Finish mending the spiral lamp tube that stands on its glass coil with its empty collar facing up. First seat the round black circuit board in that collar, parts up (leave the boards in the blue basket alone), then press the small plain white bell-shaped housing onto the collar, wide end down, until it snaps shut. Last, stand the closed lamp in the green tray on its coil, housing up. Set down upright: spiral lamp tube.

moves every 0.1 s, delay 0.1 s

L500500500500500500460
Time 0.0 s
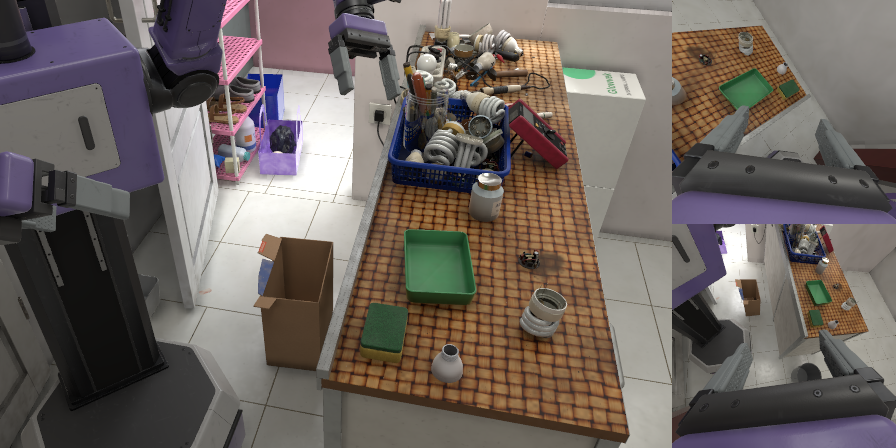C539 R432594379542568561591465477094e328575359 L513612488519565426420466450094e457541468

L505504498500501499460
L514510495501501498463
L526518491502503497500
L536525488503503497500e528515496
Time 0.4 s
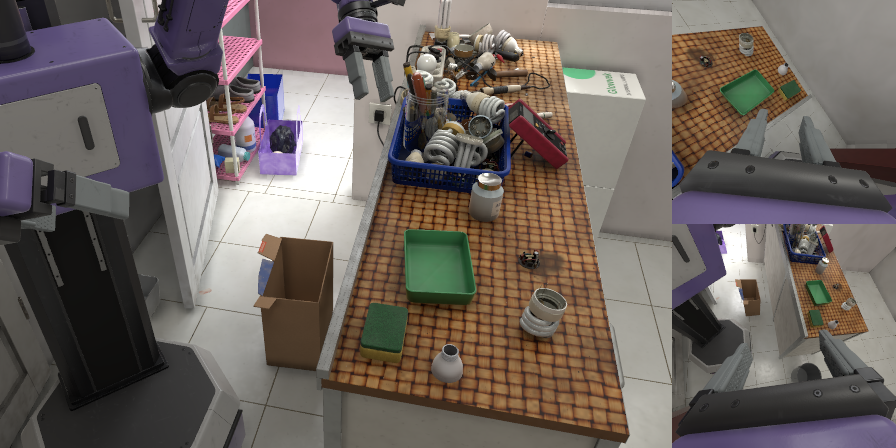C539 R432594379542568560591465477094e328575359 L515614487519565426419468451046e459541468

L543531486504505496500e534520495
L548535484504505495500e536524494
L550536483504505494500e536527496
L551537482504505493500e535529496
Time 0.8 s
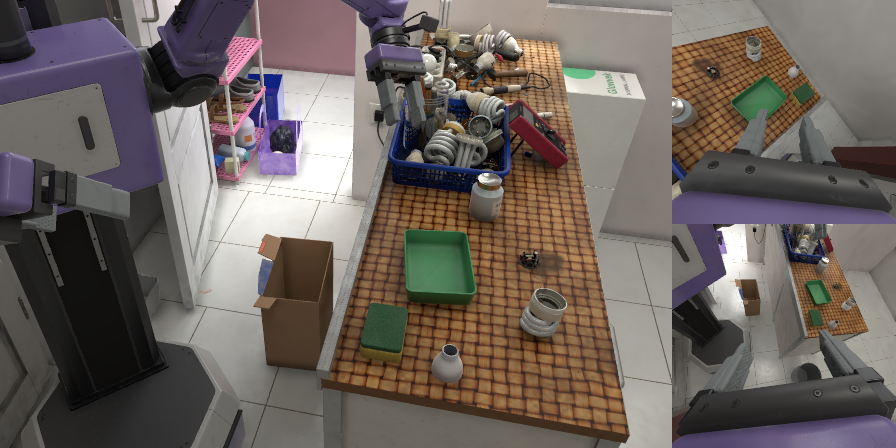C539 R432594379542568560591465477094e328575359 L530625482517567428415474455046e470547467

L551536483504505493500e533531497
L551536483504505494500e532532498
L551536483504504494500e530534500
L552537483504504494500e529536501
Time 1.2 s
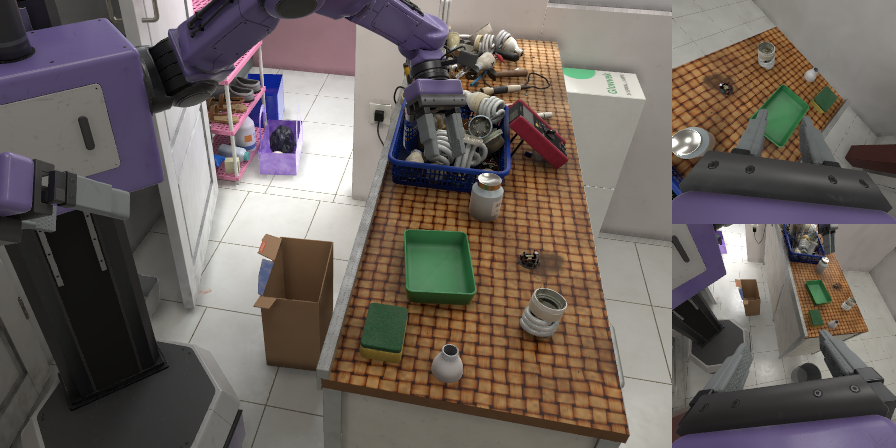C539 R432594379542568560591465477094e328575359 L548638476517569430410482460046e482558466

L552537483504504493500e528539502
L552537483504505493500e527542503
L552536482504505493500e526544506
L551536483504505494500e524546509
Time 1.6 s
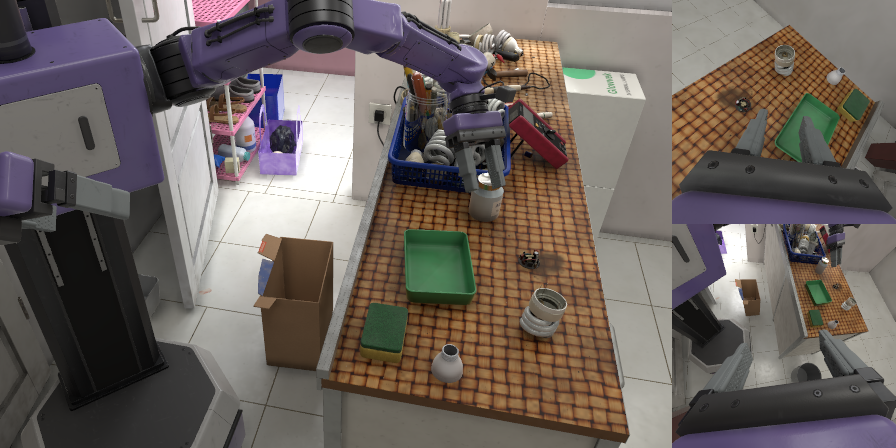C539 R432594379542568560591465477094e328575359 L566651470518571432407490465046e492571467

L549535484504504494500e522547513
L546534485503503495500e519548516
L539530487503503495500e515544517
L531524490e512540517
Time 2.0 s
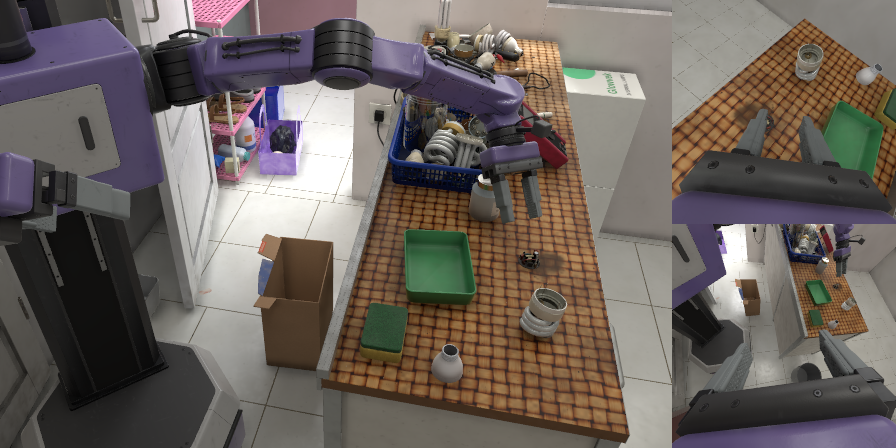C539 R432594379542568560591465477094e328575359 L585664464518573435405497470046e502592473

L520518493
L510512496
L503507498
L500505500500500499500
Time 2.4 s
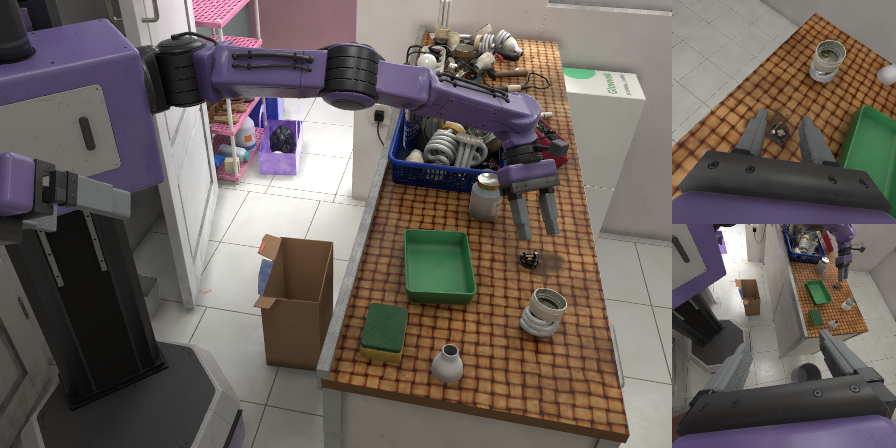C539 R432594379542568560591465477094e328575359 L590669462519574435404499471046e503599477

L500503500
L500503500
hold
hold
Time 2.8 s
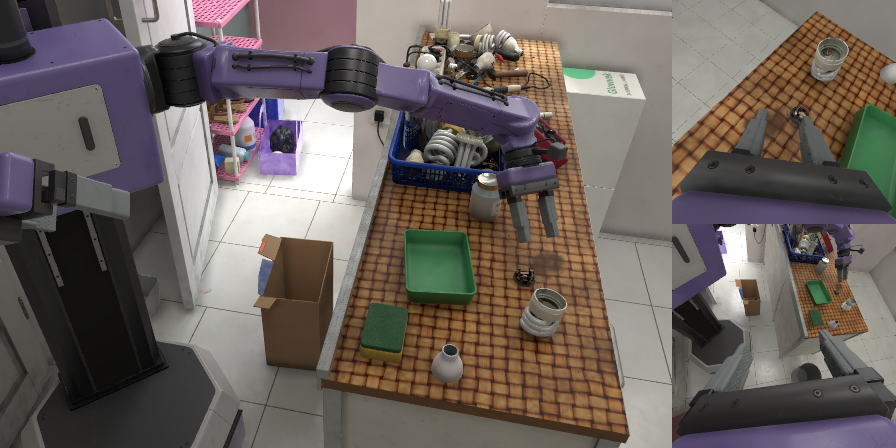C539 R432594379542568560591465477094e328575359 L590671462519574435404500471046e503600477

hold
L497499493
L494498486
L491497478
L489497475
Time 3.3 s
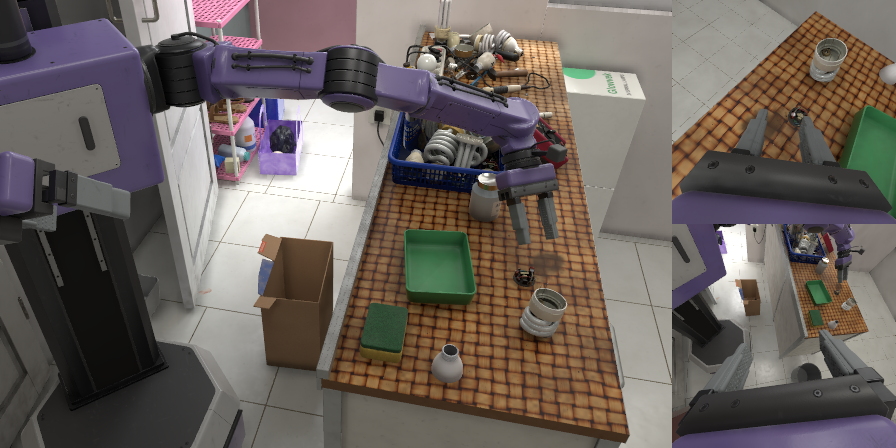C539 R432594380542568560591465477094e328575359 L589671460519574435404500471046e503599475

L490497476
L492498480
L495501488
L497504494500501500500
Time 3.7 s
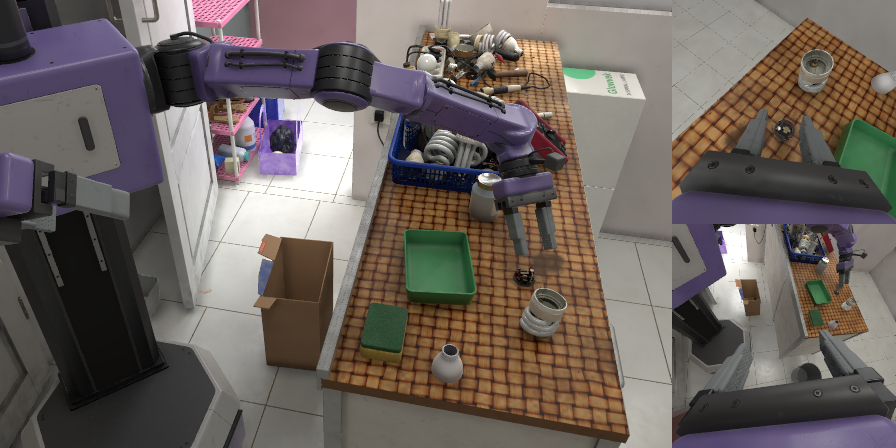C539 R432594379542568561591465477094e328575359 L586670452520574435404500471046e501596468

L499505498
L500505499
hold
L500502500
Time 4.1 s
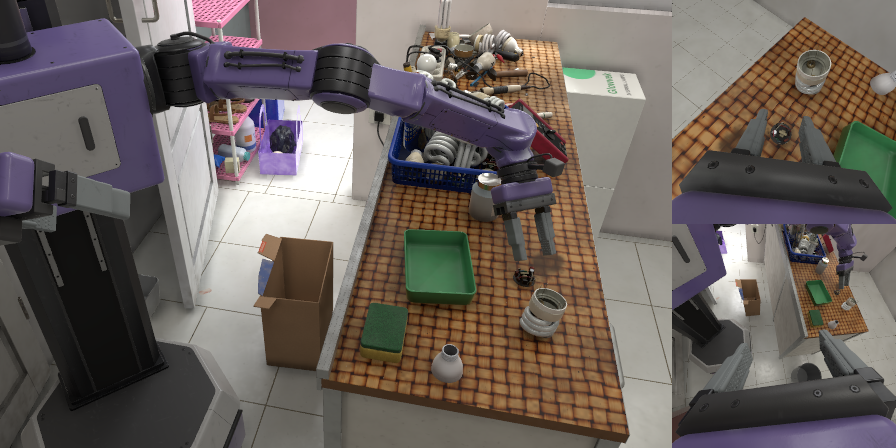C539 R432594379542568560591465477094e328575359 L585671450519574435404500472046e500596467

hold
hold
L499508500500503500497e502510502
L499516500501505500500e504518505
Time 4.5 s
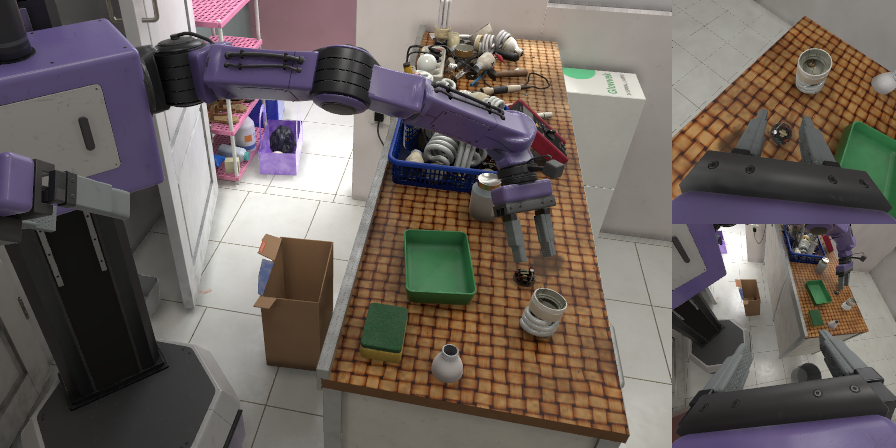C539 R432594379542568560591465477094e328575359 L585672450519574435404500472046e500597468

L499521501501505500497
L500520500500503500500
L500516501500502500497
L499514500
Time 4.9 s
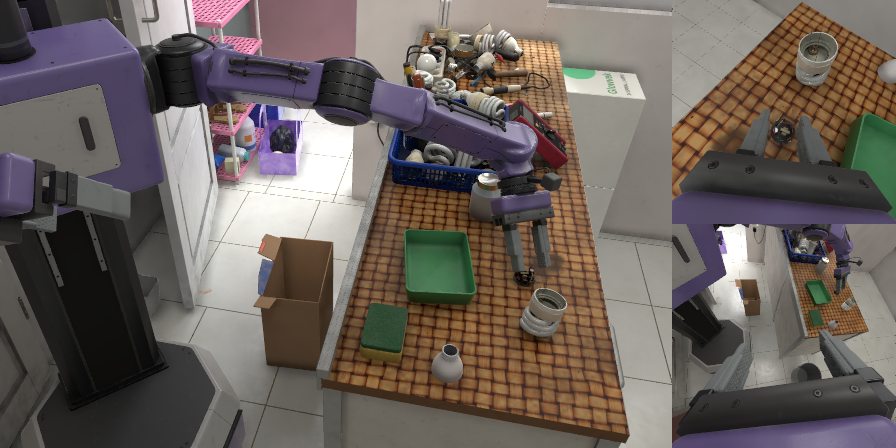C539 R432594379542568560591465477094e328575359 L585679450515574435403500477037e502602469

hold
L500504500
L500501500
L500501500500499500497
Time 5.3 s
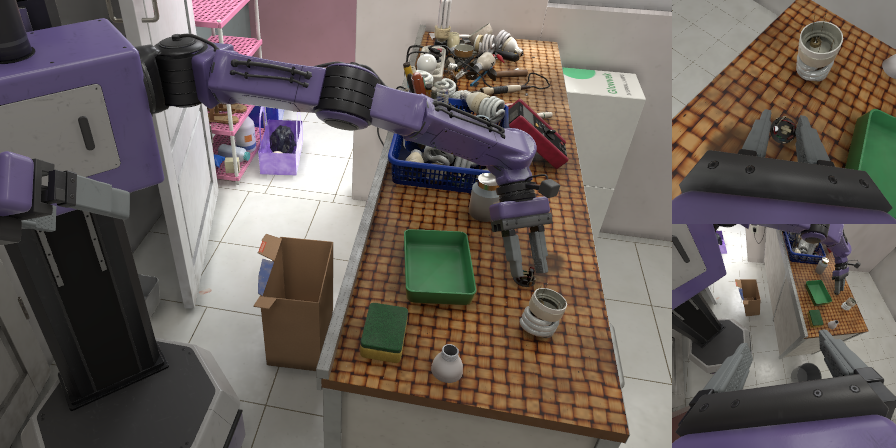C539 R432594379542568560591465477094e328575359 L585681450515574434402500478037e502605471

hold
L500500500500500500497
hold
L500500500500500500497
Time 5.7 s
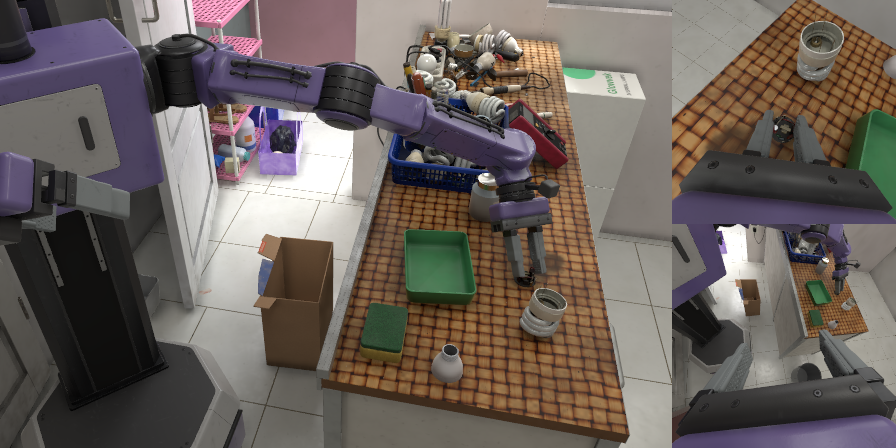C539 R432594379542568560591465477094e328575359 L585681450515574435403500478031e502605471

hold
L500500500500500500497
hold
L500500500500500500497
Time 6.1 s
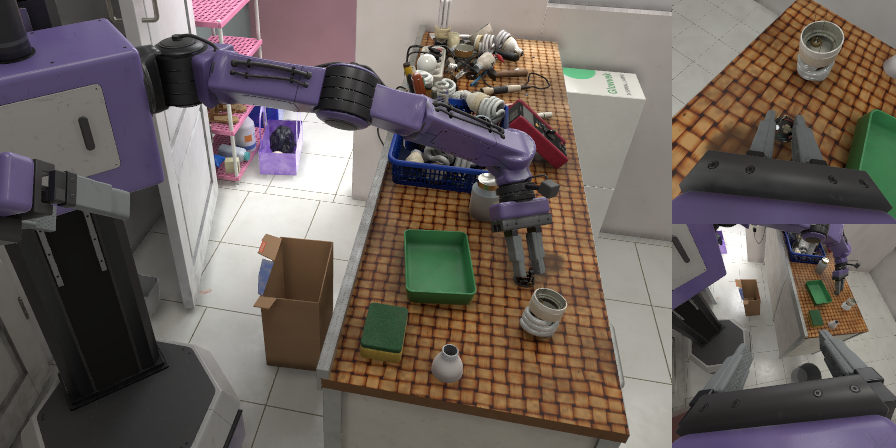C539 R432594379542568560591465477094e328575359 L585681450515574435403500478026e502605471

hold
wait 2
L500491500
L500481499
L499468497500499501500e497479491
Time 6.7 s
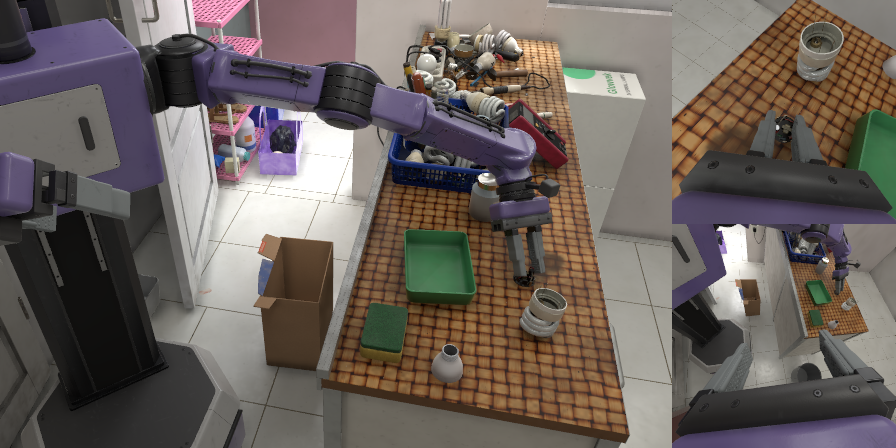C539 R432594379542568560591465477094e328575359 L585680451515574435403500477025e502605471

L497459494499497503500
L495453487498494507500
L493451480497491510500
L492455476497489511500e487468484
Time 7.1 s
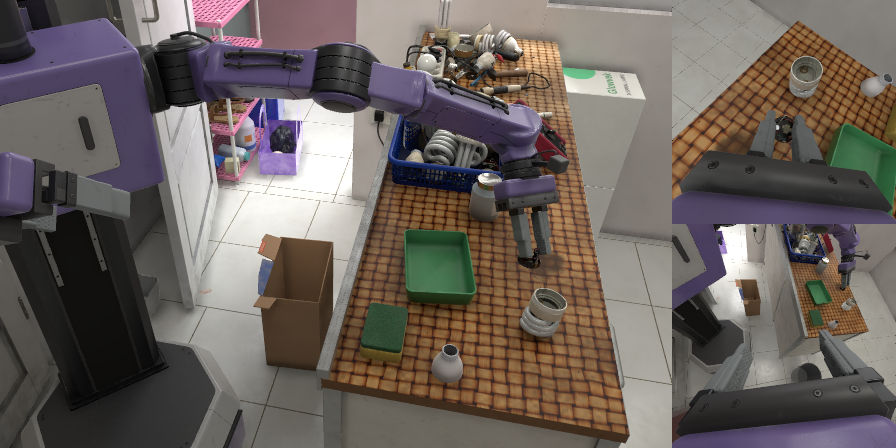C539 R432594379542568561591465477094e328575359 L584666448515574434404495473025e500596467

L491462475497489510500
L491477476498491508500
L492491478498494506500
L495502485
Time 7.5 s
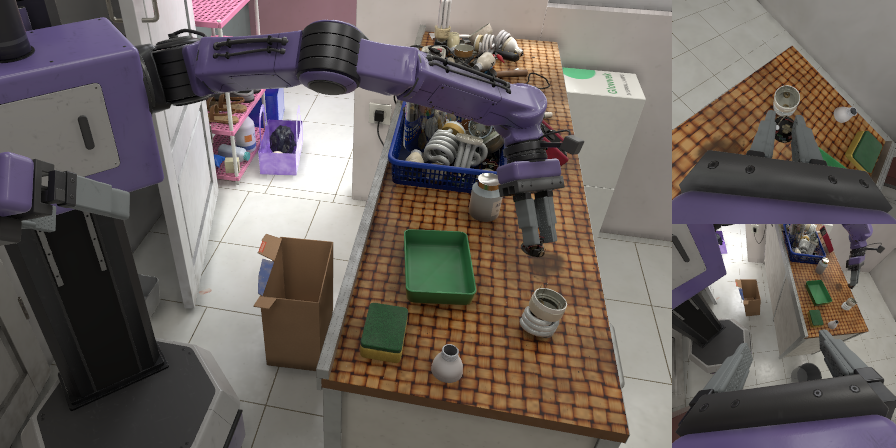C539 R432594379542568561591465477094e328575359 L581654439515573434409483461025e496585462

L498506491
L499506496
L499504497
L499503499
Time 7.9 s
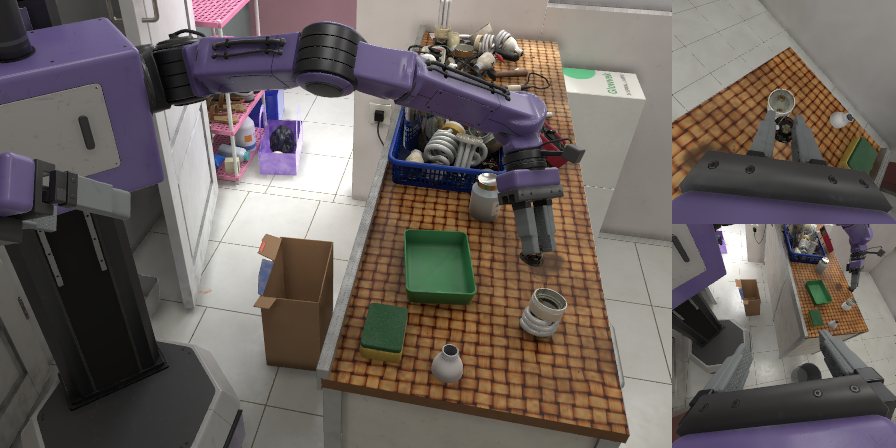C539 R432594379542568560591465477094e328575359 L580656436514573433410481460025e495585460

hold
L500501500
hold
hold
hold
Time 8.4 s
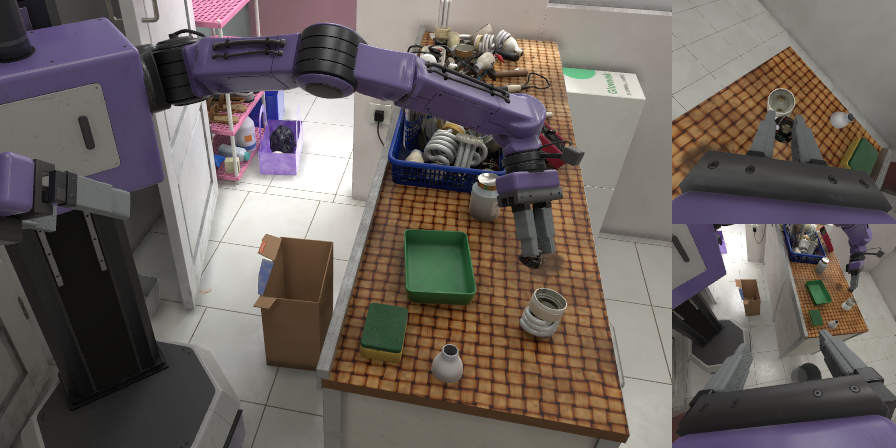C539 R432594379542568560591465477094e328575359 L580657436514573433410481460025e495586460

L505500492
L510501484
L516502475
R500500500 L518504472e508526505
L516506474e507529504
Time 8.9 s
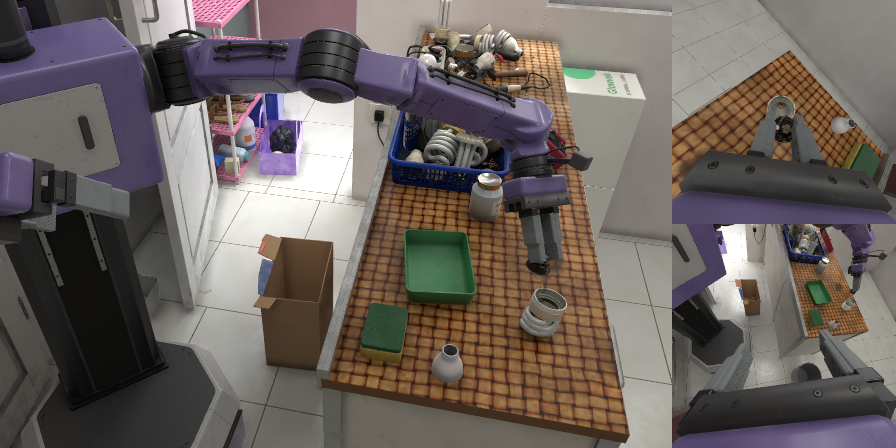C539 R432594379542568560591465477094e328575359 L583657431514573433410481460025e496589461

L511510479e506526504
L504515487
L500518493
L497518497
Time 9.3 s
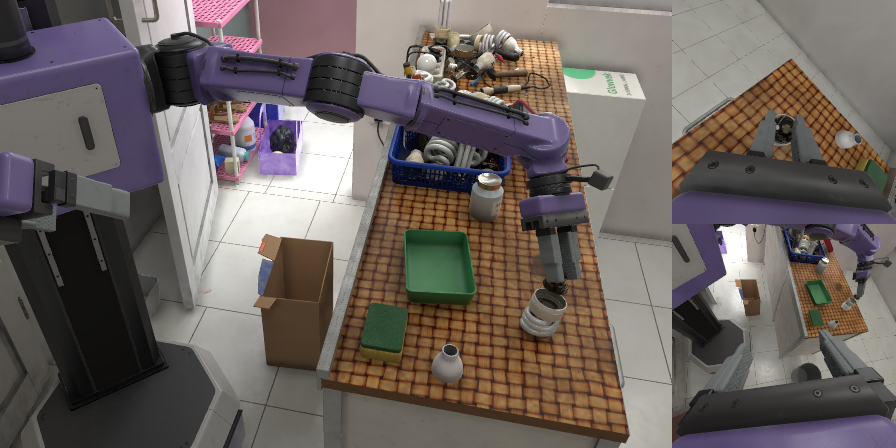C539 R432594379542568560591465477094e328575359 L587660423514573433410481460025e498598462

L497515499
L498511499
L498508500500500500507
L499505500
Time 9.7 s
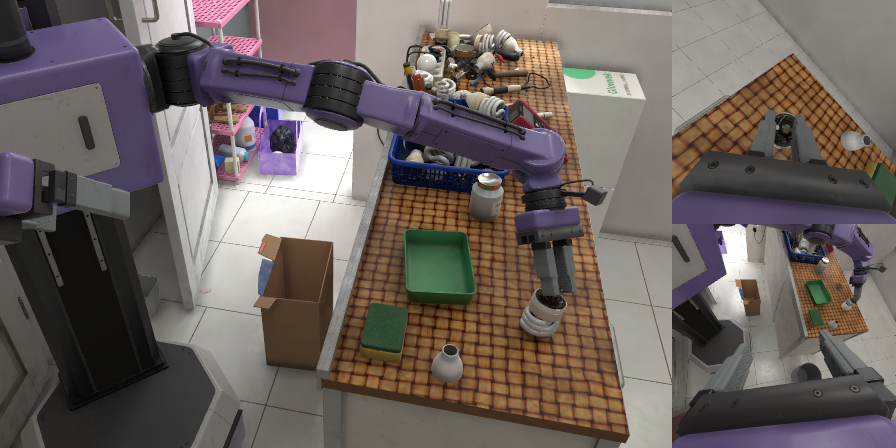C539 R432594379542568560591465477094e328575359 L586666422514573433410481460025e498601462

hold
hold
hold
hold
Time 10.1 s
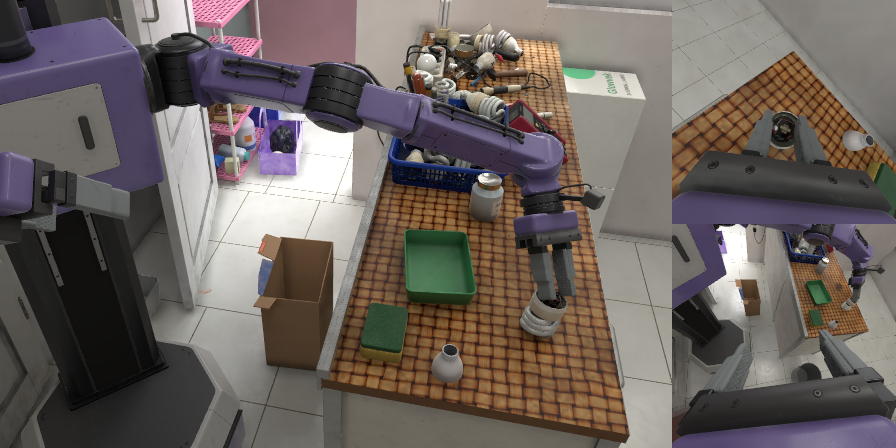C539 R432594379542568560591465477094e328575359 L586667422514573433410481460032e498601462

L502489501500499500500
L504480502500498500540
L504477501501492501540
L503484501502486502526
L502491500503481502500e483482474
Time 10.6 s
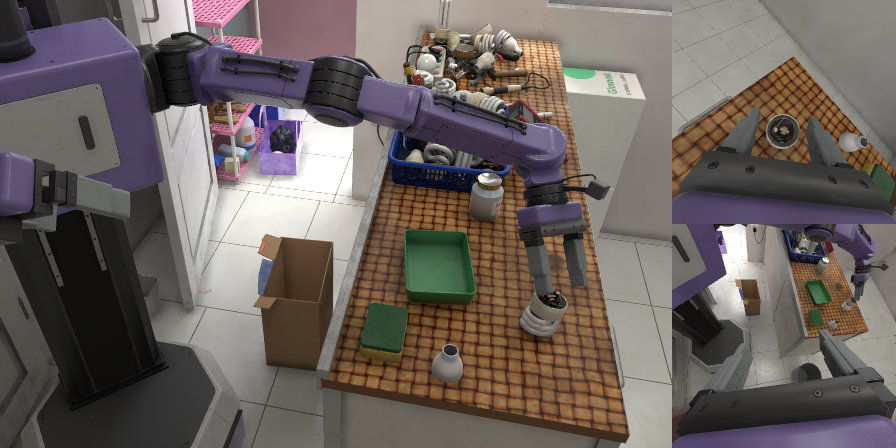C539 R432594379542568560591465477094e328575359 L587662423516573434411481458073e498598462

L502495501504479502500e480486472
L501497500504478502500
L501497501504478502500
L501497501504478502500
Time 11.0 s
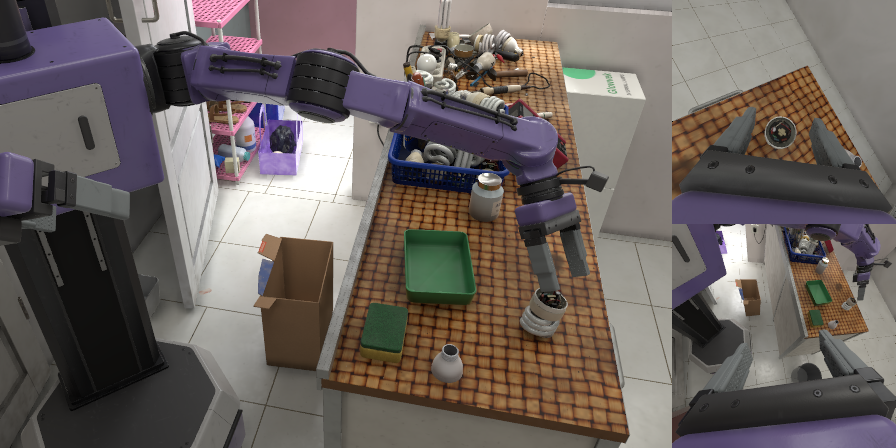C539 R432594379542568561591465477094e328575359 L588660423529576442425481437076e492592453

L501496502504478502500
L500497501504479502500
L501497501503480502500e483502482
L500498501503484501500
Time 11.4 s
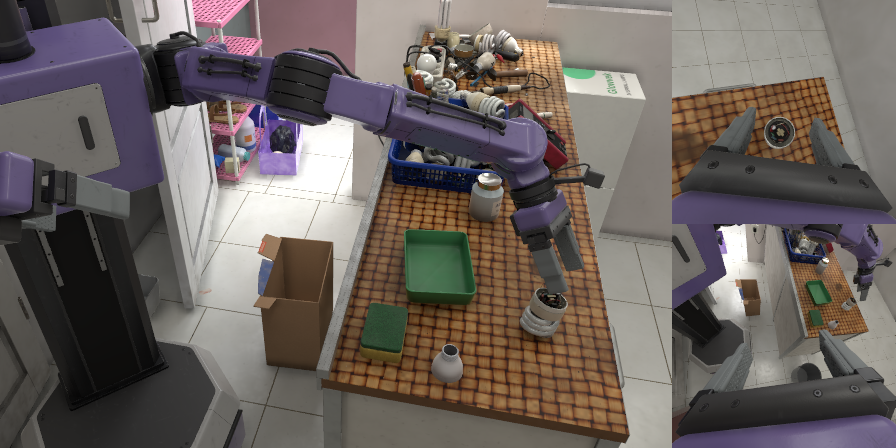C539 R432594379542568560591465477094e328575359 L588658424542580457447483417076e484590444

L500499501502488501500
L500502500501493501500
L499505500
L499507499
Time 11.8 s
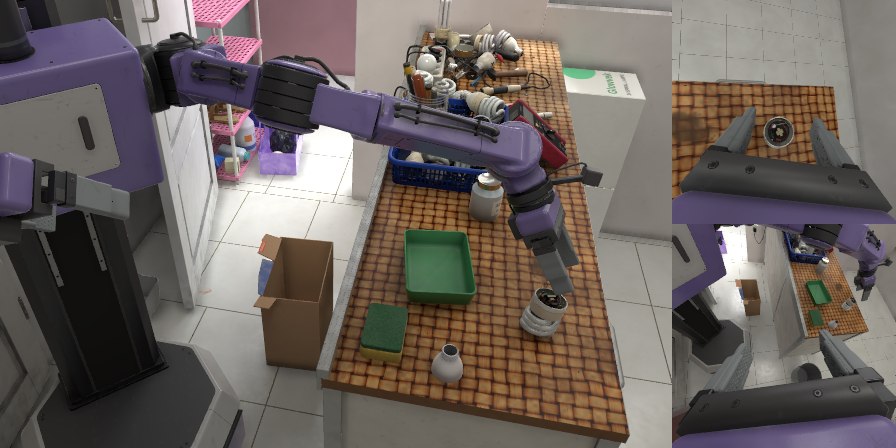C539 R432594379542568561591465477094e328575359 L588658424546581464459484410076e482591441

L499506499
hold
hold
hold
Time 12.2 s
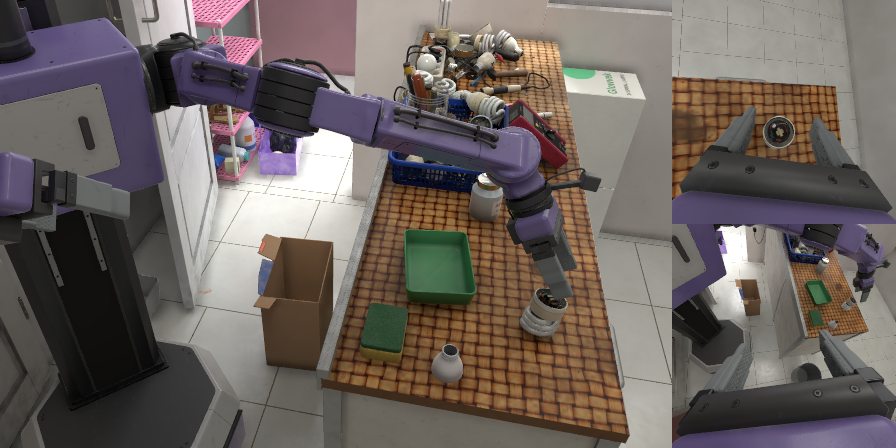C539 R432594379542568560591465477094e328575359 L588660423546581465460484410076e482591441

L498508500
L497516499
L496523499
L496524498e498512497
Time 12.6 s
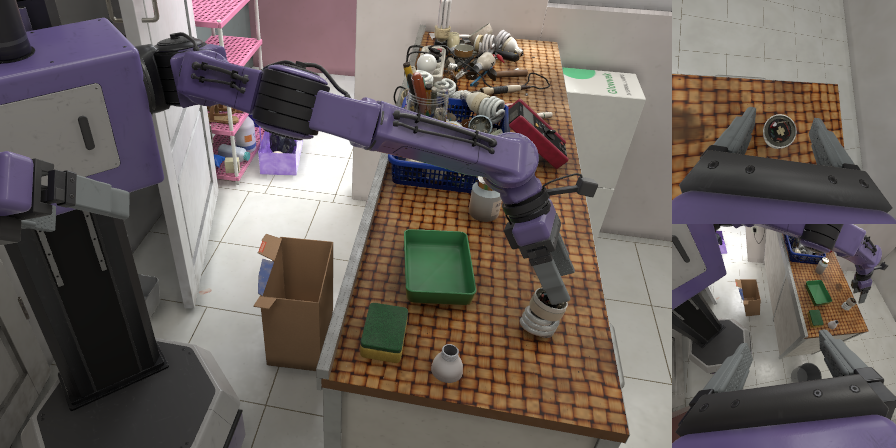C539 R432594379542568560591465477094e328575359 L587664423546581465460484410076e482592441

L496522498e498512497
L496518498e499511497
L497510499
hold
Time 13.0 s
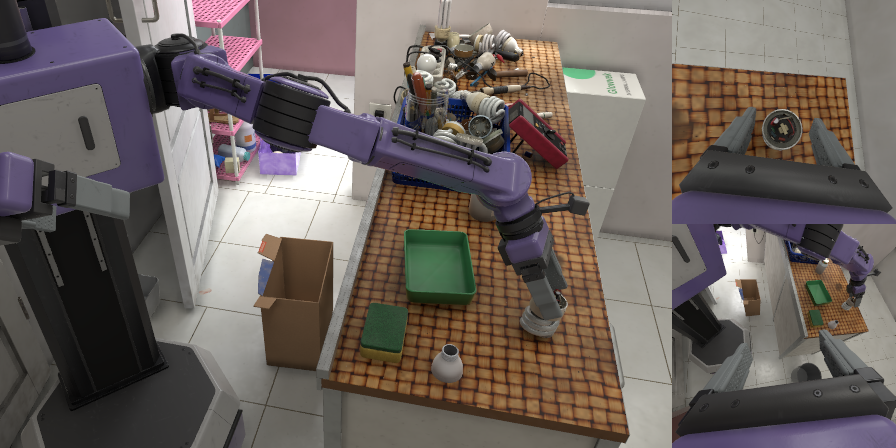C539 R432594379542568560591465477094e328575359 L586671423546581465460484410076e482597440

hold
L500499500500500500497
hold
L500499500500500500497
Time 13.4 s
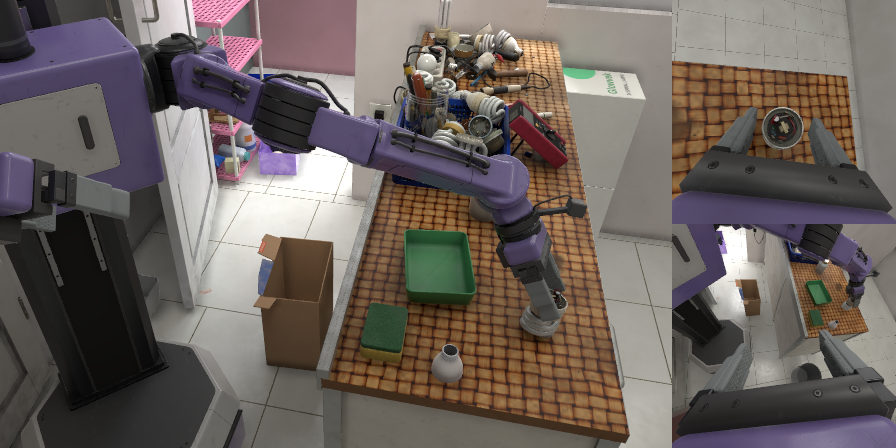C539 R432594379542568561591465477094e328575359 L586671423546581465460484410073e482597440

hold
L500500500500500500497
hold
L500500500500500500497
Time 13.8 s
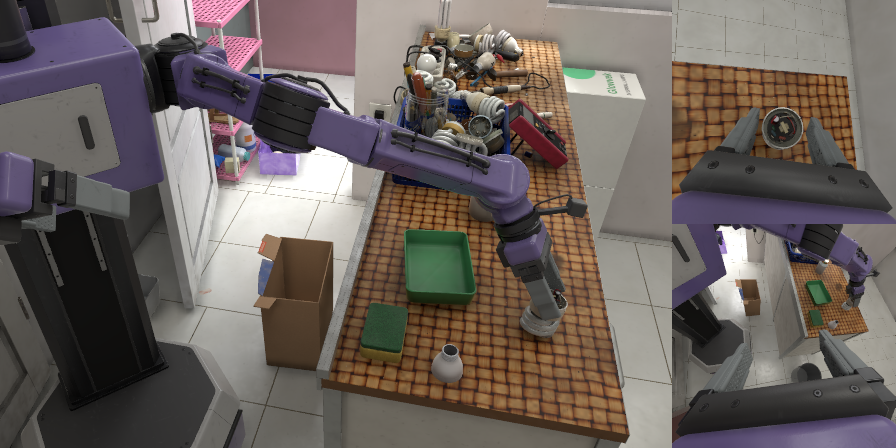C539 R432594379542568560591465477094e328575359 L586671423546581465460484410067e482597440

hold
L500500501500500500497
L500500500
L500500500500500500497
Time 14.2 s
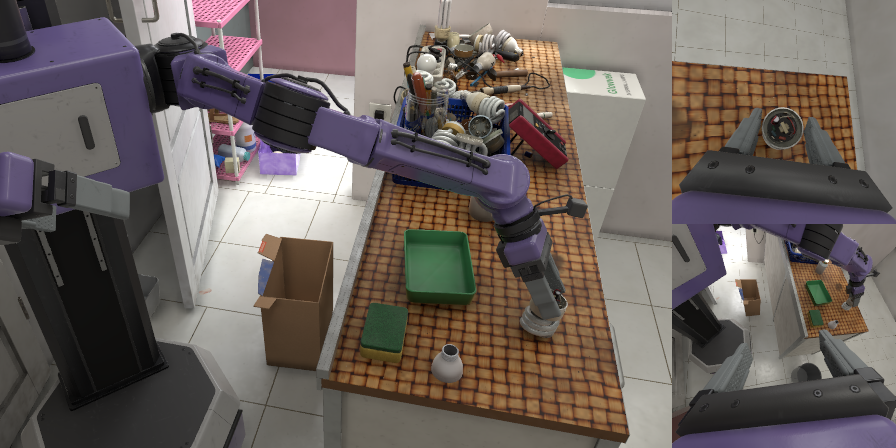C539 R432594379542568560591465477094e328575359 L586671423546581465460484410061e482597440

hold
L500500500500500500497
hold
L500500500500500500497
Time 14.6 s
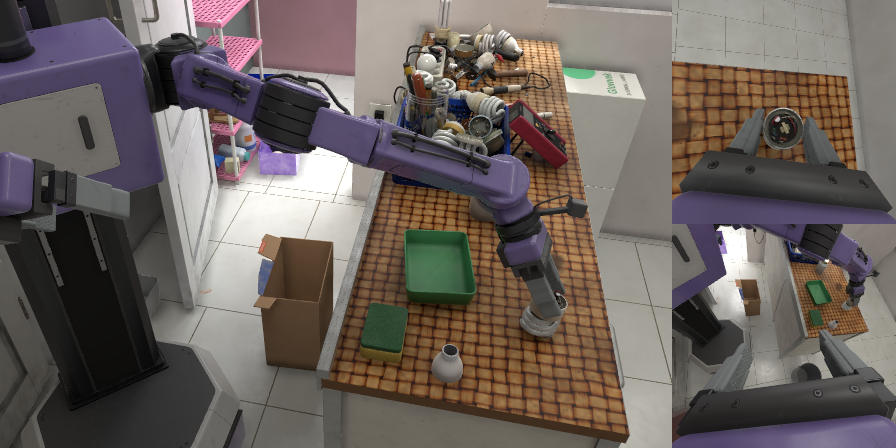C539 R432594379542568560591465477094e328575359 L586671423546581465460484410055e482597440

hold
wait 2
L500497500500506499500
L499496499500512499500
L499495499500517500500
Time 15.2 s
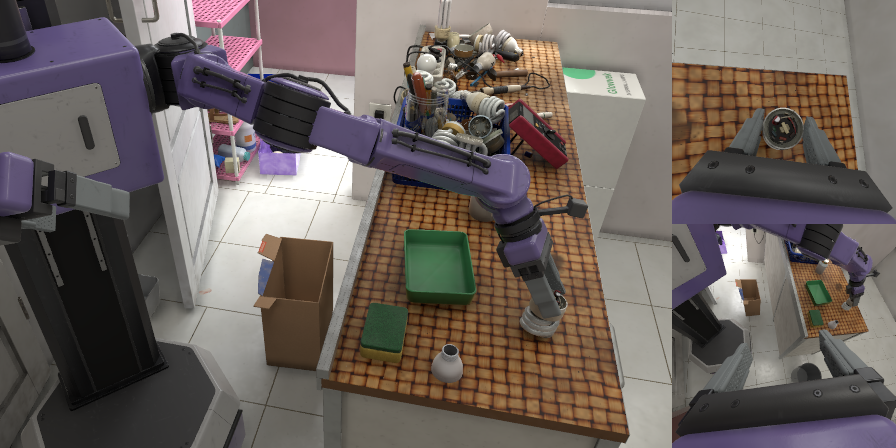C539 R432594379542568561591465477094e328575359 L586671423545581463457484411055e482597440

L499497499500519500500
L499498500500519500500e513503514
L499499499500519500500
L499500499500519500500
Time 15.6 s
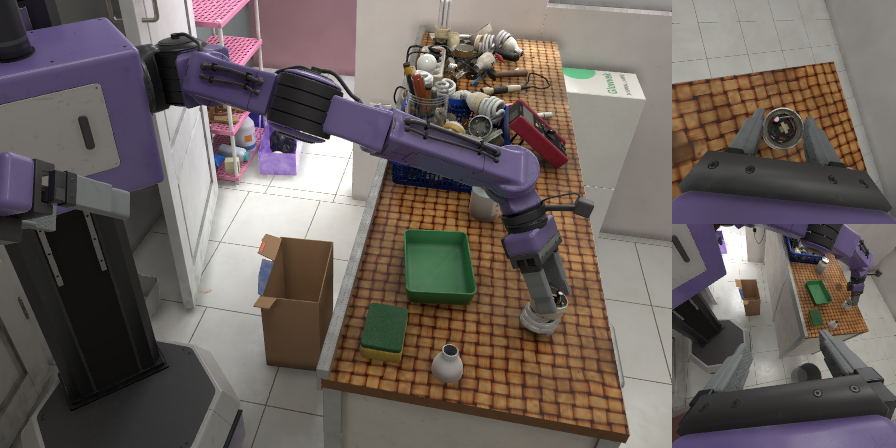C539 R432594379542568560591465477094e328575359 L586670422536581454438484423055e487596445

L499500499500519500500
L498503500500516500500
L499503500500513500500
L499503500500508500500
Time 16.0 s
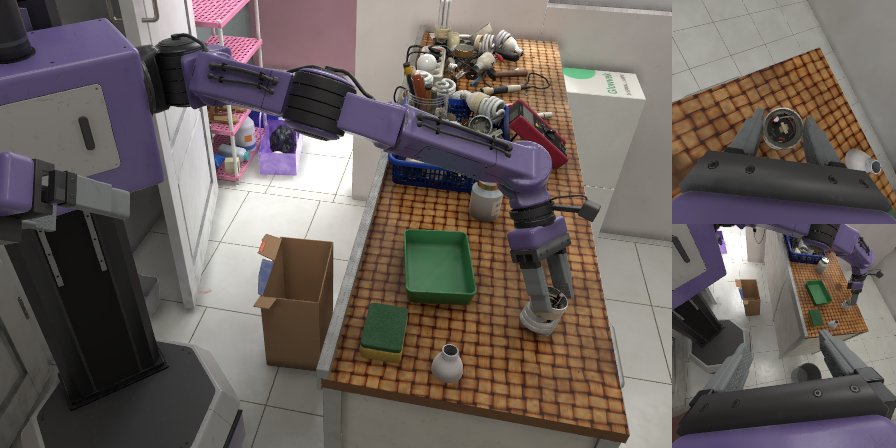C539 R432594379542568560591465477094e328575359 L585671422526581448423484438055e491598450

L500501500500504500518
hold
hold
hold
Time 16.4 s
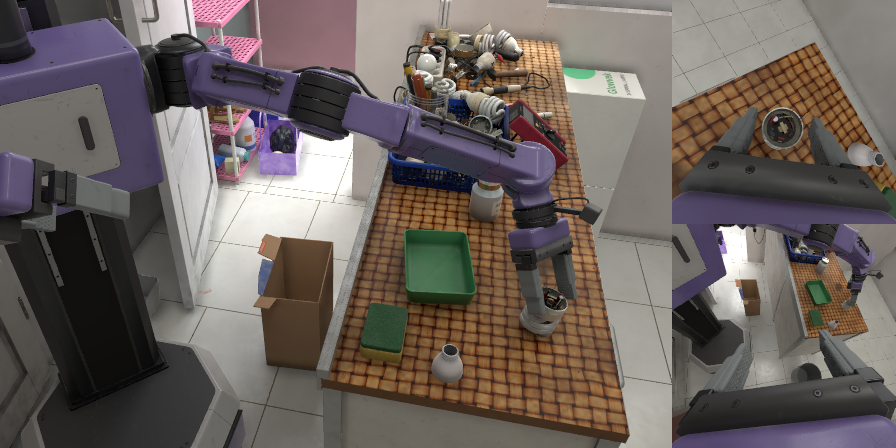C539 R432594379542568560591465477094e328575359 L585672422523581447420484442073e493599453

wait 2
L502490500
L504480500500499500497
L506470499500496499500
L506469500500492498500e491484490
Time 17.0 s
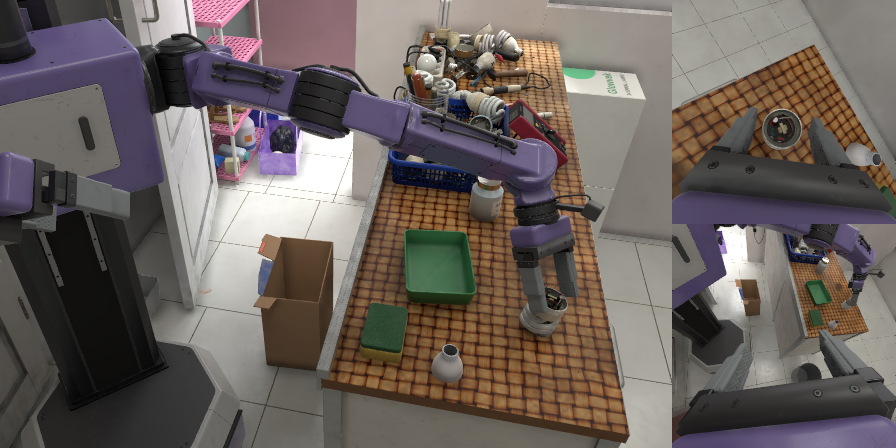C539 R432594379542568561591465477094e328575359 L586669422523581447420484442073e493598453

L505477499501487497497
L503488500502482497500
L502495500502480496497
L501498501502479496500
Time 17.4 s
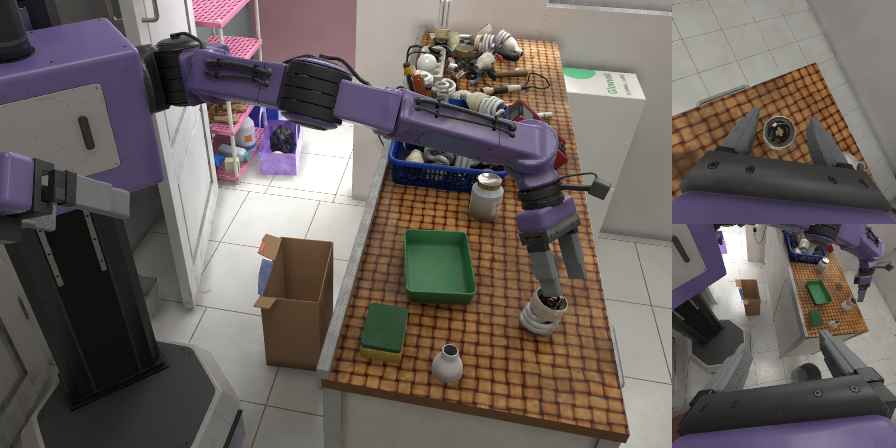C539 R432594379542568560591465477094e328575359 L588660422532581451428487431067e489593448

L501498502502479495497
L500498502502479495500
L500498502502479495500e477506478
L500497502502480496500
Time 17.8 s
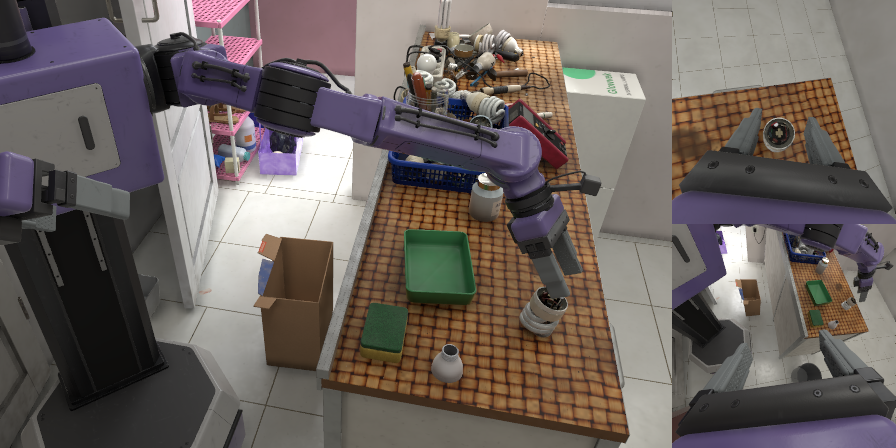C539 R432594379542568561591465477094e328575359 L588660422547580463448492415060e482592440

L500498502502480496500
L500498502502482496500
L499499502502485497500
L499499502501489498500
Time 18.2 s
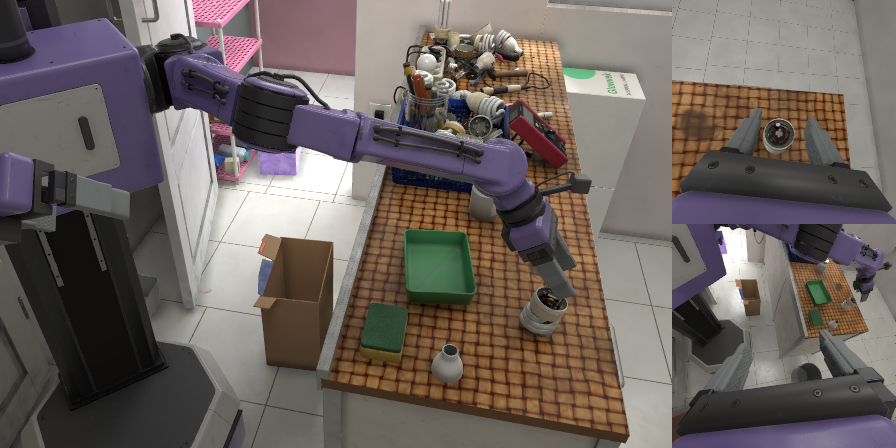C539 R432594379542568561591465477094e328575359 L588659423559578478469496405060e475594434

L500502501501494499500
L500506501
L500507500e500507499
L500506500e500507499
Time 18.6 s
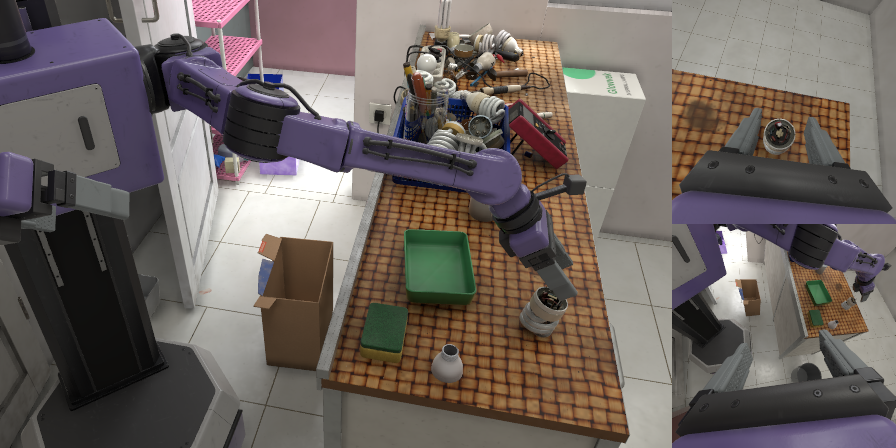C539 R432594379542568560591465477094e328575359 L588659423562577484479498402060e473596432

hold
L500501499
hold
hold
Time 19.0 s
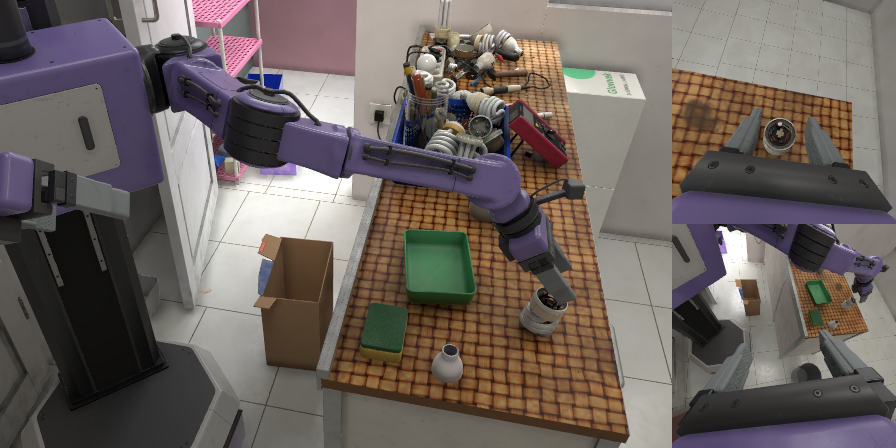C539 R432594379542568560591465477094e328575359 L588661423562577484478498402060e472598432

hold
L498506500
L497511500500499500500
L496515499
L497513499
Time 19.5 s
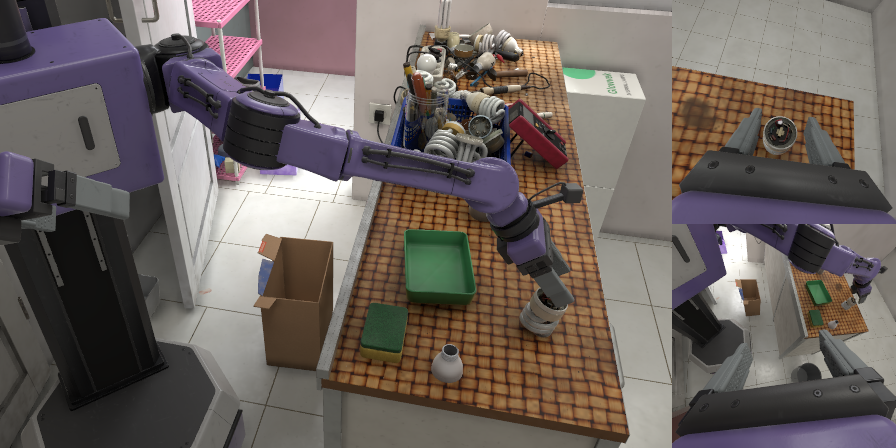C539 R432594379542568560591465477094e328575359 L587663423562577485479498402060e472599432

L497509500
hold
hold
L500500500500500500493
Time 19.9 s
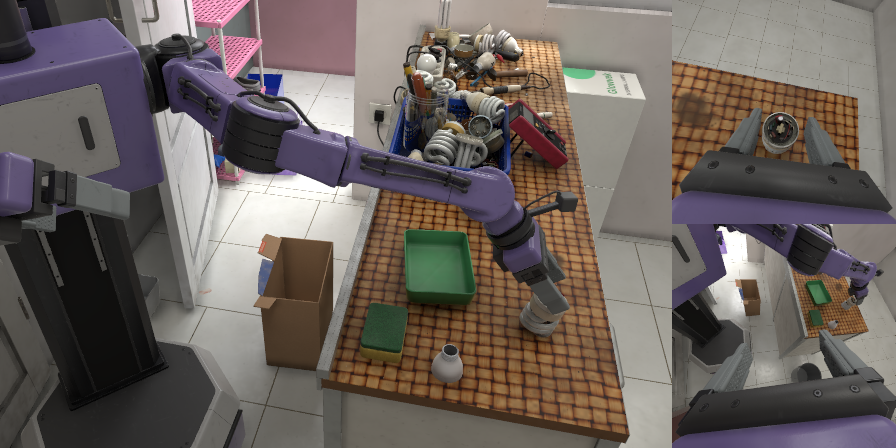C539 R432594379542568560591465477094e328575359 L587666423562577485479498402060e472600432

hold
L500500500500500500493
hold
L500499500500500500493
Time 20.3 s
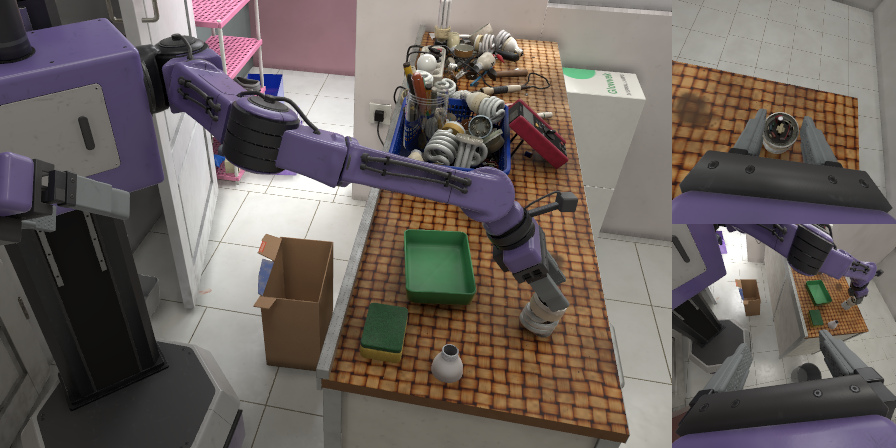C539 R432594379542568560591465477094e328575359 L587666423562577485479498402049e472600432

hold
L500500500500500500493
hold
L500500501500500500512
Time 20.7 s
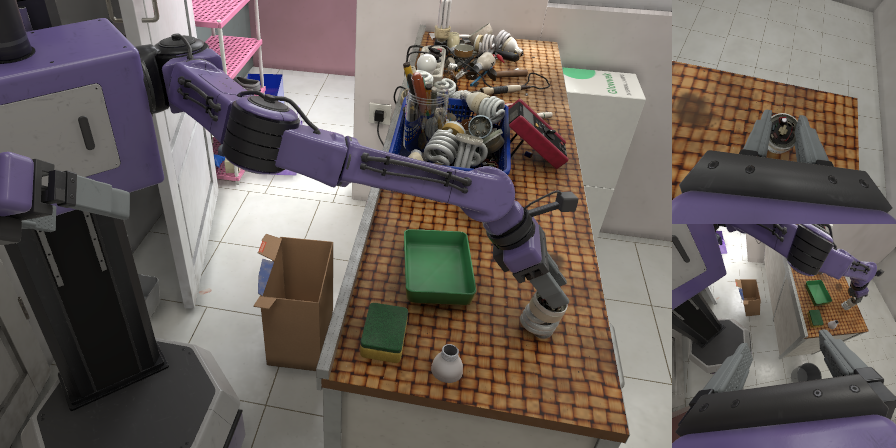C539 R432594379542568560591465477094e328575359 L587666423562577485479498402035e472600432

hold
hold
hold
hold
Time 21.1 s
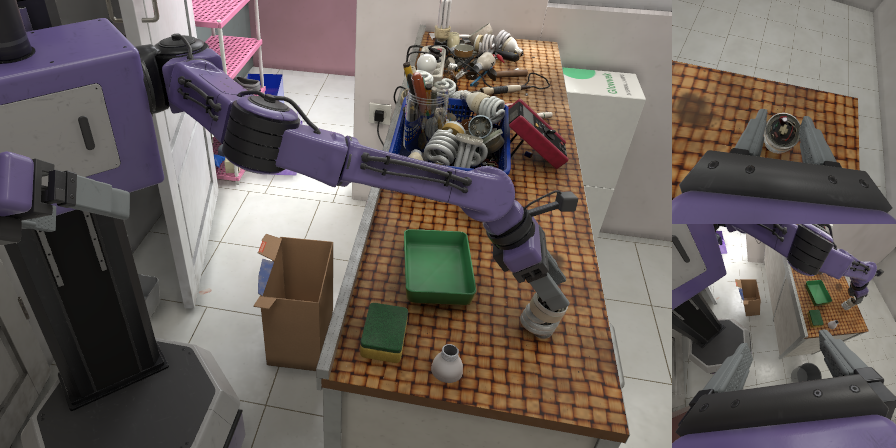C539 R432594379542568560591465477094e328575359 L587666423562577485479498402047e472600432

hold
hold
hold
L502490499
L502480498500501500503
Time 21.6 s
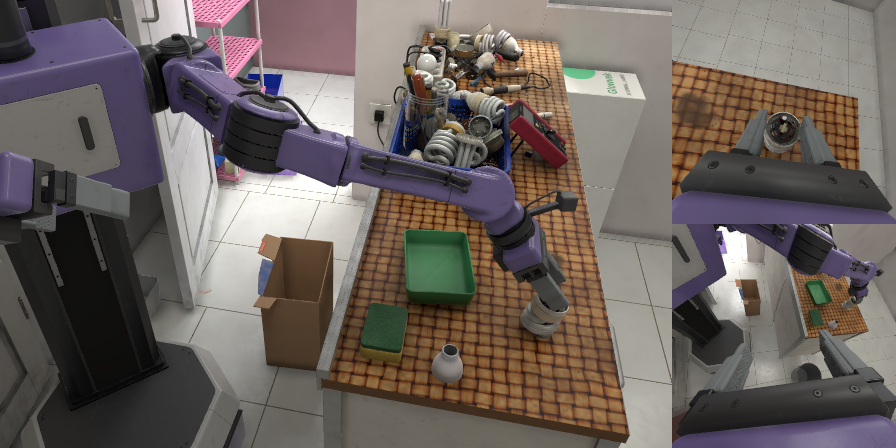C539 R432594379542568560591465477094e328575359 L587666423562577485479498402047e472600432

L498470494500506499500e496483499
L491469491500512499500e492479498
L482477487500518499500e490478497
L477487486500520499500e488480497
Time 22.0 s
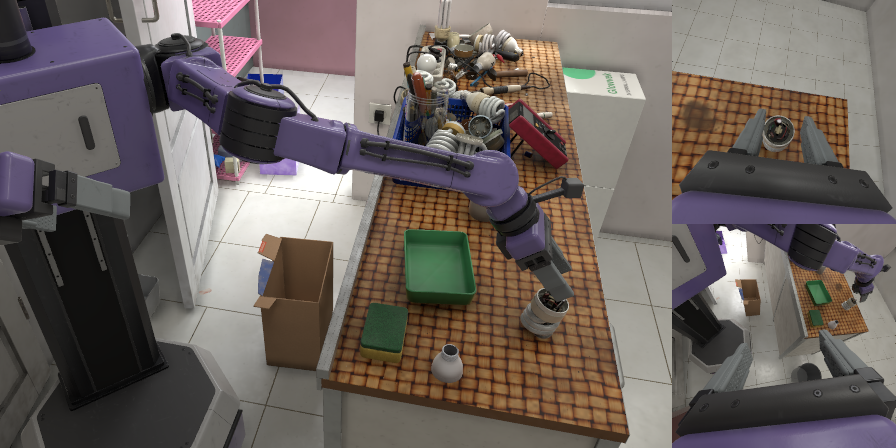C539 R432594379542568561591465477094e328575359 L586657421561576480471498404050e470593431

L473497485500521500500e488483497
L472501485499521500500e489487497
L471502485499522500500
L471503485499522499500
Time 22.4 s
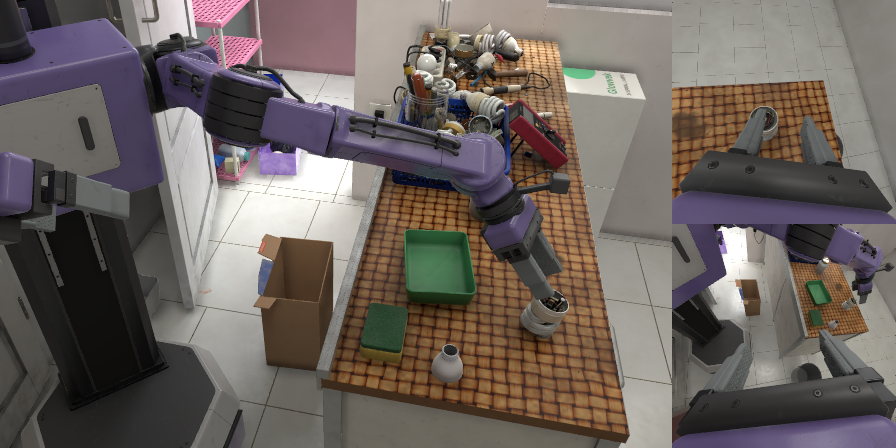C539 R432594379542568561591465477094e328575359 L578655416556576467451498413050e467589430

L471502485500522499500
L470502485500522499500e493492499
L470502485500522500500
L470503487500521500500
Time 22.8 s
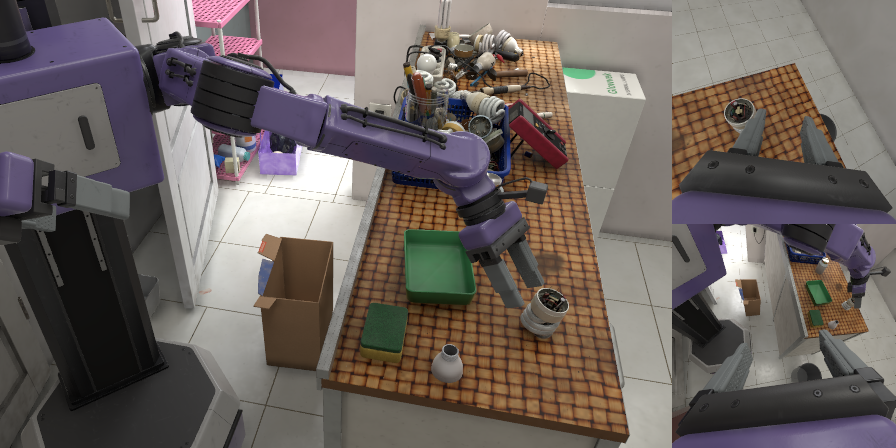C539 R432594379542568561591465477094e328575359 L567656411546575453429499429050e464585430

L470503487500521500500e500484506
L470503486500522500500
L469505486500522500500
L469507486500521500500
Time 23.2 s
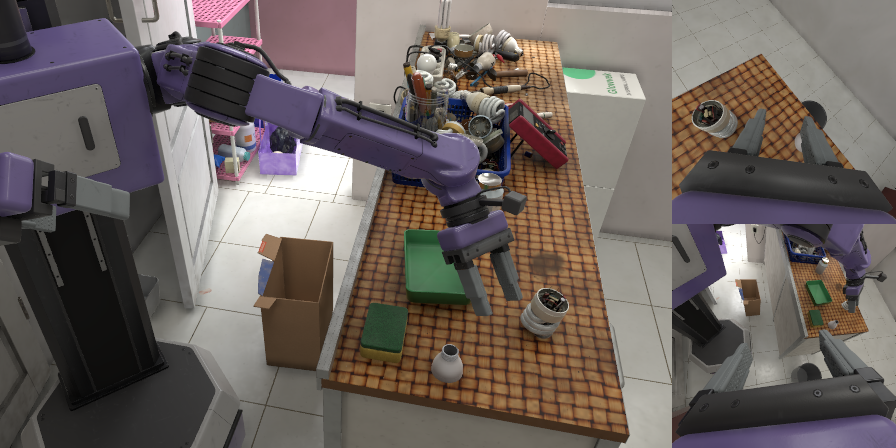C539 R432594379542568561591465477094e328575359 L557657406533575443414499450050e463580431

L469511487500520500500
L470513487499519499500e503495503
L475514489499516500500
L481513492500512500500
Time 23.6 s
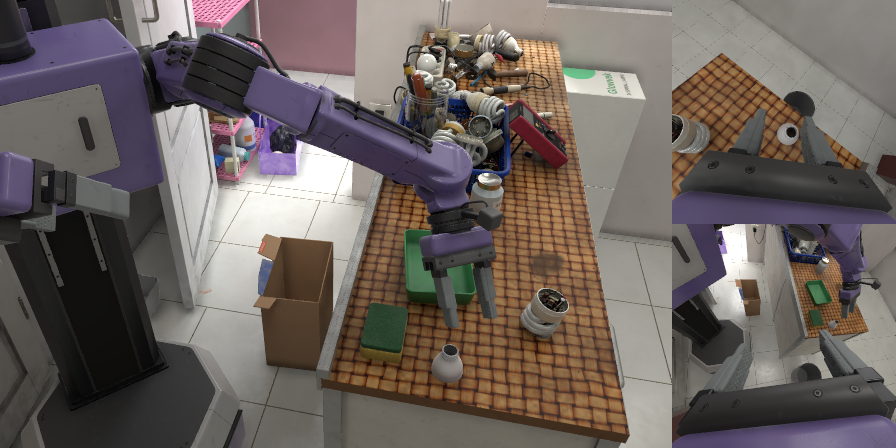C539 R432594379542568561591465477094e328575359 L545661401517575436403500475050e463578432

L489511495
L494510497500503500500
L498507499
L500505500
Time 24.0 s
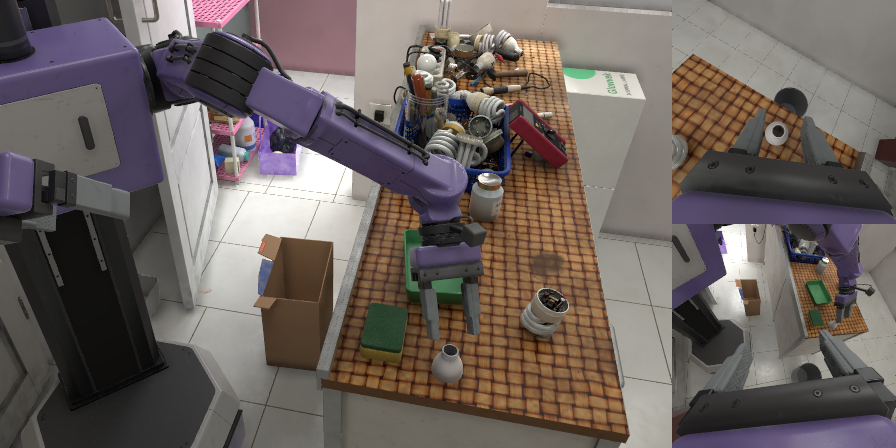C539 R432594379542568561591465477094e328575359 L541664399511575435401500483050e464579432

L500503500
hold
hold
hold
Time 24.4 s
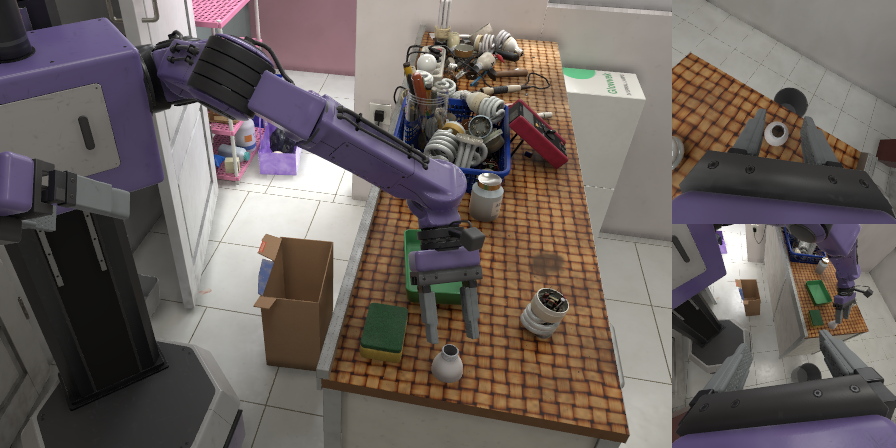C539 R432594379542568560591465477094e328575359 L541666399511575434401500483050e464579432

L501507501500500500493
L503513502
L503519502
L502518501500500500497e505513498
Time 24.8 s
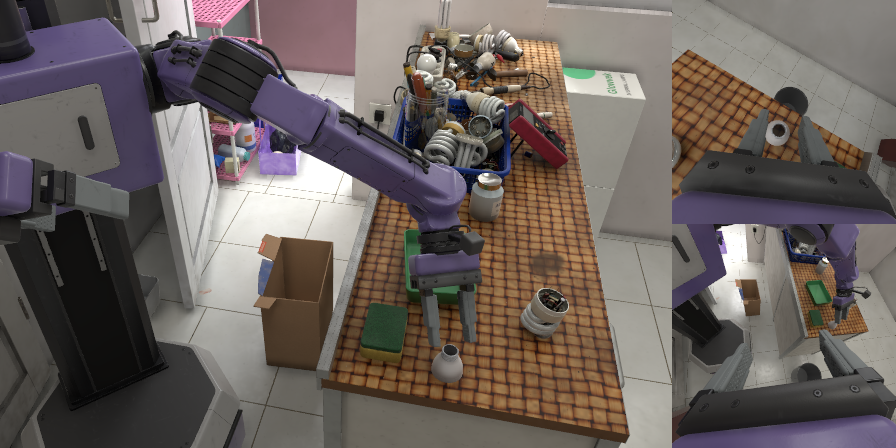C539 R432594379542568560591465477094e328575359 L541669399511575434401500483043e465581432

L501516500
L500513501
L500508500
hold
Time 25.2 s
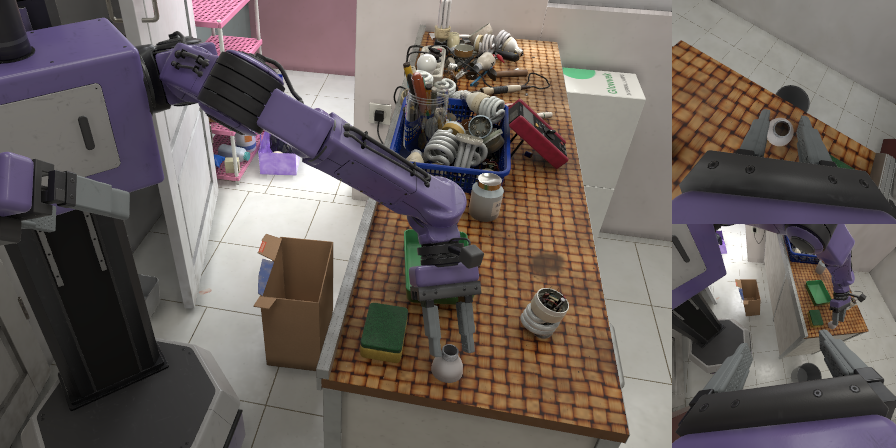C539 R432594379542568560591465477094e328575359 L542674399511575434401500484040e467585432

hold
L500500500500500500493
hold
hold
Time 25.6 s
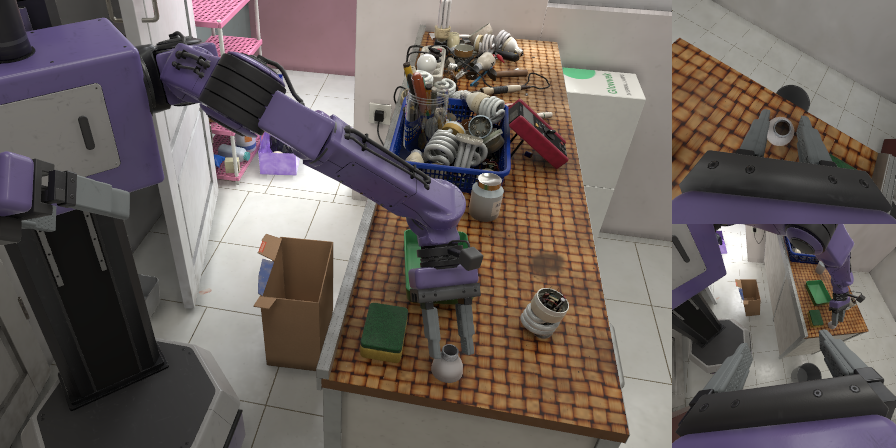C539 R432594379542568560591465477094e328575359 L542675399511575434401500483033e467585432

L500500500500500500493
hold
L500499500500500500493
hold
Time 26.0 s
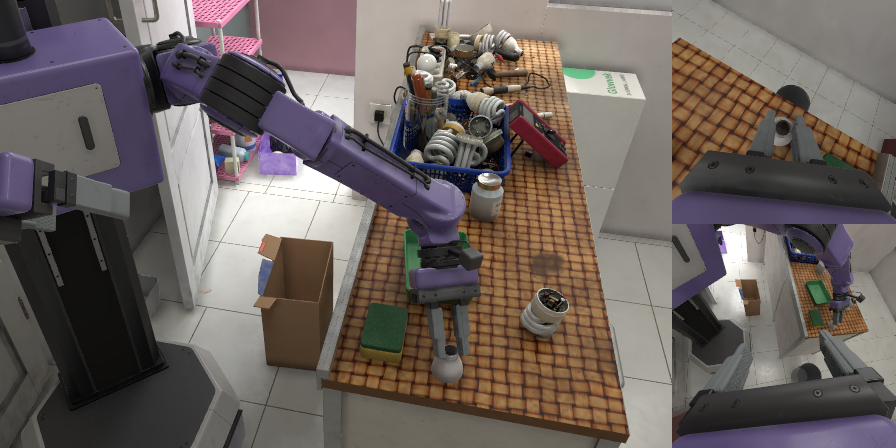C539 R432594379542568560591465477094e328575359 L542675399511575434401500483024e467585432

hold
L500500500
L500500500500500500493
L500500500500500500504
hold
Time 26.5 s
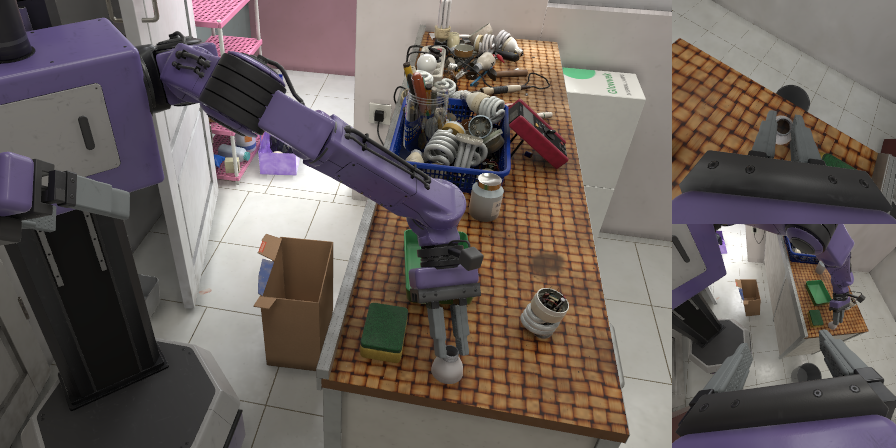C539 R432594379542568560591465477094e328575359 L542675399511575434401500483023e467585432

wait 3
L500489500
L501477501500499500500
L507462506501497501500e493479504
L516456513501493503500e497478507
L529457523502489505500e506482511
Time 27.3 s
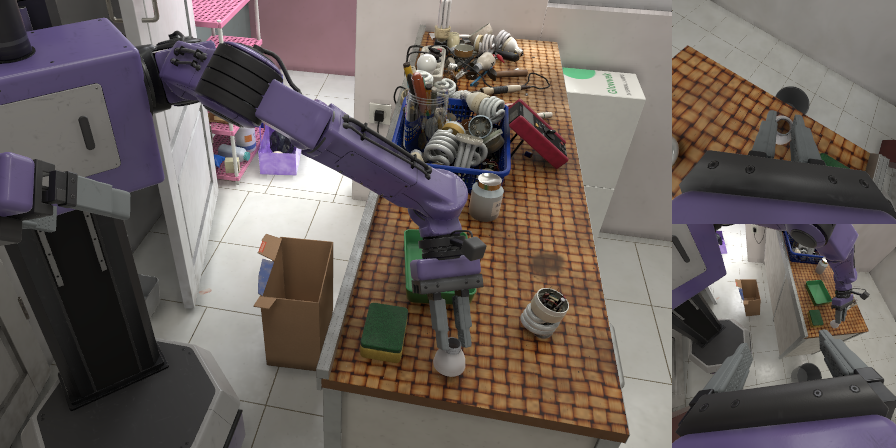C539 R432594379542568561591465477094e328575359 L542669400512575435402500482023e466581432

L540463531502485506500e515487515
L547469537503482507500e521491518
L549471538503481507500e523494519
L549470538503480507500e524496520
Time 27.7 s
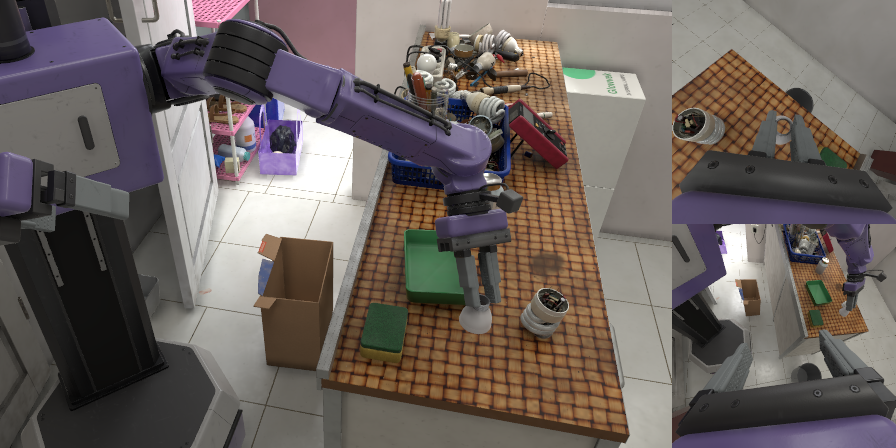C539 R432594379542568561591465477094e328575359 L554655409517577439406494467023e470576437

L548472538503481506500e525500521
L546481537503482506500e527506521
L544493535502484505500e528512521
L536505529502487504500
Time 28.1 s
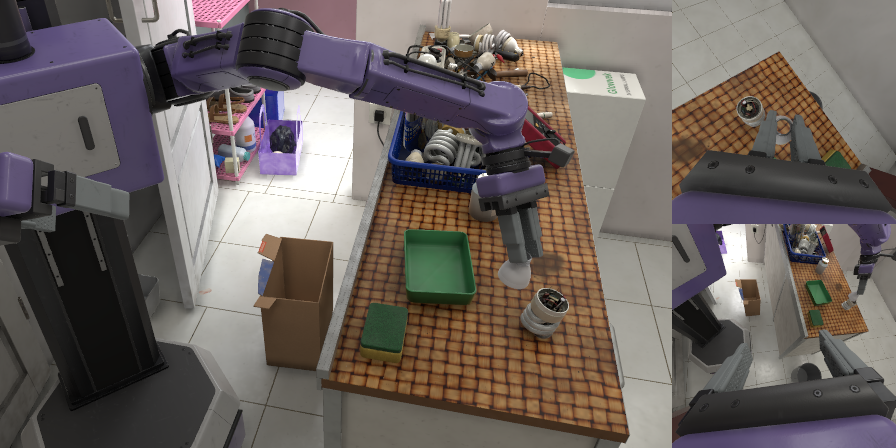C539 R432594379542568560591465477094e328575359 L571645423523581446417488446023e479575445

L527512521501490503500
L514512510
L505510503
L500506499
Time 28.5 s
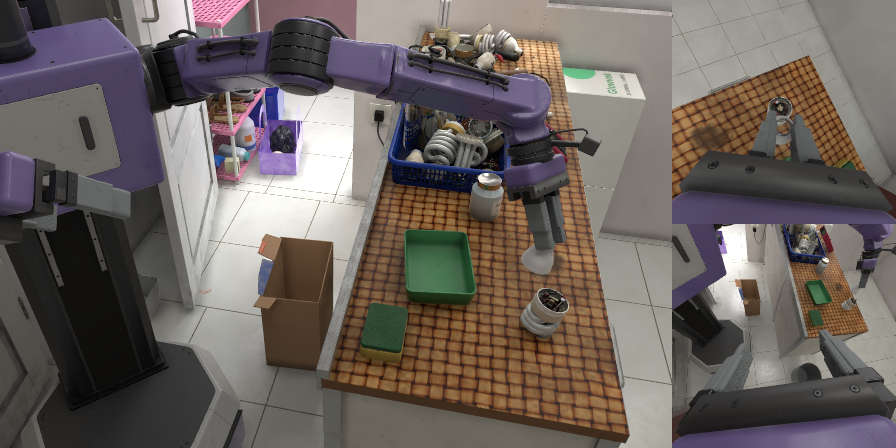C539 R432594379542568560591465477094e328575359 L582648431526583451425485435023e487580450

L499504499
L500503499
L500502499
hold
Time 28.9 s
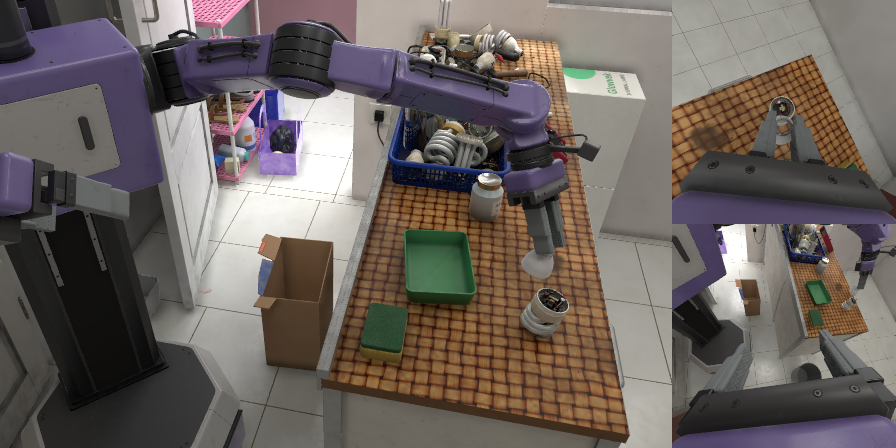C539 R432594379542568560591465477094e328575359 L582650431526583451426485435023e487581450

hold
L503501493503501497500
L508502486506501495500
L513504478510502492500
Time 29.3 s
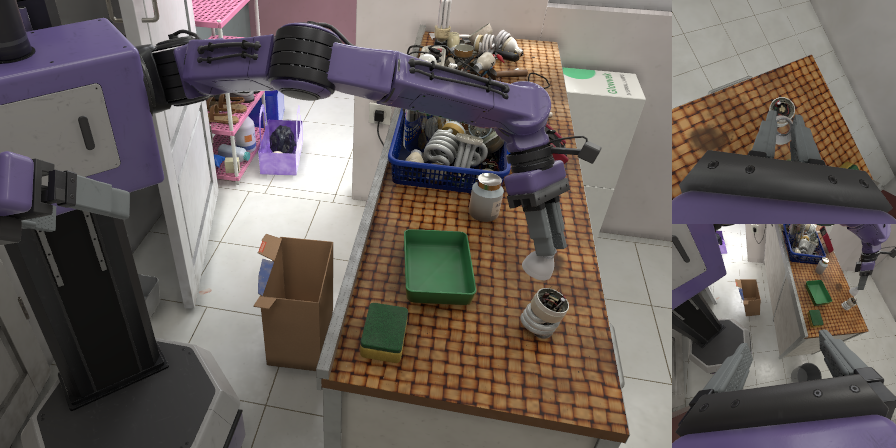C539 R432594380542568560591465477094e328575359 L582650430527584452425487435023e487582450

L515504475511502491500
L513504478510502491500e496520488
L509503483507502493500
L504503491505501495500
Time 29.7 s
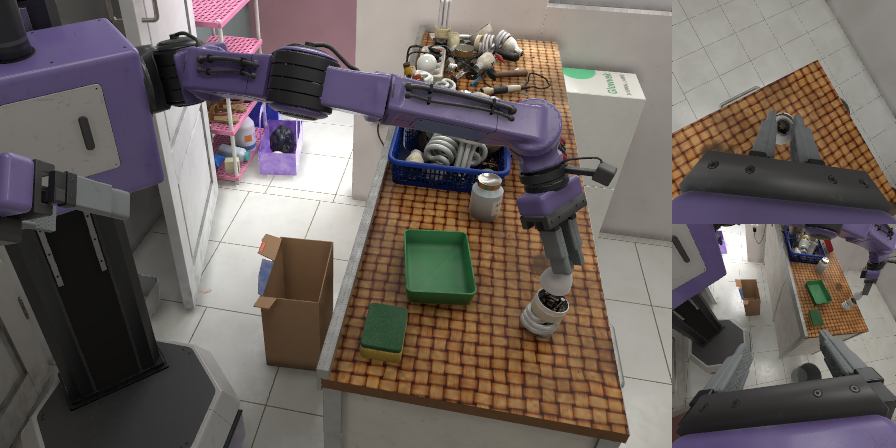C539 R432594379542568560591465477094e328575359 L587652422534586462423503436023e486588446

L500505496503501496500
L498508499502500497500
L497510500501500498500
L498510500
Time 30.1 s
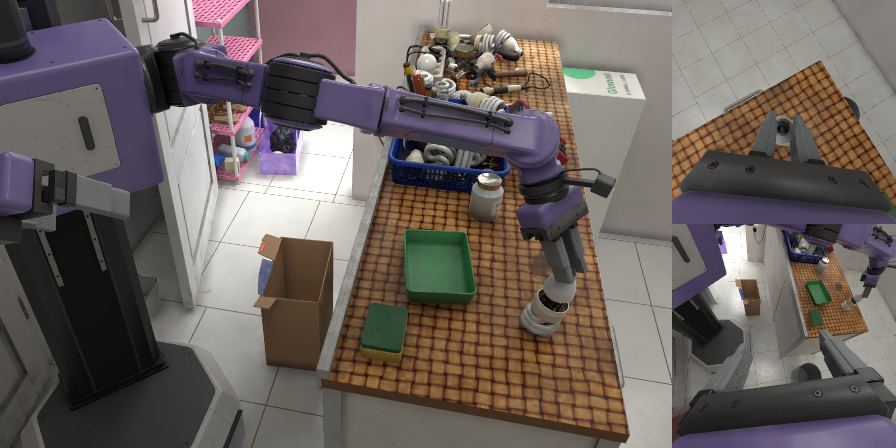C539 R432594379542568560591465477094e328575359 L588654420538586465423509437023e484591444

L498509500
L498507500
L498506501
hold
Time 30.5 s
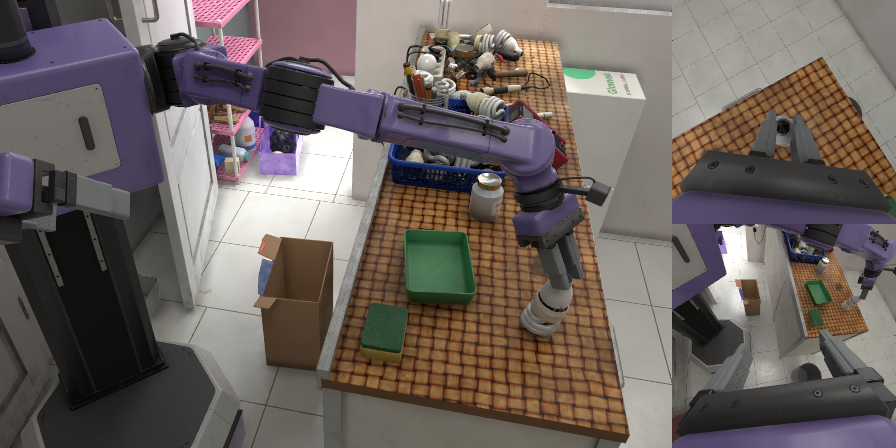C539 R432594379542568560591465477094e328575359 L587657420538586465423509437023e484592443

L498502499
hold
L498500498
L498500498500500501500
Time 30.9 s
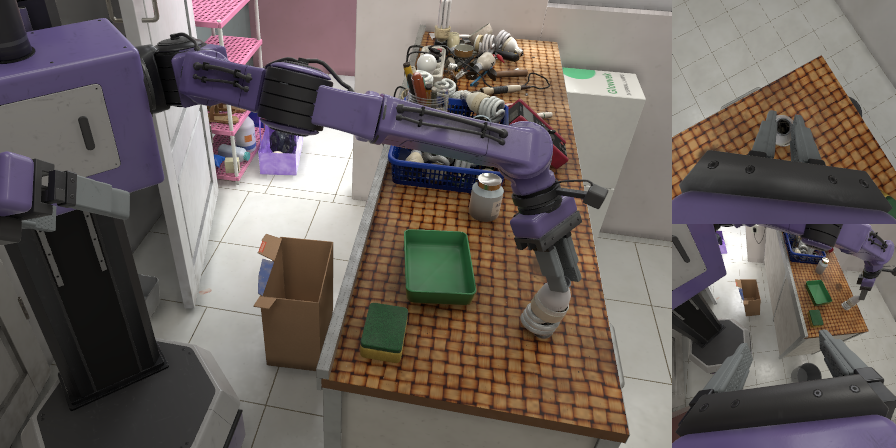C539 R432594379542568560591465477094e328575359 L586658420538586465423509437023e483592442

L498500498499500502500
L499501500497500503500
L500502502495499505500
L501502502494499506500
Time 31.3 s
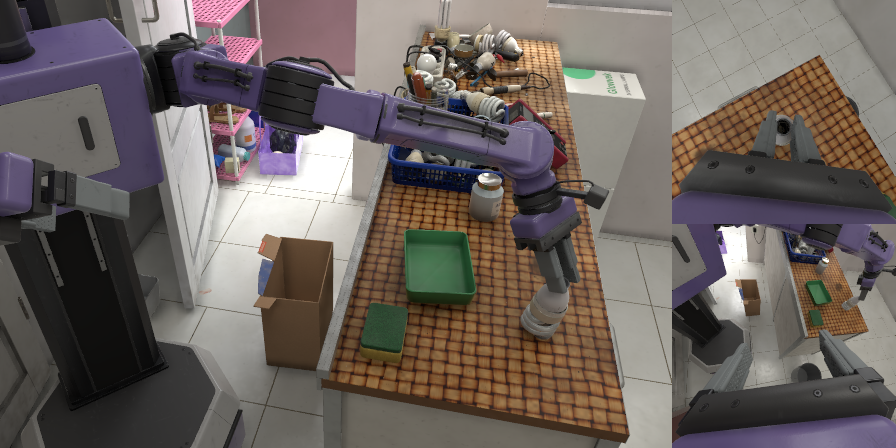C539 R432594379542568561591465477094e328575359 L586658419536586463423505437023e485591443

L502502502494498506500
L502503502494499506500
L502504502494499506500
L502505502494499506500
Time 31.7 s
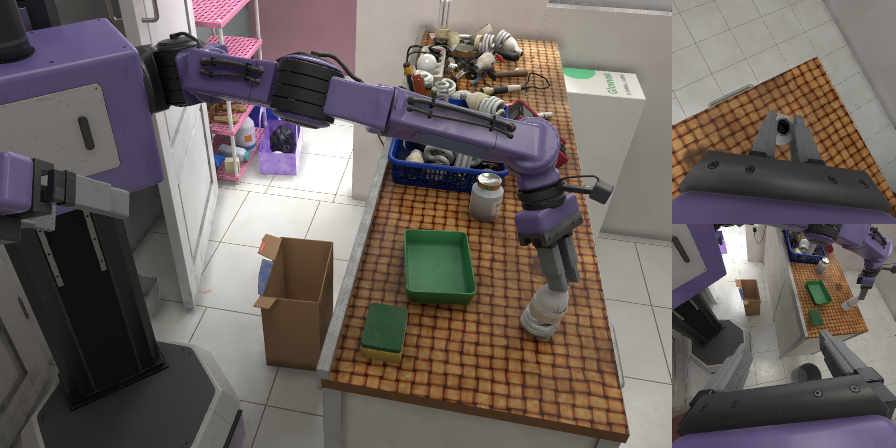C539 R432594379542568560591465477094e328575359 L586658420531585458424496436023e487591447

L502506502495499506500
L501507502496499505500
L500508501497499505500
hold
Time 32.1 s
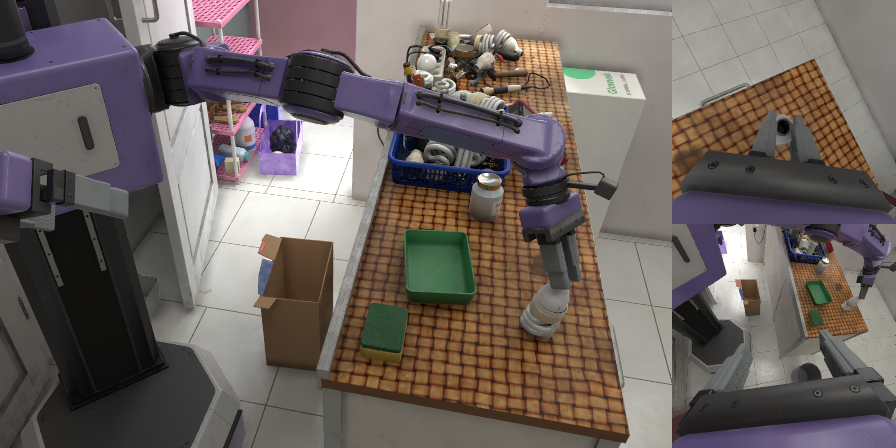C539 R432594380542568560591465477094e328575359 L587659421527584453425488435023e491592451

hold
hold
hold
L499511500500500503500
L499514500500500504500
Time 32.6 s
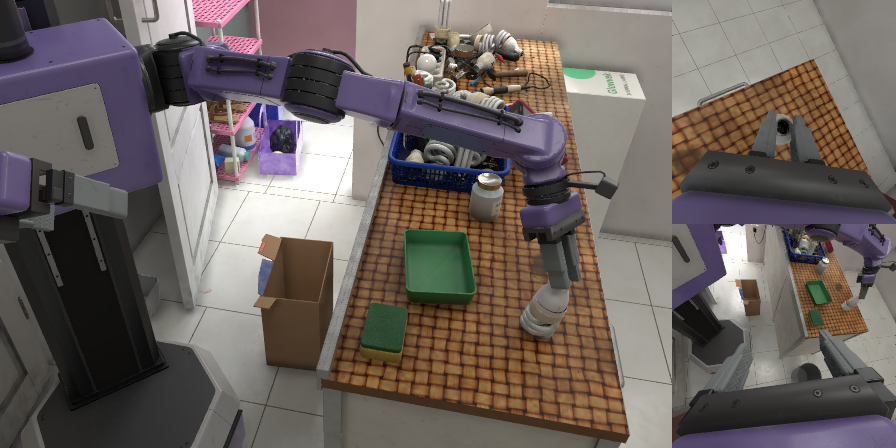C539 R431594380542568560591465477094e328575359 L587659421526584453425487435023e492592452

L499516500500500505500
L499518500
L499519500
L498519500501500504500
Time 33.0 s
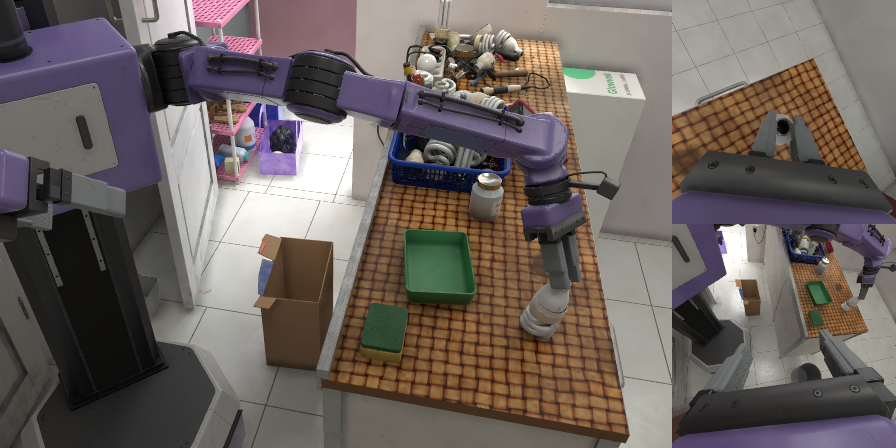C539 R431593380542568560590464477094e328575359 L587659421525584452425486435023e493594453

L498520500
L499521500
hold
hold
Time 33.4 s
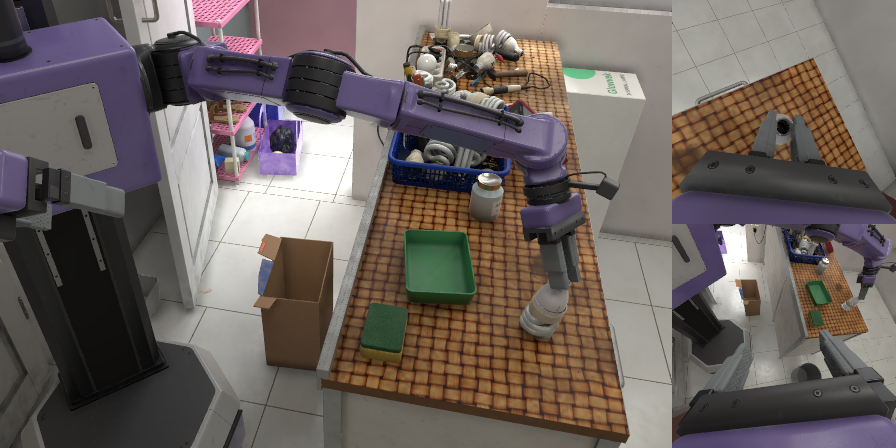C539 R431593380542568560590464477094e328575359 L587659421525585453425486435023e493594453

L499521501
hold
L499522501
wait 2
L500515501
L502509501
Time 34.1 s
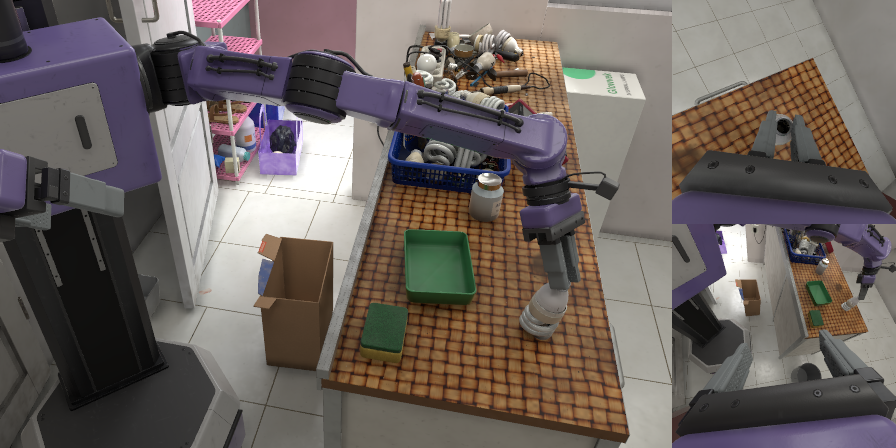C539 R431593380542568560590464477094e328575359 L587659421525584452425485435023e493594454

L503504501
L503498501
L502494500
L502491499
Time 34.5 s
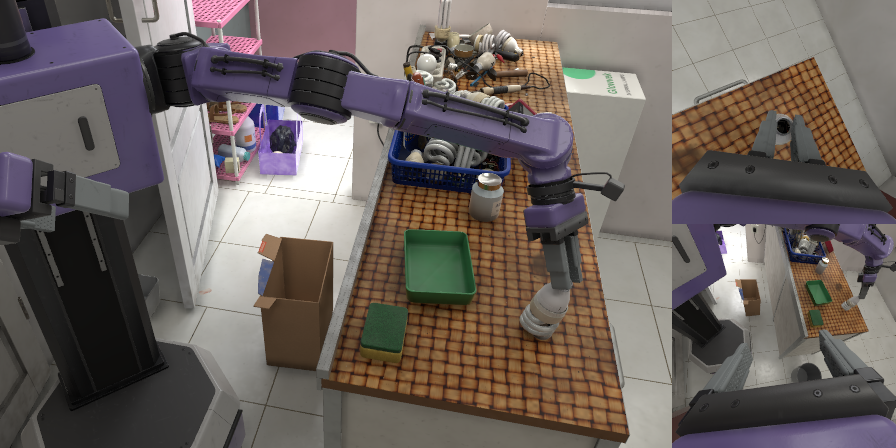C539 R432594379542568560591465477094e328575359 L588659421522585453426484435023e494594455

hold
hold
hold
L500500501
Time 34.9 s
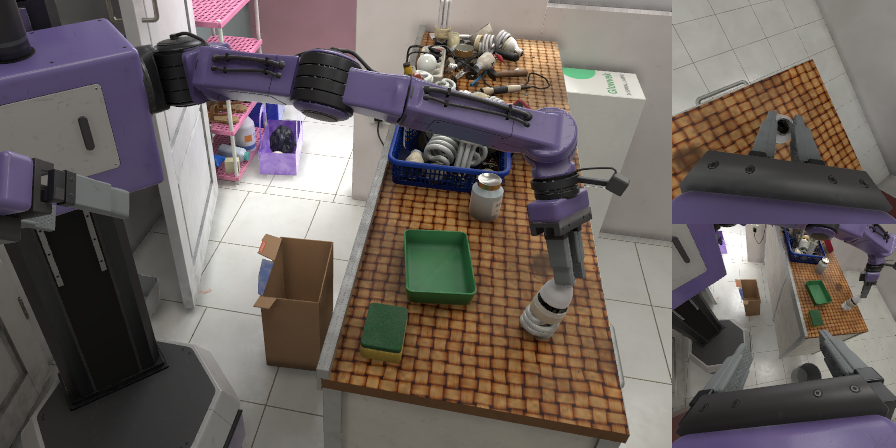C539 R432594379542568560591465477094e328575359 L588657421522586453426484435023e494593456

hold
hold
L501492500
L501484502
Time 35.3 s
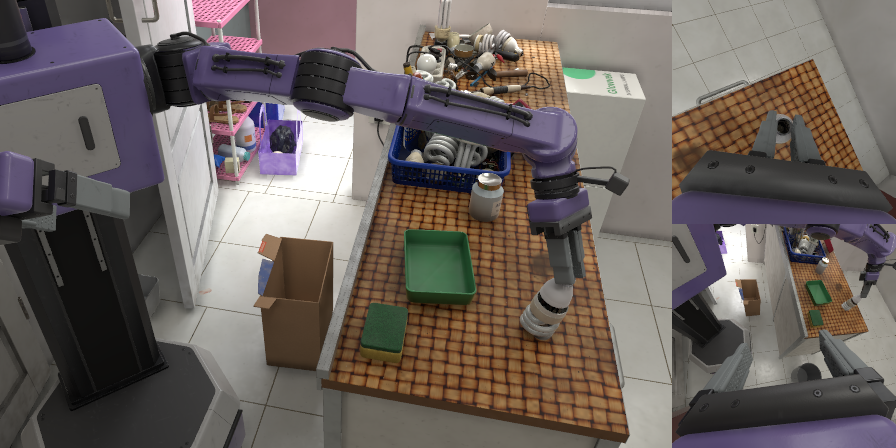C539 R432594379542568561591465477094e328575359 L588657421522586453426484435023e494593456

L496480510
L488482519
L484488522e486475489
L485493519
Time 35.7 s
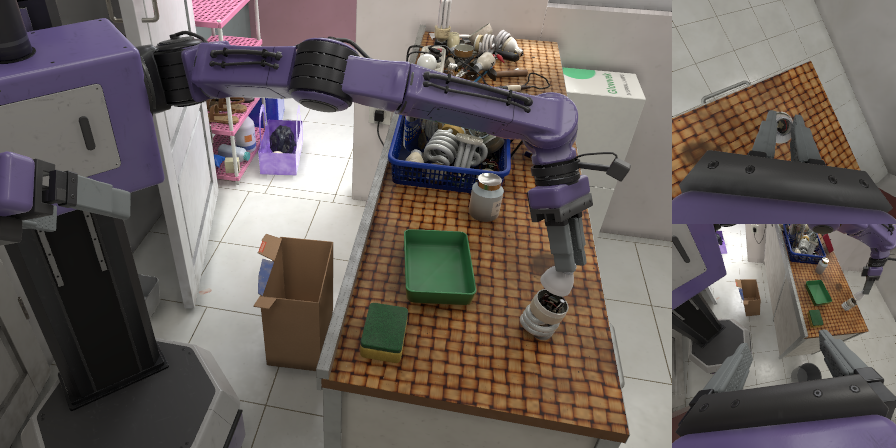C539 R432594379542568561591465477094e328575359 L587651424522586453426484435023e493588455

L490500512
L495505505
L498506500
L499506499
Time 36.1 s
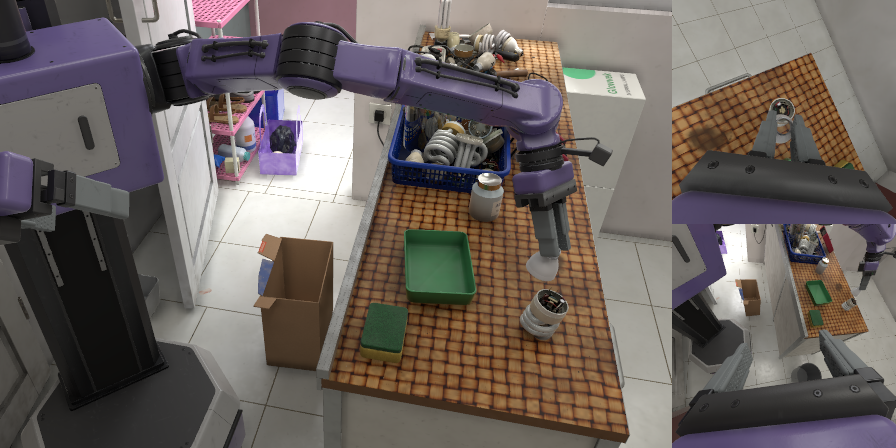C539 R432594379542568561591465477094e328575359 L583650429522586453426484435023e489583453

hold
hold
L500501500
hold
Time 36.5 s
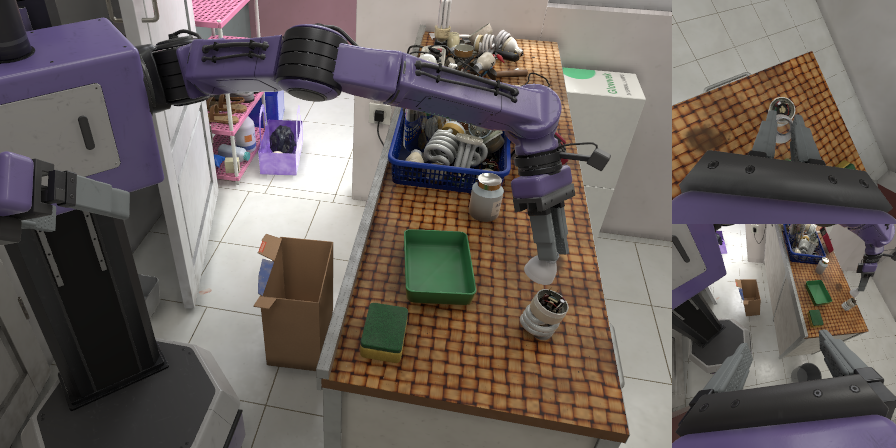C539 R432594379542568560591465477094e328575359 L583651429522586453426484435023e489583452

hold
hold
L498501507500499496500
L496503516500497492500
L493507526500495487500e483487484
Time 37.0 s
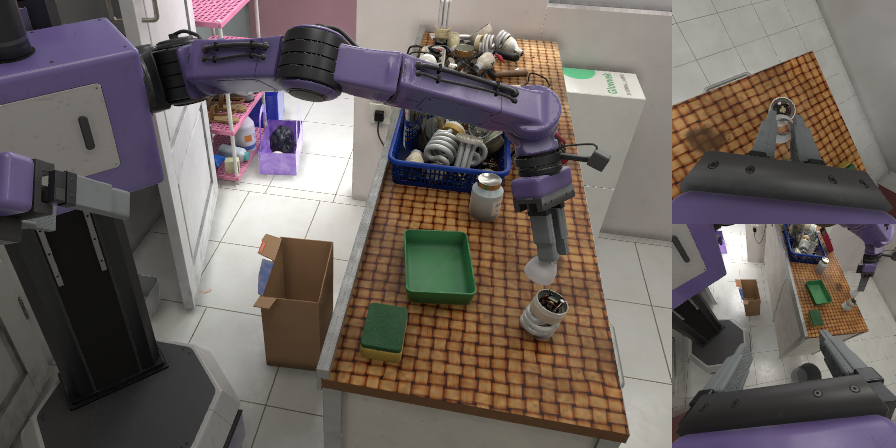C539 R432594379542568560591465477094e328575359 L583652429523586453426484435023e489583452

L492512532500495485500e482490484
L492524530501495487500e488500486
L495535524501496490500e496509491
L497544513e504519495
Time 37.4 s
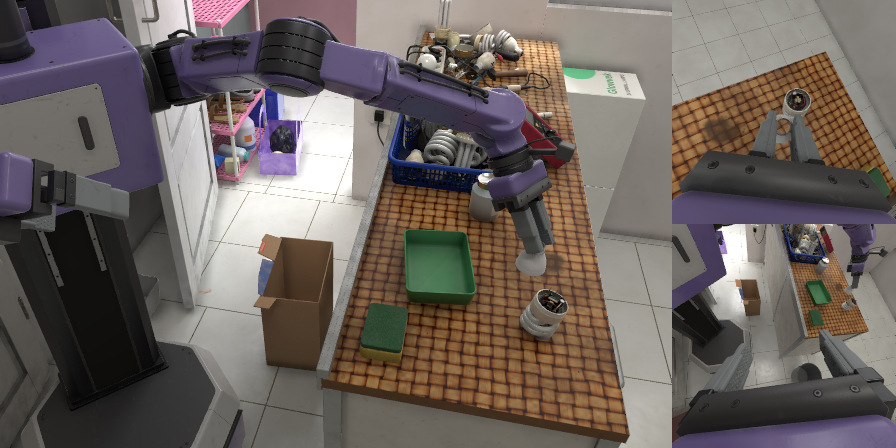C539 R432594379542568561591465477094e328575359 L580655439539580455428496431023e483579447

L499543506e507522498
L499535501500500499500
L500524500
L500516500
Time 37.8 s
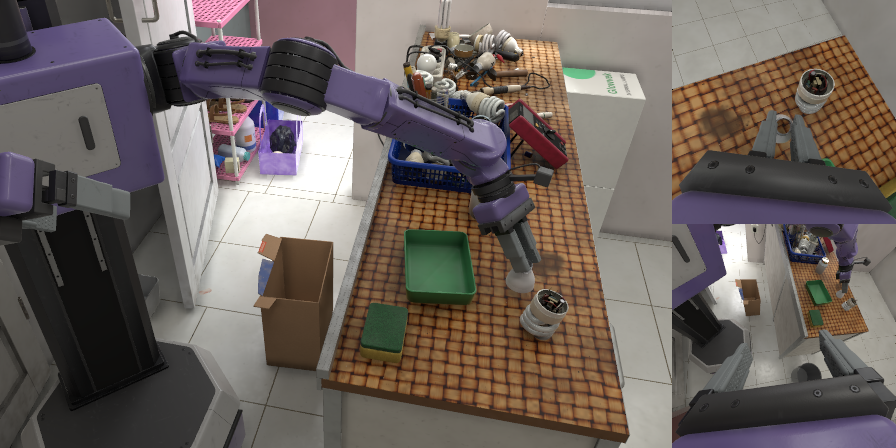C539 R432594379542568560591465477094e328575359 L580671442543579456429500429023e485587446

L500511500500500500517
hold
hold
hold
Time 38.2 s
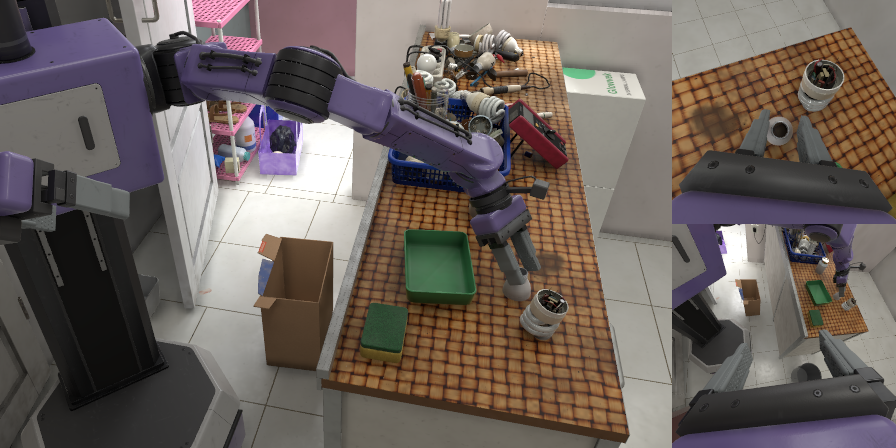C539 R432594379542568560591465477094e328575359 L580675442544579456429500429040e486589446

hold
hold
L500490500
L500480499500499500520
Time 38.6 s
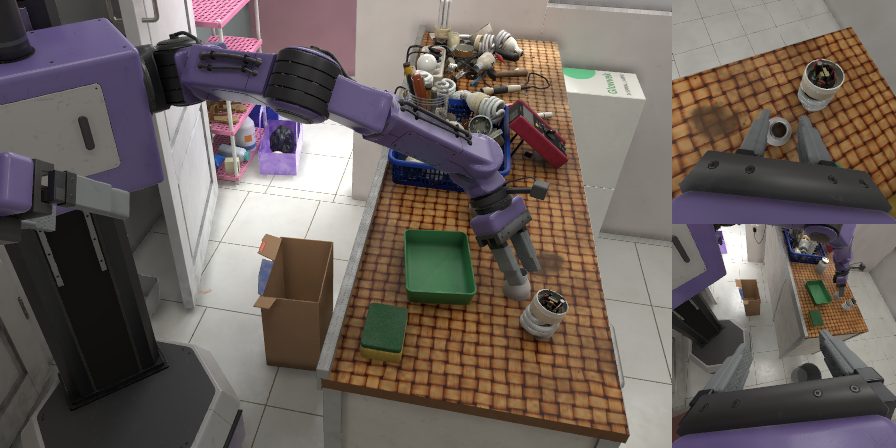C539 R432594379542568560591465477094e328575359 L580675442544579456429500429040e486589446

L503466494500496501500e489484494
L505461488501491502500
L510465480501486503500
L512474475502482503500
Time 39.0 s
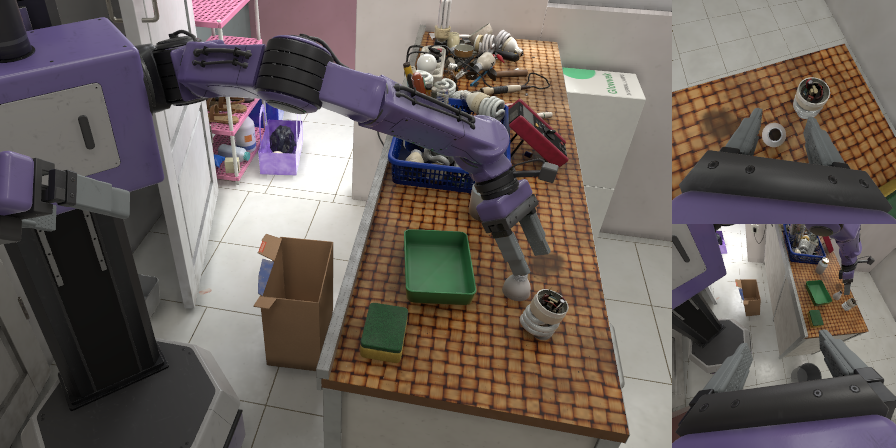C539 R432594380542568560591465477094e328575359 L581664440545579459434499425060e483584445

L514483472502480503500
L514488472502479503500e490516485
L514494472501480504500e495522489
L513500471501482503500
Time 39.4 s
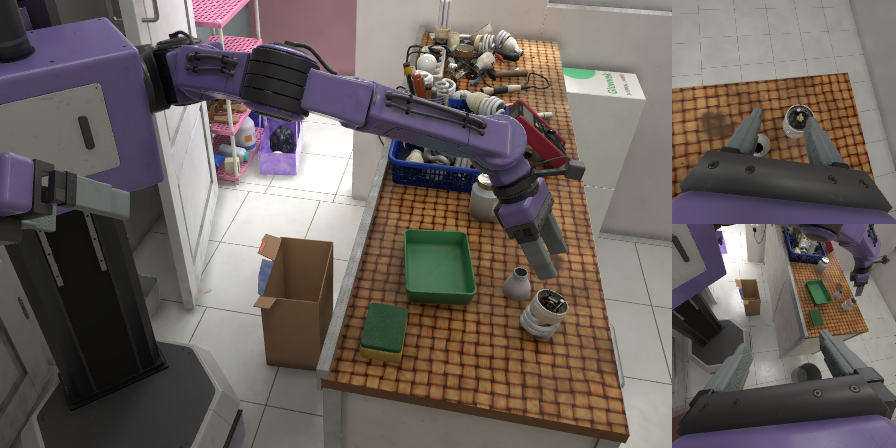C539 R432594379542568560591465477094e328575359 L586657430550582473453499412060e479585440

L512505474501485503500
L510507479500489501500
L506508488500493501500
L502508494
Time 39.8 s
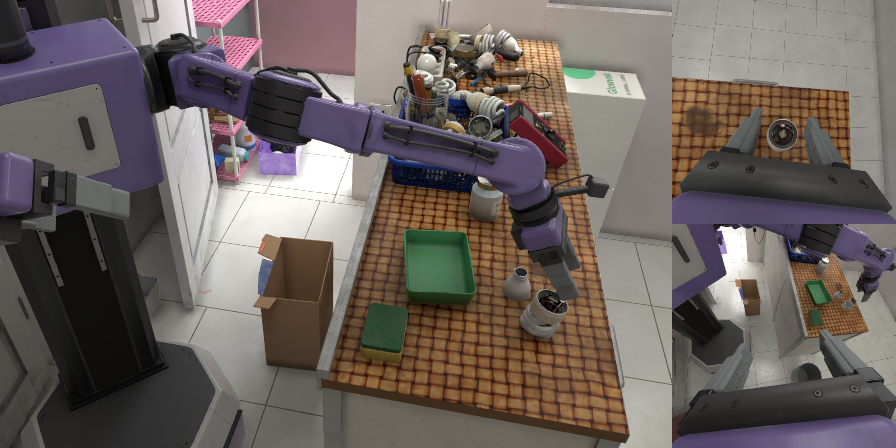C539 R432594379542568560591465477094e328575359 L590659421551584482469498405060e480593438

L500507499
L499505500
hold
hold
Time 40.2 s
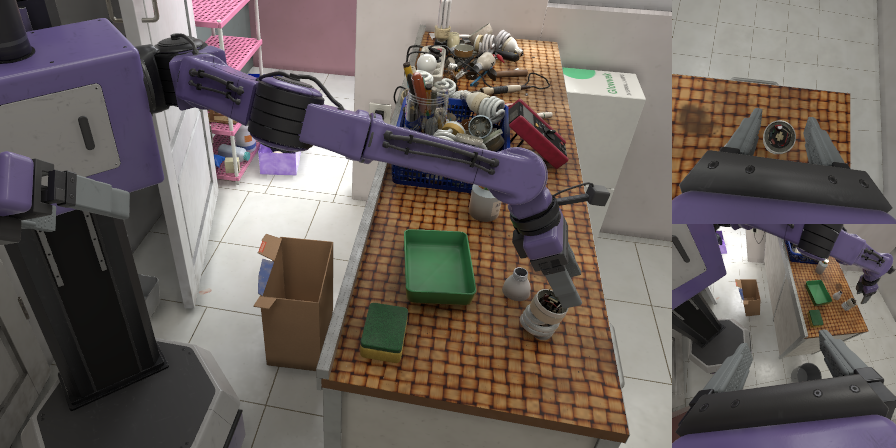C539 R432594379542568560591465477094e328575359 L590661421551584483471498404060e480596438

hold
hold
L498506500
L497512501
L496517501
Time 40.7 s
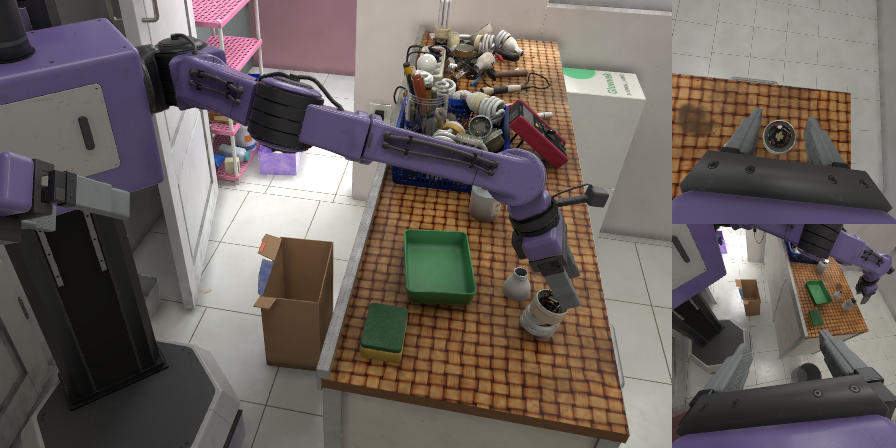C539 R432594379542568560591465477094e328575359 L589662421551584483471498404060e480596438

L497515501
L498510500
hold
hold
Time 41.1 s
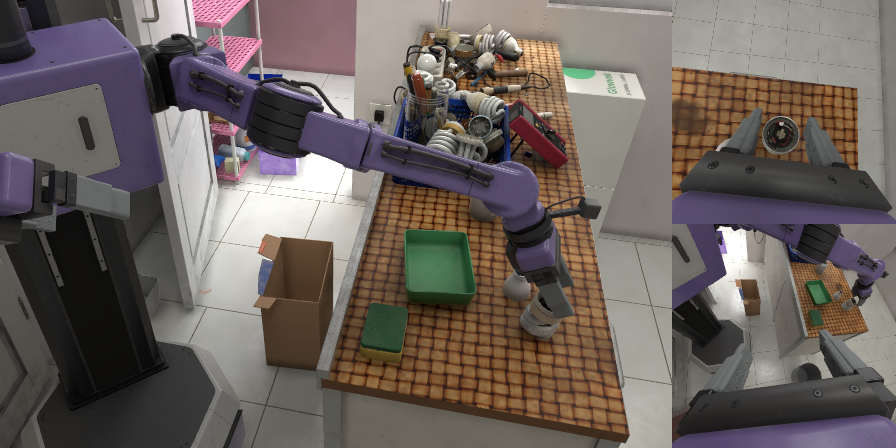C539 R432594379542568560591465477094e328575359 L588667421551584483471498404060e480598438

L500500500500500500493
hold
hold
L500499500500500500493
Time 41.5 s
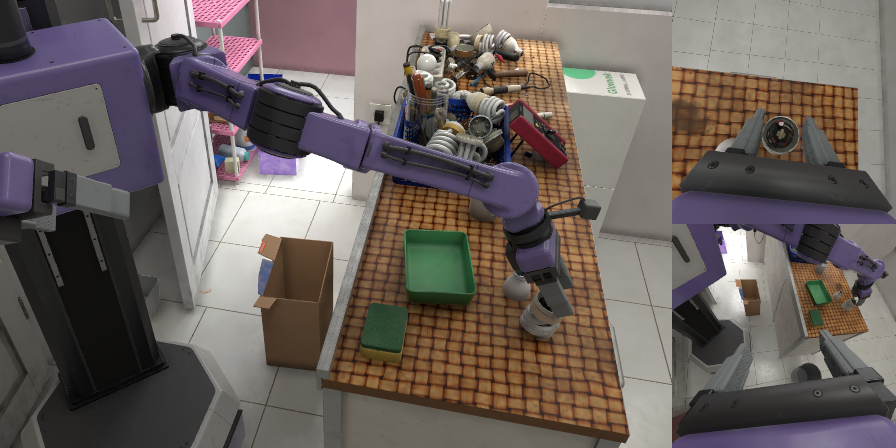C539 R432594379542568560591465477094e328575359 L589667421551584483471498404053e480598438

hold
L499499500500500500493
hold
L500500500500500500493
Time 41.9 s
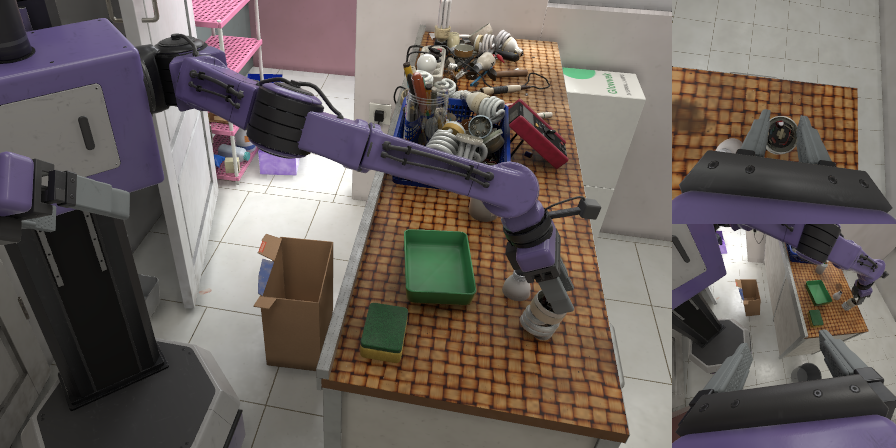C539 R432594379542568560591465477094e328575359 L588667421551584483471498404039e480598438

hold
hold
L500500500500500500515
hold
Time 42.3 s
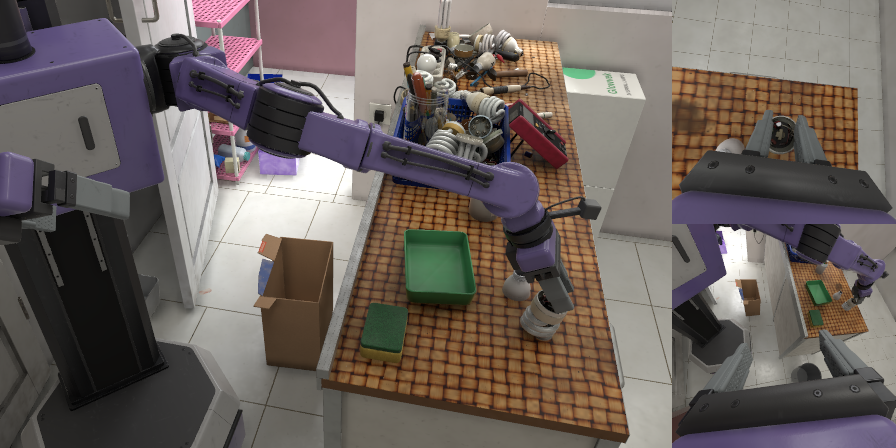C539 R432594379542568560591465477094e328575359 L589667421551584483471498404033e480598438

hold
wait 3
L501491500
L503483501500500499503
L502473508499500498500e495486498
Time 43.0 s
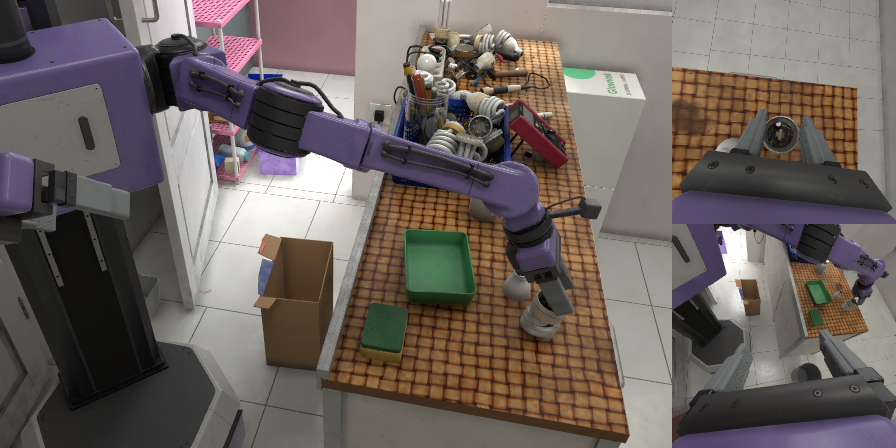C539 R432594379542568561591465477094e328575359 L589666421551584483471498404047e480598438

L498473517499501496500
L490483529498501493500
L483497538498502491500e481477491
L480509542498501490500e483483492
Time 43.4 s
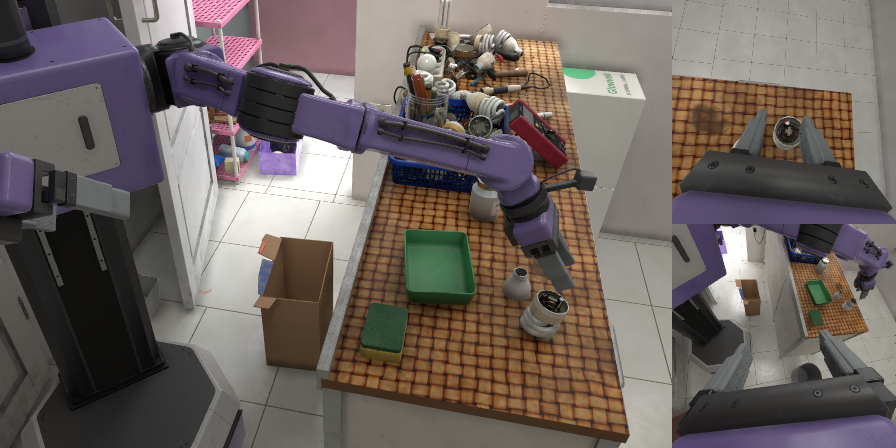C539 R432594379542568561591465477094e328575359 L587658427556581481470498405047e477591437

L482513540499501492500e489490495
L487513532499501494500e495495498
L490511524500501496500
L495510513
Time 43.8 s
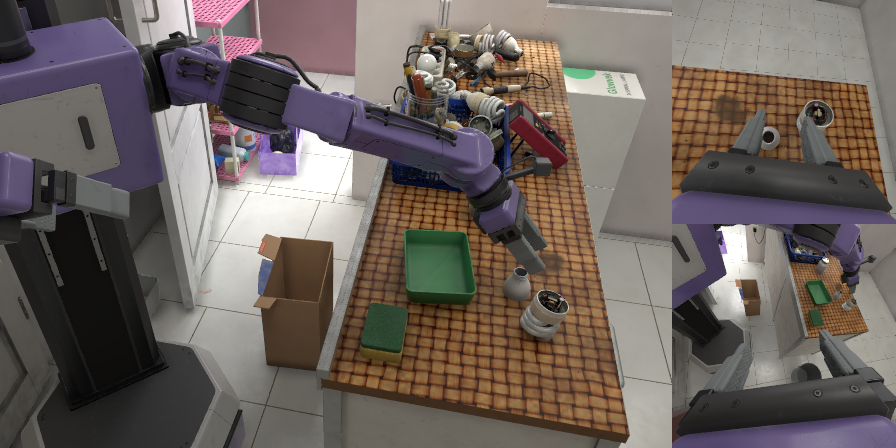C539 R432594379542568561591465477094e328575359 L581663441563574478468499405050e472586434

L497509505
L500507500
L500505500
L501503500
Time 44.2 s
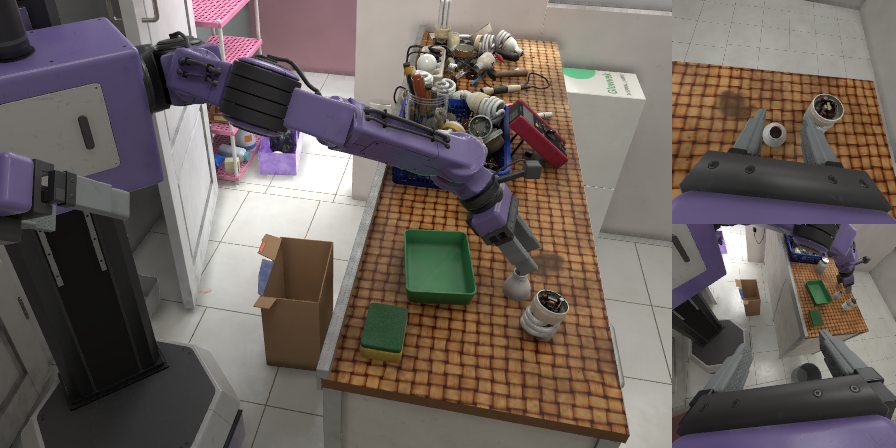C539 R432594379542568561591465477094e328575359 L580665442564574478468500405050e473587434

hold
hold
hold
L499506503500500500493
L499513505
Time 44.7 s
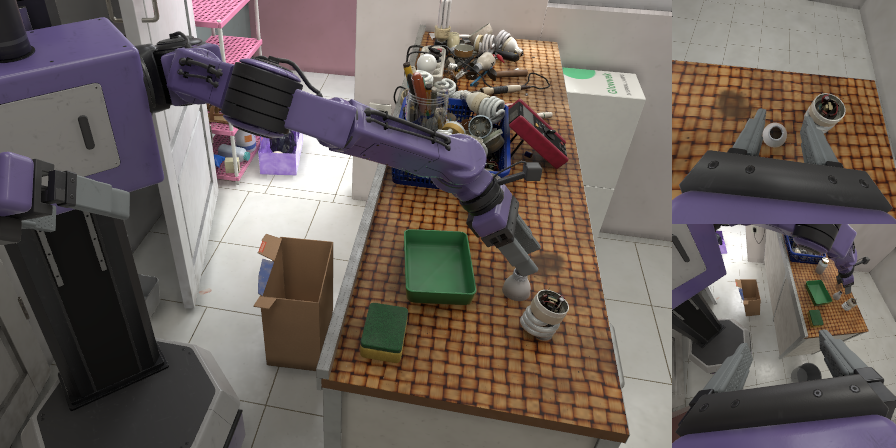C539 R432594379542568560591465477094e328575359 L581666442564574478468500405050e473588434

L499518506500500500497
L500518504e504513500
L500517502e503514499
L499514500
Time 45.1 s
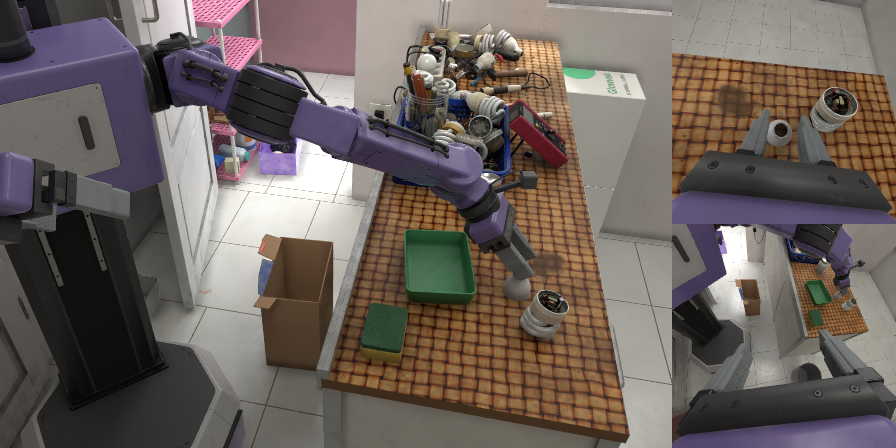C539 R432594379542568560591465477094e328575359 L580672444564574478468500405040e474590435

L499509500
L499504500
hold
L500500500500500500493
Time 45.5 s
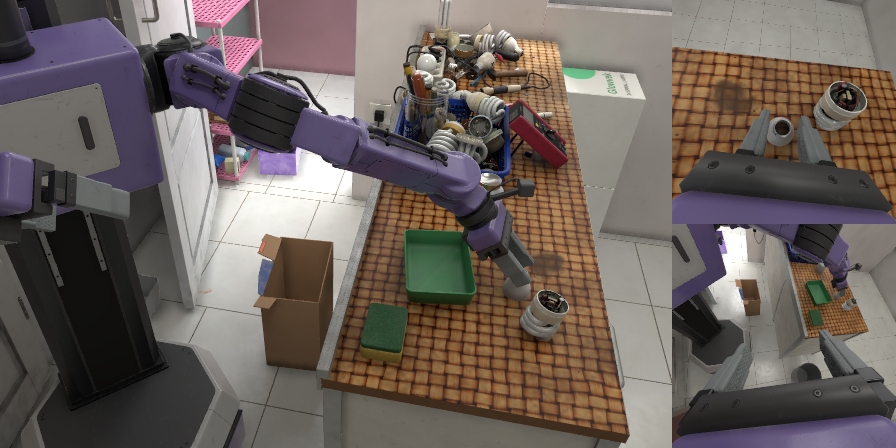C539 R432594379542568560591465477094e328575359 L580675444564574478468500405040e475593434

hold
L500500500500500500493
hold
L500499500500500500493
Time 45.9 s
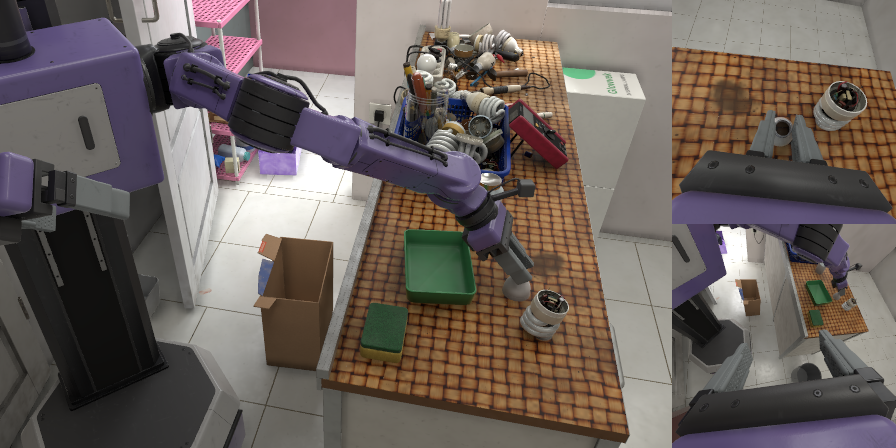C539 R432594379542568561591465477094e328575359 L580675444564574478468500405026e475593435

hold
hold
hold
L500490500500500500493
L500479499500501501504
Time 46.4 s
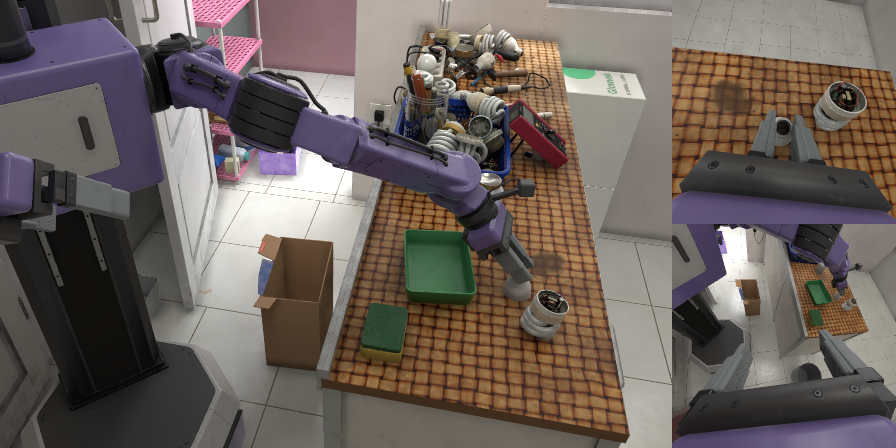C539 R432594379542568560591465477094e328575359 L580675444564574478468500405024e475593435

L500464495500503502500e496476503
L499456489500507505500e497472506
L499452481499511508500e500470510
L499453476499514511500e505471515
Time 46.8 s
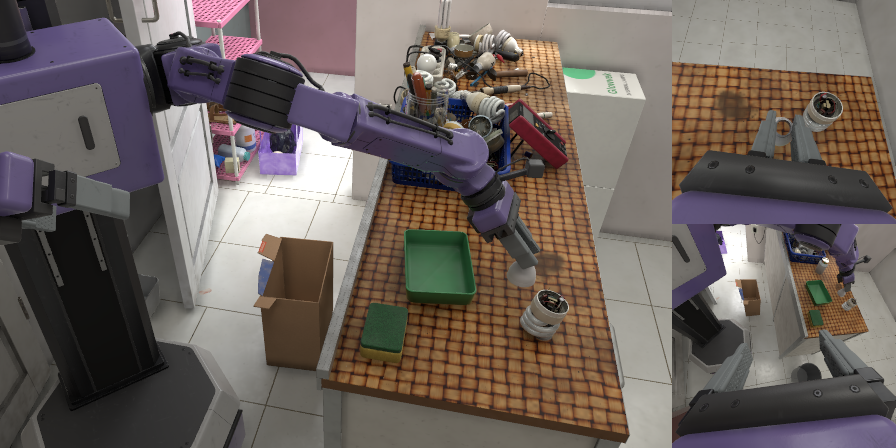C539 R432594379542568561591465477094e328575359 L580663442560576475463499407024e474586435

L499458474499515512500e509477517
L499465474499515511500e510484516
L499479476499512509500
L499492477499509507500
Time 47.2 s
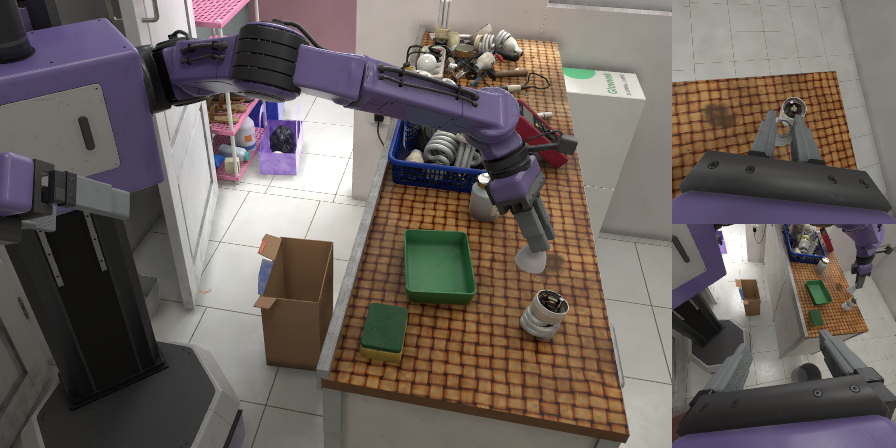C539 R432594379542568560591465477094e328575359 L580648433544583465448492415024e476578441

L500503484
L501506491
L500506497
L500504498
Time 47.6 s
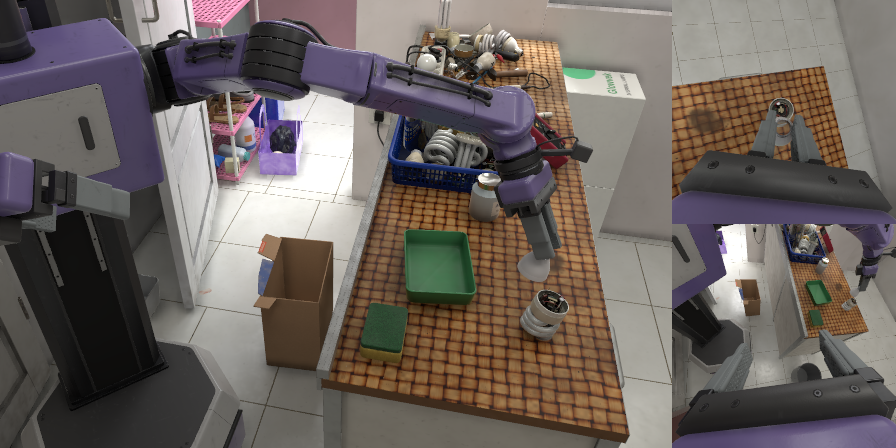C539 R432594379542568560591465477094e328575359 L580649428538584462444489418024e479578443

L499503499
hold
L500501500
hold
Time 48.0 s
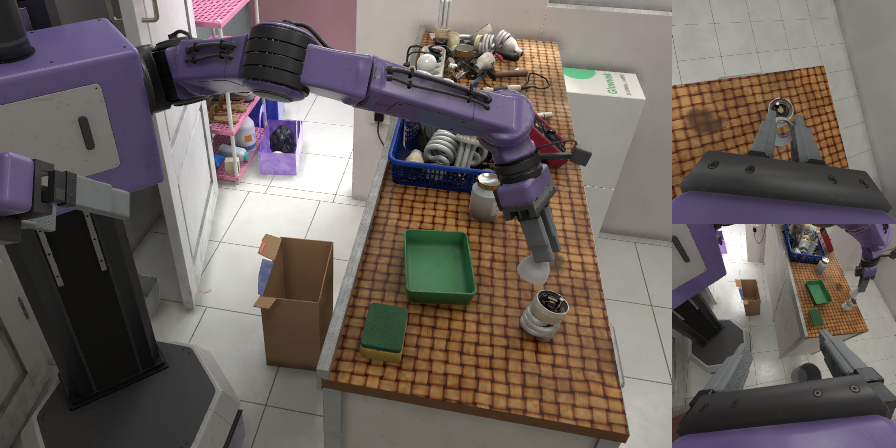C539 R432594379542568560591465477094e328575359 L580650427538584462444489418024e479579443

hold
L505501495503501498500
L511503489506501495500
L518504483510502493500
L520505481511502491500
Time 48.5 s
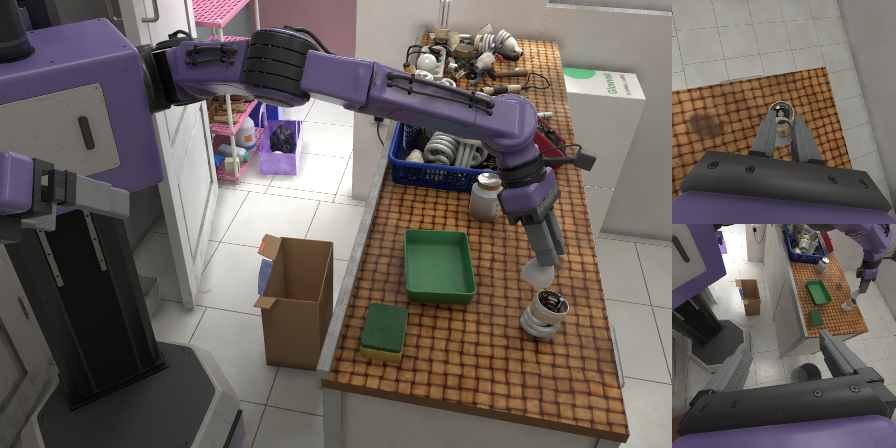C539 R432594380542568560591465477094e328575359 L582650425540585465443494418024e479581442

L518503483510502492500
L513503488507502494500e501520495
L506503493505501496500e499514495
L501506497503501496500
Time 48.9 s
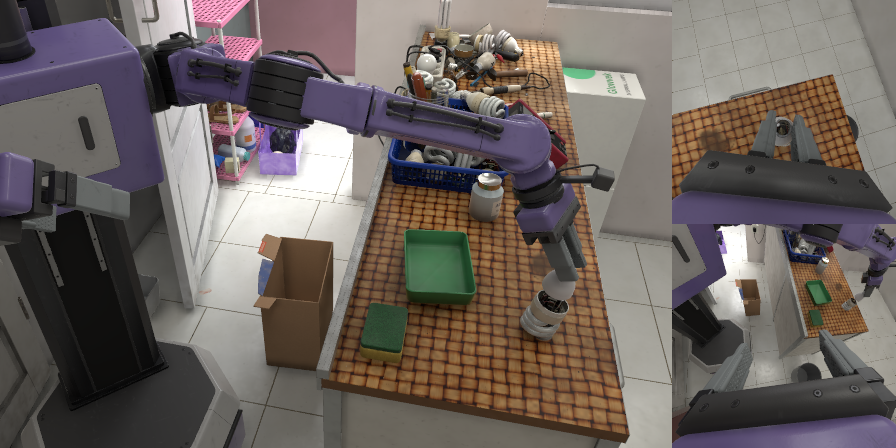C539 R432594379542568560591465477094e328575359 L588652420547585474441508420024e480588440

L498508498502500497500
L498509500502500498500
L498510500
L498510501
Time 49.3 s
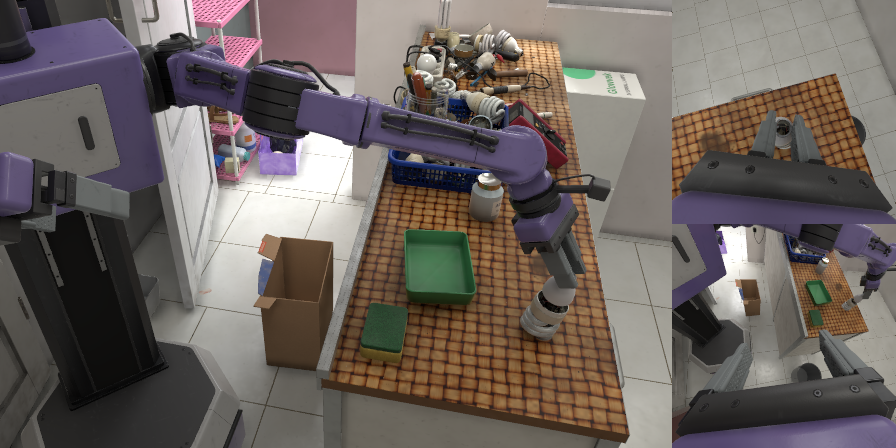C539 R432594379542568560591465477094e328575359 L588654419549584476441512420024e479591438

L498508501
L498505501
L498503500
L498502499
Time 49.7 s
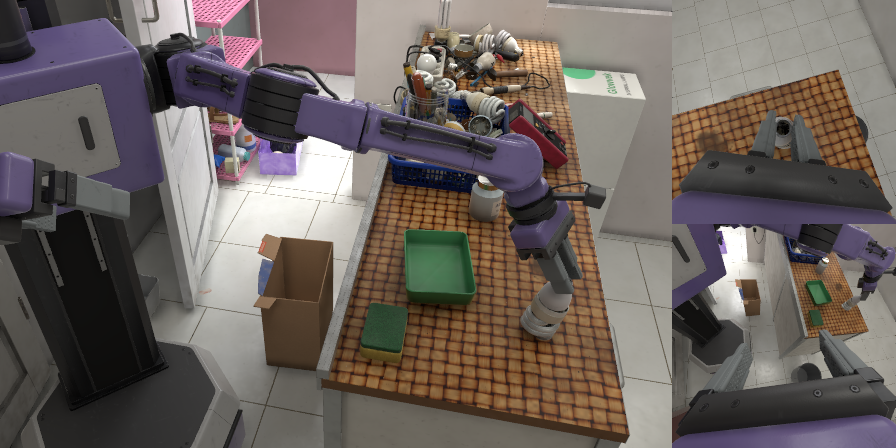C539 R432594379542568560591465477094e328575359 L587657419549584477441513420024e478592438

L498501498
L498500498
L498500498499500501500
L499500499498500502500
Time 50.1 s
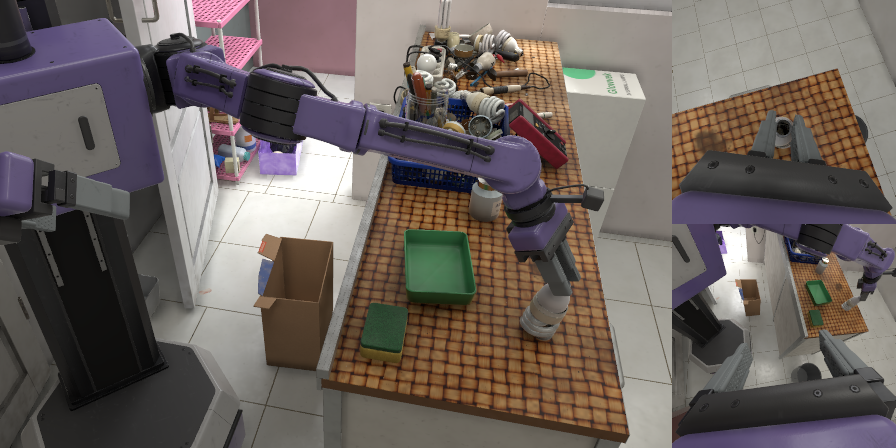C539 R432594379542568560591465477094e328575359 L587658419549584477441513420024e478592437

L500501500496499503500
L501502501495499504500
L501502502494499505500
L501503502494499506500
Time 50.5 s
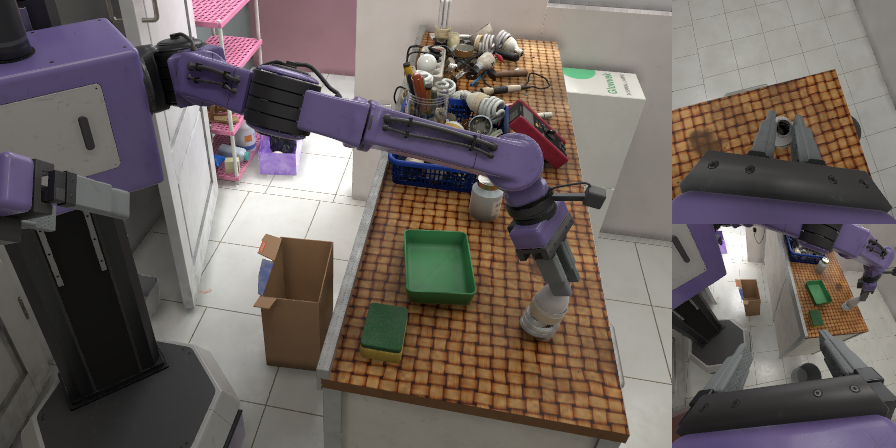C539 R432594379542568560591465477094e328575359 L586658419546585473441507419024e479591438

L502503503494499506500
L502504502494499506500
L501505502494499506500
L501506502495499506500
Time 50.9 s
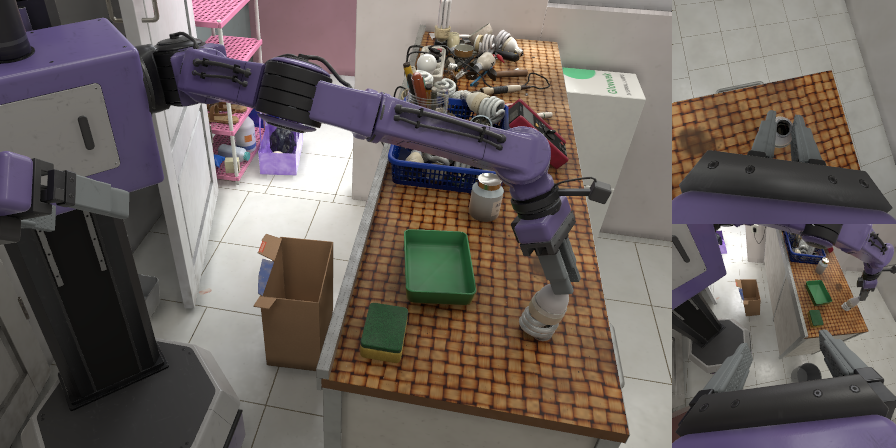C539 R432594379542568560591465477094e328575359 L587658420541585468442497418024e483590442

L500507501496499506500
L500508501497499505500
hold
hold
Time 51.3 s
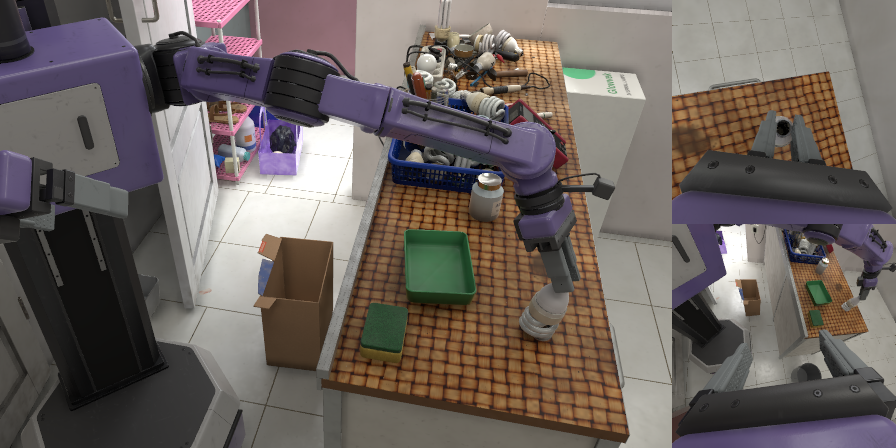C539 R431594380542568560591465477094e328575359 L587659420538585464444490418024e486590446

hold
L499508499
L499511499
L499513499501500503500
L498516499
L498518499501501504500
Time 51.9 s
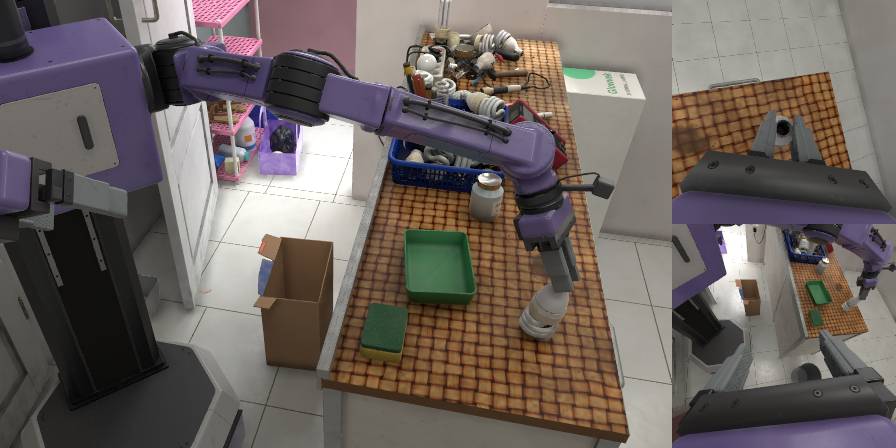C539 R431594380542568560591464477094e328575359 L587659420538585463444489418024e487590446

L498520499
L499521499
hold
L500522499
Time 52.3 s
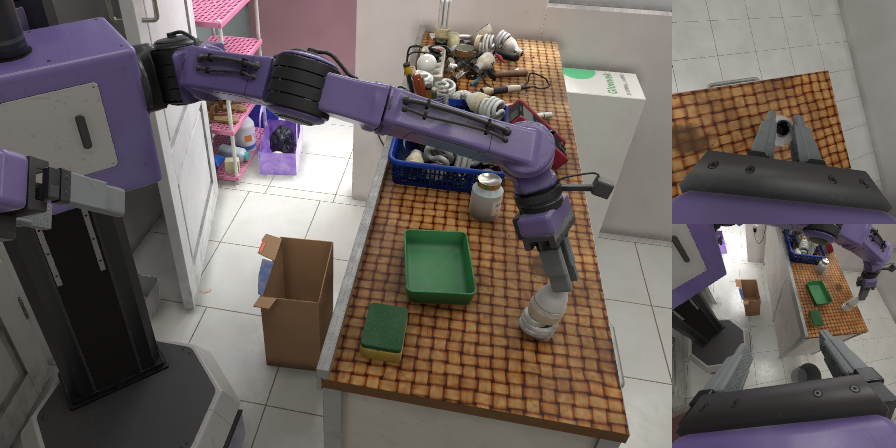C539 R431593380542568560590464477094e328575359 L587659420537585463444489418024e487591446

hold
L500523499
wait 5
L500524499
L500525499
L500526499
L500527499
hold
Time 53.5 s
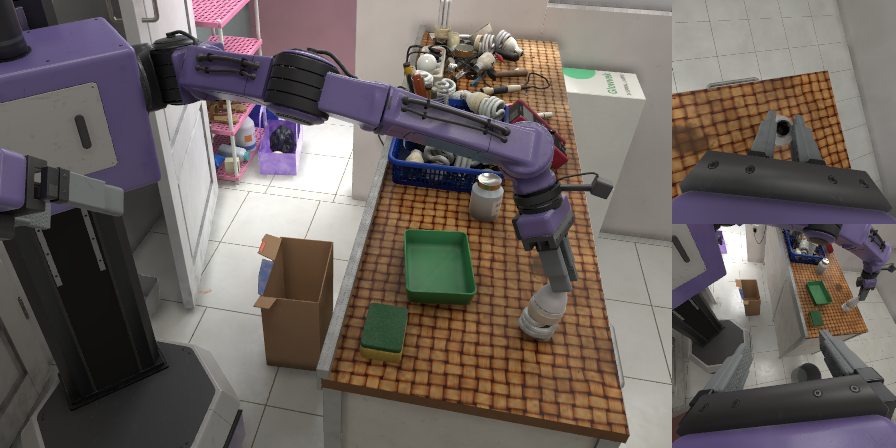C539 R430593380542568560590464477094e328575359 L587659420537585463444489418024e487591447

hold
L500527499
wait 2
L501519500
L502512500
L503506500
L504500499
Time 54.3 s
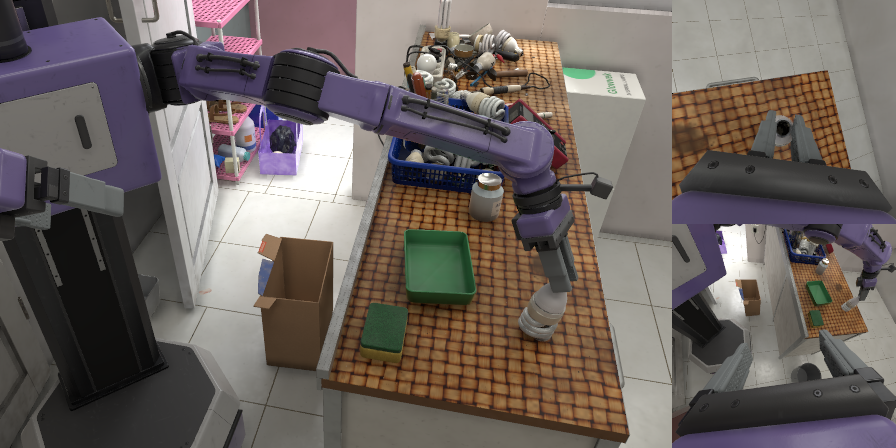C539 R431593380542568560590464477094e328575359 L587659420536585463444488418024e487590447

L503496499
L503493499
L501492499
hold
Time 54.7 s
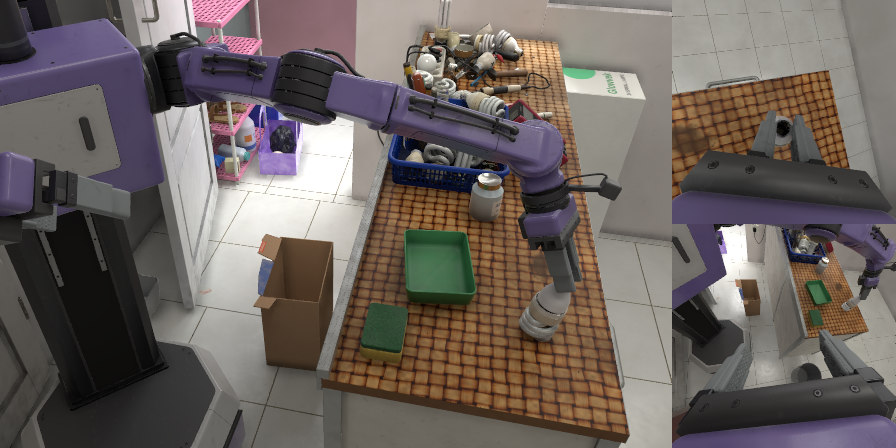C539 R432594379542568560591465477094e328575359 L588658420534587464444488418024e488590448

L500499500
hold
hold
L501491501
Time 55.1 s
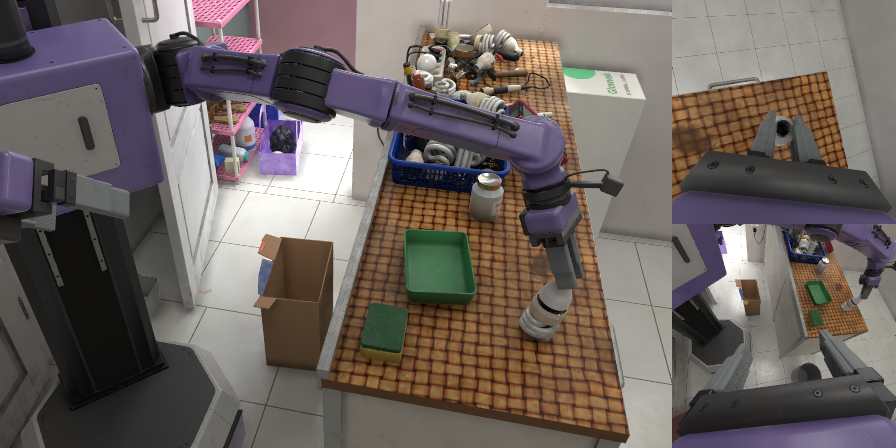C539 R432594379542568560591465477094e328575359 L588657420534587464444488418024e488590448

L500483502
L493478508e491484495
L483481515
L478486517
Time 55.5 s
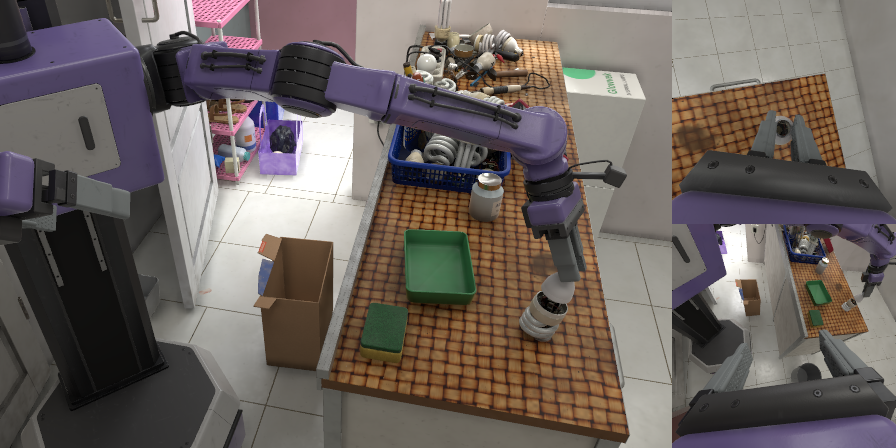C539 R432594379542568561591465477094e328575359 L588653421534587464444488418024e487587448

L479491516
L486499509
L494505504
L499507500
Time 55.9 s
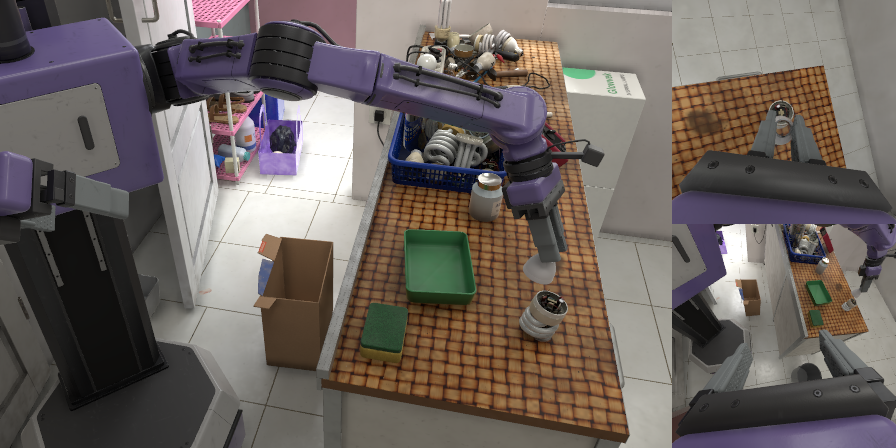C539 R432594379542568561591465477094e328575359 L581648426535586464444488418024e481579445

L500506500
L500503500
L499502500
hold
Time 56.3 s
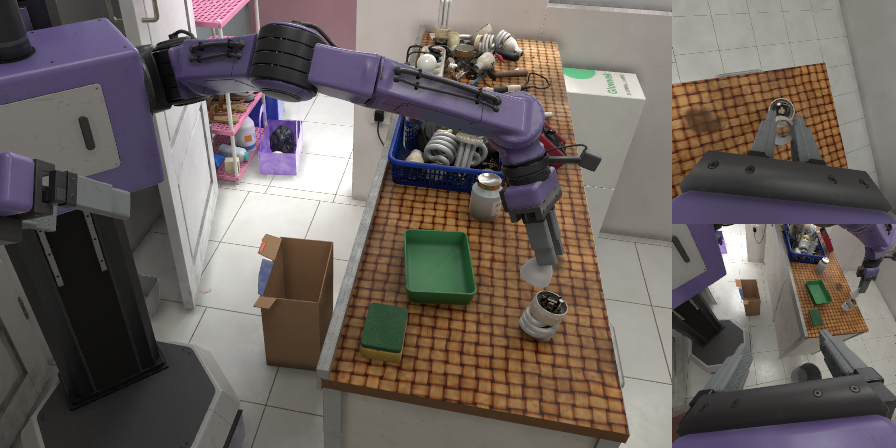C539 R432594379542568561591465477094e328575359 L581651426534587464444488418024e481580445

hold
hold
hold
hold
L505501495503500497500
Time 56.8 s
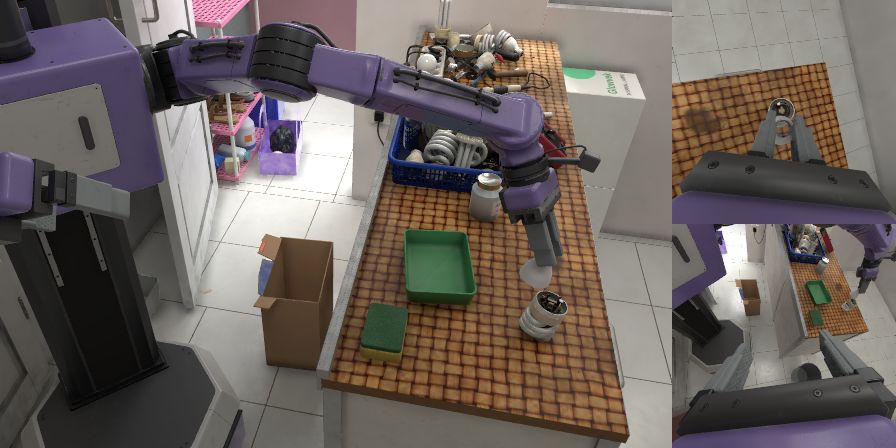C539 R432594379542568560591465477094e328575359 L581651426534587464444488418024e481580445

L510502490506501495500
L515503485510502492500
L517503483511502490500
L515502485509502491500
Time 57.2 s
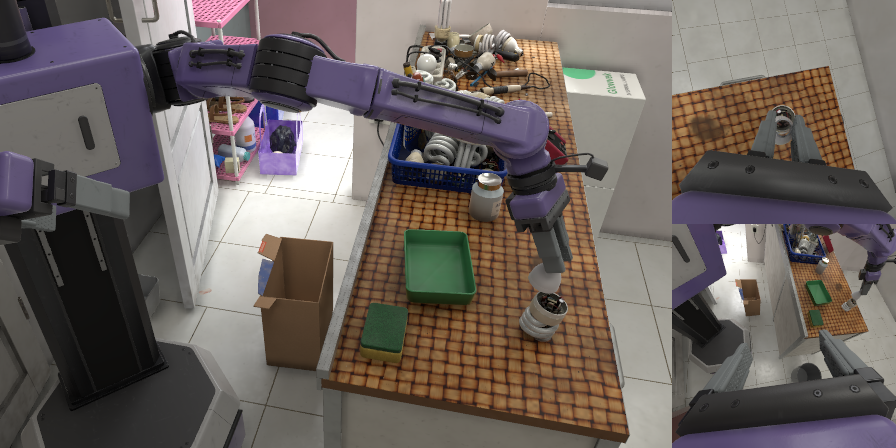C539 R432594379542568560591465477094e328575359 L584652423539587470442498418024e481583443

L511501488507502493500
L505503493505501495500
L500505497504501496500e494509492
L498508499502500497500
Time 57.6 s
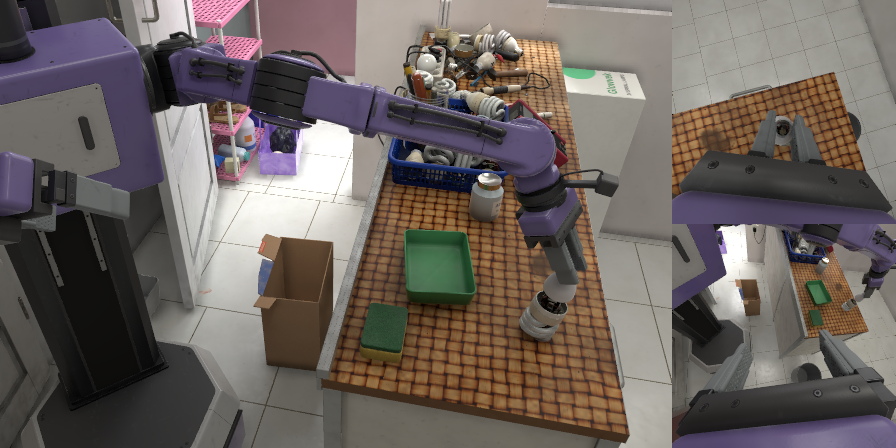C539 R432594379542568560591465477094e328575359 L588653419546586477441510420024e481588441

L497510500
L498510500501500499500
L498509501
L499508501
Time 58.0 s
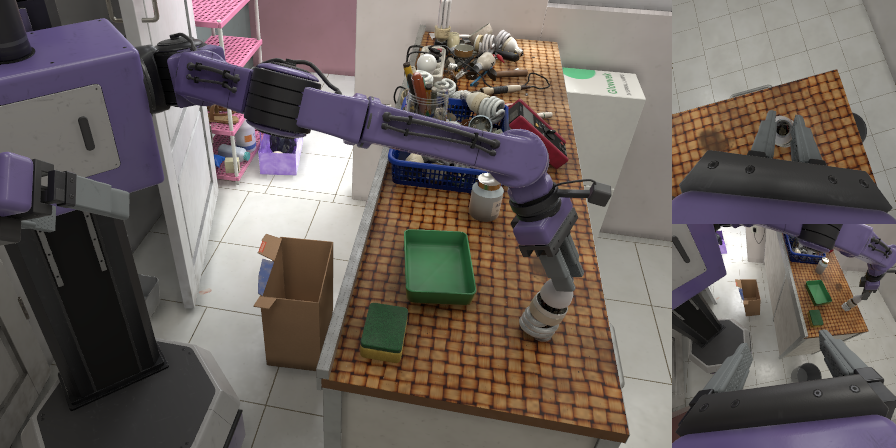C539 R432594379542568560591465477094e328575359 L587656419548585478441513420024e479591439

L498506500
hold
L498502499
L498501499
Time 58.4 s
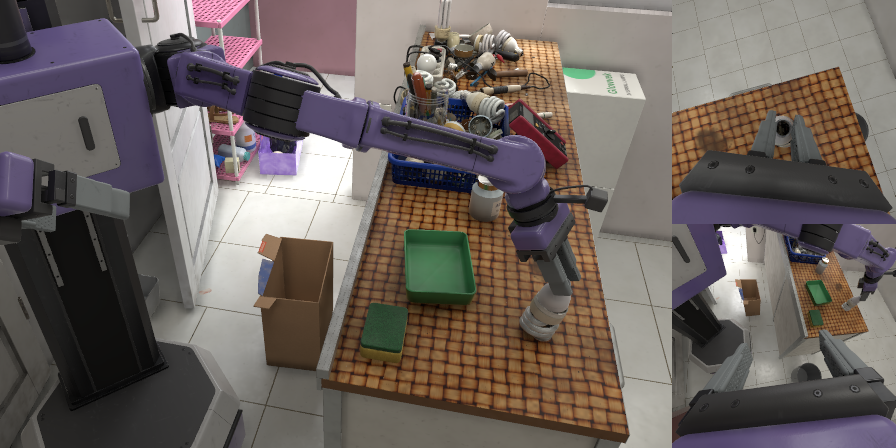C539 R432594379542568560591465477094e328575359 L587658419548585479441513420024e479591438

L498501498
L498501499499500501500
L499501499
hold
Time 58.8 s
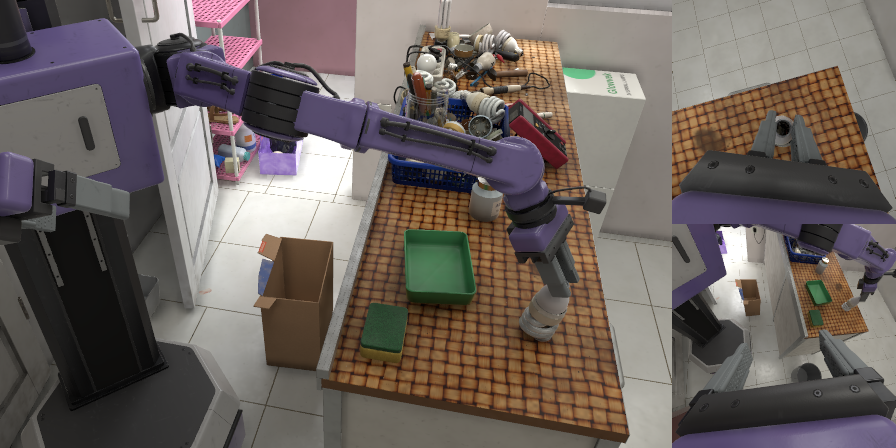C539 R432594379542568561591465477094e328575359 L586658418547585478441512420024e479591438

L500500500499500501500
hold
hold
hold
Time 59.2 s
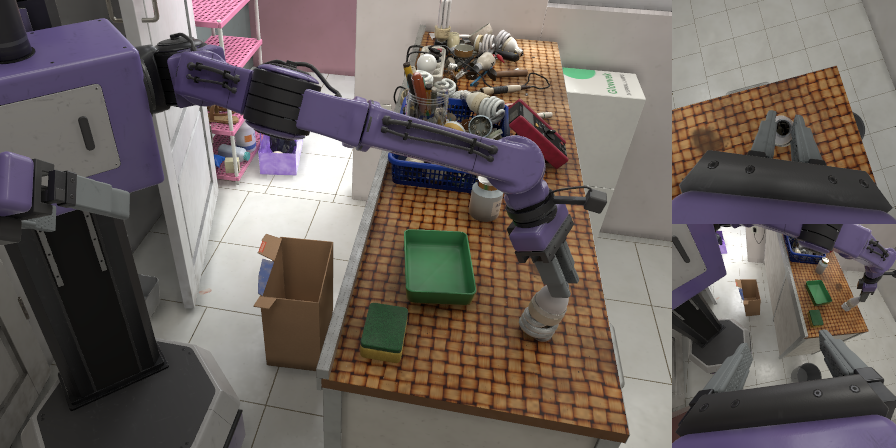C539 R432594379542568560591465477094e328575359 L586658418546586477441511420024e479591438

L500500501498500501500
L501500501497499503500
L501501502495499505500
L501501501495499505500
L501501502495499505500
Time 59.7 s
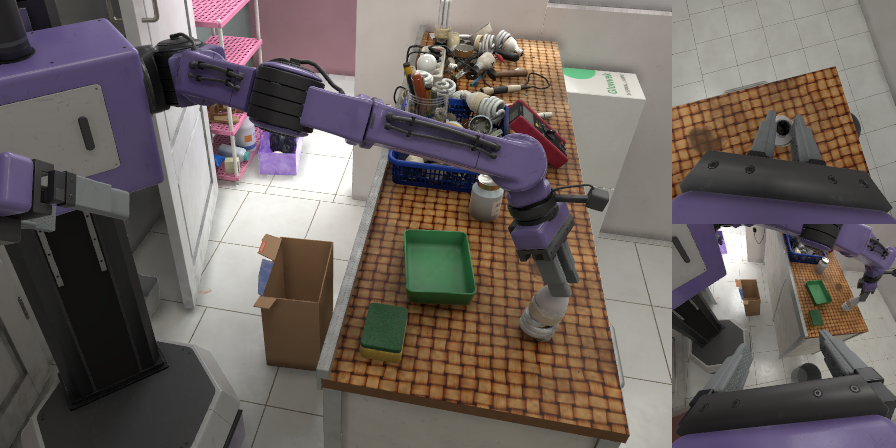C539 R432594379542568561591465477094e328575359 L586658419544586475441507419024e481591440

L501501501496499504500
L500501501496499504500
L500502501496499504500
L500503501496499504500
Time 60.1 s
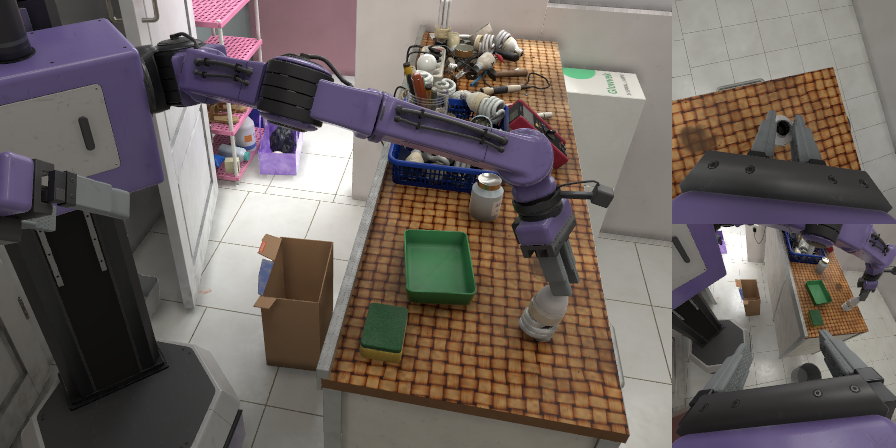C539 R432594379542568560591465477094e328575359 L587659419540587471442499419024e484590443

L501504502497499504500
L500505501497499503500
L500506501497500503500
hold
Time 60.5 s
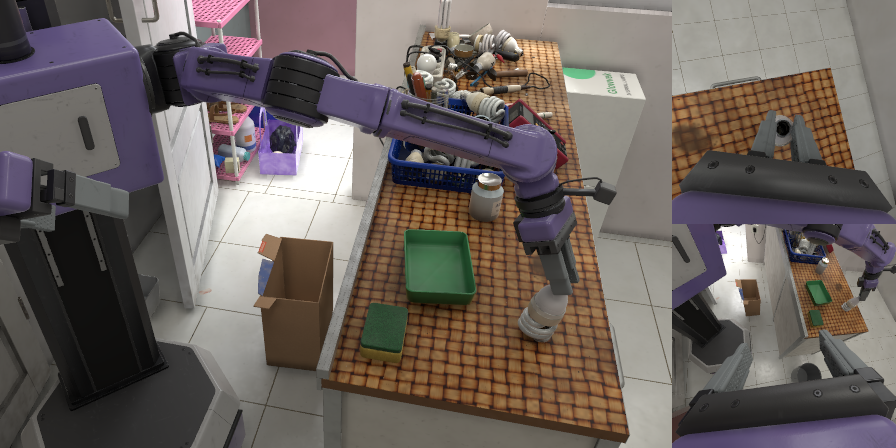C539 R432594380542568560591465477094e328575359 L587659419537587467443492418024e486590446

hold
hold
L499506499501500501500
L499507499502500500500
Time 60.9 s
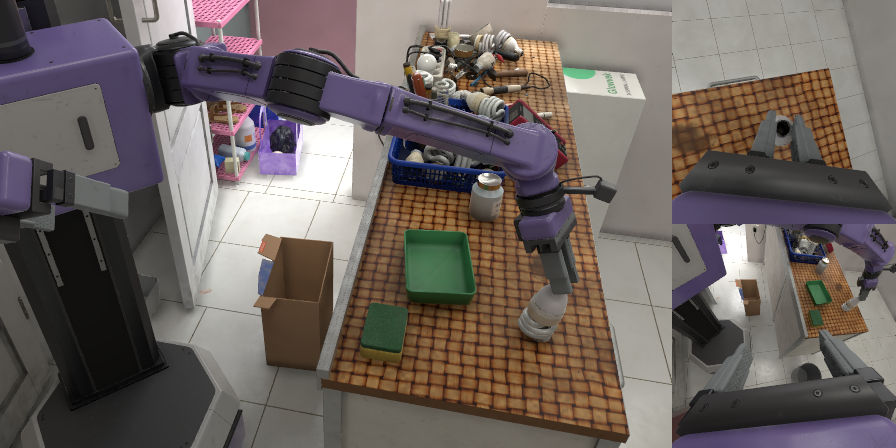C539 R432594380542568560591465477094e328575359 L587659420536587465443491418024e487590446

L499507498
L499507498502500500500
hold
hold
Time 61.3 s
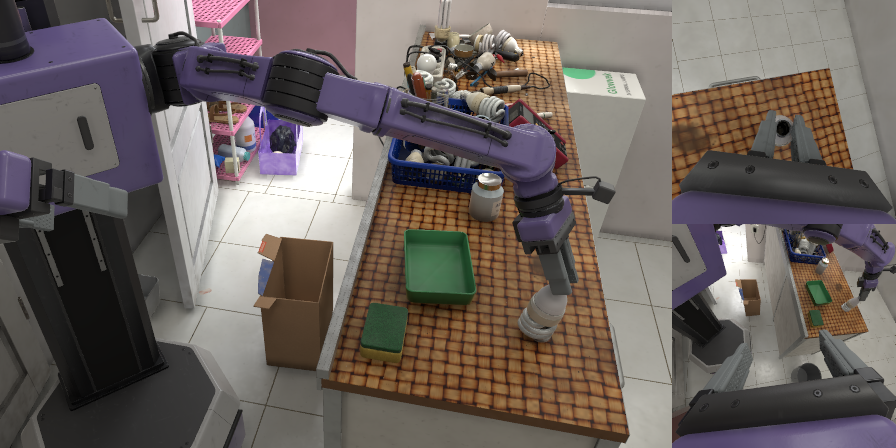C539 R431594380542568560591465477094e328575359 L586659419537587467443493418024e486590445

hold
L501506500500500502500
L502505502499500502500
L503503502499500503500
L504501502
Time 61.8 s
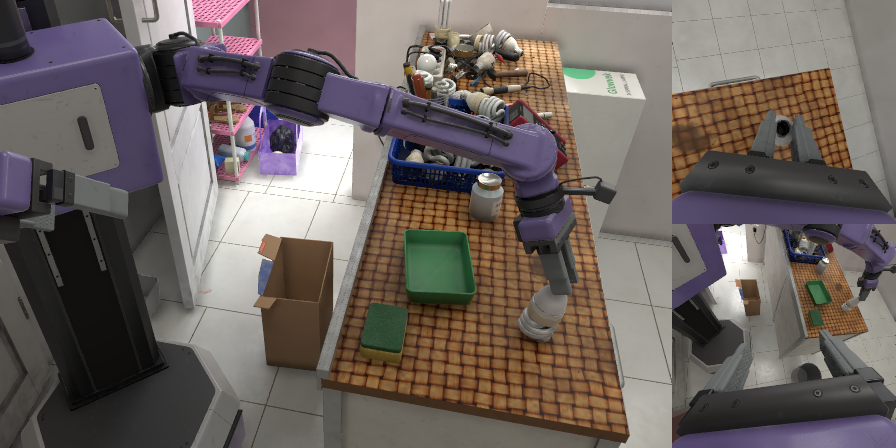C539 R432594379542568560591465477094e328575359 L587659419536587466443491418024e486590446

L503498501501501500500e503504500
L502496500501503498500
L500495499503507495500
L498495498506510493500
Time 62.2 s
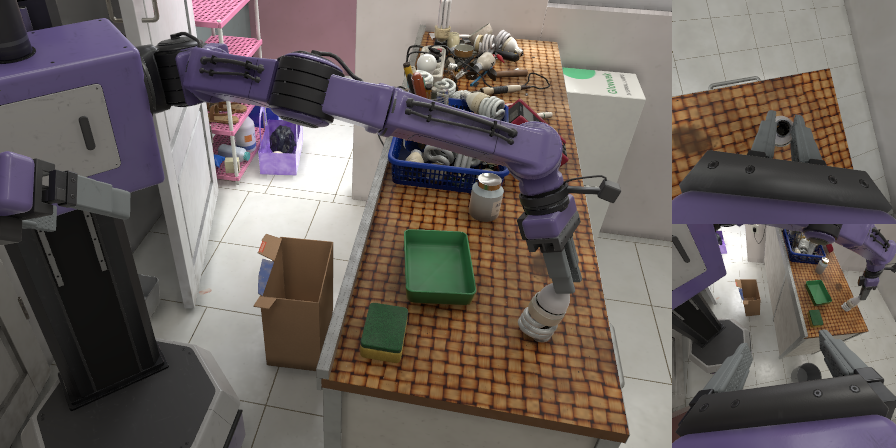C539 R432594379542568560591465477094e328575359 L588658420535587466442492419024e487591446

L497496496508512491500
L497497496508512492500
L498498497506509494500
hold
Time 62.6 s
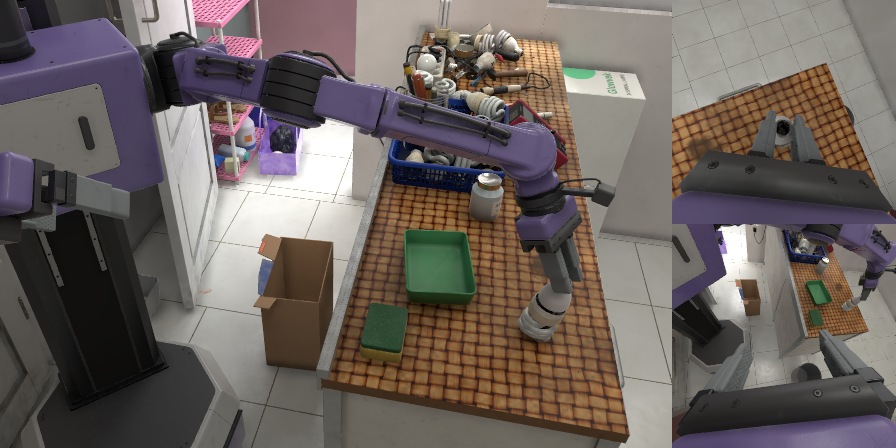C539 R432594379542568561591465477094e328575359 L587657418539587468431504428024e484590444

L499500500
hold
hold
L499501499501500499500
L498501499
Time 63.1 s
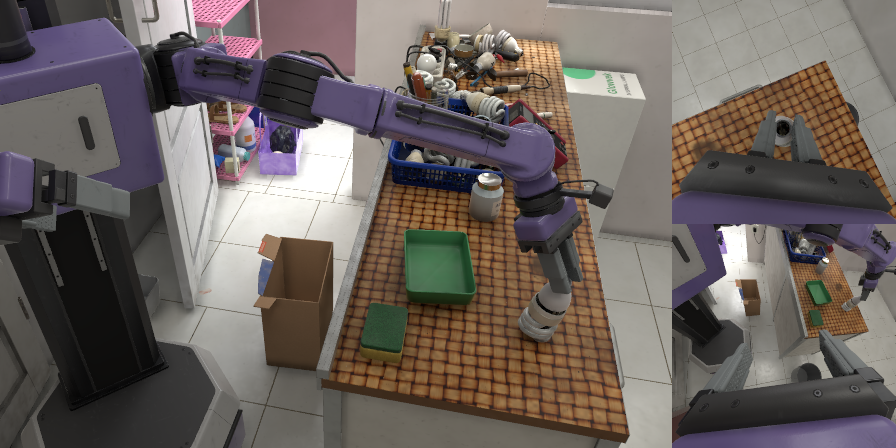C539 R432594379542568561591465477094e328575359 L587657418539586469429507430024e484589443

L498502499502501498500
L498502500
L498502500
L498502500501500500500
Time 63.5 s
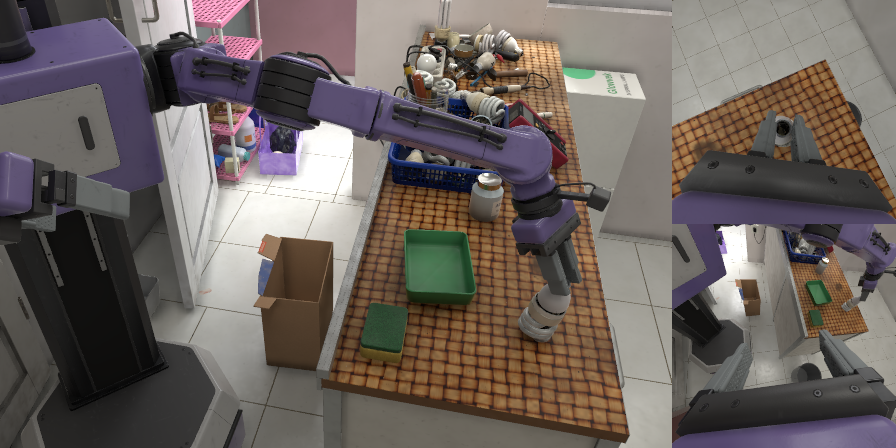C539 R432594379542568561591465477094e328575359 L586657418541586470429509430024e483589442

L498501498
hold
L499500499499500500500
L499500499498499501500
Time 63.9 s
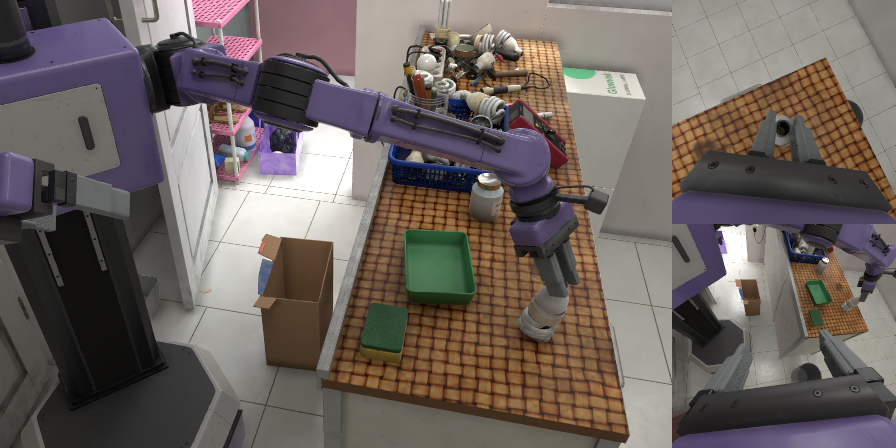C539 R432594379542568560591465477094e328575359 L585658418541587471429510431024e482590441

L500500500498499502500
L500501500498499503500
L501501501497500503500
L500501501497500503500
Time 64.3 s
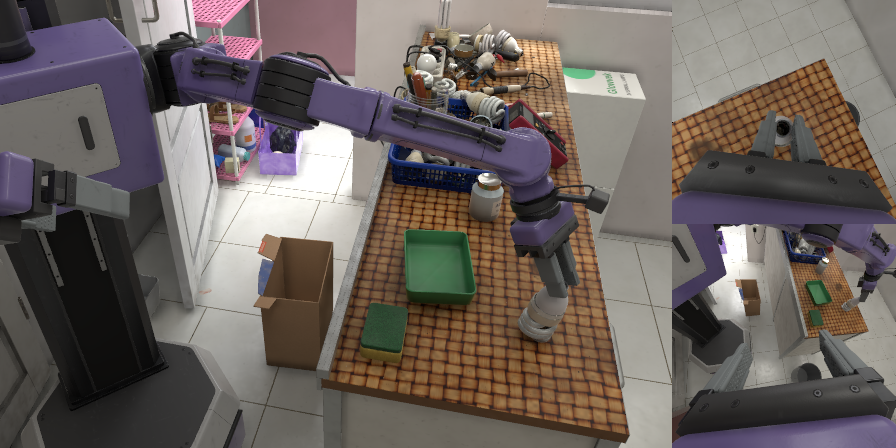C539 R432594379542568560591465477094e328575359 L585658417539587469429507430024e483589442

L500501501497500503500
L500501501498499502500
hold
hold
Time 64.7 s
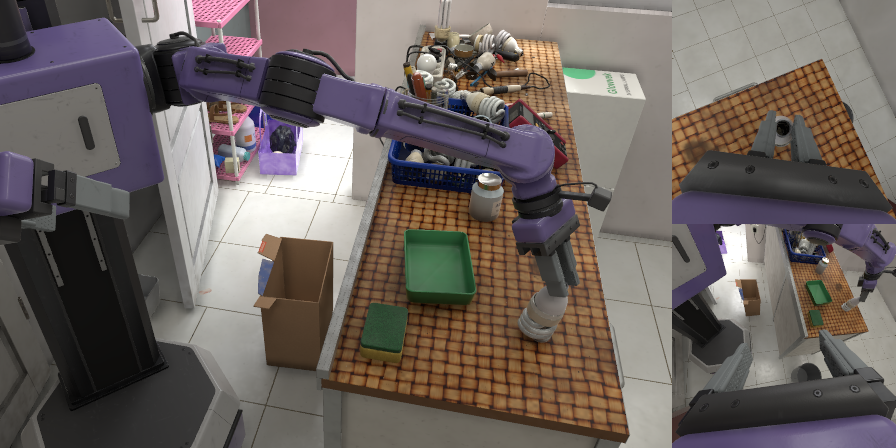C539 R432594379542568560591465477094e328575359 L585658418537587466430502429024e484589444

L500501500500500501500
hold
hold
L500500500501501499500
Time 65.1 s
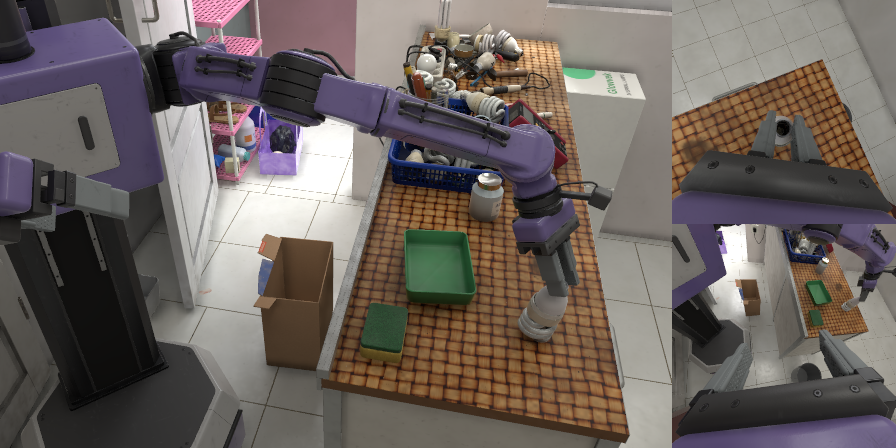C539 R432594379542568560591465477094e328575359 L585658418536587466430501429024e485589444

L500499500502501499500
L500500500504501500500
L501500499506500501500
L502500499506500504500
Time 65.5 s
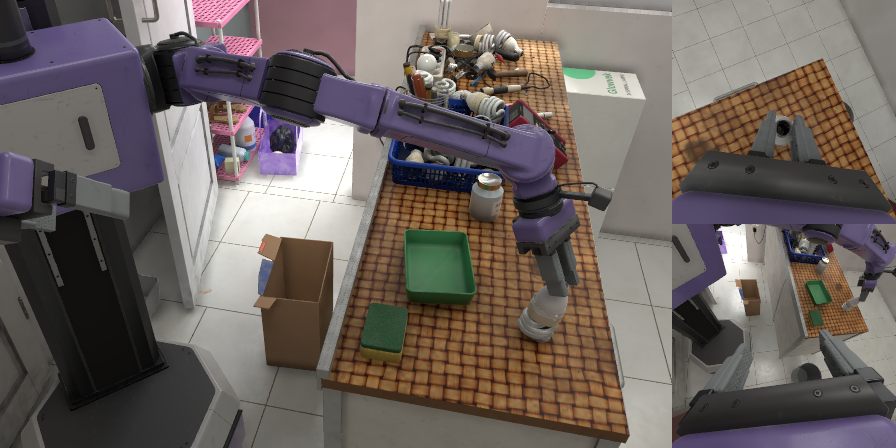C539 R432594379542568561591465477094e328575359 L585658418536588468429504430024e485590444

L504501499505500506500
L504501499504500507500
L504502500502500507500
hold
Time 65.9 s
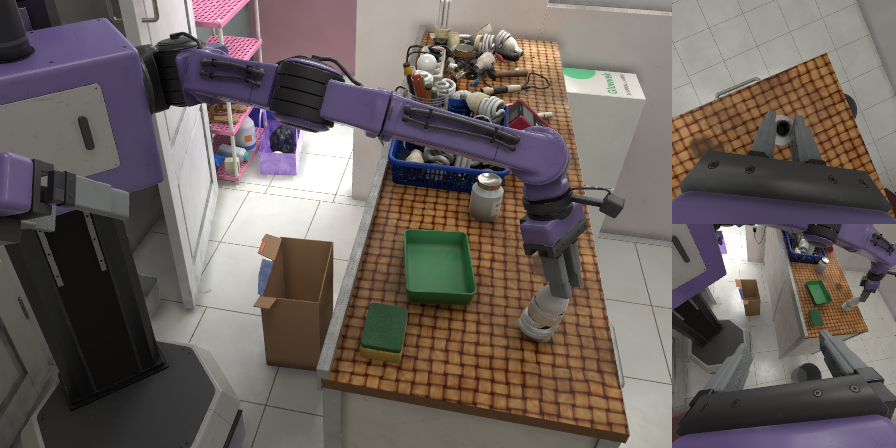C539 R432594379542568560591465477094e328575359 L587659417530592474429503430024e490594449

hold
hold
hold
hold
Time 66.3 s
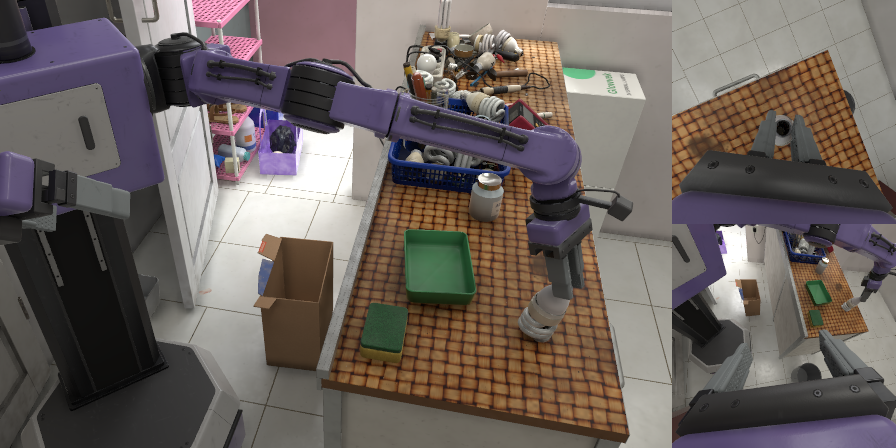C539 R432594379542568560591465477094e328575359 L587659417527593474429501430024e491595450

hold
L500499499
hold
L499500499
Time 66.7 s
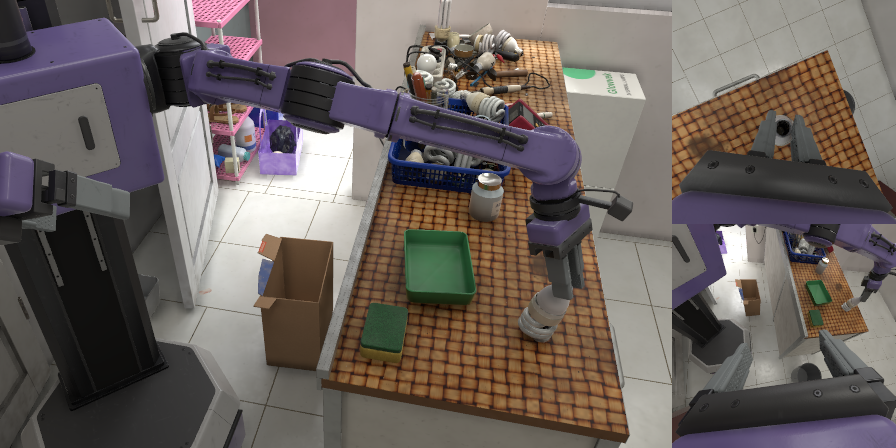C539 R432594379542568560591465477094e328575359 L587659417527593474429501430024e491595450

hold
L499500500498499500500
L500500500
L500500500497499501500
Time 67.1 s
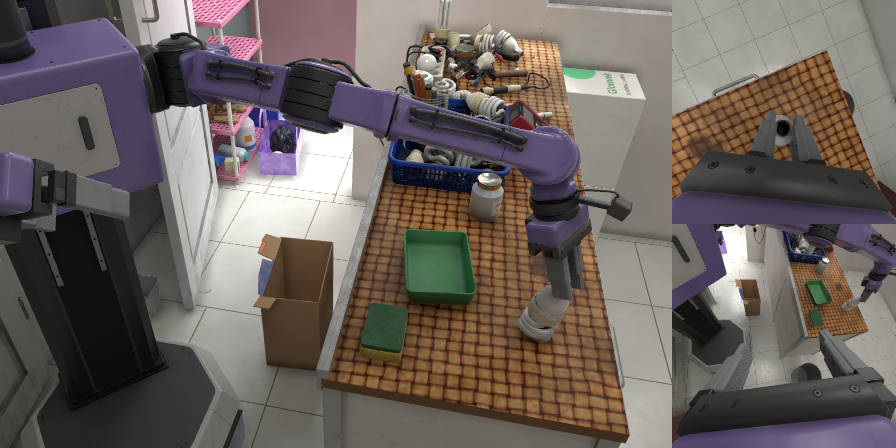C539 R432594379542568560591465477094e328575359 L587659417528592473429501429024e491595450

L500500501497500501500
L500500501496499501500
L500500501496499500500
L500500500
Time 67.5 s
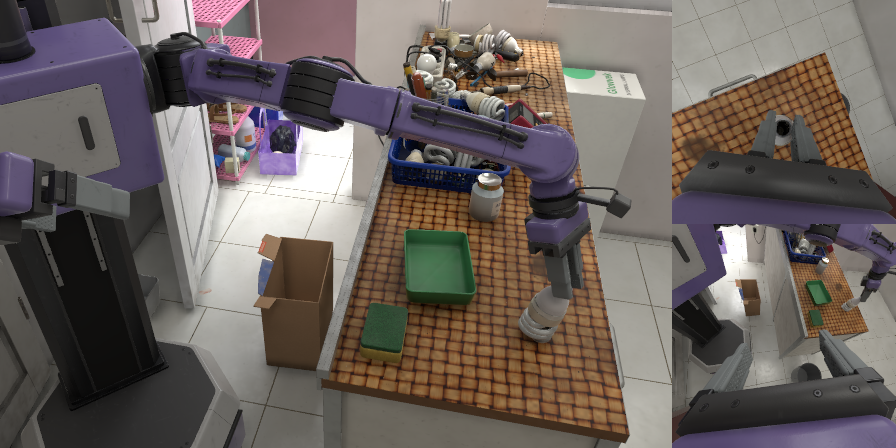C539 R432594379542568560591465477094e328575359 L587659417527591470430497429024e491594450

hold
hold
L500500500499500500500
L500500501498500500500
hold
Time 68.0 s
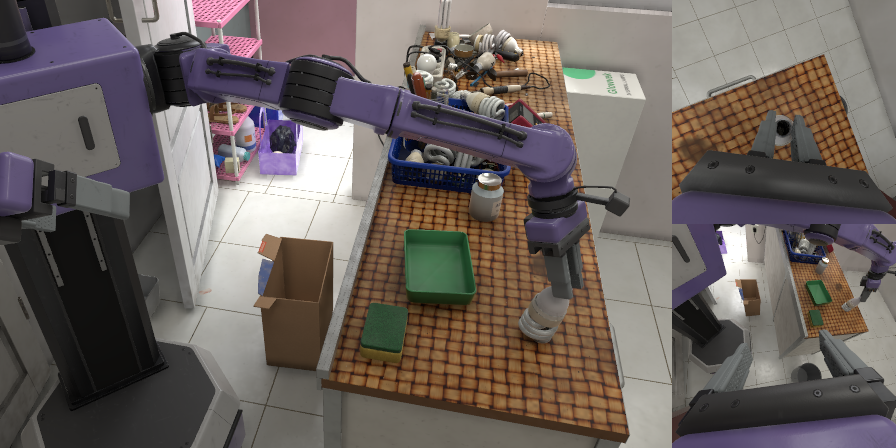C539 R432594379542568560591465477094e328575359 L587659417527591468430496429024e491594450

L500501501497500500500
L499501500497499500500
L499501501497499500500
L499501500497499500500e498500497
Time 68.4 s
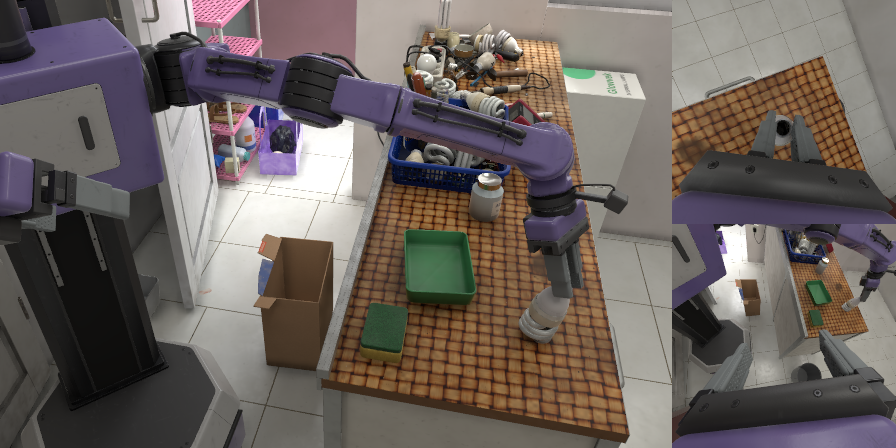C539 R432594379542568560591465477094e328575359 L587659418528590465430494429024e491593450

L500501501
L500501501497500500500
L500501501497500500500
L500501501497499500500
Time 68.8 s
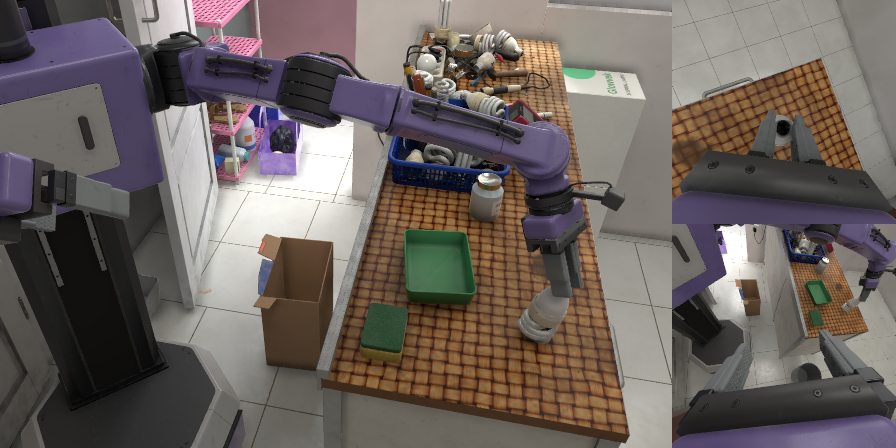C539 R432594379542568560591465477094e328575359 L587659418528588463431492428024e490592450

L499502501497499501500
hold
hold
hold
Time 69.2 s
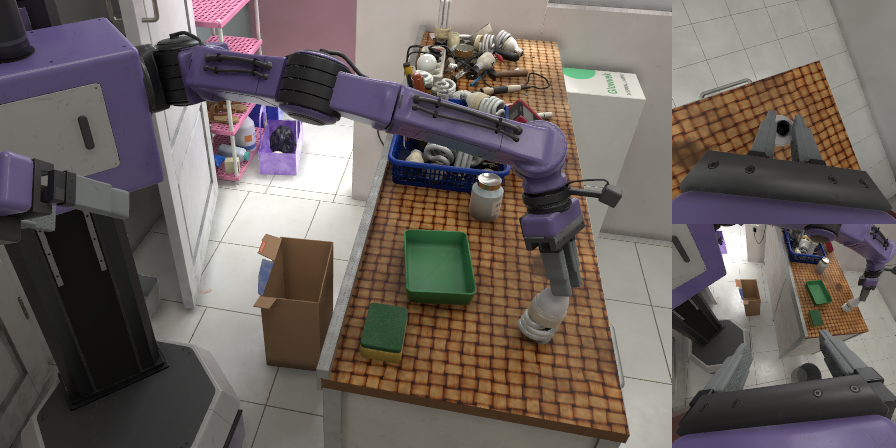C539 R432594379542568560591465477094e328575359 L587659418529587460431489428024e490591450

hold
L499504499501500500500
L499505499
L499506500
L499507500
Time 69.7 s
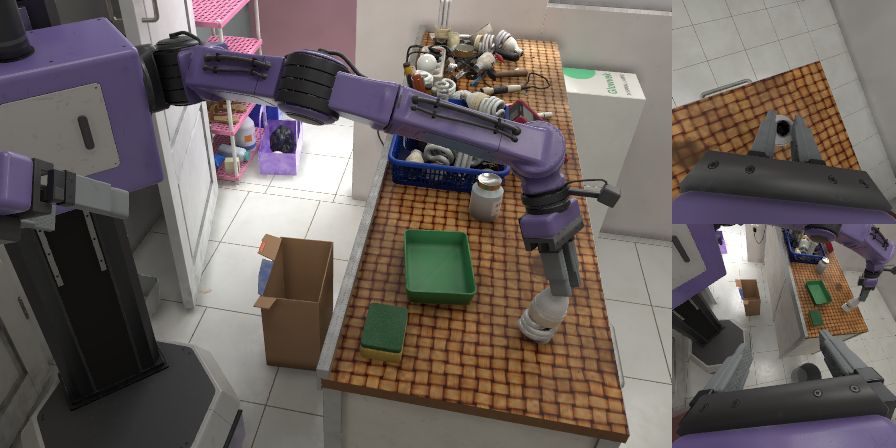C539 R432594380542568560591465477094e328575359 L587659418530587460431490428024e490591449

L499508499
hold
hold
hold
L500509499
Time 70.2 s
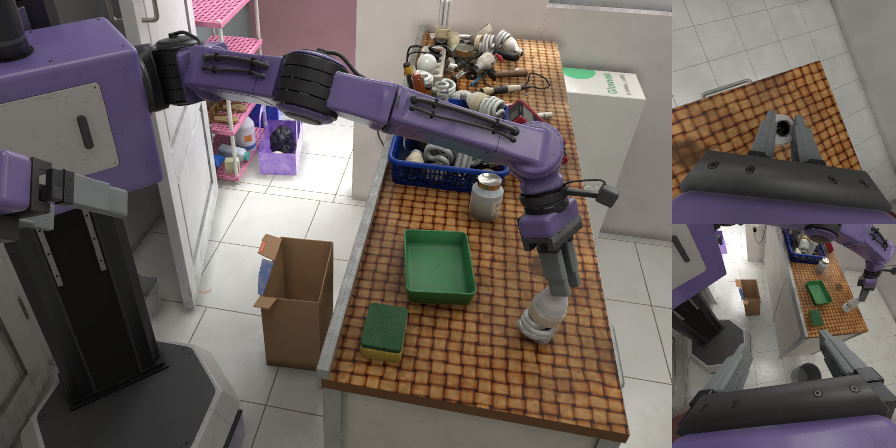C539 R431594380542568560591465477094e328575359 L586659418530587460431491428024e489591449

L499512500499500503500
L499515500499500504500
L499517500498500505500
L501517500499500505500
L501518500499500505500
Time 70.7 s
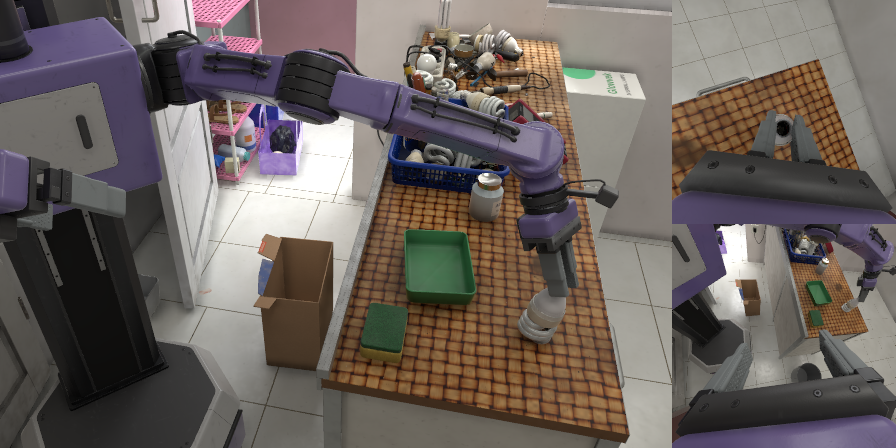C539 R431593380542568560590464477094e328575359 L586660419528587458432488428024e490592450

L500519500
L500520500500500504500
L499521500
hold
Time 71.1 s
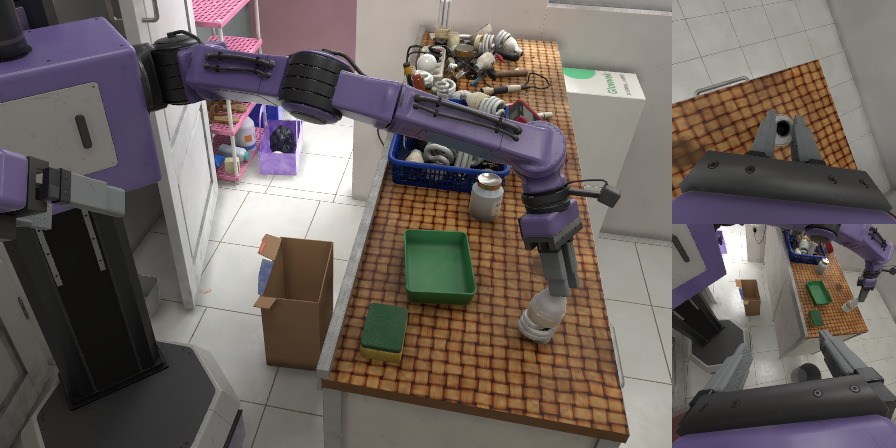C539 R431593380542568560590464477094e328575359 L586660419527587458432486428024e492593452

hold
hold
L500522500
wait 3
L502511500
L504499500
L507479501
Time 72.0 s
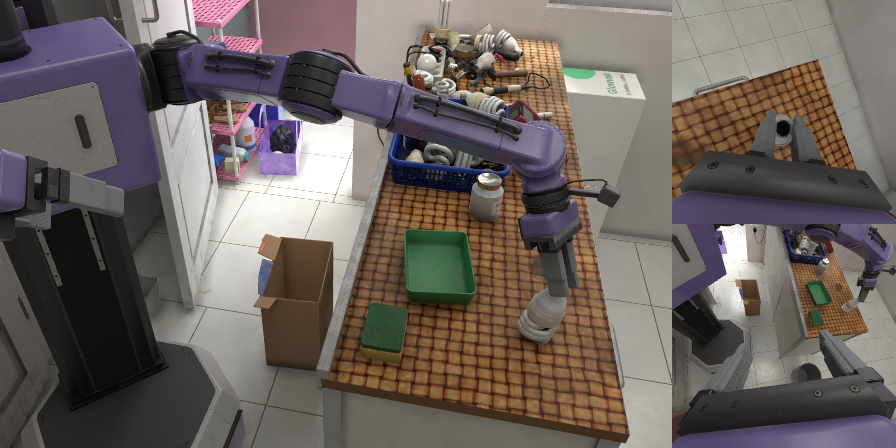C539 R431593380542568560590464477094e328575359 L586660419526586457432485428024e492593452

L506461504500500500500
L493453512499500496500e483462492
L476461522499500493500e468452479
L463474529499500490500
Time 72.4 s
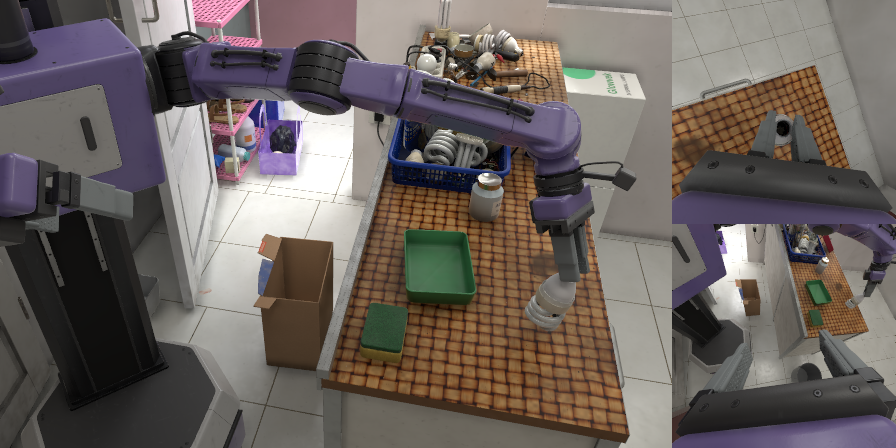C539 R433594379542568561591465477094e328575359 L588651420525587458432485428024e492587454

L456484535500500489500
L450490540500500488500e450454483
L447491542500500489500e452461489
L446490542499500488500e454466493
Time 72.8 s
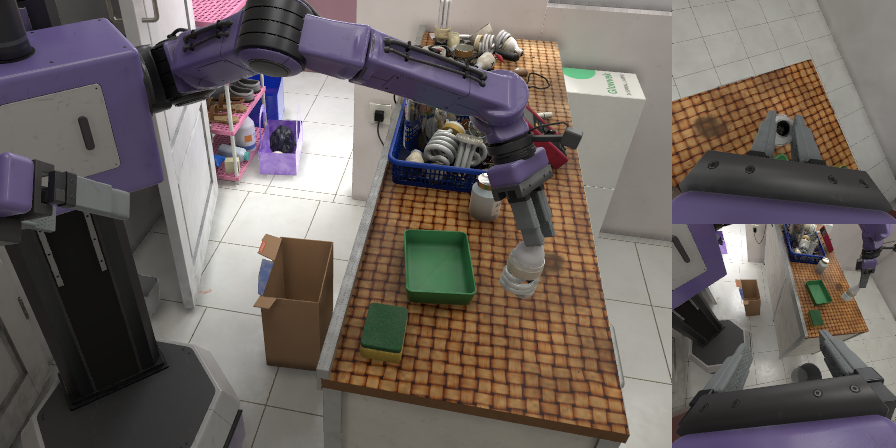C539 R432594379542568561591465477094e328575359 L574643431537582457431493428024e475569446

L447490540499500488500e457470497
L449495539499500489500e462476499
L452503537500500490500e470483500
L459510533500500492500e481490501
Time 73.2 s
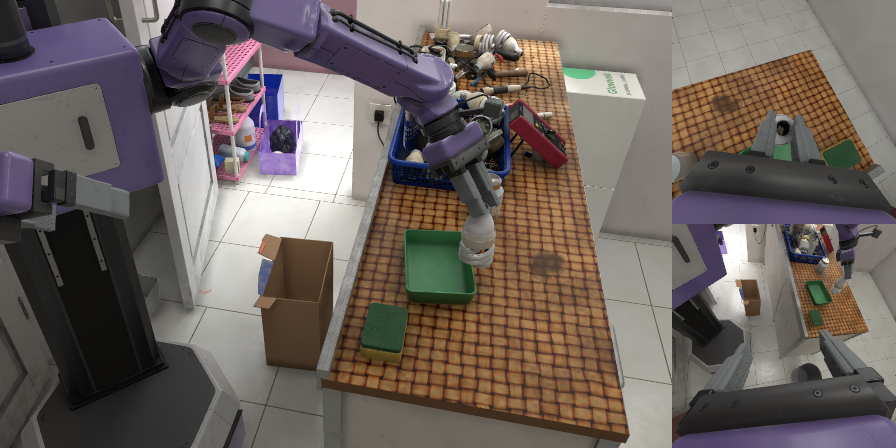C539 R432594379542568561591465477094e328575359 L555640445549575455431502428024e460558444

L469514525500500494500e491495500
L480515516500500496500
L491513507
L497511502
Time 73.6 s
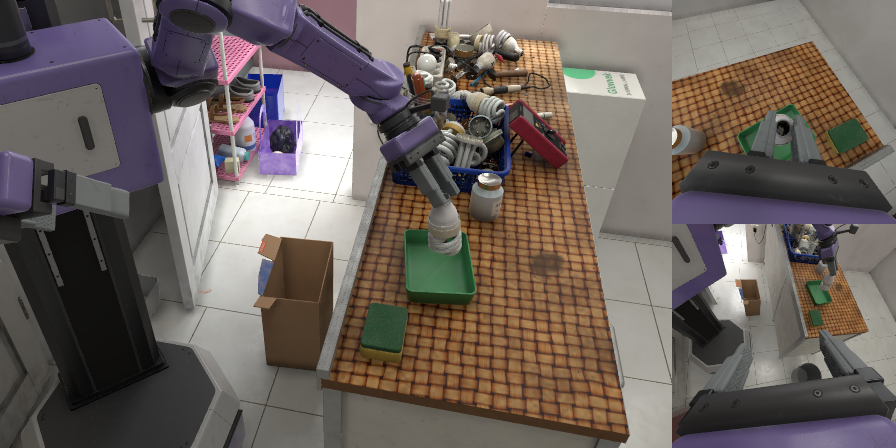C539 R432594379542568561591465477094e328575359 L543644455555571455431508428024e455555444

L500507500
L500504500
hold
L500500500
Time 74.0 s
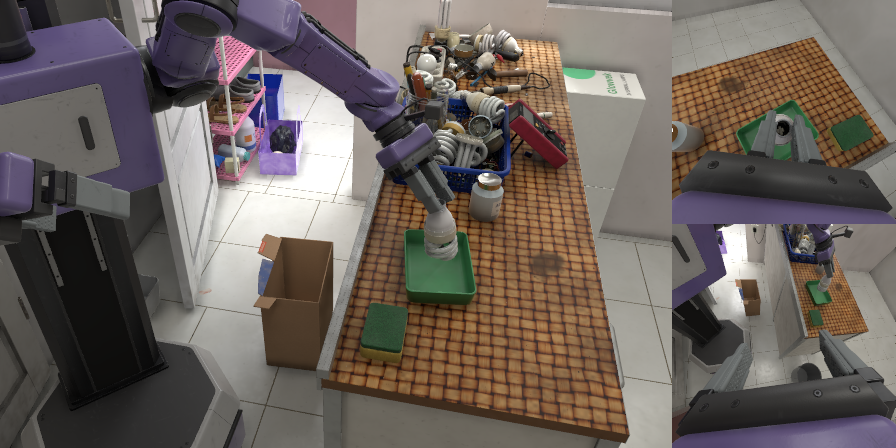C539 R432594379542568561591465477094e328575359 L542647455555571456431508428024e456556444

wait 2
L500508500499500499500
L500517501499500498500
L499525501e515513496
L500526501
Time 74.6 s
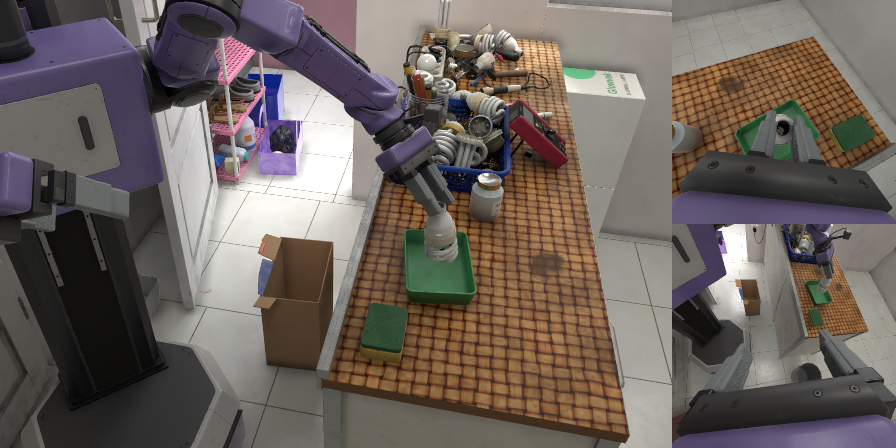C539 R432594379542568560591465477094e328575359 L543649455556570455431508428024e458557444

L500520501
L499514500
L499508500
L499506500
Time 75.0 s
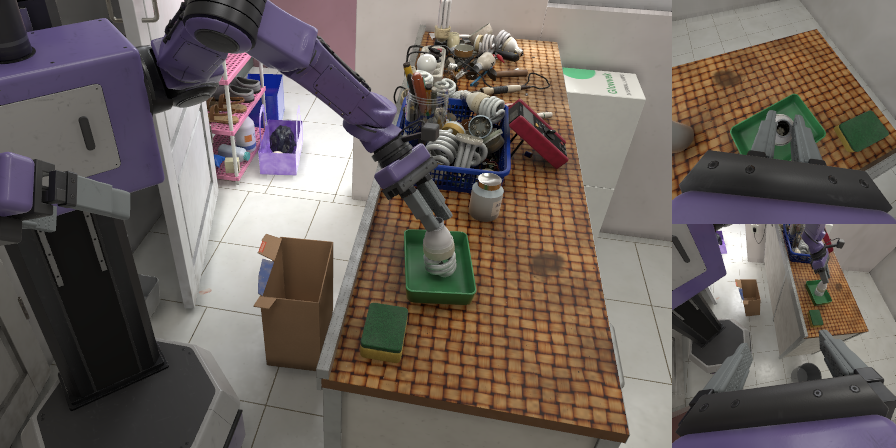C539 R432594379542568560591465477094e328575359 L543657455556569455431509428024e463561443

L500504500
hold
hold
hold
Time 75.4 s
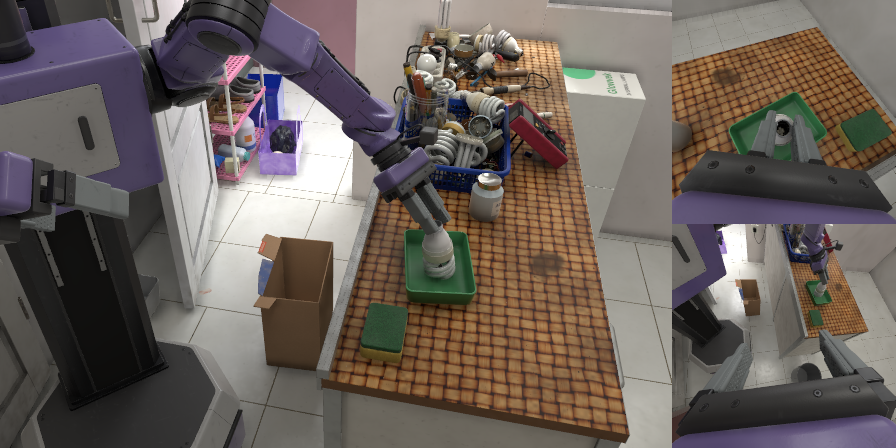C539 R432594379542568560591465477094e328575359 L542658455557569455432509428024e464562443

L500500500
L500499500500500500532
hold
hold
hold
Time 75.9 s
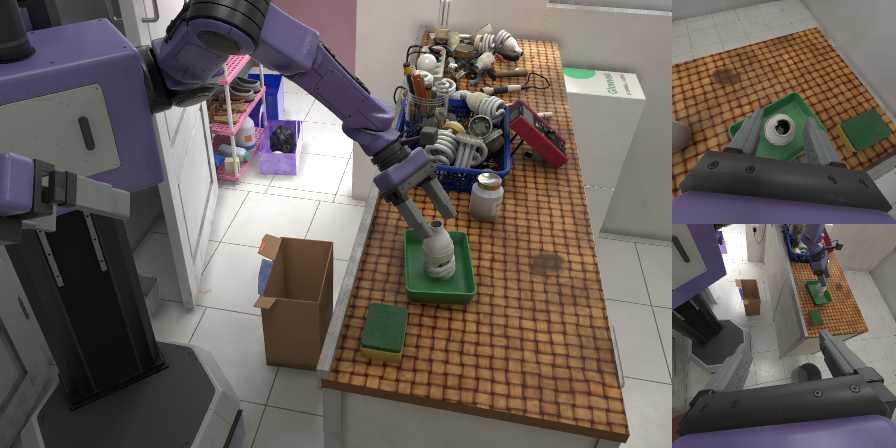C539 R432594379542568561591465477094e328575359 L543658455557569455432509428056e464562443

L500498500
L500491500
L500482500e488492500
L496471503e480486501
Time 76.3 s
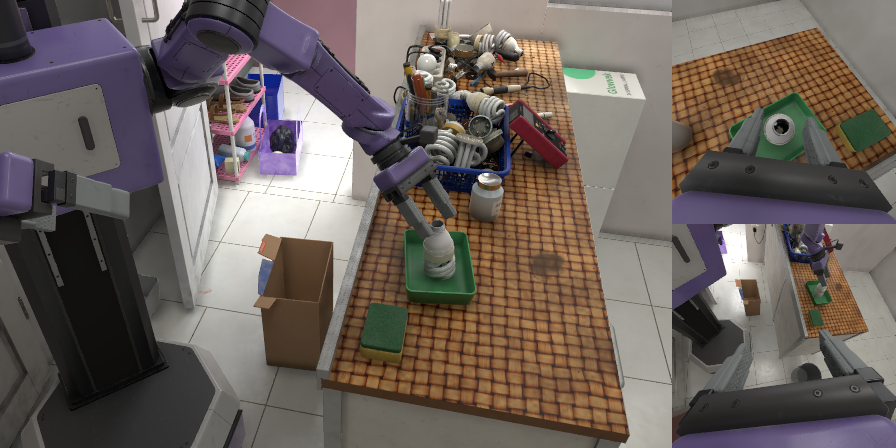C539 R432594379542568560591465477094e328575359 L542657455557569455431509428056e463561443

L491464507e476476510
L482461514e472468519
L476462519
L473466523
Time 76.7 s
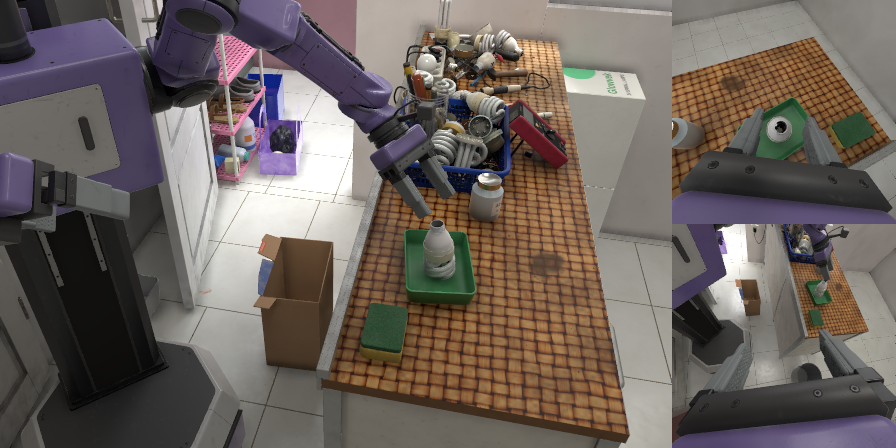C539 R432594379542568561591465477094e328575359 L540646457557569455431509428056e456554446

L474471520
L479478516
L485485511
L492491507
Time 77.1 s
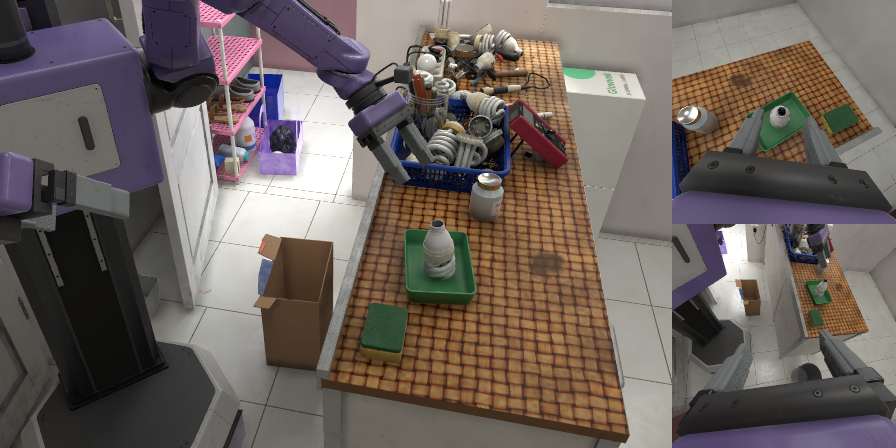C539 R432594379542568561591465477094e328575359 L531635464557569455432509428056e445546451

hold
hold
hold
hold
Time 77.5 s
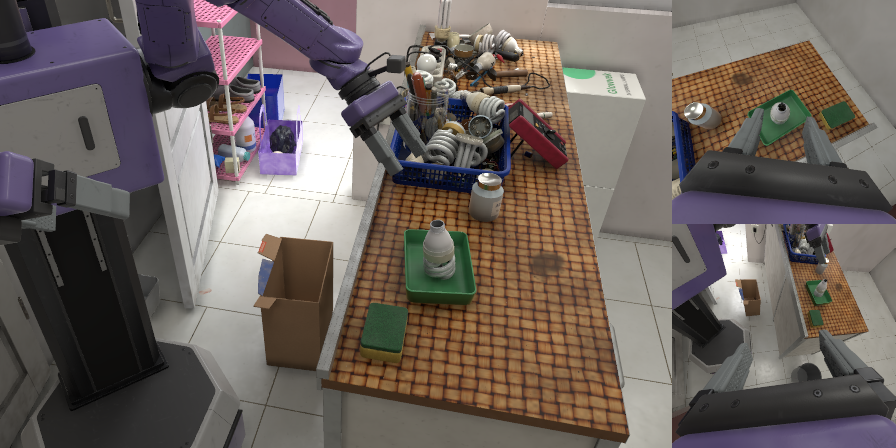C539 R432594379542568561591465477094e328575359 L529633466557569455432509428056e442545452

hold
hold
hold
hold
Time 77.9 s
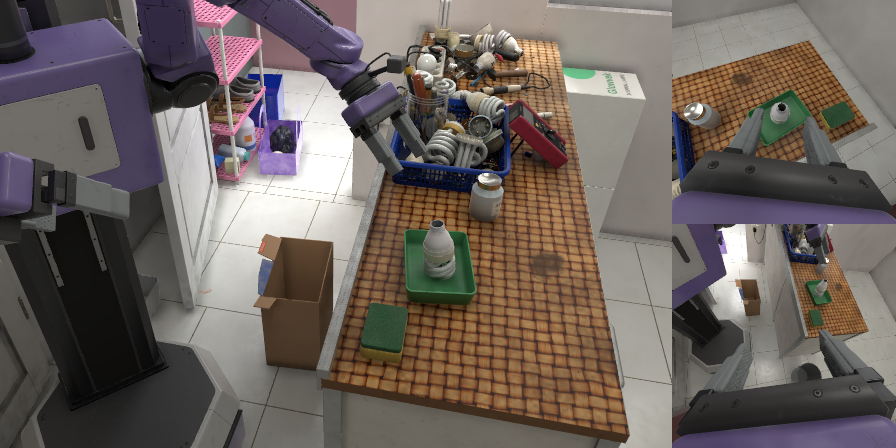C539 R432594379542568560591465477094e328575359 L529633466557569455432509428056e442545452

hold
hold
hold
hold
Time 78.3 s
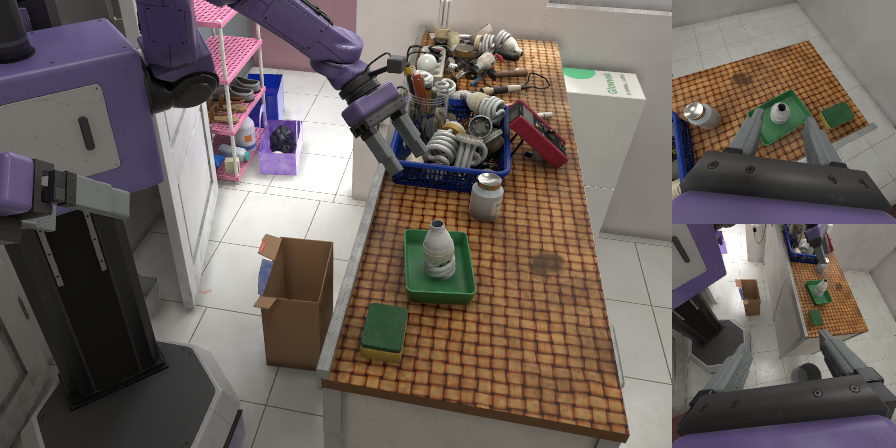C539 R432594379542568560591465477094e328575359 L529633466557569455432509428056e442545452

done
